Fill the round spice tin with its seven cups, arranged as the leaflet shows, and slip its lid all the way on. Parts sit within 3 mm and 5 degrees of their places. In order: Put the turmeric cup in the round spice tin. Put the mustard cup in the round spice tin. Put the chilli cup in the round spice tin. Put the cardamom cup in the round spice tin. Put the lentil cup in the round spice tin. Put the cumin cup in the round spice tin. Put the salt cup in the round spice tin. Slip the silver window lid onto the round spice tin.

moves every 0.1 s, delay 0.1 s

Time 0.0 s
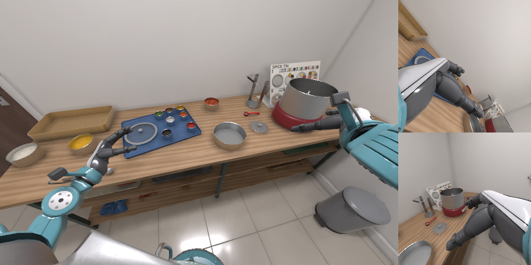C545 R575559321486566574593484532096t515488623i521606624m504606625e615568250 L438583327584484552551489415096t515512623i521394624m504394625e407601210

hold
B503498502
B510494506
B520489512
B529484517
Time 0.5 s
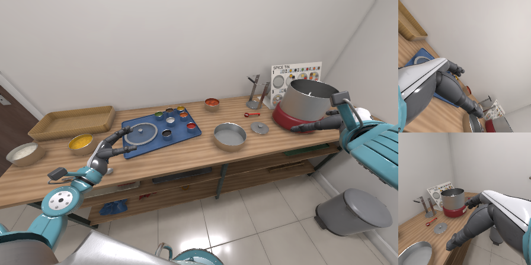C545 R578557326486565574593484532096t515488623i521606624m504606625e618567254 L441581333584484552551489415096t515512623i521394624m504394625e411599216

B538479522
B545475527
B551473530
B555471532
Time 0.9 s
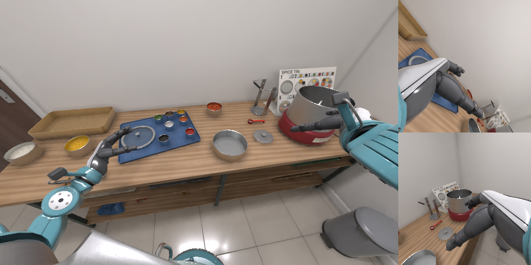C544 R581558325485566574593484533096t515488623i521606624m504606625e620568251 L444582330583484553552489415096t515512623i521394624m504394625e413600212

B557470533
B557470534
B555470533
B552472531
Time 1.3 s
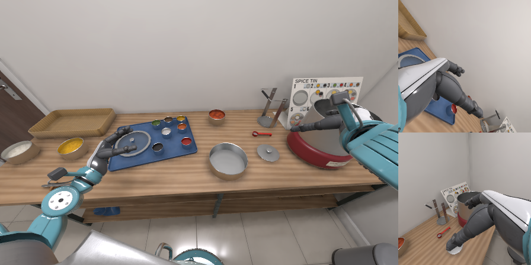C544 R577558329484566574592484535096t515488623i521606624m504606625e616567255 L439582333582484554553489416096t515512623i521394624m504394625e409600214

B547475528
B540478524
B533482520
B524487515
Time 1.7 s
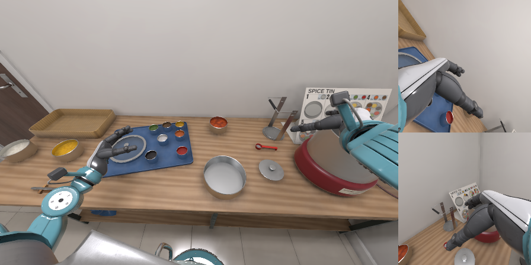C544 R573558321486566574593484532096t515488623i521606624m504606625e612567247 L436582327584485552551489415096t515512623i521394624m504394625e404600209

B514492509
hold
hold
hold
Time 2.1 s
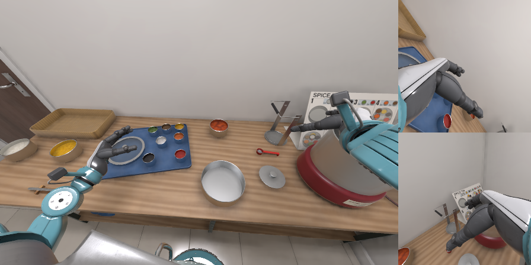C545 R575559321486566574593484532096t515488623i521606624m504606625e615568251 L438583329584484552551489415096t515512623i521394624m504394625e407600212

hold
hold
hold
hold
hold
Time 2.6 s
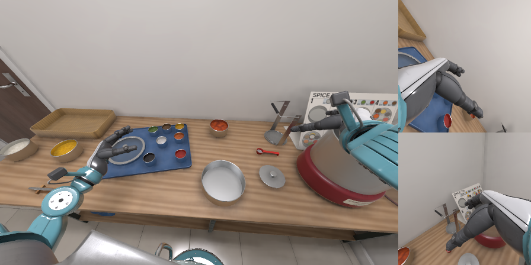C544 R580559321486566574593484532096t515488623i521606624m504606625e620568251 L443583328584484552551489415096t515512623i521394624m504394625e413600211

Li499500500m500508500
Li497500500m500530494
Li495500500m501553474
Li495500500m502552453
Lm502531457
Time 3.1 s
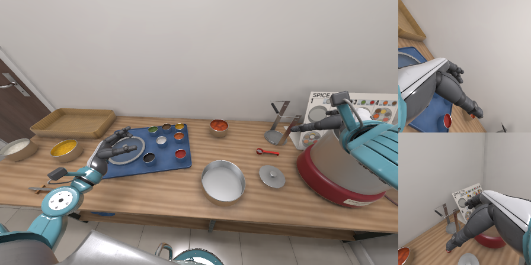C544 R580559321486566574593484532096t515488623i521606624m504606625e620568251 L443583328584484552551489415081t515512623i517395624m505437610e413600211

Lm501510474
hold
hold
hold
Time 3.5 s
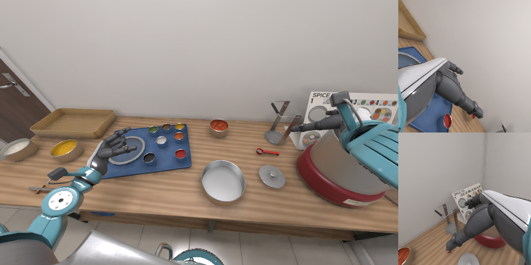C544 R580559321486566574593484532096t515488623i521606624m504606625e620568251 L443583328584484552551489415072t515512623i515395624m506456575e413600211

hold
L501501501
L503503503500501501500
L507507507499502502500e502506509
L512511512499504502500e505510515
L516514516498505503500e506513521
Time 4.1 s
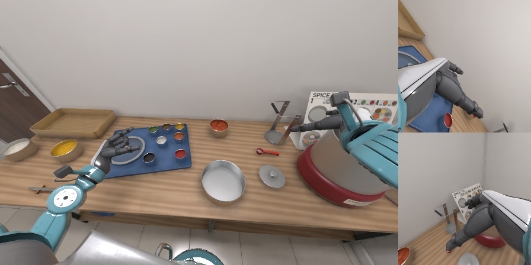C544 R580559321486566574593484532096t515488623i521606624m504606625e620568251 L445585330585486551549489414072t515512623i515395624m506456575e413601213

L520517520497506505500e506514526
L525520523497507507500e508515531
L529521527496508508500e510515536
L533523530495509510500e511514542
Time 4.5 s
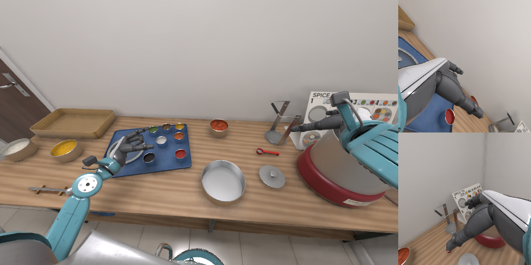C544 R580558321486566574593484532096t515488623i521606624m504606625e620568251 L455593339590494542542489410072t515512623i515395624m506457575e416607224

L536523533495510512500e512512546
L537523535495510514500e513509550
L537522536494509516500e514505553
L536520537493508518500e515501555
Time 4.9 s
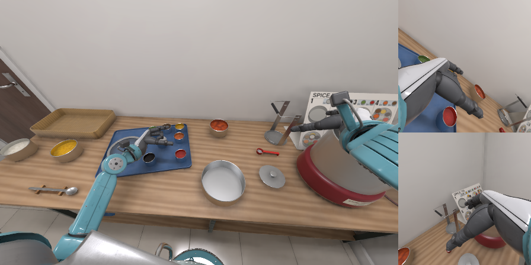C544 R580559321486566574593484532096t515488623i521606624m504606625e620568251 L471603353595514528530489405072t515512623i515395624m506457575e421612244

L533517538493507520500e516496556
L528513539494505522500
L521509540495503524500
L514504539495501524500
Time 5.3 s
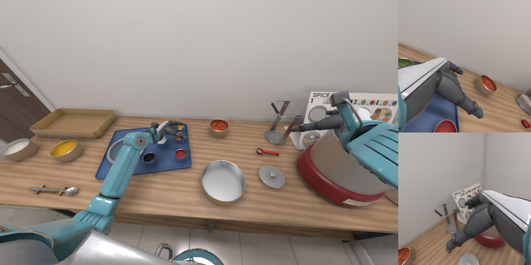C544 R580558321486566574593484532096t515488623i521606624m504606625e620568251 L484611369589543516524488404072t515512623i515395624m506457575e427611267

L507500537494499524500
L501496534494496523500
L495492531494493522500e511473541
L490487528495492521500e509472536
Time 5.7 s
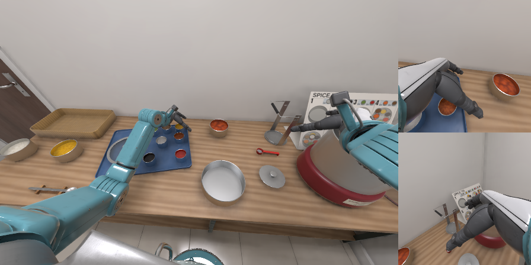C544 R580559321486566574593484532096t515488623i521606624m504606625e620568251 L485612384568572513530488405072t515512623i515395624m506457575e434602289

L485483526497491519500e508472531
L484481522498490517500e508475526
L484481518499490515500e507477521
L485482515499492512500
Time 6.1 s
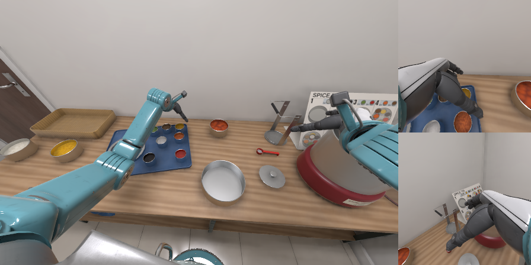C544 R580559321486566574593484532096t515488623i521606624m504606625e620568251 L478606395544588517546494411072t515512623i515395624m506457575e437590302

L487485511500493509500
L491489507500495506500
L496494503500497503500
L499498501
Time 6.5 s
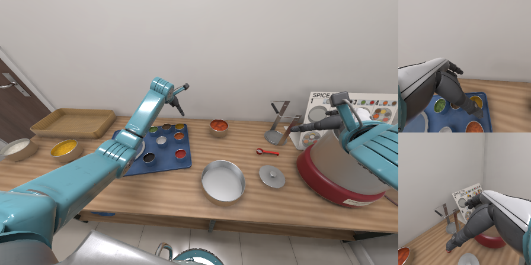C544 R580559321486566574593484532096t515488623i521606624m504606625e620568251 L473600400532593520554500416072t515512623i515395624m506457575e439584308

hold
hold
L500500500
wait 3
L500512500t500495502i500511502
L500524500t500489502i500517502
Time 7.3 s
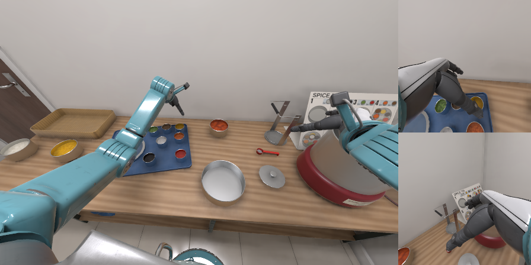C544 R580559321486566574593484532096t515488623i521606624m504606625e620568251 L473600400532593520554500416071t515512623i515395624m506457575e440583308

L500536500t500488501i500516501
L500541500t500488500i500504500
L500537499501500500500i500503500
L500526499
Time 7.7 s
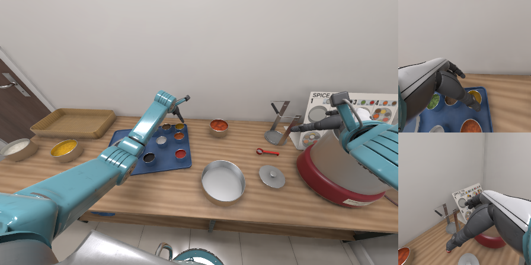C544 R580559321486566574593484532096t515488623i521606624m504606625e620568251 L473616400532593520554500416049t515498627i515411626m506457575e440588305

L500514500t500498498
L500505500t500498500i500508500m500500499
Lt500499500i500500499
Lt500499500i500498500
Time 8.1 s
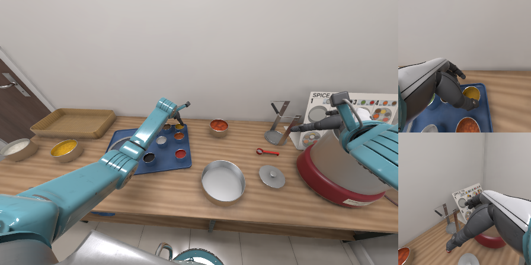C544 R580559321486566574593484532096t515488623i521606624m504606625e620568251 L473621399532593521554500416044t515495624i515414626m506456574e440590303

Li500496500
hold
L500501500m500500501
L500507499
L501514498
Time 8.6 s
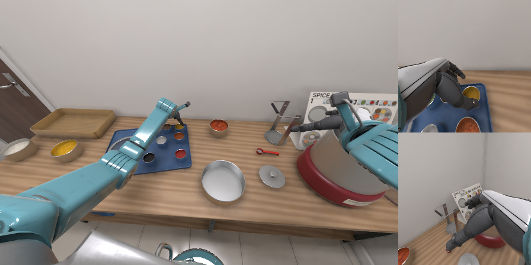C544 R580559321486566574593484532096t515488623i521606624m504606625e620568251 L473621399532593521554500416044t516494624i515413626m506457574e440590303

L501519499
L500520499
L500518499
L500515500
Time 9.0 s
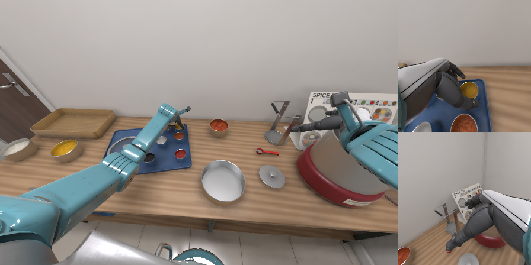C544 R580559321486566574593484532096t515488623i521606624m504606625e620568251 L473628399532593521554500416044t516494624i515413626m506457575e441592301

L500508500
hold
L500500500
hold
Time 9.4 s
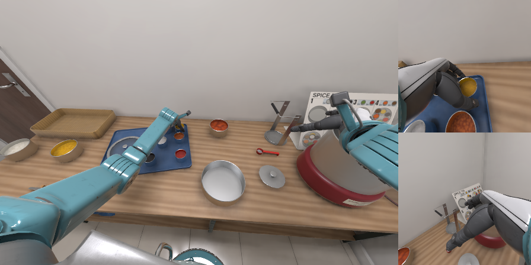C544 R580559321486566574593484532096t515488623i521606624m504606625e620568250 L473632399532593521554500416044t516494624i515413626m506457575e441593301

Lt500498500i500502500
Lt500492500i500508500
Lt500489500i500512500
Lt500489500i500510500
Lt500498500i500502500m500500499
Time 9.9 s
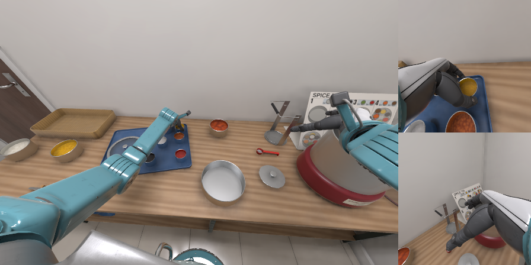C544 R580559321486566574593484532096t515488623i521606624m504606625e620568251 L473632399532593521554500416034t516487625i515420626m506457575e441593301

Lt500494499i501506499m500500497
Lt500490499i501510499
Lm500500497
L500498500t501487499i501513499m500500497
L500487500i501513498m500500497e495496504
L500474500m500500497e494494506
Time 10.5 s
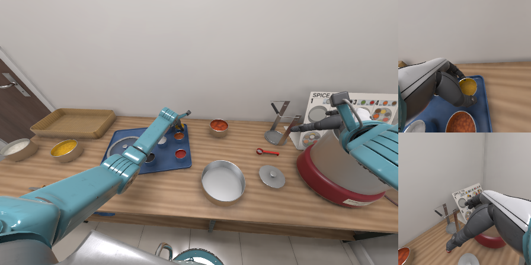C544 R580559321486566574593484532096t515488623i521606624m504606625e620568251 L473632399532593521554500416032t515486625i515421626m506456570e441593301

L500461500m500500497
L502455496499501500500
L508460483500504501500t501487498m500500497
L514472469500507501500
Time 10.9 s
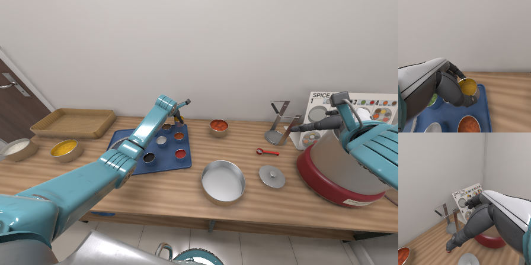C544 R580559321486566574593484532096t515488623i521606624m504606625e620568250 L474615397532593520553500415032t515486625i515422625m506456567e439590303

L520484459499508500500m500500497
L523492454499509500500
L524496452499510500500
L524497452499510500500m500499499e493514483
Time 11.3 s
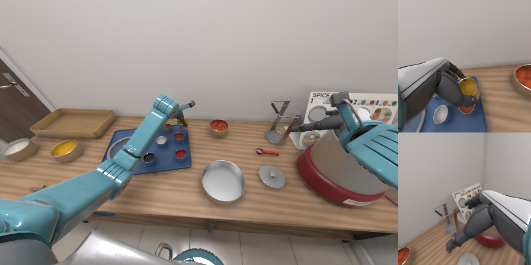C544 R580559321486566574593484532096t515488623i521606624m504606625e620568250 L482608380533593517543501410032t515486624i515422625m506456564e436595298

L524497452499510500500
L524497452499510500500
L524497452499510500500
L524497452499510500500
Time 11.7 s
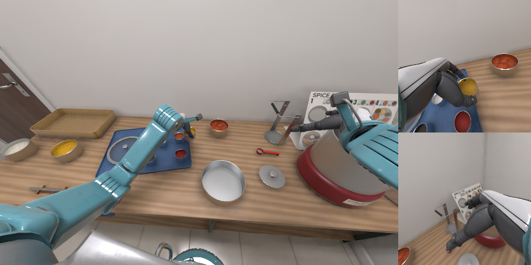C544 R580559321486566574593484532096t515488623i521606624m504606625e620568250 L492606359535593512529501404033t515486624i515422625m506455563e434601291

L524499452499512500500
L524502452500513500500
L524507453500512500500e500510485
L523512454499510500500e501510483
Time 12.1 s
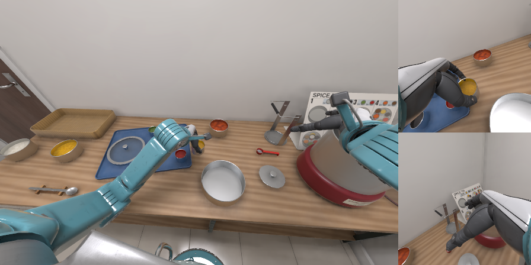C544 R580559321486566574593484532096t515488623i521606624m504606625e620568250 L502606338537593506513501401033t515486624i515422625m506455563e436605284

L522516456499508500500e502510480
L520519459499507500500e501510479
L516518468499506499500
L511514478500505499500
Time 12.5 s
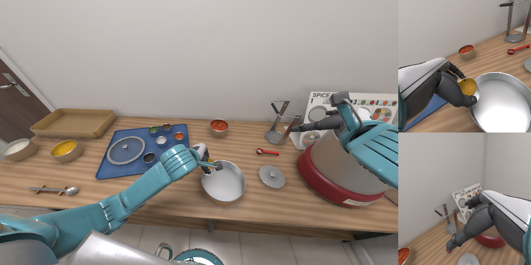C544 R580559321486566574593484532096t515488623i521606624m504606625e620568251 L511613320537593501501501400033t515486624i515422625m506455563e436609276

L505507489500503500500
L501503496
hold
hold
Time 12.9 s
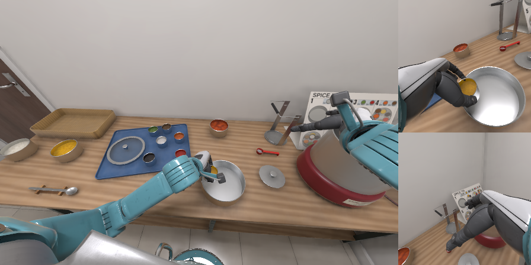C544 R580558321486566574593484532096t515488623i521606624m504606625e620568251 L513616316537593500498501400033t515486624i515422625m506455563e435611272

hold
L500504501500501500500
L501509501500502501500
L501514500
L500517500
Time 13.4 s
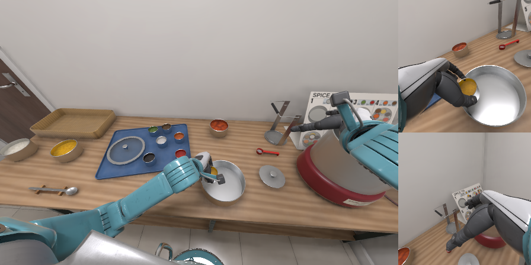C544 R580559321486566574593484532096t515488623i521606624m504606625e620568251 L514619316537593499496500400033t515486624i515422625m506455563e435611272

L499518500
L498517500
L497516499
L497514500
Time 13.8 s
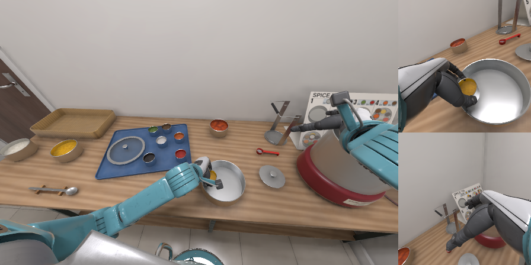C544 R580559321486566574593484532096t515488623i521606624m504606625e620568251 L513626316536593499496500400033t515486624i515422625m506455563e432612269

L498512500
L499511500
L500509500t502487499
L500506500
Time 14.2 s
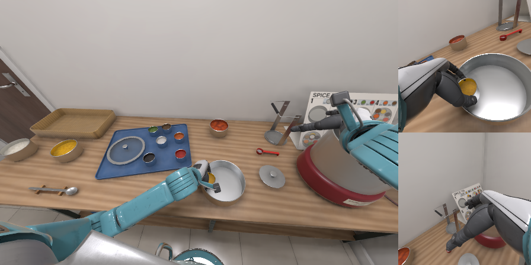C544 R580559321486566574593484532096t515488623i521606624m504606625e620568251 L512631316536593499496500400033t515486624i515422625m506455563e429612266

L500503500
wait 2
Lt500493499i500506499
Lt499500500i500501500
Lt500501500i500499500
Lt500502500i500499500
Lt500502500i500498500
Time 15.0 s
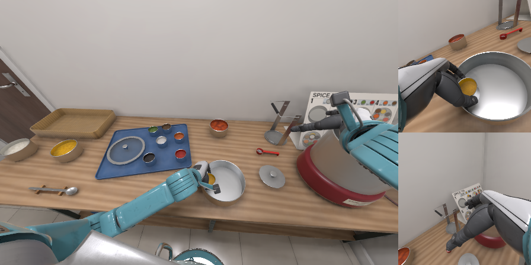C544 R580559321486566574593484532096t515488623i521606624m504606625e620568251 L512632316537593499496500400035t516487625i515420625m506455563e429612266

Lt500503500i500497500
Lt500503500i500496500
Li500497500m500501503
Lt499501500m500501507
Lm500502507
Lm500500506
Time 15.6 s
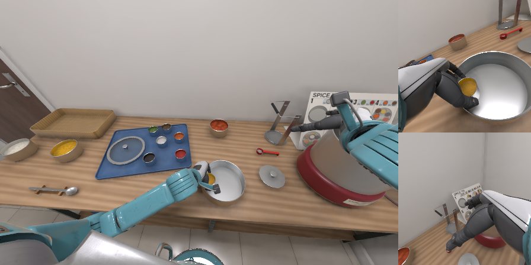C544 R580559321486566574593484532096t515488623i521606624m504606625e620568251 L512633316536593499496500400040t516491625i515416625m506456564e429612266

Lm500500505
Lm500499503
hold
hold
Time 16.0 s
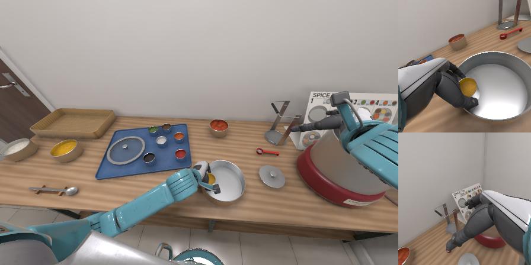C544 R580559321486566574593484532096t515488623i521606624m504606625e620568251 L512633316537593499496500400040t515491625i515416625m506457573e429612266

L500488500
L499475500e504497512
L492465503500501501500
L482463507500501502500m500500501
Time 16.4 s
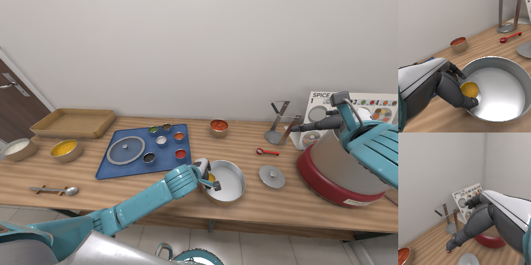C544 R580558321486566574593484532096t515488623i521606624m504606625e620568251 L512626316536593499496501400040t515491625i515416625m506456573e430612268

L468472513500501505500
L457485517500501507500
L452492519500502508500
L452494519500502508500
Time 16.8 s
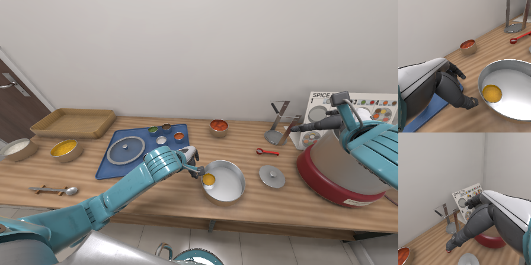C544 R580559321486566574593484532096t515488623i521606624m504606625e620568251 L497616322529596499494500400040t515491625i515416625m506456574e424608274

L452494519501501507500e460480505
L451495518501501507500
L451496518501502508500
L452498519500502509500
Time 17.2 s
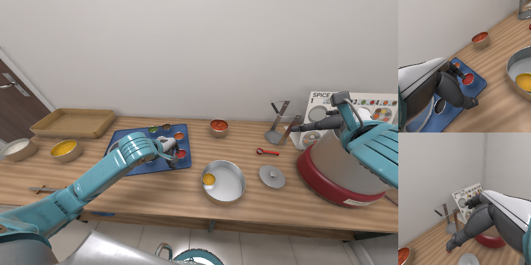C544 R580558321486566574593484532096t515488623i521606624m504606625e620568251 L475613330519598499492501400040t515491625i515416625m506456574e407599276

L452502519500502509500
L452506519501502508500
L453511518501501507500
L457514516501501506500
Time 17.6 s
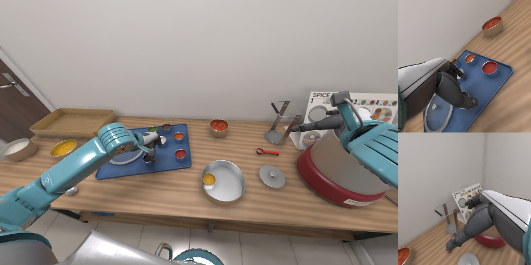C544 R580558321486566574593484532096t515488623i521606624m504606625e620568251 L454615338507600499488500401040t515491625i515416625m506456574e393589273

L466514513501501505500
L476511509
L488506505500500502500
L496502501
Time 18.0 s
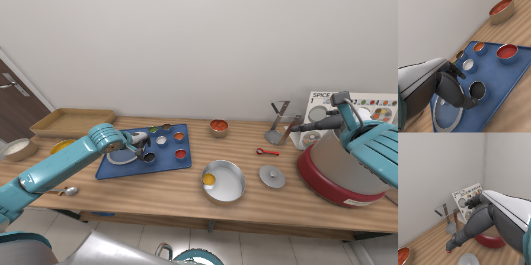C544 R580558321486566574593484532096t515488623i521606624m504606625e620568251 L441620343501600500487500401040t515491625i515416625m506456574e385582268

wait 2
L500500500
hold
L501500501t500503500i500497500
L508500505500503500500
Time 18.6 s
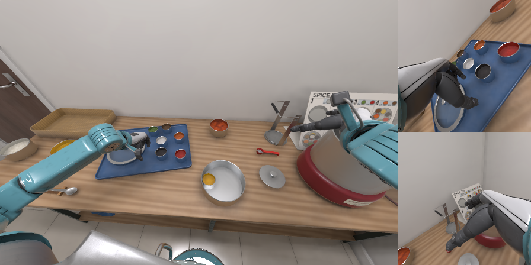C544 R580558321486566574593484532096t515488623i521606624m504606625e620568251 L441620343500600500487500401040t515491625i515416625m506456574e385582268

L515500510500506500500t500502500
L521500514500508500500
L524500516500510500500
L521500514500509500500
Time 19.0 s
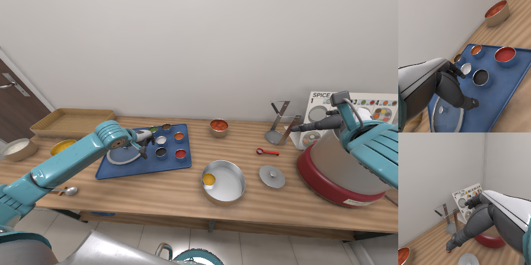C544 R580558321486566574593484532096t515488623i521606624m504606625e620568251 L446620346500600500480500402044t515494625i515413625m506456574e389584273

L516500511500506500500
L509500506500503499500
hold
hold
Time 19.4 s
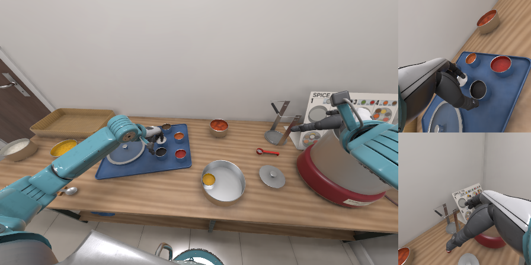C544 R580558321486566574593484532096t515488623i521606624m504606625e620568251 L453620351500600499471499404044t515494625i515413625m506456574e394587279

L500500500501500500500
L500500500
hold
L500501500500501500500
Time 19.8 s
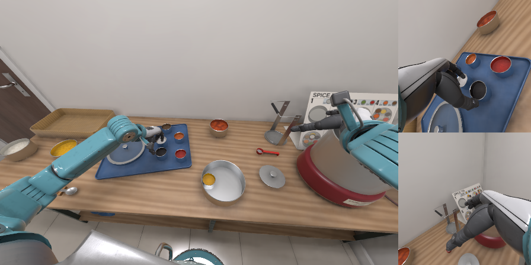C544 R580558321486566574593484532096t515488623i521606624m504606625e620568251 L453620351500600500470500405044t515494625i515413625m506456574e394587279

L500506500500503500500
L500513500500505500500
L500518500500506500500
L500520501500505500500
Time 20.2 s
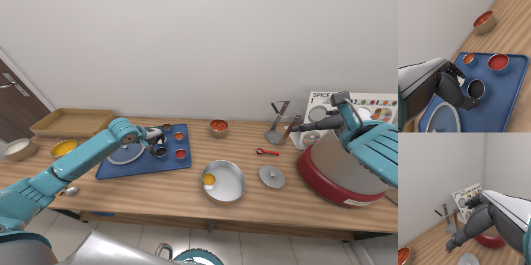C544 R580558321486566574593484532096t515488623i521606624m504606625e620568251 L453624351500600500465500406044t515494625i515413625m506456574e393587278

L500519501
L500517500
L500510499
L500503500
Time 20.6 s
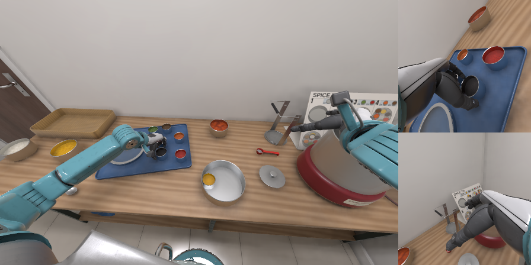C544 R580558321486566574593484532096t515488623i521606624m504606625e620568251 L453632351500600500462500407044t515494625i515413625m506456574e394589276

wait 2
Lt500498500i500504500
Lt500492500i500509500
Lt500489500i500512500
Lt500490500i500505500
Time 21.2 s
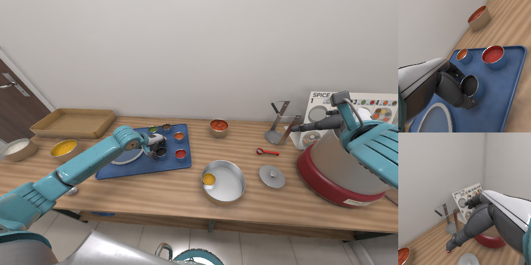C544 R580558321486566574593484532096t515488623i521606624m504606625e620568251 L453632351500600500462500407040t515491625i515417625m506456574e394589276

Lt500502500i500501500
Lt500499500i500505500m500500499
Lt501494499i501510499m500500497
Lt500489499i501512499
L500498500m500500497
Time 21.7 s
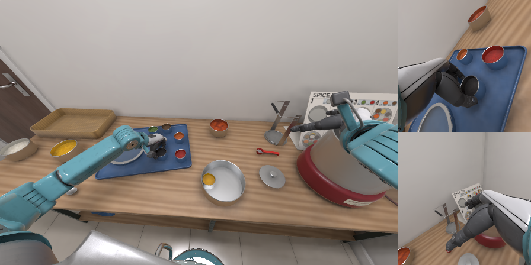C544 R580558321486566574593484532096t515488623i521606624m504606625e620568251 L453632351500600500462500407034t515488625i515422625m506456573e394589276

L500487500t500486498i501512498m500500497
L500473500i501512498m500500497
L502459499t501487498m500500497
L506452498499501500500t501488499m500500497
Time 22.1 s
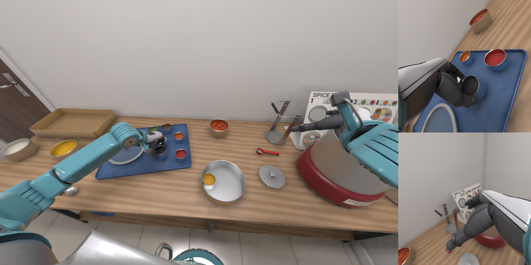C544 R580558321486566574593484532096t515488623i521606624m504606625e620568251 L453626351500600501462501407032t515487624i515423625m506456569e393587277

L519459494499506500500
L534473488500512500500t501487499m500500497
L546485484500515500500
L551491483499516500500m500500497
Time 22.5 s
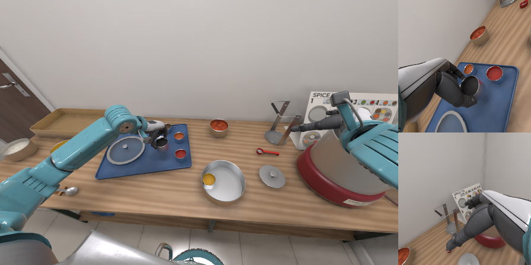C544 R580558321486566574593484532096t515488623i521606624m504606625e620568251 L461610349500600500454500411032t515487624i515423625m506456566e395584284

L553493482499516500500
L553494482500517500500
L551496482500518500500m500499499
L549499483500518499500
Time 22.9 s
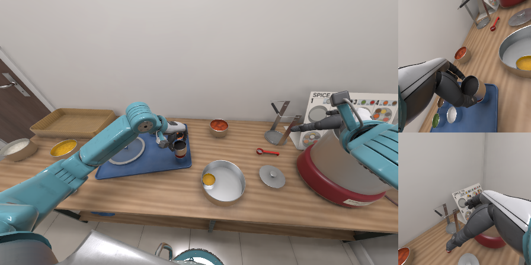C544 R580558321486566574593484532096t515488623i521606624m504606625e620568251 L483607341499600500434500425032t515487624i515423625m506456563e409588293

L547504484500517499500
L547509484500516500500
L547514484500515500500
L545518485500514499500
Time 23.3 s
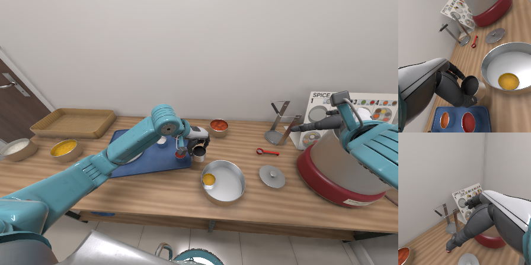C544 R580558321486566574593484532096t515488623i521606624m504606625e620568251 L504608334499600500417499444033t515487624i515423625m506455562e423590299

L536518488500511499500
L525515491500508499500
L513509495
L504503498500502500500
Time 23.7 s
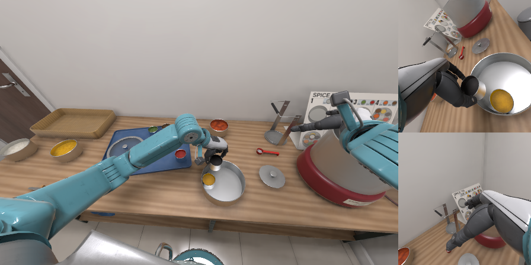C544 R580558321486566574593484532096t515488623i521606624m504606625e620568251 L519615329500600500410500457033t515487624i515423625m506455562e434593299

hold
hold
hold
L500501501499498499500
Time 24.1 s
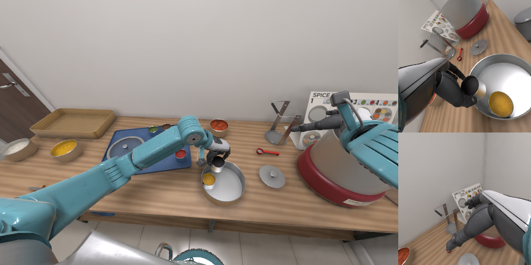C544 R580558321486566574593484532096t515488623i521606624m504606625e620568251 L521616328500600500408500460033t515487624i515423625m506455562e435593299

L499502502498496499500
L499502502498495499500
L500502502499496499500
L500504501
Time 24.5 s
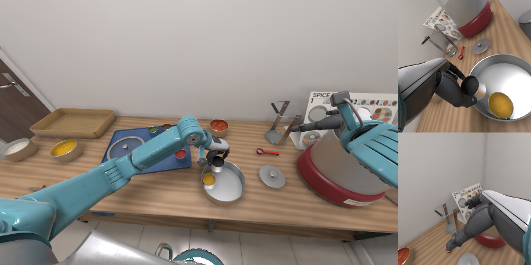C544 R580558321486566574593484532096t515488623i521606624m504606625e620568251 L521617329501600498411500455033t515487624i515423625m506455562e434594298

L500508500500499500500
L500513500t502487498
L500516500
L499515500
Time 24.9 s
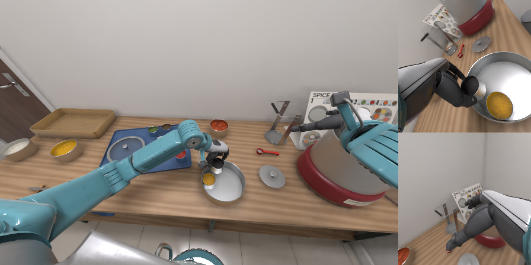C544 R580558321486566574593484532096t515488623i521606624m504606625e620568251 L521621329501600498411500454033t515487624i515423625m506455562e434595297

L497514500
L497514501
L497514501
L498512501
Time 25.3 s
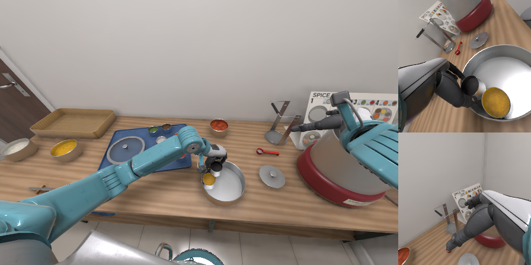C544 R580558321486566574593484532096t515488623i521606624m504606625e620568251 L520627329502600498411500454033t516487624i515423625m506455562e433597295

L499511500
L499509500
L500506500
L500503500
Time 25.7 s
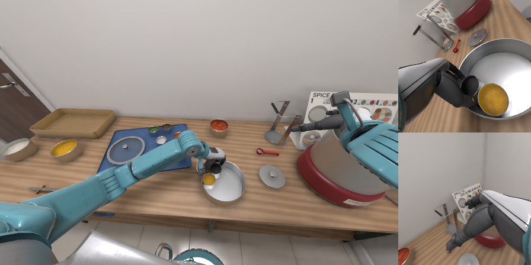C544 R580558321486566574593484532096t515488623i521606624m504606625e620568251 L519632329501600498411500454033t516487624i515423625m506455562e432598293

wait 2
Lt501491499i501509499
Lt500497500i500503500
Lt500501500i500499500
Lt500501500i500499500
Lt500502500i500498500
Lt500502500i500498500
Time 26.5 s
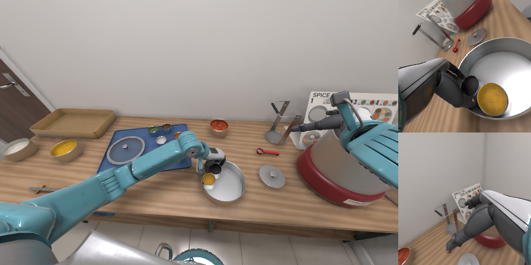C544 R580558321486566574593484532096t515488623i521606624m504606625e620568251 L519632329502600498411500454035t516489624i515421625m506455562e432599293

Lt500504500i500494500m500500502
Lt500502500i500495500m500501506
Lm500502507
Lm500501507
Lm500500506
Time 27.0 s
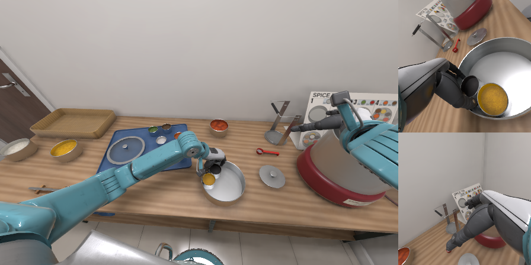C544 R580558321486566574593484532096t515488623i521606624m504606625e620568251 L519632329501600498411500454040t516491624i515416625m506456568e432599293

Lt499499500
hold
Lm500500501
Lm500500501
L500498500
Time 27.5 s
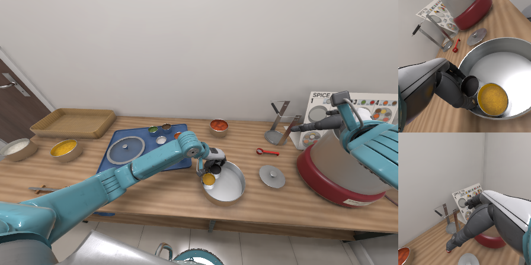C544 R580558321486566574593484532096t515488623i521606624m504606625e620568251 L519632329501600498411500454040t515491624i515416625m506457574e432599293

L500488500
L499475501
L494466503499498499500
L488466505498495498500
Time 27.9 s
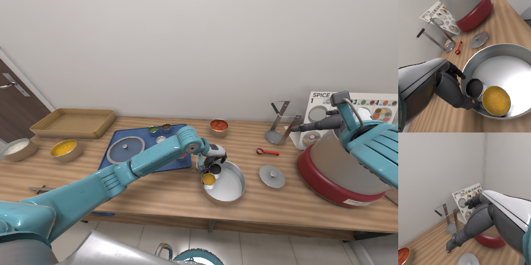C544 R580558321486566574593484532096t515488623i521606624m504606625e620568251 L519627330502600498411500454040t515491624i515416625m506457574e432597294

L483475508496491496500
L480487510495486493500
L476493511494484492500
L473494512494484492500
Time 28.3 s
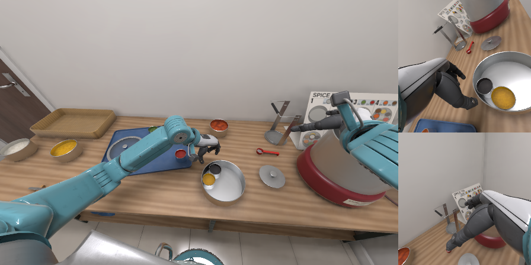C544 R580558321486566574593484532096t515488623i521606624m504606625e620568251 L512616333510599493420504440040t515491624i515416625m506457574e427595295

L473495512495484493500
L474497511495484493500
L476498511495483492500
L477500510494483492500
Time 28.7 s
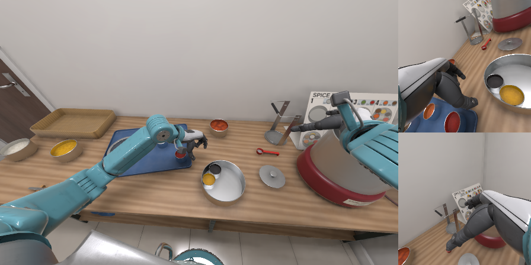C544 R580558321486566574593484532096t515488623i521606624m504606625e620568251 L501614338524597489437507422040t515491624i515416625m506457574e418596290

L477501510494484492500
L476503510495484493500
L474506511495484493500
L472510512495484493500
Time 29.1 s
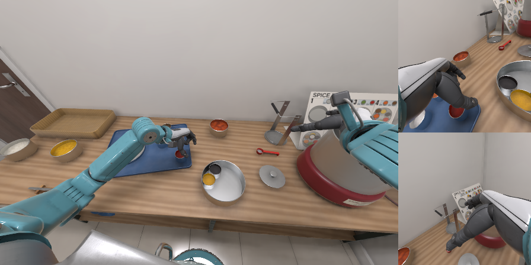C544 R580558321486566574593484532096t515488623i521606624m504606625e620568251 L491614342538592489459506409040t515491624i515416625m506457574e411598283

L472512512495484492500
L475513511495485493500
L481512509496487495500
L487509506497491496500
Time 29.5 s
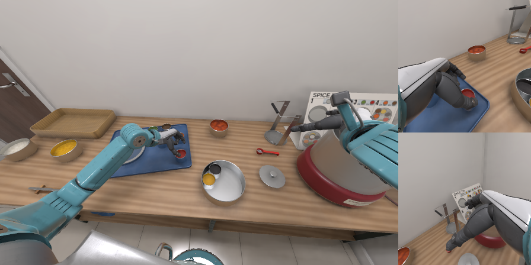C544 R580558321486566574593484532096t515488623i521606624m504606625e620568251 L480619347550586492481501402040t515491624i515416625m506457574e406599275

L493505502498495498500
hold
hold
hold
L500507500t500503500i500497500
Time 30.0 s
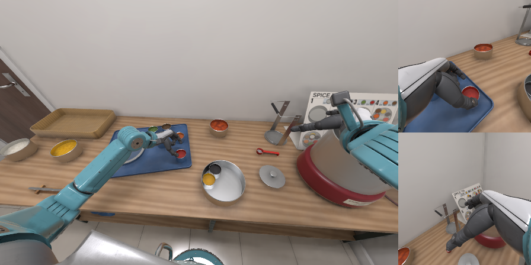C544 R580558321486566574593484532096t515488623i521606624m504606625e620568251 L478621348552585493488500401040t515491624i515416625m506457574e406600272

L500515500
L500520500
L500521500501500500500
L499519500
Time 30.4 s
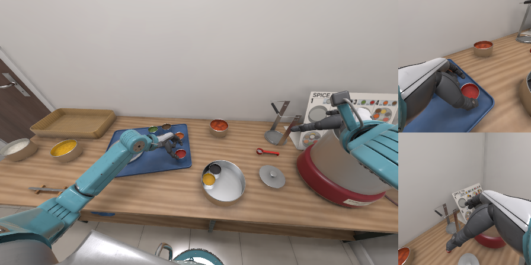C544 R580558321486566574593484532096t515488623i521606624m504606625e620568251 L478625348552585493487499401043t515493624i515413625m506457574e406601271

L499515500
L500509500
hold
hold
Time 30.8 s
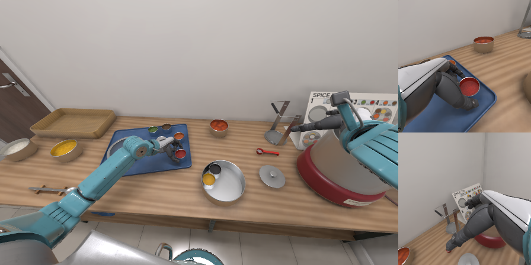C544 R580558321486566574593484532096t515488623i521606624m504606625e620568251 L478632348552585494487500401044t515493624i515413625m506457574e407603269

hold
Lt500494500i500505500
Lt500488500i500511500
Lt500488500i500512500
Lt501498500i501502500
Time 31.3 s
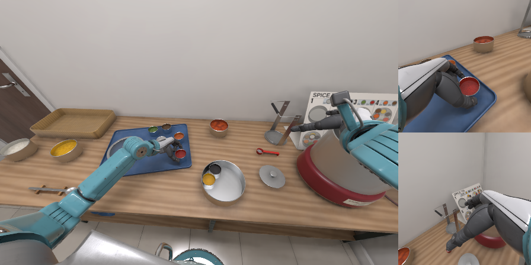C544 R580558321486566574593484532096t515488623i521606624m504606625e620568251 L478632348552585494487500401034t515487624i515419626m506457574e407603268

Lt501495500i501505500m500500498
Lt501490499i501510499m500500497
L500493500m500500497
L500481500t500487498i501513498m500500497
L500467500m500500497
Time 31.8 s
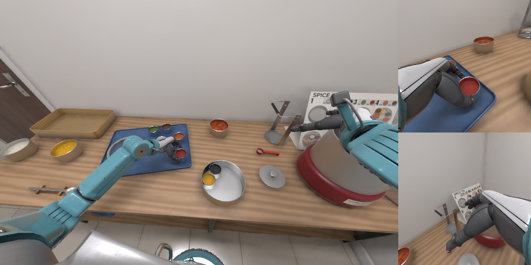C544 R580558321486566574593484532096t515488623i521606624m504606625e620568251 L478630348552585494488500401032t515486624i515420626m506456571e407602269

L501455500m500500497
L508455497500498500500m500500497
L519464492500493500500
L531477486499487500500t501487499m500500497
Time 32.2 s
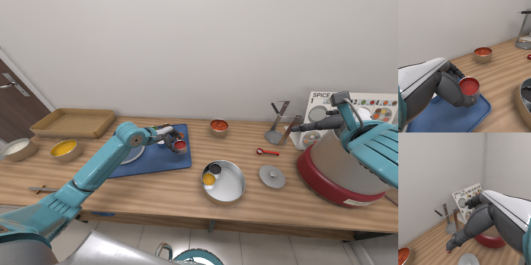C544 R580558321486566574593484532096t515488623i521606624m504606625e620568251 L480613347552585495490500400032t514486624i515421625m506456568e406600274

L541486482500483500500
L545492480500482500500m500500497
L546493480500482500500
L543496481500481500500
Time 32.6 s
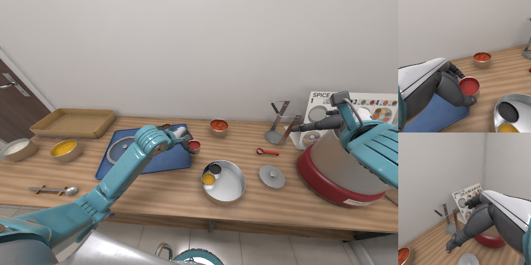C544 R580558321486566574593484532096t515488623i521606624m504606625e620568251 L497608340552585508515500401032t514486624i515421625m506456564e423607276

L539498483500481500500t502487498m500499499e546505502
L538503483500482500500e540500504
L540507483500482500500e544500498
L543512481500483500500e549500489
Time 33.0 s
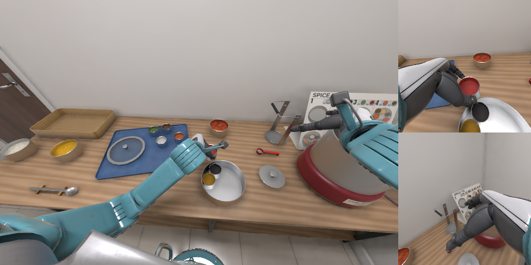C544 R580559321486566574593484532096t515488623i521606624m504606625e620568251 L514608333548585522541500409032t515485624i515421625m506455563e444610277

L544516481500483500500e546497491
L538518483501485500500e536493500
L528515487501488500500e525491505
L516510492500493500500e515493504
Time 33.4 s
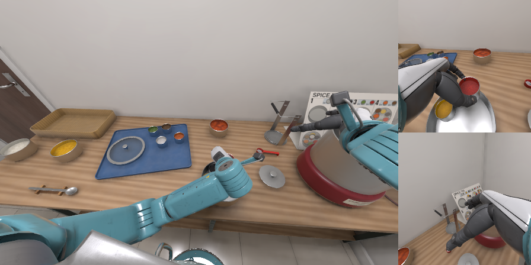C544 R580559321486566574593484532096t515488623i521606624m504606625e620568251 L531614326542585533562501421033t515485624i515421625m506455563e462608274

L507505497e506497502
hold
hold
hold
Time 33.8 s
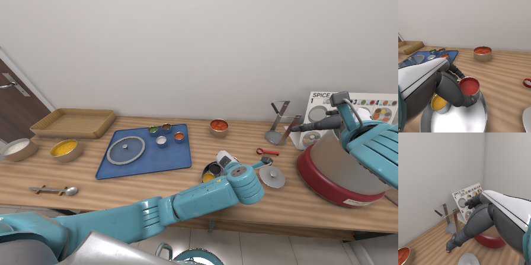C544 R580559321486566574593484532096t515488623i521606624m504606625e620568251 L534616325540585535565500424033t515485624i515421625m506455563e466606275

hold
L499501499500502499500
L498503498501503498500e489501505
L498507498
L499509500e492499507
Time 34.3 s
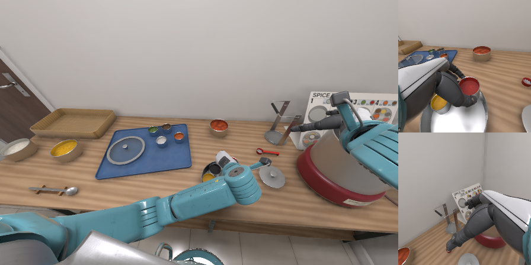C544 R580558321486566574593484532096t515488623i521606624m504606625e620568251 L534617325542584534563500422033t515485624i515421625m506455563e464607276

L500513500500501500500e493499508
L499516501e493500504
L499517501e495502499
L499515501e496501498
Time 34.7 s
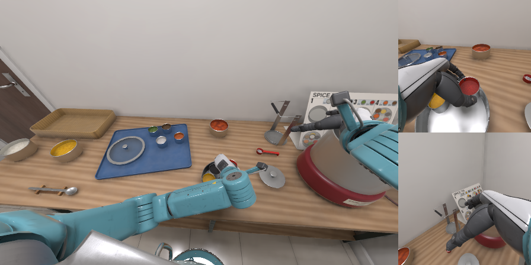C544 R580558321486566574593484532096t515488623i521606624m504606625e620568251 L534622325543584534562500422033t515485624i515421625m506455563e461607278

L499514503e496500501
L499513503e495499503
L499512503e496500502
L499511501e498501500
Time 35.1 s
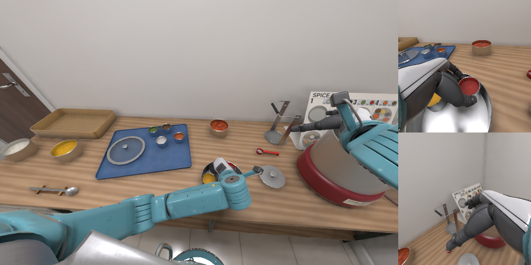C544 R580559321486566574593484532096t515488623i521606624m504606625e620568251 L533629326543584534562500422033t515485624i515421625m506455563e459607278

L499509500
L500506500
L500503500
hold
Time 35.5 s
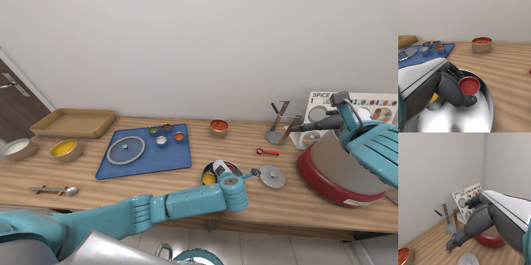C544 R580559321486566574593484532096t515488623i521606624m504606625e620568251 L533633326543584534562500422033t515485624i515421625m506455563e458608278

L500500500
hold
Lt500490499i501509499
Lt500497500i500503500
Lt500501500i500499500
Lt500501500i500499500
Lt500502500i500498500
Lt500502500i500498500
Lt500504500i500497500
Lm500500502
Lt500502500i500499500m500501506
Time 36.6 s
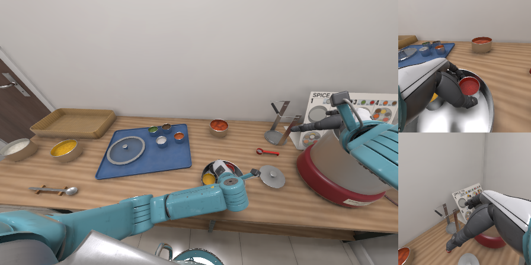C544 R580559321486566574593484532096t515488623i521606624m504606625e620568251 L533633326543584534562500422039t515490624i515416625m506455563e458608278

Lm500502507
Lm500501507
Lm500500505
Lm500499504
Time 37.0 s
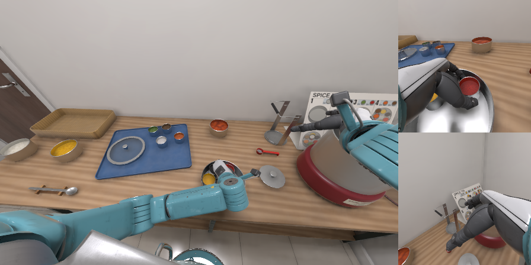C544 R580559321486566574593484532096t515488623i521606624m504606625e620568251 L533633326543584534562500422040t515491624i515416625m506457571e458608278

hold
hold
L500487500
L498473501
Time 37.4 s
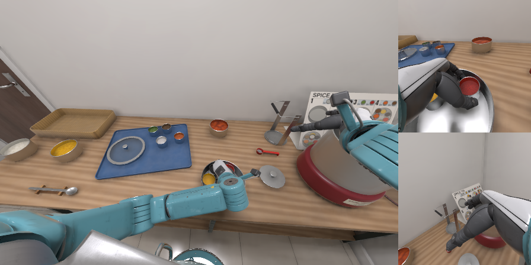C544 R580559321486566574593484532096t515488623i521606624m504606625e620568251 L533632326543584534562500422040t515491624i515416625m506456574e458608278

L490464507500499500500
L480464514e492493516
L467475522500498501500e478494517
L458489528500498501500e467497514
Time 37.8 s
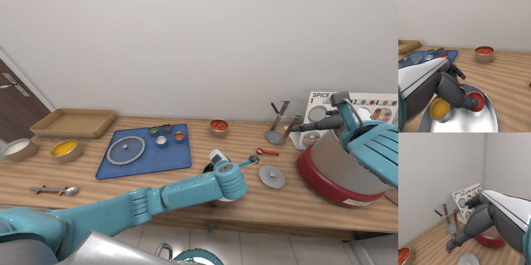C544 R580559321486566574593484532096t515488623i521606624m504606625e620568251 L527618330543584534563500422040t515491624i515416625m506456574e457606282

L454496531500498500500e462498510
L453496531500498500500e461496508
L453496531500497500500e462494506
L453497531e463492505
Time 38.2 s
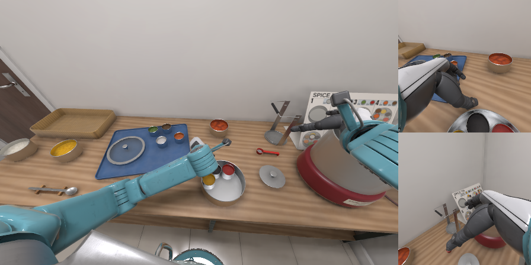C544 R580558321486566574593484532096t515488623i521606624m504606625e620568250 L507615343541584536565500424040t515491624i515416625m506456574e441604287

L453497531500498500500e464491504
L453496531500497501500e465489503
L453496531e467487503
L453496531500498500500e468487502
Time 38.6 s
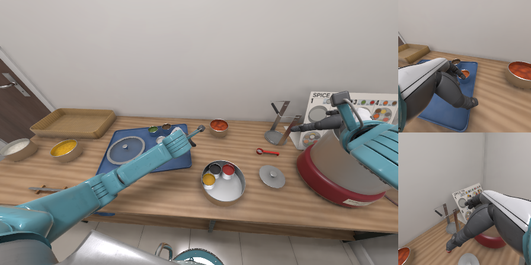C544 R580558321486566574593484532096t515488623i521606624m504606625e620568250 L487614356540584537568500427040t515491624i515416625m506456574e426600288

L453497531500498500500e470487501
L453496531500497500500e473485500
L453497530500497500500e476485500
L453499530500497500500e478486500
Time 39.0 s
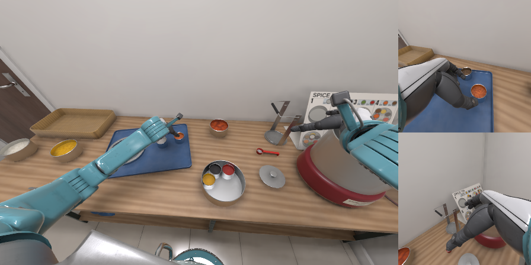C544 R580558321486566574593484532096t515488623i521606624m504606625e620568250 L467612370538584538570500429040t515491624i515416625m506456574e413594289

L453504530500497501500e481487500
L453507531
L455511530500498500500
L458515527500498500500
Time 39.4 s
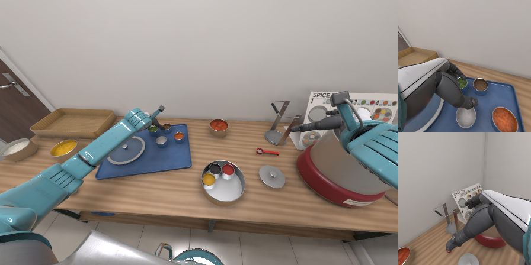C544 R580558321486566574593484532096t515488623i521606624m504606625e620568251 L447615383537585538572500431040t515491624i515416625m506456574e404588289

L467515521
L477512515501499500500
L488507508
hold
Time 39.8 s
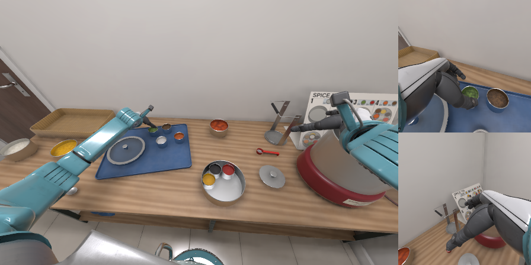C544 R580559321486566574593484532096t515488623i521606624m504606625e620568251 L434620391536585539574500432040t515491624i515416625m506456574e403587289

hold
hold
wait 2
L501508500t500503500i500497500
L501516500
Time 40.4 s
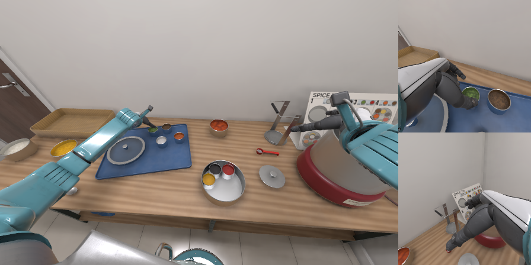C544 R580559321486566574593484532096t515488623i521606624m504606625e620568251 L434621391536585539574500432040t515491624i515416625m506456574e403587289

L501520500
L500520500e504504499
L501519499e503503499
L500515500
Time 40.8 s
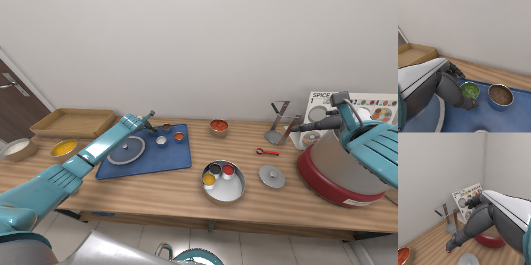C544 R580559321486566574593484532096t515488623i521606624m504606625e620568251 L434628391536585539574500432044t515494624i515413625m506456574e404589289

L500509500
L500503500
hold
hold
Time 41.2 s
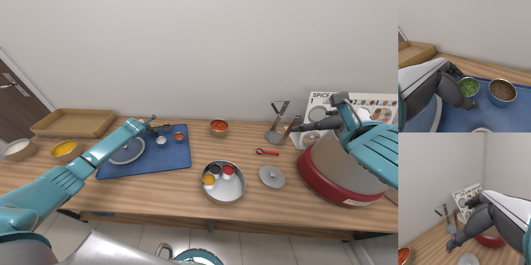C544 R580559321486566574593484532096t515488623i521606624m504606625e620568250 L434633391536585539574500432044t515494624i515413625m506456574e405590288

Lt500497500i500503500
Lt500492500i500508500
Lt500488500i500512500
Lt500499500i500501500
Lt501497500i501504500m500500499
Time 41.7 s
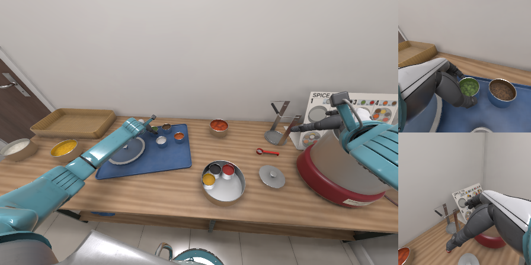C544 R580559321486566574593484532096t515488623i521606624m504606625e620568251 L434633391536585539574500433035t515488625i515419625m506456574e405590288

Lt501492499i501508499m500500497
L500498500t501489499i501512499
L500486500m500500497
L500472500t501487499i501513499m500500497
L501458499m500500497
L504452497m500500497
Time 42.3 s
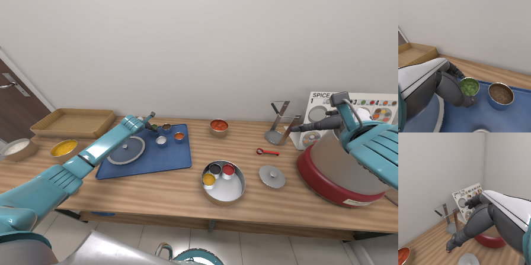C544 R580559321486566574593484532096t515488623i521606624m504606625e620568250 L434627391536584540574500433033t515487624i515421625m506456570e404588289

L515460489499504501500t500487498i501512498m500500497
L528475479499509500500e491493499
L538488472500513500500m500500497
L543495468500514500500
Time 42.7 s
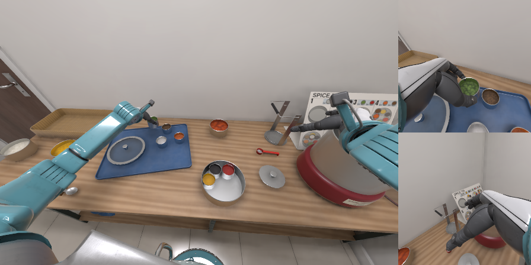C544 R580559321486566574593484532096t515488623i521606624m504606625e620568250 L440610386538585537570500428032t515486624i515421625m506456566e400584290

L545497467500515500500
L545497467499515500500m500499498
L545498467499514500500e504504499
L545497468500514499500e506505501
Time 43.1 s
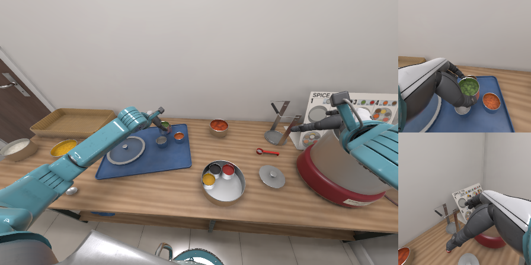C544 R580559321486566574593484532096t515488623i521606624m504606625e620568251 L459608372544585528553501415033t515486624i515421625m506456564e400586287

L545497468500515499500e509507502
L545497467499515500500e512508503
L545496467499514500500e515508504
L545496468500514500500e517508505
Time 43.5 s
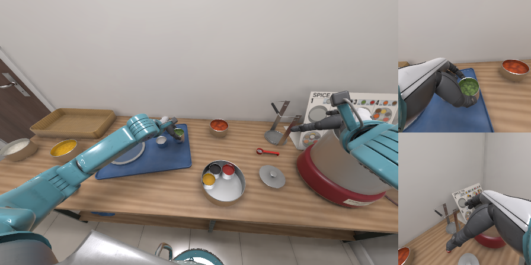C544 R580558321486566574593484532096t515488623i521606624m504606625e620568251 L479607358550585518534500406033t515486624i515421625m506455563e404589288

L545498468500515500500e519509506
L545497468500515500500e522509507
L544497467499514500500e525509507
L544497468499515499500e525507507
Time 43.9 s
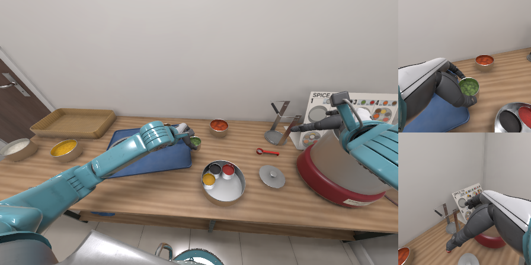C544 R580559321486566574593484532096t515488623i521606624m504606625e620568251 L498606343552585507513501401033t515486624i515421625m506455563e413593291

L541499471500517499500
L537502474500518500500
L537507473500515500500
L540511471500512500500
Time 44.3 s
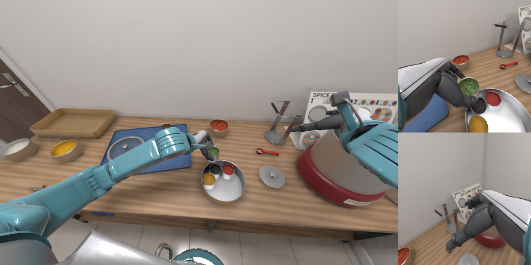C544 R580558321486566574593484532096t515488623i521606624m504606625e620568251 L514605332553585497493500400033t515486624i515421625m506455563e423596293

L541516470500510500500
L539519472500510500500e525508495
L531519477499509499500t502488499e518506496
L521515485500507499500e511504497
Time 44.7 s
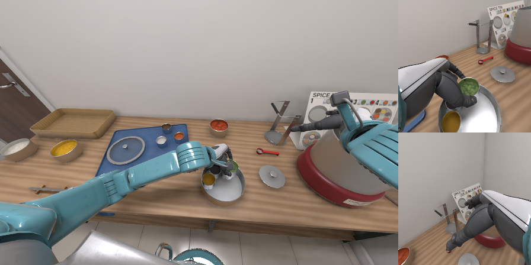C544 R580558321486566574593484532096t515488623i521606624m504606625e620568251 L533612318550585486473500404033t515486624i515421625m506455563e434600292

L510509492500504500500
L503503498
hold
hold
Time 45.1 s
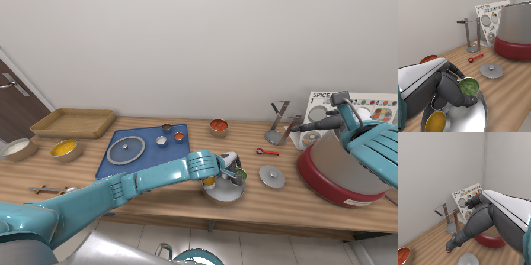C544 R580558321486566574593484532096t515488623i521606624m504606625e620568251 L539616313549585483467500406033t516486624i515422625m506455563e438601291

hold
L500501501500498499500
L500503502500496498500
L500506501
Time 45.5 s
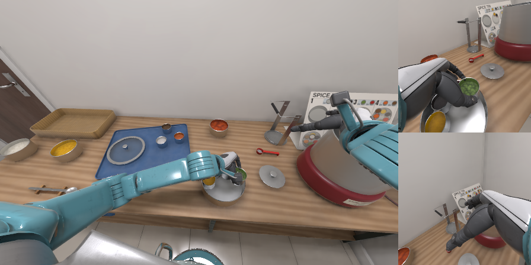C544 R580558321486566574593484532096t515488623i521606624m504606625e620568251 L539617314551585484469500405033t516486624i515422625m506455563e438601291

L500509500
L500513500
L500516500
L500516501
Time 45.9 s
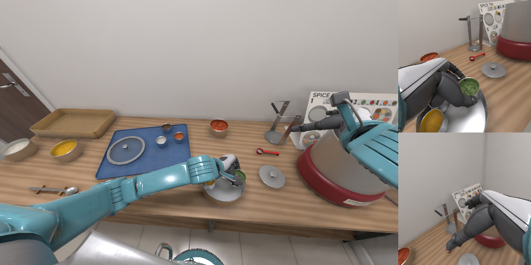C544 R580559321486566574593484532096t515488623i521606624m504606625e620568251 L539621314552584484470500405033t516486624i515422625m506455563e437603288

L501515501
L502515502
L502514502t500487499
L501512502
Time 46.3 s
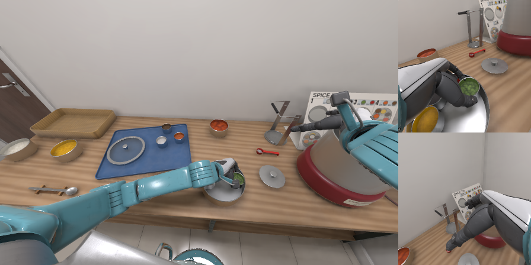C544 R580558321486566574593484532096t515488623i521606624m504606625e620568251 L540628315552584484470500405033t516486624i515422625m506455563e436604286

L501510501
L500508500
L500506500
L500504500
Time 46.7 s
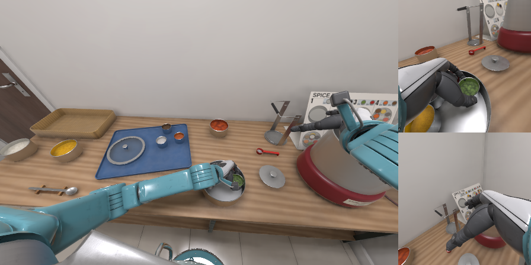C544 R580558321486566574593484532096t515488623i521606624m504606625e620568251 L540632315552584484470501405033t515486625i515422625m506455563e436605285

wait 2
Lt500494499i500506499
Lt500501500i500501500
Li500499500
Lt500502500i500499500
Lt500502500i500498500
Lt500503500i500497500
Lt500503500i500497500
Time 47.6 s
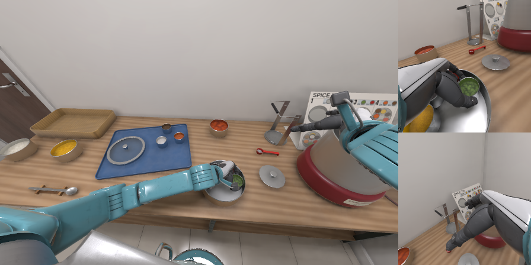C544 R580559321486566574593484532096t515488623i521606624m504606625e620568251 L540633315552584484470501405038t515490625i515418625m506455563e436605284

Lt500502500m500501503
Lm500501507
Li500499500m500502507
Lm500500507
Lt500499500m500500505
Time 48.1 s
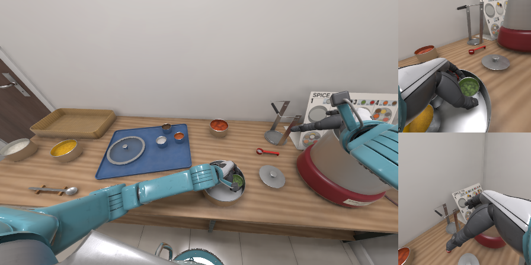C544 R580558321486566574593484532096t515488623i521606624m504606625e620568251 L540633315552584484470501405040t515491625i515416625m506457570e436605284

hold
hold
L500487500m500500501
L499473501e501493511
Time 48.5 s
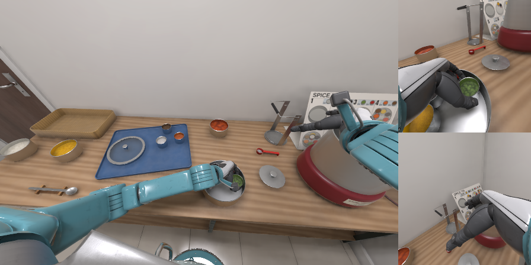C544 R580559321486566574593484532096t515488623i521606624m504606625e620568251 L540632315552584484470500405040t515491625i515416625m506457574e436605284

L492464508500499500500e497488517
L483464516500498501500
L472474526500497501500
L465487534500496502500
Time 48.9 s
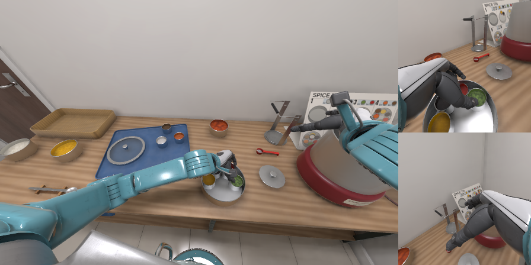C544 R580559321486566574593484532096t515488623i521606624m504606625e620568251 L535618320552584486472501404040t515491625i515416625m506457574e435601290

L461494537500496502500
L460495538500496502500
L460495538500496501500e470482507
L460496538500495501500
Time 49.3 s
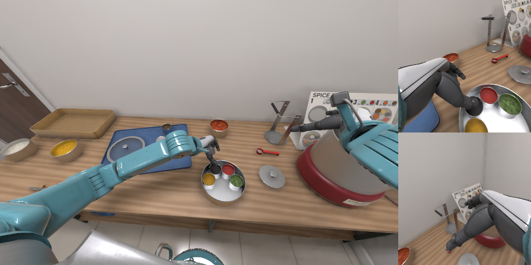C544 R580559321486566574593484532096t515488623i521606624m504606625e620568250 L518615335550586489478500402040t515491625i515416625m506457574e423595294

L460496538500495502500
L461495538500495502500
L461496538501495502500
L460499537501495502500
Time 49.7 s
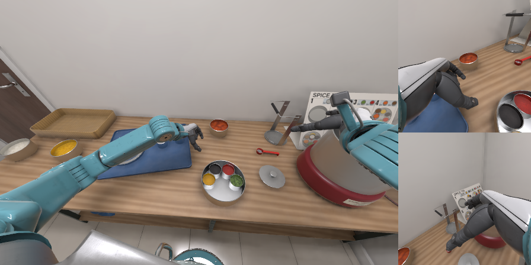C544 R580559321486566574593484532096t515488623i521606624m504606625e620568251 L503613350549587492484499401040t515491625i515416625m506457574e412588296

L460502537501495502500
L460506537500495502500
L462512536500496502500
L465515534501496502500e495492503
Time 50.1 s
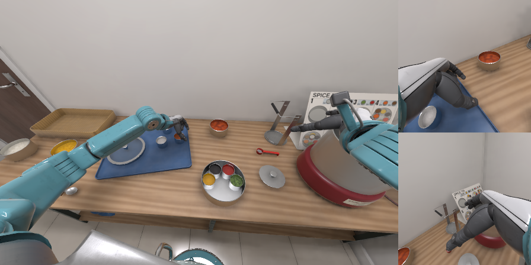C544 R580559321486566574593484532096t515488623i521606624m504606625e620568251 L484615368547588496492499400040t515491625i515416625m506457574e406583296

L472515527501497501500
L480512519501497501500
L489507509
hold
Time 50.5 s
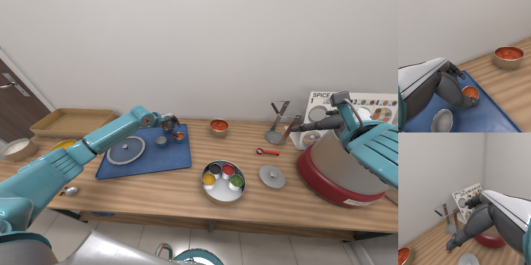C544 R580558321486566574593484532096t515488623i521606624m504606625e620568251 L473620378545589498496500400040t515491625i515416625m506457574e405580297

L500500500500500500500
hold
hold
hold
L500508500t500503500i500497500
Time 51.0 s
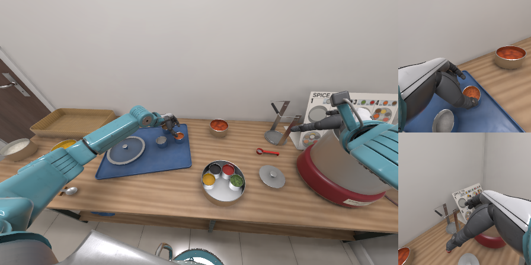C544 R580558321486566574593484532096t515488623i521606624m504606625e620568251 L473621378545589498496500400040t515491625i515416625m506457574e405580297

L501515500
L501520500
L501520500
L500519499
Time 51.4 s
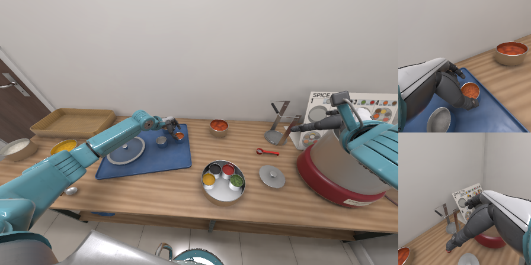C544 R580559321486566574593484532096t515488623i521606624m504606625e620568251 L473627379545589498496500400043t515493625i515413625m506457574e406582296

L500515500
L500509500
L500503500
hold
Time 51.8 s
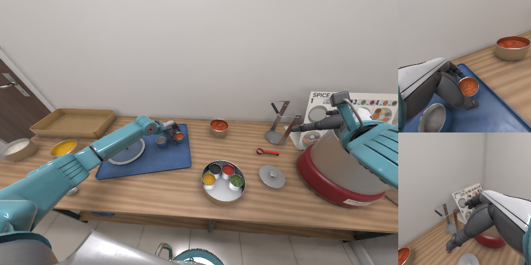C544 R580558321486566574593484532096t515488623i521606624m504606625e620568251 L473632378545589498496500400044t515493625i515413625m506457574e408585295

hold
Lt500495500i500506500
Lt500490500i500512500
Lt500489500i500512500
Lt500491500i500505500
Lt500499500
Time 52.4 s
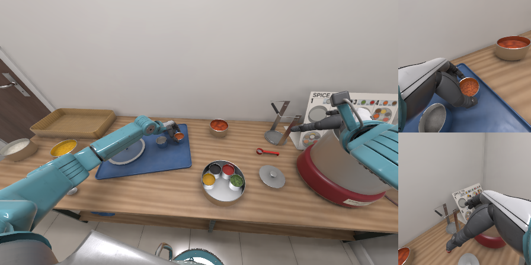C544 R580558321486566574593484532096t515488623i521606624m504606625e620568251 L473632378545589499496500400034t515488625i515421625m506457574e408585295

Lt501495499i501507499m500500498
Lt501491499i502512499m500500497
Lt501489499m500500497
L500493500t500487499i501513499m500500497
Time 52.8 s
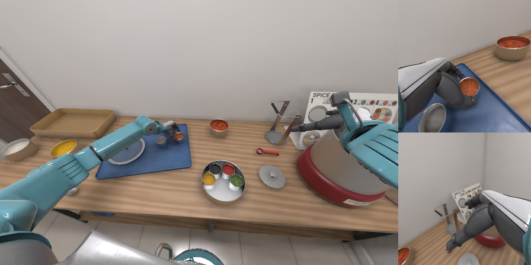C544 R580559321486566574593484532096t515488623i521606624m504606625e620568251 L473632378545589498496500400034t515488624i515422625m506457572e408585295

L500480500m500500497
L501464500m500500497
L502452498t501487499m500500497
L506454492500503500500
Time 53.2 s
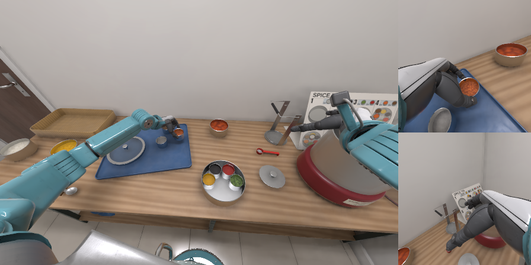C544 R580558321486566574593484532096t515488623i521606624m504606625e620568251 L473622378545589499496500400033t514487625i515422626m506456568e406582296

L514468482500509500500m500500497
L522482473499515500500
L528491465499518500500t502487499i501513498m500500497e497495501
L531495461500519500500
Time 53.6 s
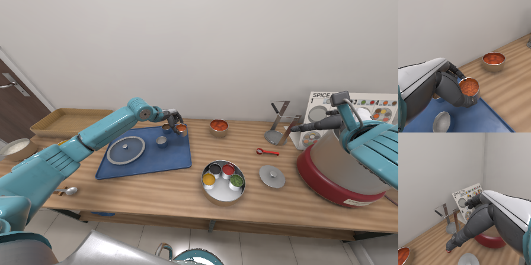C544 R580558321486566574593484532096t515488623i521606624m504606625e620568251 L480609369545589492481500402033t515487625i515422626m506456565e403578298

L532496460500520500500
L533496460499520500500m500499499
L533495460499520500500
L532495460500520500500
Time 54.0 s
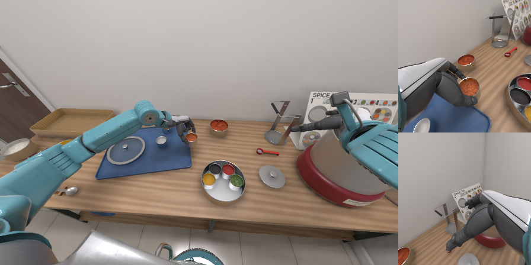C544 R580559321486566574593484532096t515488623i521606624m504606625e620568251 L494608352540589479454500411033t515487625i515422626m506456563e404578298

L532496460500520499500
L532497461499520499500
L531497463499519500500
L528498466500519500500
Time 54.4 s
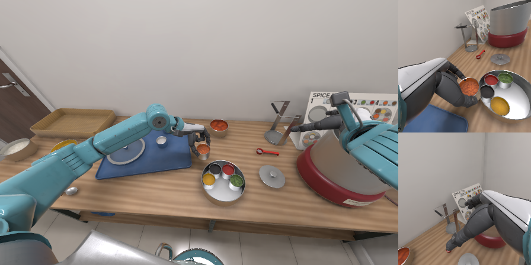C544 R580559321486566574593484532096t515488623i521606624m504606625e620568251 L507606334533589468430500428034t515487625i515422626m506455563e410580301

L523500471500520500500
L523503472499519500500
L526508468499517500500
L530513464500516500500
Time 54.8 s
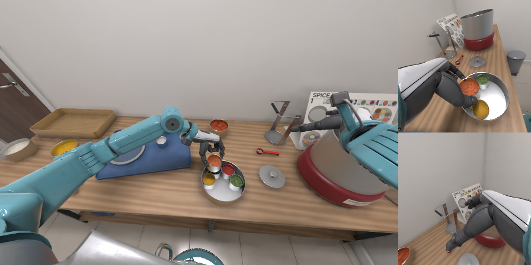C544 R580559321486566574593484532096t515488623i521606624m504606625e620568251 L518607321522589460413500451034t515487625i515422626m506455563e419582304

L531518462500516500500
L527519466500515500500
L520517474500512500500
L512512484500508499500
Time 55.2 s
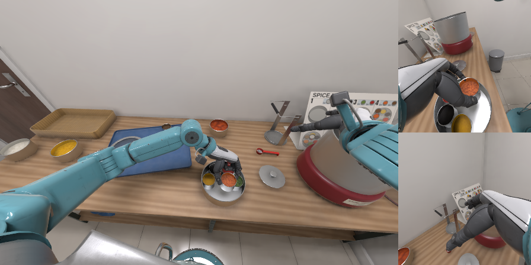C544 R580559321486566574593484532096t515488623i521606624m504606625e620568251 L529614306512589457404500472034t515487625i515422626m506455563e430587304

L505505493
L501501499
hold
hold
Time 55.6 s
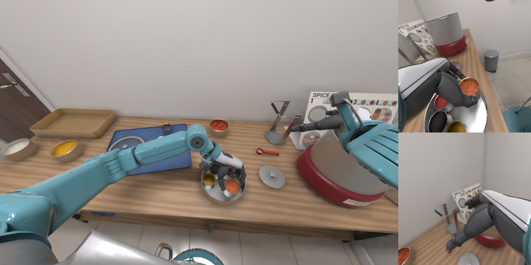C544 R580559321486566574593484532096t515488623i521606624m504606625e620568251 L532616303511589456403500477034t515487625i515422626m506455563e434588304

hold
L501501502500501500500
L502503503500502499500
L502506502
L500508500
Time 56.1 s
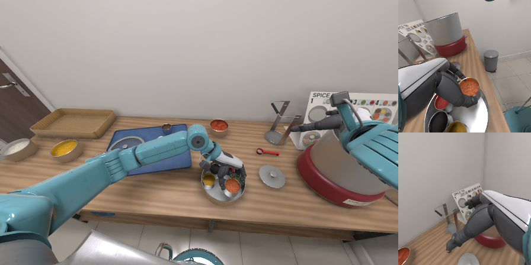C544 R580559321486566574593484532096t515488623i521606624m504606625e620568251 L532617304511589456402501478034t515487625i515422626m506455563e434588304

L500513500
L500516500
L501517499t500487498
L502515499
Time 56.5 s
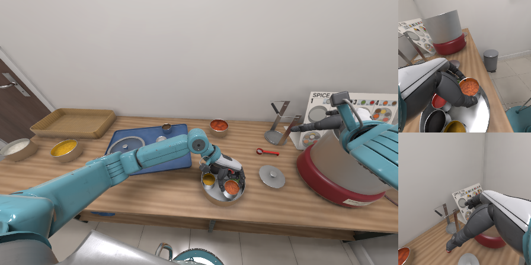C544 R580559321486566574593484532096t515488623i521606624m504606625e620568251 L532621304511589456402501478034t515487625i515422626m506455563e434590302

L502515499
L502514499
L502512500
L501510500
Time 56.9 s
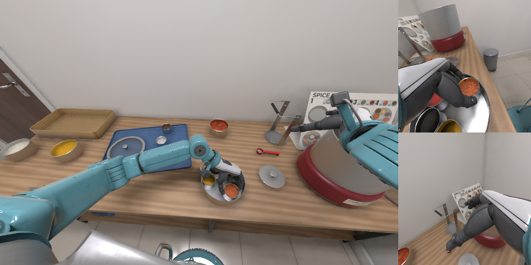C544 R580559321486566574593484532096t515488623i521606624m504606625e620568251 L533629303511589456402501478034t515487624i515422626m506455563e435592300

L500509500
L500507500
hold
hold
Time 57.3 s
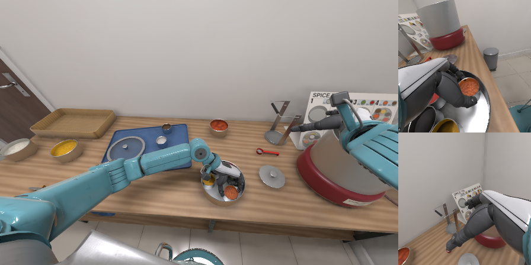C544 R580559321486566574593484532096t515488623i521606624m504606625e620568251 L533632303511589456402501478034t515487624i515422626m506455563e436594299

L500501500t501491500i501509499
Lt500497500i500503500
Lt500501500i500499500
Lt500501500
Lt500502500i500498500
Lt500502500i500498500
Lt500504500i500496500
Lt500502500i500495500m500500502
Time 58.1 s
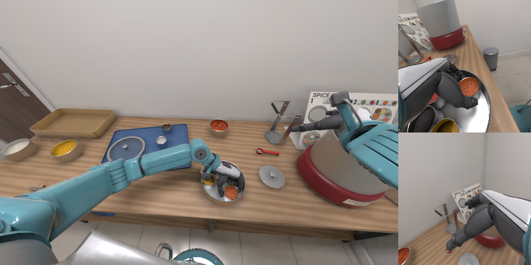C544 R580559321486566574593484532096t515488623i521606624m504606625e620568251 L533633303511589456402501478038t515491624i515419626m506455563e436594299

Lt501500500i500497500m500501506
Lt500499500m500502507
Lm500501507
Lt500499500m500500505
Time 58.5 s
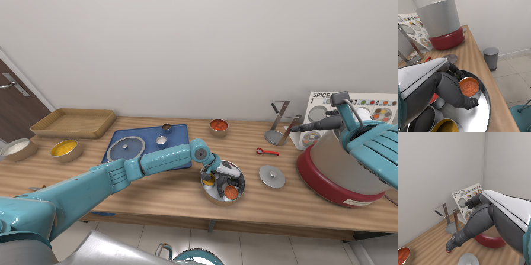C544 R580559321486566574593484532096t515488623i521606624m504606625e620568251 L533633303511589456402501478040t515492624i515416626m506457569e436594299

Lm500499504
hold
hold
L500487500e499493507
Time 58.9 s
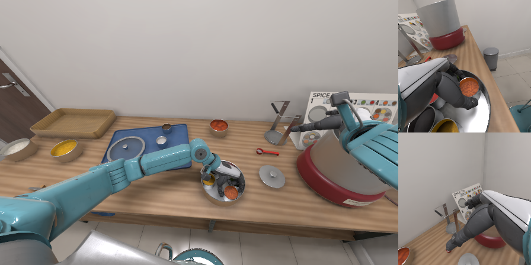C544 R580559321486566574593484532096t515488623i521606624m504606625e620568251 L533633303511589456402501478040t515491624i515416626m506456574e436594299

L499473501
L494465507500499501500
L487465515501497502500
L478475526502492503500
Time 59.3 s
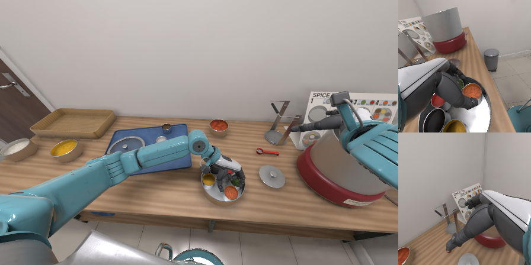C544 R580559321486566574593484532096t515488623i521606624m504606625e620568251 L532621305511589456403501477040t515491624i515416626m506456574e434590303

L471488534503487504500
L466495539504485504500
L464496542505486505500
L464496542505486505500
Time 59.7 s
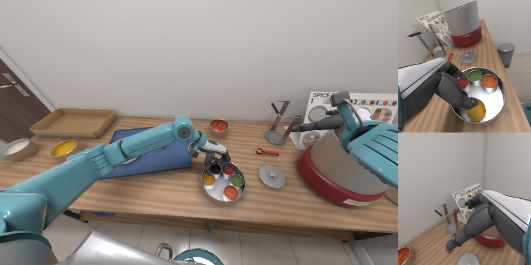C544 R580559321486566574593484532096t515488623i521606624m504606625e620568251 L519616320513592463409497459040t515491624i515416626m506456574e425584305

L464496542505486505500
L464497542504485505500
L464497543504485505500
L464497542505486505500
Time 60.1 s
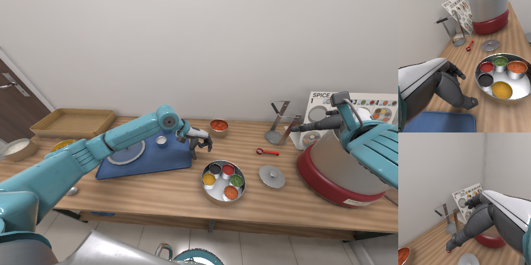C544 R580559321486566574593484532096t515488623i521606624m504606625e620568251 L503615339513595472420494440040t515491624i515416626m506456574e415579304

L464496542505486505500
L465496542505486505500
L465496542505486505500
L464497541505485505500
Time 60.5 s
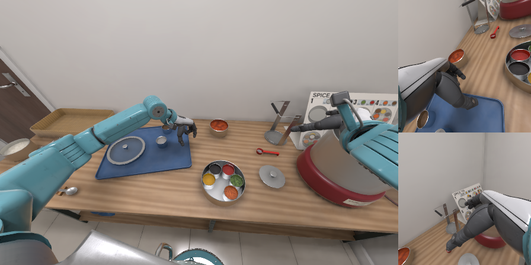C544 R580559321486566574593484532096t515488623i521606624m504606625e620568251 L488613357511598482434493425040t515491624i515416626m506456574e410575304

L465497541505485505500
L469498537505484505500e498491504
L473500533505484505500
L472504533505486505500
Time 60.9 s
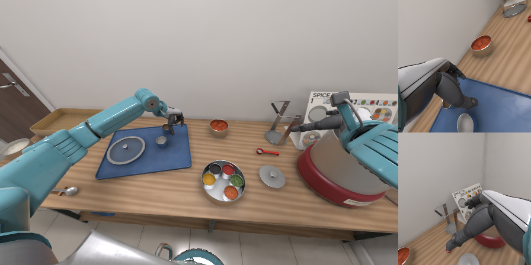C544 R580558321486566574593484532096t515488623i521606624m504606625e620568251 L475612372508599489451494413040t515491624i515416626m506456574e408571305

L470508535505488504500
L469512537504489504500
L470515537504490504500
L475515530503491503500
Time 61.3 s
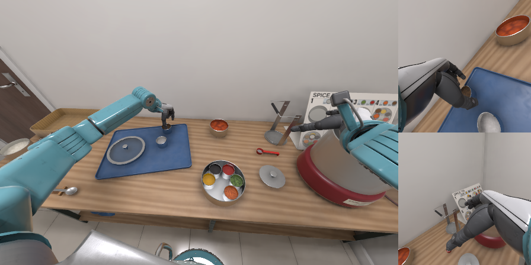C544 R580558321486566574593484532096t515488623i521606624m504606625e620568251 L460616390503600497471497404040t515491624i515416626m506456574e411570307

L482512521503493502500
L491507511502496502500
hold
hold
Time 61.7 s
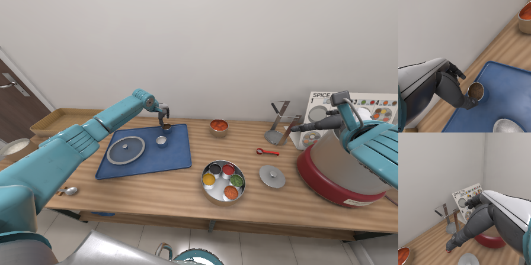C544 R580558321486566574593484532096t515488623i521606624m504606625e620568251 L454620397500600499479499402040t515491624i515416626m506456574e415570309

hold
hold
L500508500t500503500i500497500
L501515500
L501520500
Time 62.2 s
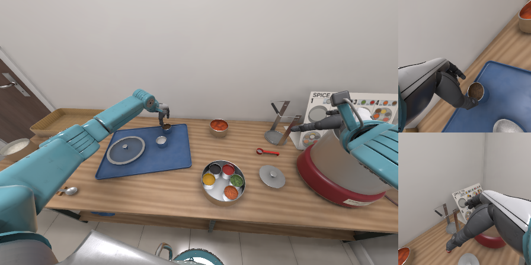C544 R580558321486566574593484532096t515488623i521606624m504606625e620568251 L454621397500600500479500402041t515491624i515415626m506456574e416571309

L501520501t500501500
L500518500
L500515499
L500509500
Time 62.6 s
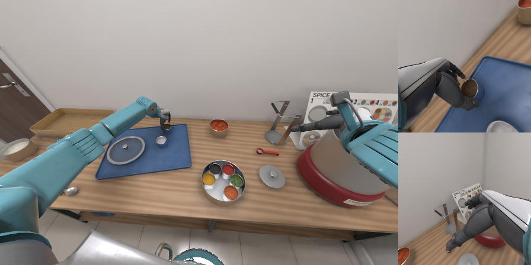C544 R580558321486566574593484532096t515488623i521606624m504606625e620568251 L454630398500600500479500402044t515494624i515413626m506456574e418574309

hold
hold
hold
Lt500495500i500504500
Lt500489500i500510500
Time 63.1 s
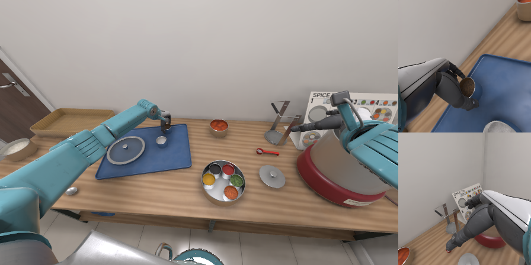C544 R580558321486566574593484532096t515488623i521606624m504606625e620568251 L454632398500600500479500402044t515494624i515413626m506456574e419575309

Lt500488500i500511500
Lt500499500i500501500
Lt500497500i501503500m500500499
Lt500493499i501508499m500500497
Lt500490499i501510499
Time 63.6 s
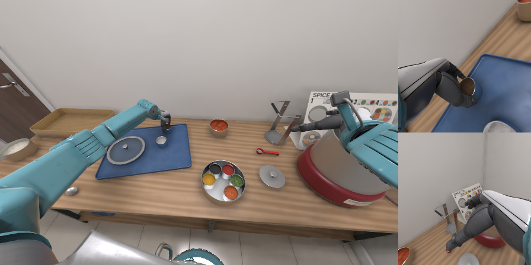C544 R580558321486566574593484532096t515488623i521606624m504606625e620568251 L454632398500600500479500402034t515487625i515420626m506456574e419575309

Lm500500497
L500493500t501487498i501512498m500500497
L500481500m500500497
L500466500i501513498m500500497
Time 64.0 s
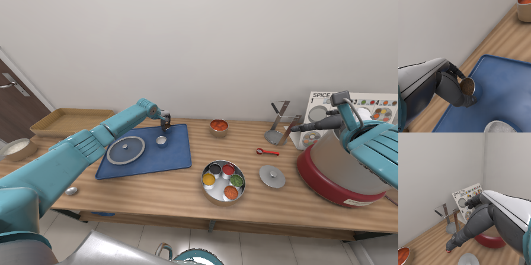C544 R580558321486566574593484532096t515488623i521606624m504606625e620568251 L454630397500600500479500402032t515485624i515421625m506456570e418574309

L501455499m500500497e488482503
L504457494500503500500e487483502
L510468486500507500500m500500497e487489498
L515480479500512499500
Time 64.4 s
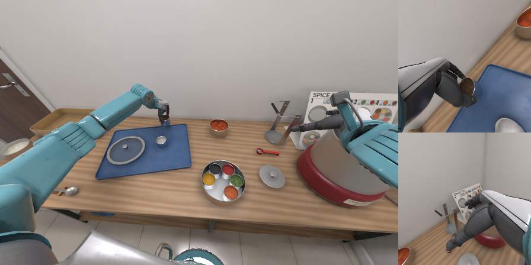C544 R580558321486566574593484532096t515488623i521606624m504606625e620568251 L455613396500600500476500403032t515485624i515421625m506456566e414568309

L518490473500516500500
L520496469499518500500m500499498
L522498467499519500500
L522498467499519500500
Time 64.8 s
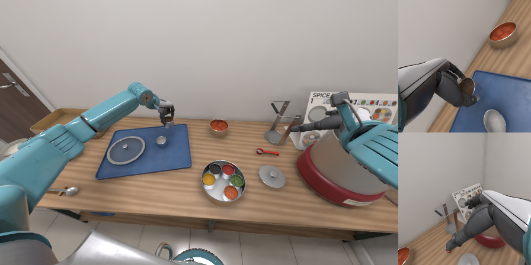C544 R580559321486566574593484532096t515488623i521606624m504606625e620568250 L463609384500600501454500411032t515485624i515421625m506455564e408568306

L522498467499519500500
L522498467499519499500
L523498467499519499500
L522498467500519500500
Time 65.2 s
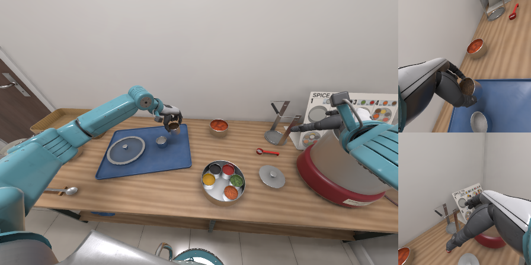C544 R580559321486566574593484532096t515488623i521606624m504606625e620568250 L473608370500600500431500427032t515485624i515421625m506455563e404569304

L522498466500519500500
L522497466499518500500
L523497467499518500500
L523497467499519500500
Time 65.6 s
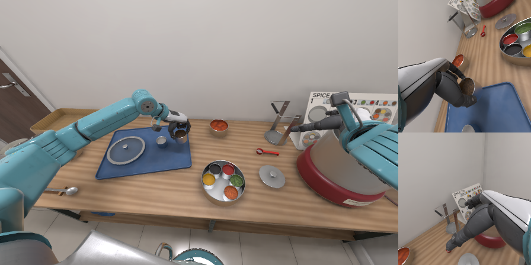C544 R580559321486566574593484532096t515488623i521606624m504606625e620568251 L482607355500600501414500449032t515485624i515421625m506455563e403569303

L522497467499519500500
L522497467500519500500
L522498467500519500500e508501505
L522498468499518499500e509501506
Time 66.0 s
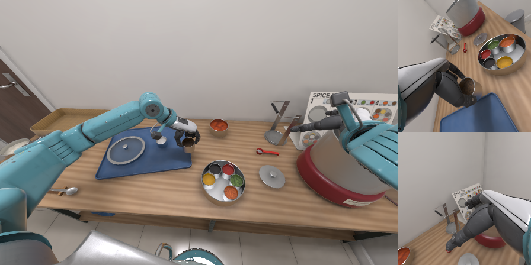C544 R580559321486566574593484532096t515488623i521606624m504606625e620568251 L492606341500600501403500475032t515485624i515421625m506455563e406571304

L520498470499518500500
L518499474500519500500
L515500478500519500500
L514502479499518500500
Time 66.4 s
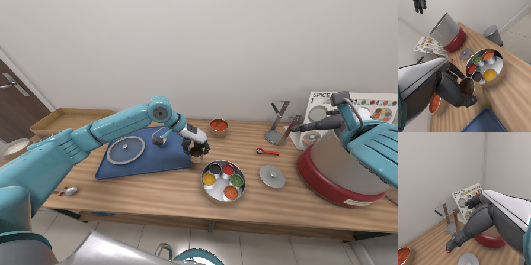C544 R580558321486566574593484532096t515488623i521606624m504606625e620568251 L500605329500600501400500502032t515485624i515421625m506455563e410571306

L514503478499517500500
L518507473500517500500
L524512465500517500500
L526517462499517500500
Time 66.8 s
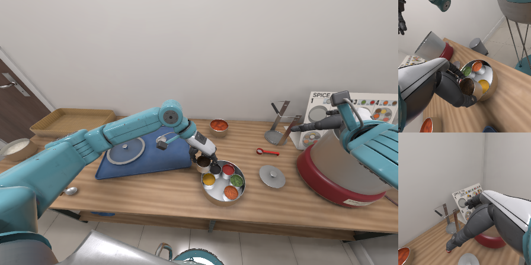C544 R580558321486566574593484532096t515488623i521606624m504606625e620568251 L507607318500600500404500528032t515485624i515421625m506455563e417573308

L524519464499517500500
L519518471500516500500
L513515480500512500500t502488499i501512499
L508509488500507500500
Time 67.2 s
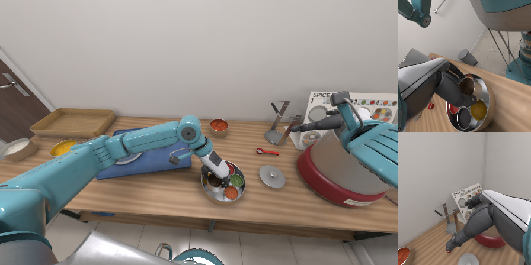C544 R580558321486566574593484532096t515488623i521606624m504606625e620568251 L517615304500600500414500550032t515485624i515421625m506455563e427579309

L503504495500503499500
hold
L500500500500500500500
L500499500
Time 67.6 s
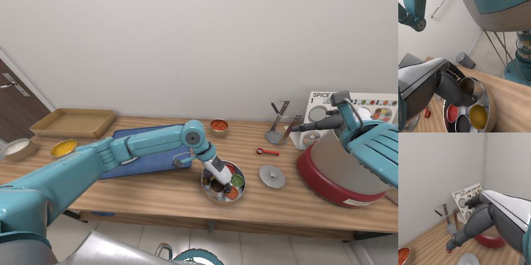C544 R580558321486566574593484532096t515488623i521606624m504606625e620568251 L518617302500600500416500554032t516485624i515421625m506455563e430581308

hold
hold
L500501500
L500504500501500500500
L500505500502500499500
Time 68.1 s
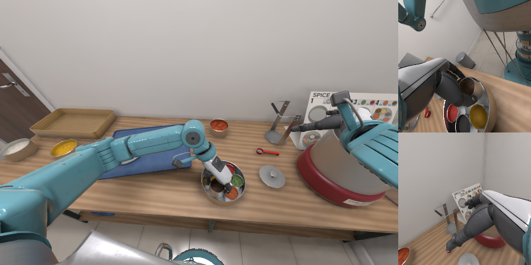C544 R580558321486566574593484532096t515488623i521606624m504606625e620568251 L518617302500600500416500554032t516485624i515421625m506455563e430580309

L500505500
L500506500
L500506500
L500506500
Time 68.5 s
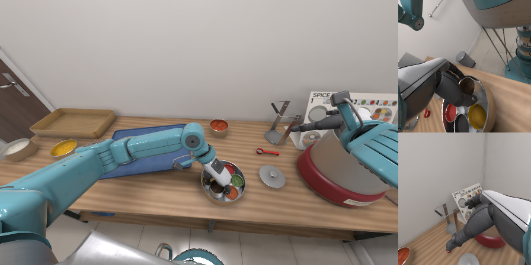C544 R580558321486566574593484532096t515488623i521606624m504606625e620568251 L518620302501600502416500554032t516485624i515421625m506455563e429581308

L500506500t499488498
L500506500
L500505500
L500505500
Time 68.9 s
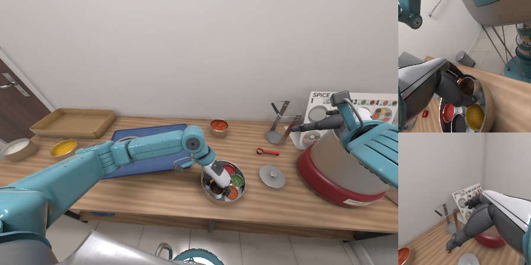C544 R580558321486566574593484532096t515488623i521606624m504606625e620568251 L518622302501600502416500554032t515485624i515421625m506455563e429583307

L500505500
L500505500
L500506499
L500506499
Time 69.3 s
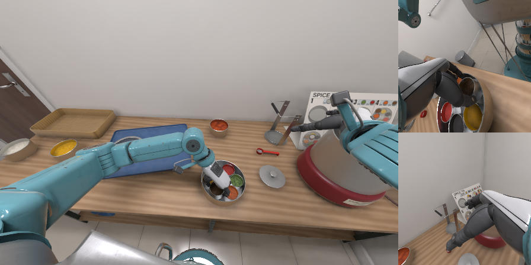C544 R580558321486566574593484532096t515488623i521606624m504606625e620568251 L518624302501600502416500554032t515485624i515421625m506455563e429583306

L500506500
L500506500
L500506500
L500505500
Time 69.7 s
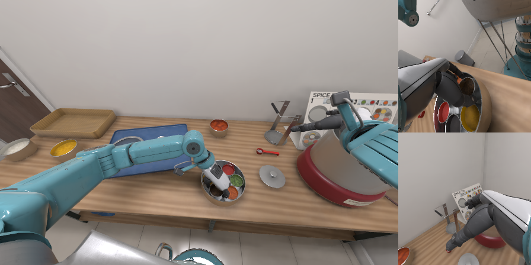C544 R580558321486566574593484532096t515488623i521606624m504606625e620568251 L518627302501600502416500554032t515485624i515421625m506455563e429584306

L500505500
L500505500
L500506500
L500506500
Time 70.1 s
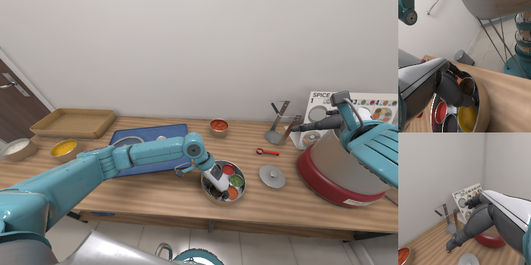C544 R580558321486566574593484532096t515488623i521606624m504606625e620568251 L518629302501600502416500554032t515485624i515421625m506455563e429585305

L500506500
L500505500501500500500t501488499
hold
hold
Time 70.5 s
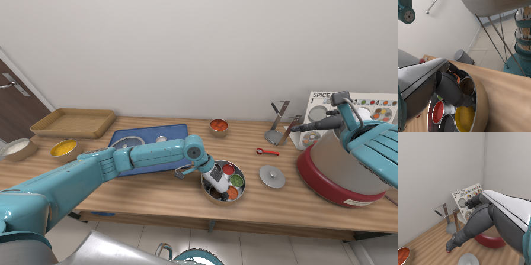C544 R580558321486566574593484532096t515488623i521606624m504606625e620568251 L518632302501600502416500554032t515485624i515421625m506455563e429586304

hold
L500500500t500494499i500506499
Lt500500499i500501500
Lt500501500i500499500
Lt500501500i500498500
Lt500502500i500498500
Lt500502500i500497500
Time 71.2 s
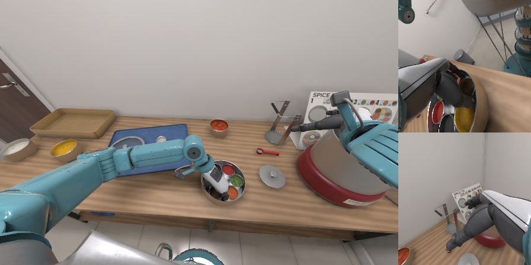C544 R580558321486566574593484532096t515488623i521606624m504606625e620568251 L518632302501600502416500554035t515487624i515419625m506455563e429586304

Lt500503500i500497500
Lm500501504
Lm500502507
Lm500500506
Lm500500504
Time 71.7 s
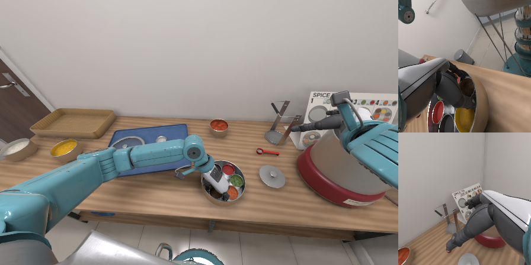C544 R580558321486566574593484532096t515488623i521606624m504606625e620568251 L518632302501600502416500554039t515490624i515416625m506456566e429586304

hold
hold
L500488500
L499475501
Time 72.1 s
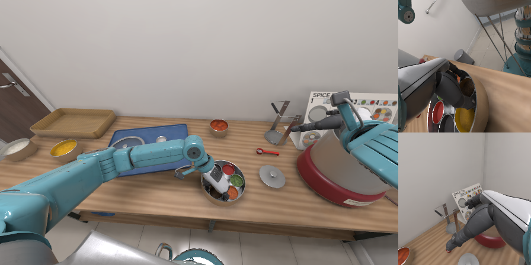C544 R580558321486566574593484532096t515488623i521606624m504606625e620568251 L518632302501600502416500554040t515491624i515416625m506456570e429586304

L494466506500499500500m500500501
L489466511499497500500m500500503
L483476517499491500500
L479488522500485500500
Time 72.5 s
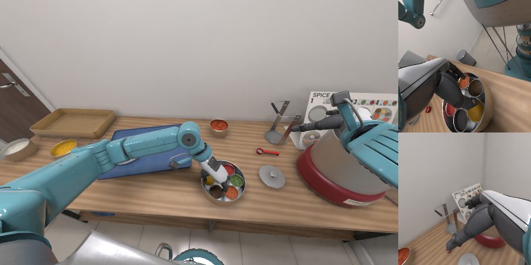C544 R580558321486566574593484532096t515488623i521606624m504606625e620568251 L515618305501600502414500551040t515491624i515416625m506456572e427581307

L474495527500482500500m500500501
L471497530499482500500m500500501e469489493
L470497532499482500500
L469497532500482500500
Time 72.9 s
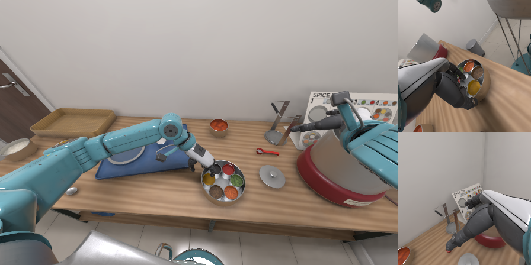C544 R580558321486566574593484532096t515488623i521606624m504606625e620568251 L503616317501600501404500527040t515491624i515416625m506456574e415577305

L469497532500482500500
L469497532500482500500
L469496532500481500500
L469496532500481500500
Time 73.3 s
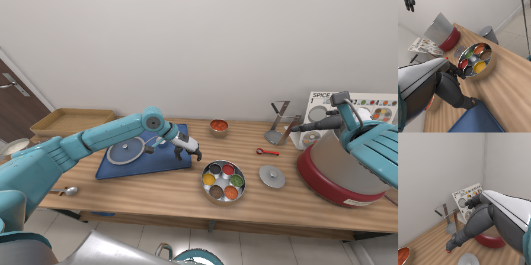C544 R580559321486566574593484532096t515488623i521606624m504606625e620568251 L490614331501600501400501500040t515491624i515416625m506456574e404573301

L469497532500482500500
L470497531500482500500
L472497529500482500500
L475498526500482500500
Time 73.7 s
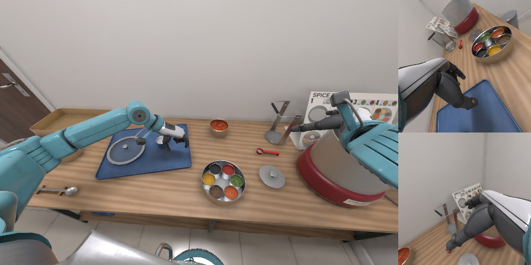C544 R580559321486566574593484532096t515488623i521606624m504606625e620568251 L477613344501600501404501473040t515491624i515416625m506456574e396569297

L478500522500482500500
L480502520500482500500
L475505525500483501500
L470507531500485500500
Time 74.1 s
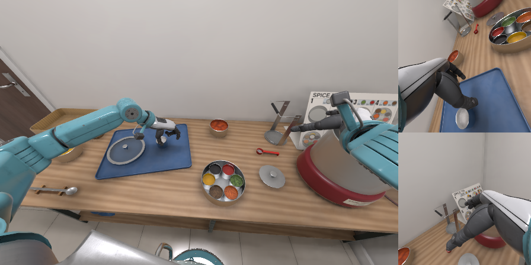C544 R580558321486566574593484532096t515488623i521606624m504606625e620568251 L467613354500600500414500448040t515491624i515416625m506456574e393567295

L467511534500485500500
L469514532500485500500
L476513525500487500500
L484510517500490500500
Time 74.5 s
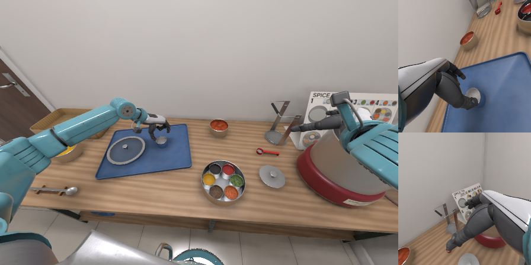C544 R580558321486566574593484532096t515488623i521606624m504606625e620568251 L454618367500600500428500431040t515491624i515416625m506456574e393568294

L492505509
L497502502501498501500
hold
hold
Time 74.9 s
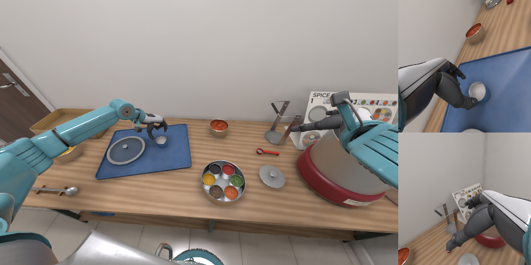C544 R580558321486566574593484532096t515488623i521606624m504606625e620568251 L451620371500600500433500426040t515491624i515416625m506456574e393568295

hold
L500508500t500503500i500497500e501499501
L500516500
L500519500
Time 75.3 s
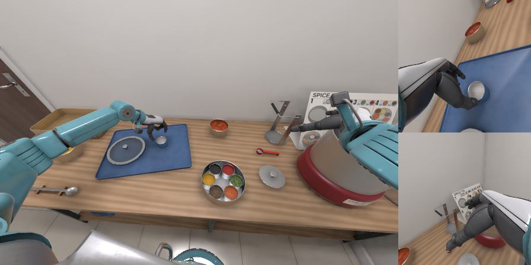C544 R580559321486566574593484532096t515488623i521606624m504606625e620568251 L451622371500600500433500426042t515492624i515414625m506456574e393568295

L500520500
L500518501
L500516500
L500510499
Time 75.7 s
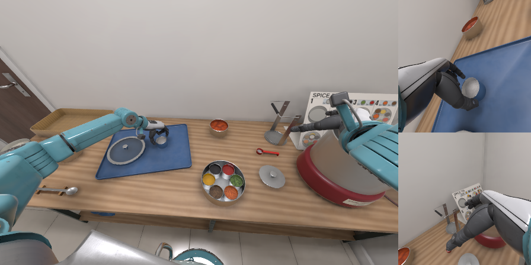C544 R580559321486566574593484532096t515488623i521606624m504606625e620568250 L451630371500600500433500426044t515493624i515413625m506456574e395571295

L500503500
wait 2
Lt500496500i500503500
Lt500491500i500508500
Lt500488500i500512500
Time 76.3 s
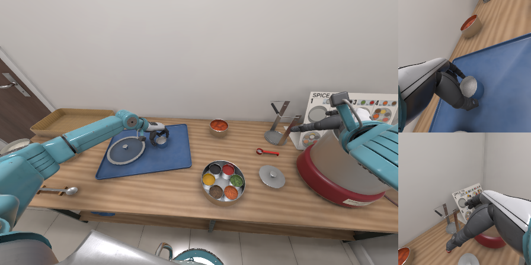C544 R580559321486566574593484532096t515488623i521606624m504606625e620568250 L451632371500600500433500426044t515493624i515413625m506456574e395572294

Lt500498500i500502500
Lt501495500i501505500m500500499
Lt501490499i501509499m500500497
L500498500t501488499i501511499
L500487500t500487499i501512499m500500497
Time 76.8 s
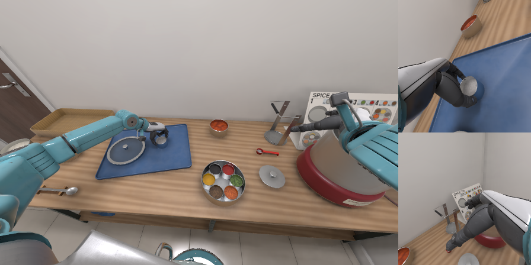C544 R580559321486566574593484532096t515488623i521606624m504606625e620568250 L451632371500600500433500426033t515486624i515420626m506456573e395572294

L500474500m500500497
L501461499m500500497
L505454497i501513498m500500497
L516460488500502500500
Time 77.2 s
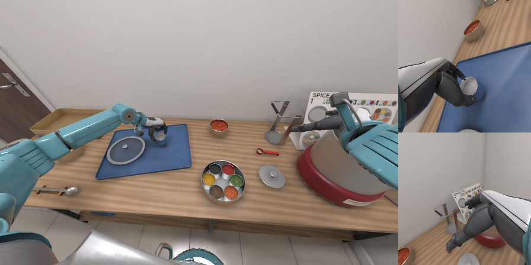C544 R580559321486566574593484532096t515488623i521606624m504606625e620568250 L451622371500600500433500426032t515485624i515420626m506456569e393569295

L530473478499505500500m500500497
L539485472499506500500
L543492469500506500500t501487498i501512499m500500497
L544496468500506499500
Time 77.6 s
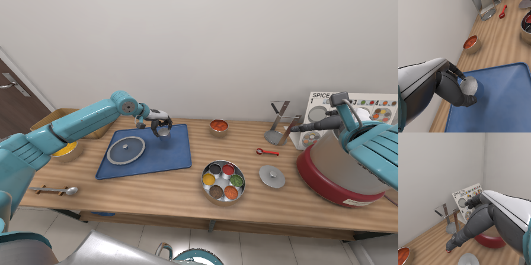C544 R580559321486566574593484532096t515488623i521606624m504606625e620568250 L462609363500600500429500430032t515485625i515421625m506456566e393566296

L543496468500506500500e512506509
L543495468499506500500m500499498
L543495468499505500500
L544496468500505499500
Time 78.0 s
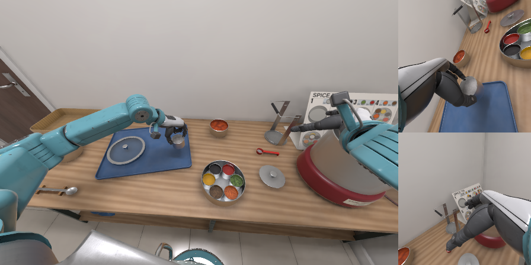C544 R580559321486566574593484532096t515488623i521606624m504606625e620568251 L480607349500600500423500436032t515485624i515420625m506456564e399569300

L544496468500506499500
L543498468499508500500
L543501469500508500500
L543507468500507500500
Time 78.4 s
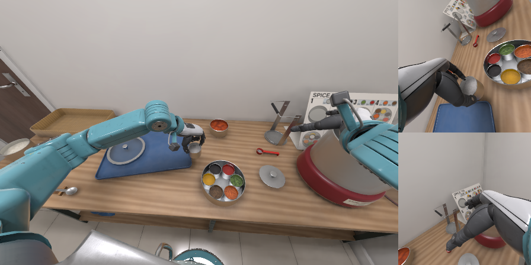C544 R580558321486566574593484532096t515488623i521606624m504606625e620568251 L499606335500600500418500443032t515485624i515420625m506455562e410574305

L542511469500505500500
L540516470500505500500
L537519473500505499500
L529518479500504499500e524511498
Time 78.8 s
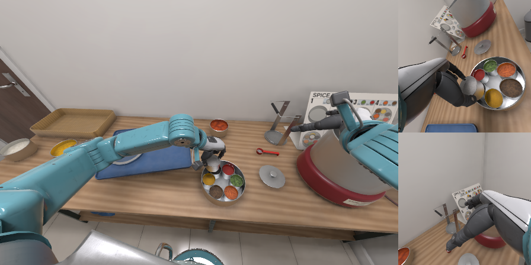C544 R580558321486566574593484532096t515488623i521606624m504606625e620568251 L517610322500600500413500451032t515485624i515420626m506455562e425581307

L520514485
L510508492500501500500
hold
L500500500
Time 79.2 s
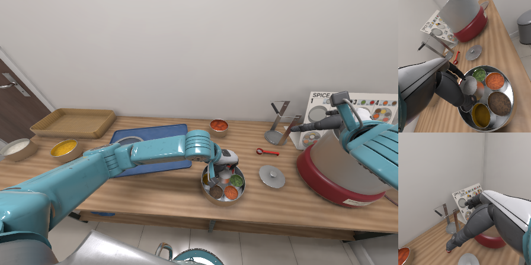C544 R580559321486566574593484532096t515488623i521606624m504606625e620568251 L526616315500600500411500454032t515485624i515420626m506455562e433585307

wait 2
L499501500
L499503500
L499505500501500500500
L499506500
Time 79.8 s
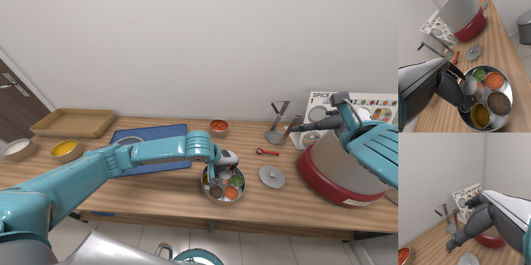C544 R580559321486566574593484532096t515488623i521606624m504606625e620568251 L526617315500600500411500454032t515485624i515420626m506455562e433585306

L499506500
L500506501
L500506500
L500506500
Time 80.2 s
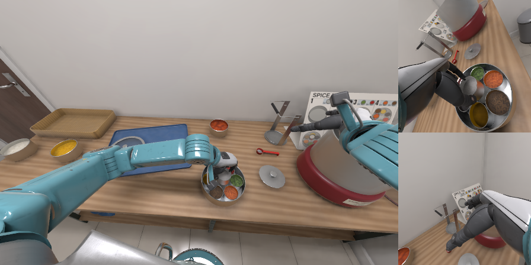C544 R580559321486566574593484532096t515488623i521606624m504606625e620568251 L526619315500600501411500454032t515485624i515420626m506455562e432586305

L500506500
L500505500
L500505500
L500505500
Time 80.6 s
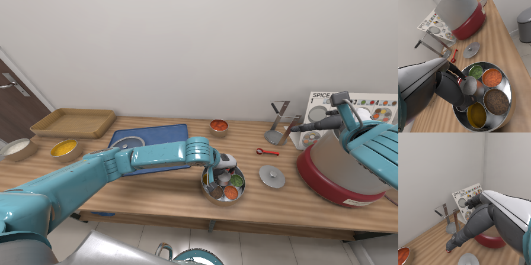C544 R580559321486566574593484532096t515488623i521606624m504606625e620568251 L526622315500600501411500454032t515485624i515420626m506455562e432587305

L500506500
L500506500
L500506500
L500506500
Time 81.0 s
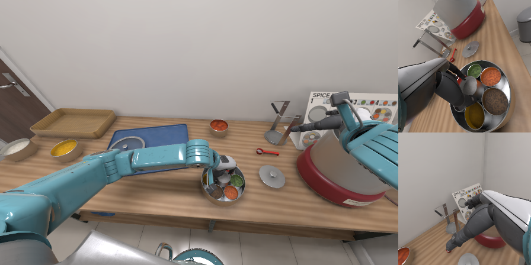C544 R580559321486566574593484532096t515488623i521606624m504606625e620568251 L526625315500600501411501454032t515485624i515420626m506455562e432588304

L500505500
L500505500
L500506500
L500505500
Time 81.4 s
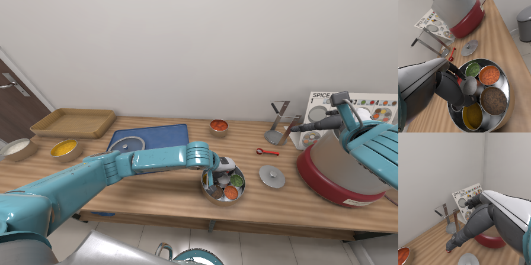C544 R580559321486566574593484532096t515488623i521606624m504606625e620568251 L526627315500600501411500454032t515485624i515420626m506455562e432589303

hold
hold
L500500500t502489499i501512499
Lt501495500i501505500
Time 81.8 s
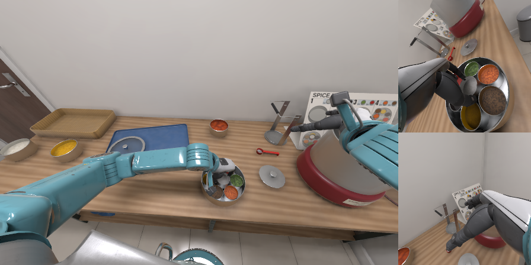C544 R580559321486566574593484532096t515488623i521606624m504606625e620568251 L526628315500600501411500454032t515485624i515420626m506455562e432589302

Lt499500500i500499500
Lt499501500
Lt500501500i500498500
Lt500502500i500498500
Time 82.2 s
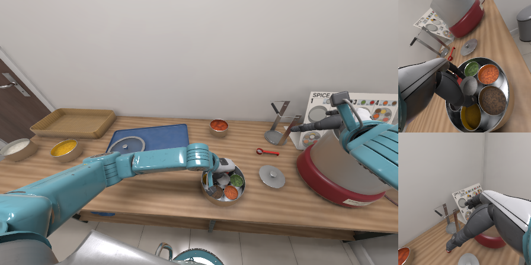C544 R580559321486566574593484532096t515488623i521606624m504606625e620568251 L526628315500600501411500454035t515486625i515418626m506455562e432589302

Lt500505500i500497500m500500501
Lt500504500i500498500m500501506
Lm500500507
Lm500500507
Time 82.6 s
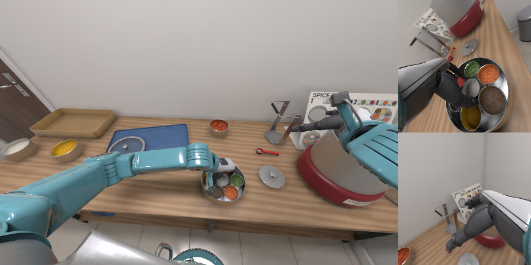C544 R580559321486566574593484532096t515488623i521606624m504606625e620568251 L526628315500600501411501454039t515490625i515416626m506456566e432589303

Lm500500506
Lm500501505
hold
hold
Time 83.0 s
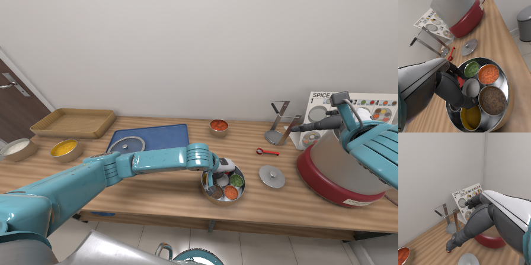C544 R580559321486566574593484532096t515488623i521606624m504606625e620568251 L526628315500600501411500454040t515491625i515416626m506456573e432589303

L499492500t500494500i500506500
L498479500t500489500i500511500
L492473503500498499500t500489500i500511500
L483476507500494498500t500498500i500503500
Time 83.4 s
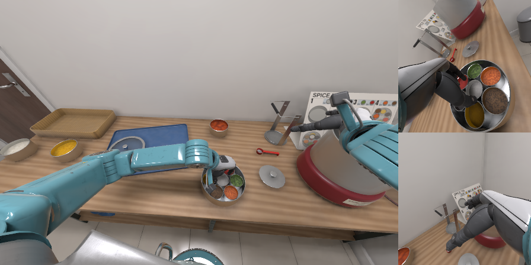C544 R580559321486566574593484532096t515488623i521606624m504606625e620568251 L525623315501600501411501454029t515484625i515423626m506457574e432588304

L473484510499489497500i500502500
L466492513499485496500t500498500i500502500
L461496515499483495500t500496499i500506499
L458497515499483495500t500499500i500502500e459493485
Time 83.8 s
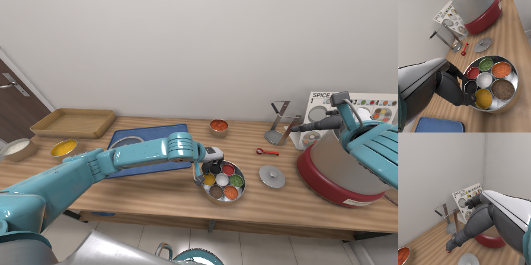C544 R580559321486566574593484532096t515488623i521606624m504606625e620568251 L513617320506600500421505439025t515482625i515427626m506457574e422586302

L457498516499482495500t500498500e459490484
L457498516499482495500
L457498515499482495500
L457498515499482495500
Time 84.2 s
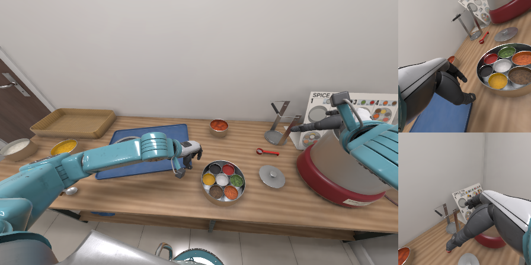C544 R580559321486566574593484532096t515488623i521606624m504606625e620568250 L495615327513599501440509420022t515479625i515428626m506457574e404582295

L457498516499482495500
L457497516499483495500
L457498516499483495500
L457498515499482494500
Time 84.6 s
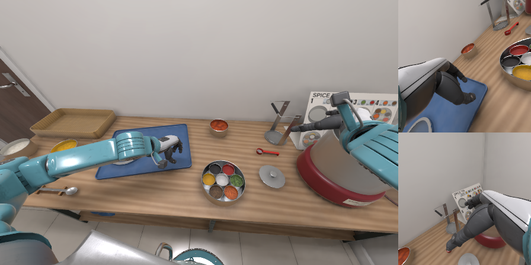C544 R580559321486566574593484532096t515488623i521606624m504606625e620568250 L477614334521598504464511407021t515479625i515428626m506457574e390575286

L457498515499482495500
L457497515499482495500
L458498516499482495500
L458498516499482495500
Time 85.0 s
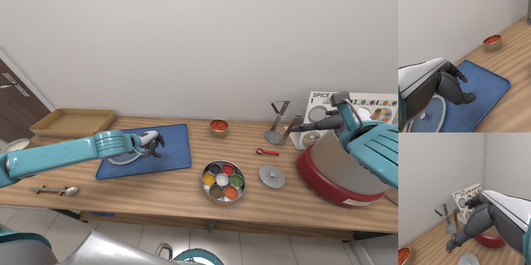C544 R580559321486566574593484532096t515488623i521606624m504606625e620568251 L459613340527596509491512401021t515479625i515428626m506457574e379564278

L457498516499482495500
L457497515500482495500
L461498513500482495500
L467500511499482495500
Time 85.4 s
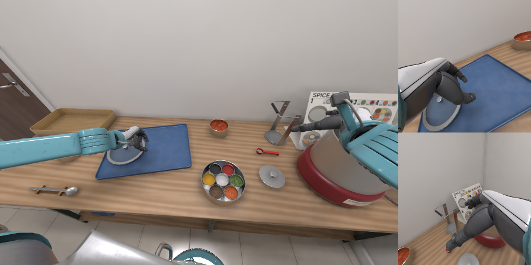C544 R580559321486566574593484532096t515488623i521606624m504606625e620568251 L441612347531594516518510402021t515479625i515428626m506457574e374550273

L473501510499482495500
L476502509499482495500
L470505510499484495500
L459509514499486496500
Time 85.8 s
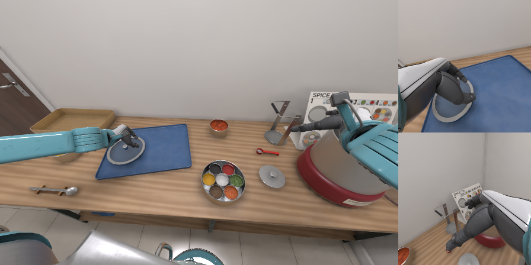C544 R580559321486566574593484532096t515488623i521606624m504606625e620568251 L429613352534591523544506410021t515479625i515428626m506457574e373545272

L454513516499486496500
L455516517499485496500
L464516513499487497500
L475513509500489497500
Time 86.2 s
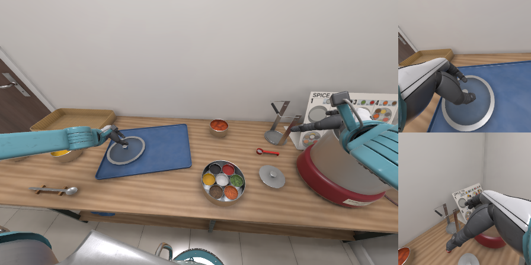C544 R580559321486566574593484532096t515488623i521606624m504606625e620568251 L410619359534590528562502421021t515479625i515428626m506457574e373542272

L486508505500493498500
hold
hold
hold
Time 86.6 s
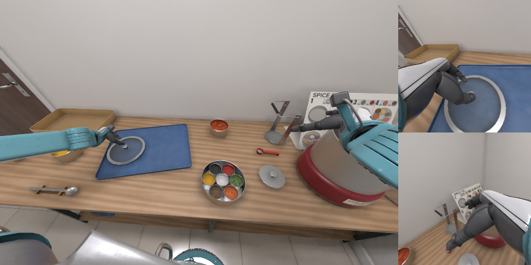C544 R580559321486566574593484532096t515488623i521606624m504606625e620568251 L405621360534589531568500427021t515479625i515428626m506457574e373544272

L500507500
L499515500
L499521499
L499522499
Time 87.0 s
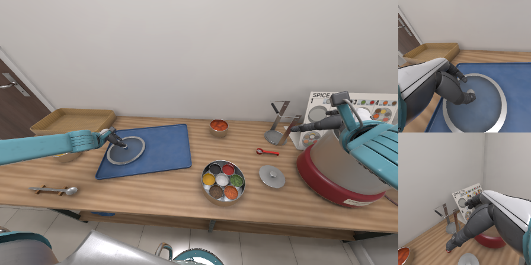C544 R580559321486566574593484532096t515488623i521606624m504606625e620568251 L405626360534589531568500426021t515479625i515428626m506457574e373547272

L500519500
L500515500
L500509500
hold
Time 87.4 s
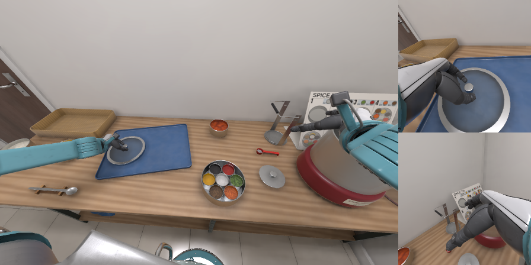C544 R580559321486566574593484532096t515488623i521606624m504606625e620568251 L405632360534589531568500426021t515479625i515428626m506457574e374554272

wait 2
Lt500495500i500506500
hold
Lt500495500i500507500
Lt500495500i500507500
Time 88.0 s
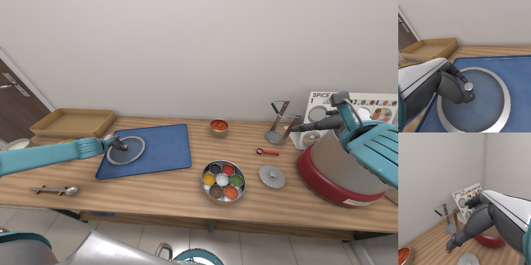C544 R580559321486566574593484532096t515488623i521606624m504606625e620568251 L405633360534589531568500427016t515475625i515432626m506457574e374554272

Lt500495500i500506500
Lt499495500i500507500
Lt500497499i501506498
Lt501489496i502513495m500500498
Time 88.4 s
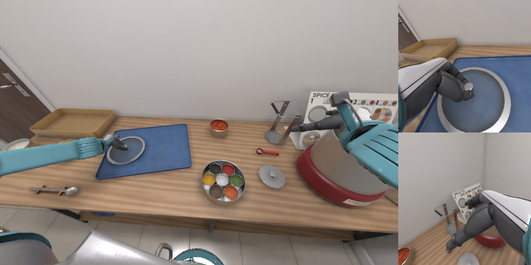C544 R580559321486566574593484532096t515488623i521606624m504606625e620568251 L405633360534589531568500427010t515472625i515437627m506457574e374554272

Lt502481494i504520492m500500497
Lt502478493i503520492
L500492500i503520492m500500497
L500479500m500500497
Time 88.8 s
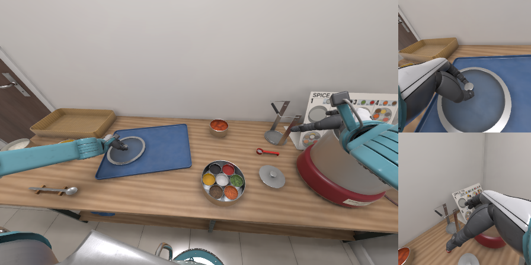C544 R580559321486566574593484532096t515488623i521606624m504606625e620568251 L405633360534589531568500427008t515471624i515439625m506457571e374554272

L501464500m500500497
L501452499m500500497
L509453496500503500500
L523465492500507500500m500500497
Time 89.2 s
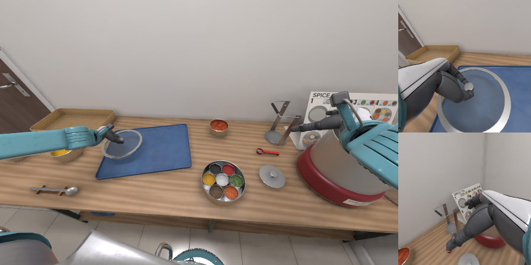C544 R580559321486566574593484532096t515488623i521606624m504606625e620568251 L405617360533589531568500426008t515471624i515439625m506456568e373543272

L537480487500511500500e500492497
L546490484500515500500m500500497
L552495482500516500500
L553497481500516500500
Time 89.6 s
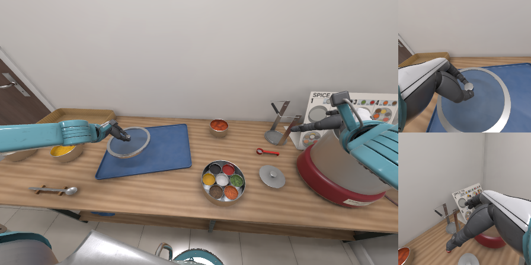C544 R580558321486566574593484532096t515488623i521606624m504606625e620568251 L422609354538589525553501415008t515471624i515439625m506456565e372536271

L553496481500517500500m500499498
L552496481500517500500
L553497481499516499500
L553497481499516499500
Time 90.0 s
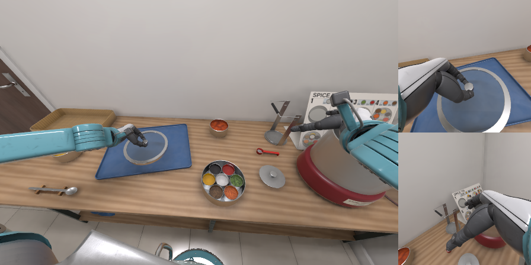C544 R580558321486566574593484532096t515488623i521606624m504606625e620568251 L445608345543589515532501405009t515471624i515439625m507455563e373546273

L553496482500516500500
L553497482500516500500
L553497481500517499500
L553497481500517499500
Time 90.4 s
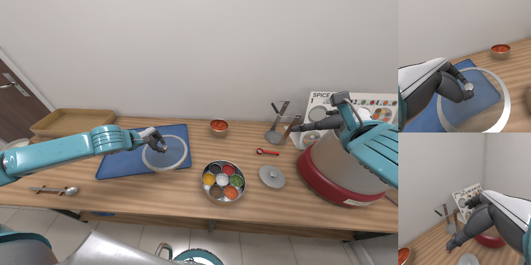C544 R580558321486566574593484532096t515488623i521606624m504606625e620568251 L468606337545589504508500400009t515471624i515439625m507455562e380564279

L553496481500516500500e532531523
L553496481500516500500e535527524
L549498483500518500500e533520521
L542500486500519499500e528513517
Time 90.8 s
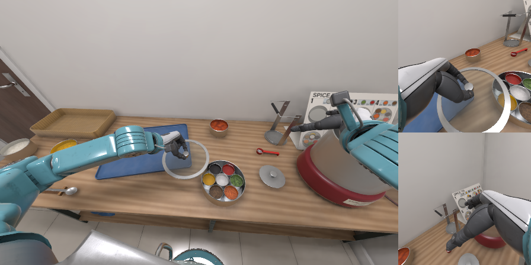C544 R580558321486566574593484532096t515488623i521606624m504606625e620568251 L490605328545589493484500401009t515471624i515439625m507455562e393578288

L540503487500517499500e528512515
L543508485500514499500
L547513483500512500500
L548517483500512500500
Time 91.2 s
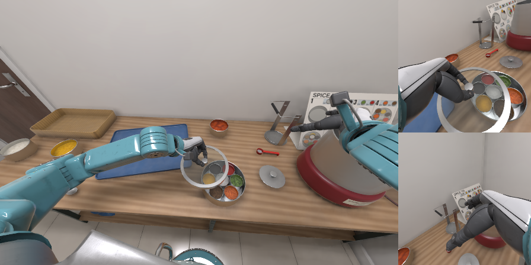C544 R580559321486566574593484532096t515488623i521606624m504606625e620568251 L509608322542589482461500408009t515471624i515439625m507455562e407584295

L542518485500511500500
L531516488500509499500t503479493
L519511493500506499500
L508505497
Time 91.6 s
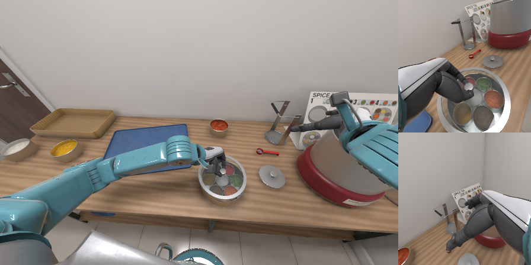C544 R580559321486566574593484532096t515488623i521606624m504606625e620568251 L524614316539589477448500414009t515471624i515439625m507455562e421591297

L501501500
hold
hold
hold
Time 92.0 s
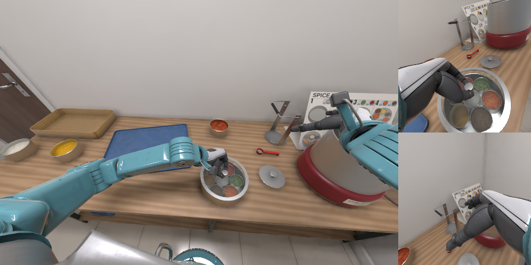C544 R580559321486566574593484532096t515488623i521606624m504606625e620568251 L526616315539589476446501416009t515471624i515439625m507455562e423592297

L500501501
L500503501499500500500
L499505501
L499505501499500499500
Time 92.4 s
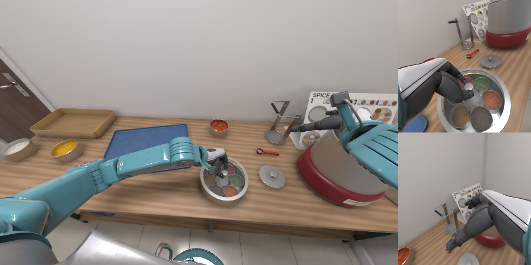C544 R580559321486566574593484532096t515488623i521606624m504606625e620568251 L526617316539589475446500416009t515471624i515439625m507455562e423592297

L499506501
L500506501
L500505500
L500505500
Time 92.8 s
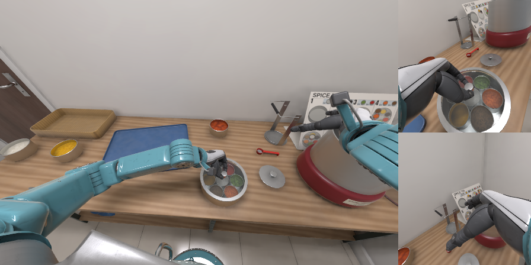C544 R580559321486566574593484532096t515488623i521606624m504606625e620568251 L526619316540588475446500416009t515471624i515439625m507455562e422593296

L500505500
L500505500
L500505500
L500506500
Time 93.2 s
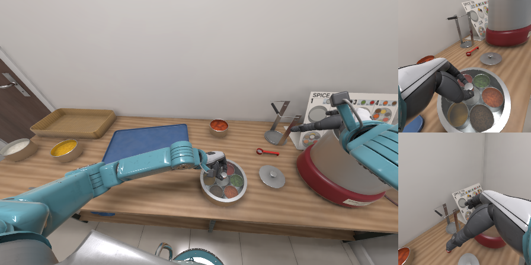C544 R580559321486566574593484532096t515488623i521606624m504606625e620568251 L526622316540588475446500416009t515471624i515439625m507455562e422593295

L500506500
L500505500
Le499499501
L500500500
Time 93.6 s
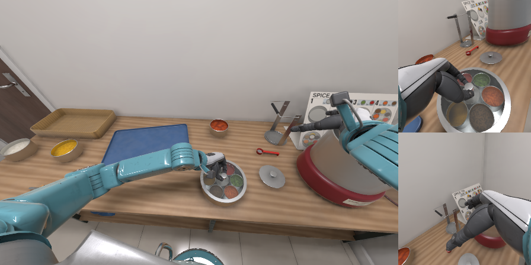C544 R580559321486566574593484532096t515488623i521606624m504606625e620568251 L526623316540588475446500416009t516471624i515439625m507455562e422594295

hold
L500500500
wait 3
Lt503483495i503516495
Lt501493498i501506498
Lt500501500i500499500
hold
Lt500502500i500499500
Lt500502500i500498500
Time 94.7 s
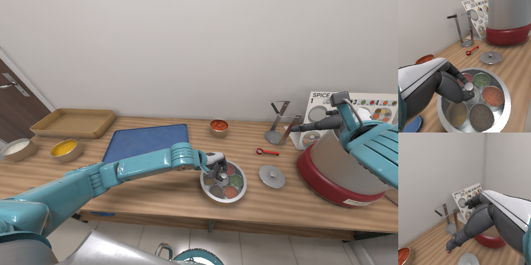C544 R580559321486566574593484532096t515488623i521606624m504606625e620568251 L526623316540588475446500416011t516473624i515437626m507455562e422593295

Lt500505500i500494500m500500501
L500500499t500506500i500492500m500501505
Lt500504500m500502507
Lt500501500m500502508
L499500500m500500506
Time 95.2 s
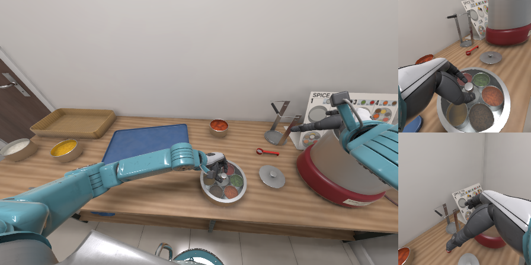C544 R580559321486566574593484532096t515488623i521606624m504606625e620568251 L526623316540588475446500416020t515478624i515430626m507457567e422593295

L492493500m500499505
L483484499
L474475498
L467469496
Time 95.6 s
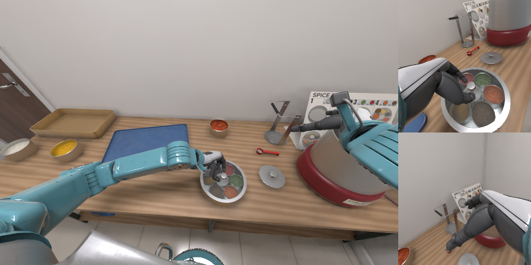C544 R580559321486566574593484532096t515488623i521606624m504606625e620568251 L522620316540588475447500415020t515478624i515428626m507457574e418592295

L464466496
L463465496
L463464497
L462464497
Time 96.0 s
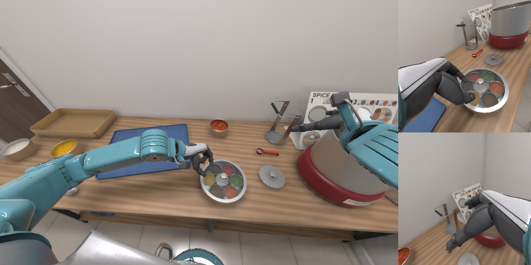C544 R580559321486566574593484532096t515488623i521606624m504606625e620568250 L507606314540588475447500415021t515478624i516428626m507456574e404583295

L463465496
L465467496
L471473498
L479480500
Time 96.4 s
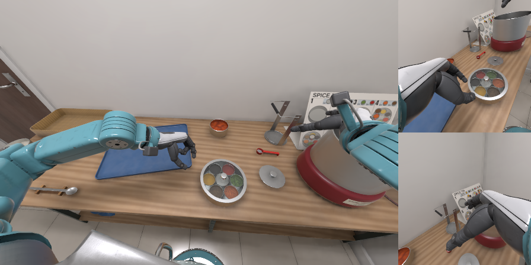C544 R580559321486566574593484532096t515488623i521606624m504606625e620568250 L492591312540588475447500415021t515478624i516428626m507456574e389568291

L489489500
L496496500
hold
hold
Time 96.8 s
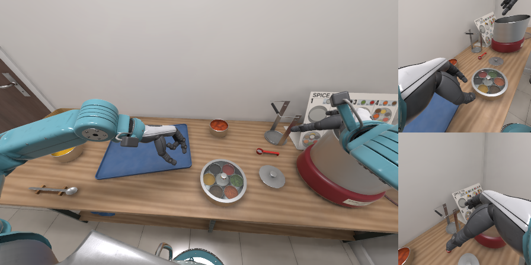C544 R580559321486566574593484532096t515488623i521606624m504606625e620568251 L486585312540588475446500416021t515478624i516428626m507456574e384561287

hold
hold
hold
hold
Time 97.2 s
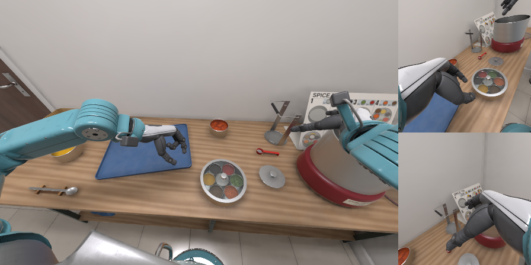C544 R580559321486566574593484532096t515488623i521606624m504606625e620568251 L486585312540588475446500416021t515478624i516428626m507456574e384561287

hold
hold
hold
hold
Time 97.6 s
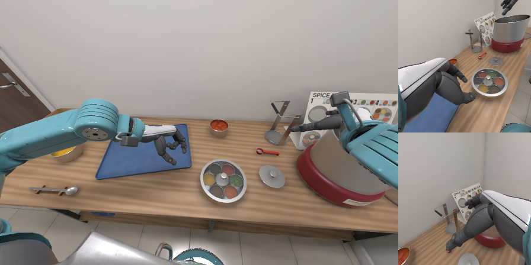C544 R580559321486566574593484532096t515488623i521606624m504606625e620568251 L486585312540588475446500416021t515478624i516428626m507456574e384561287

done
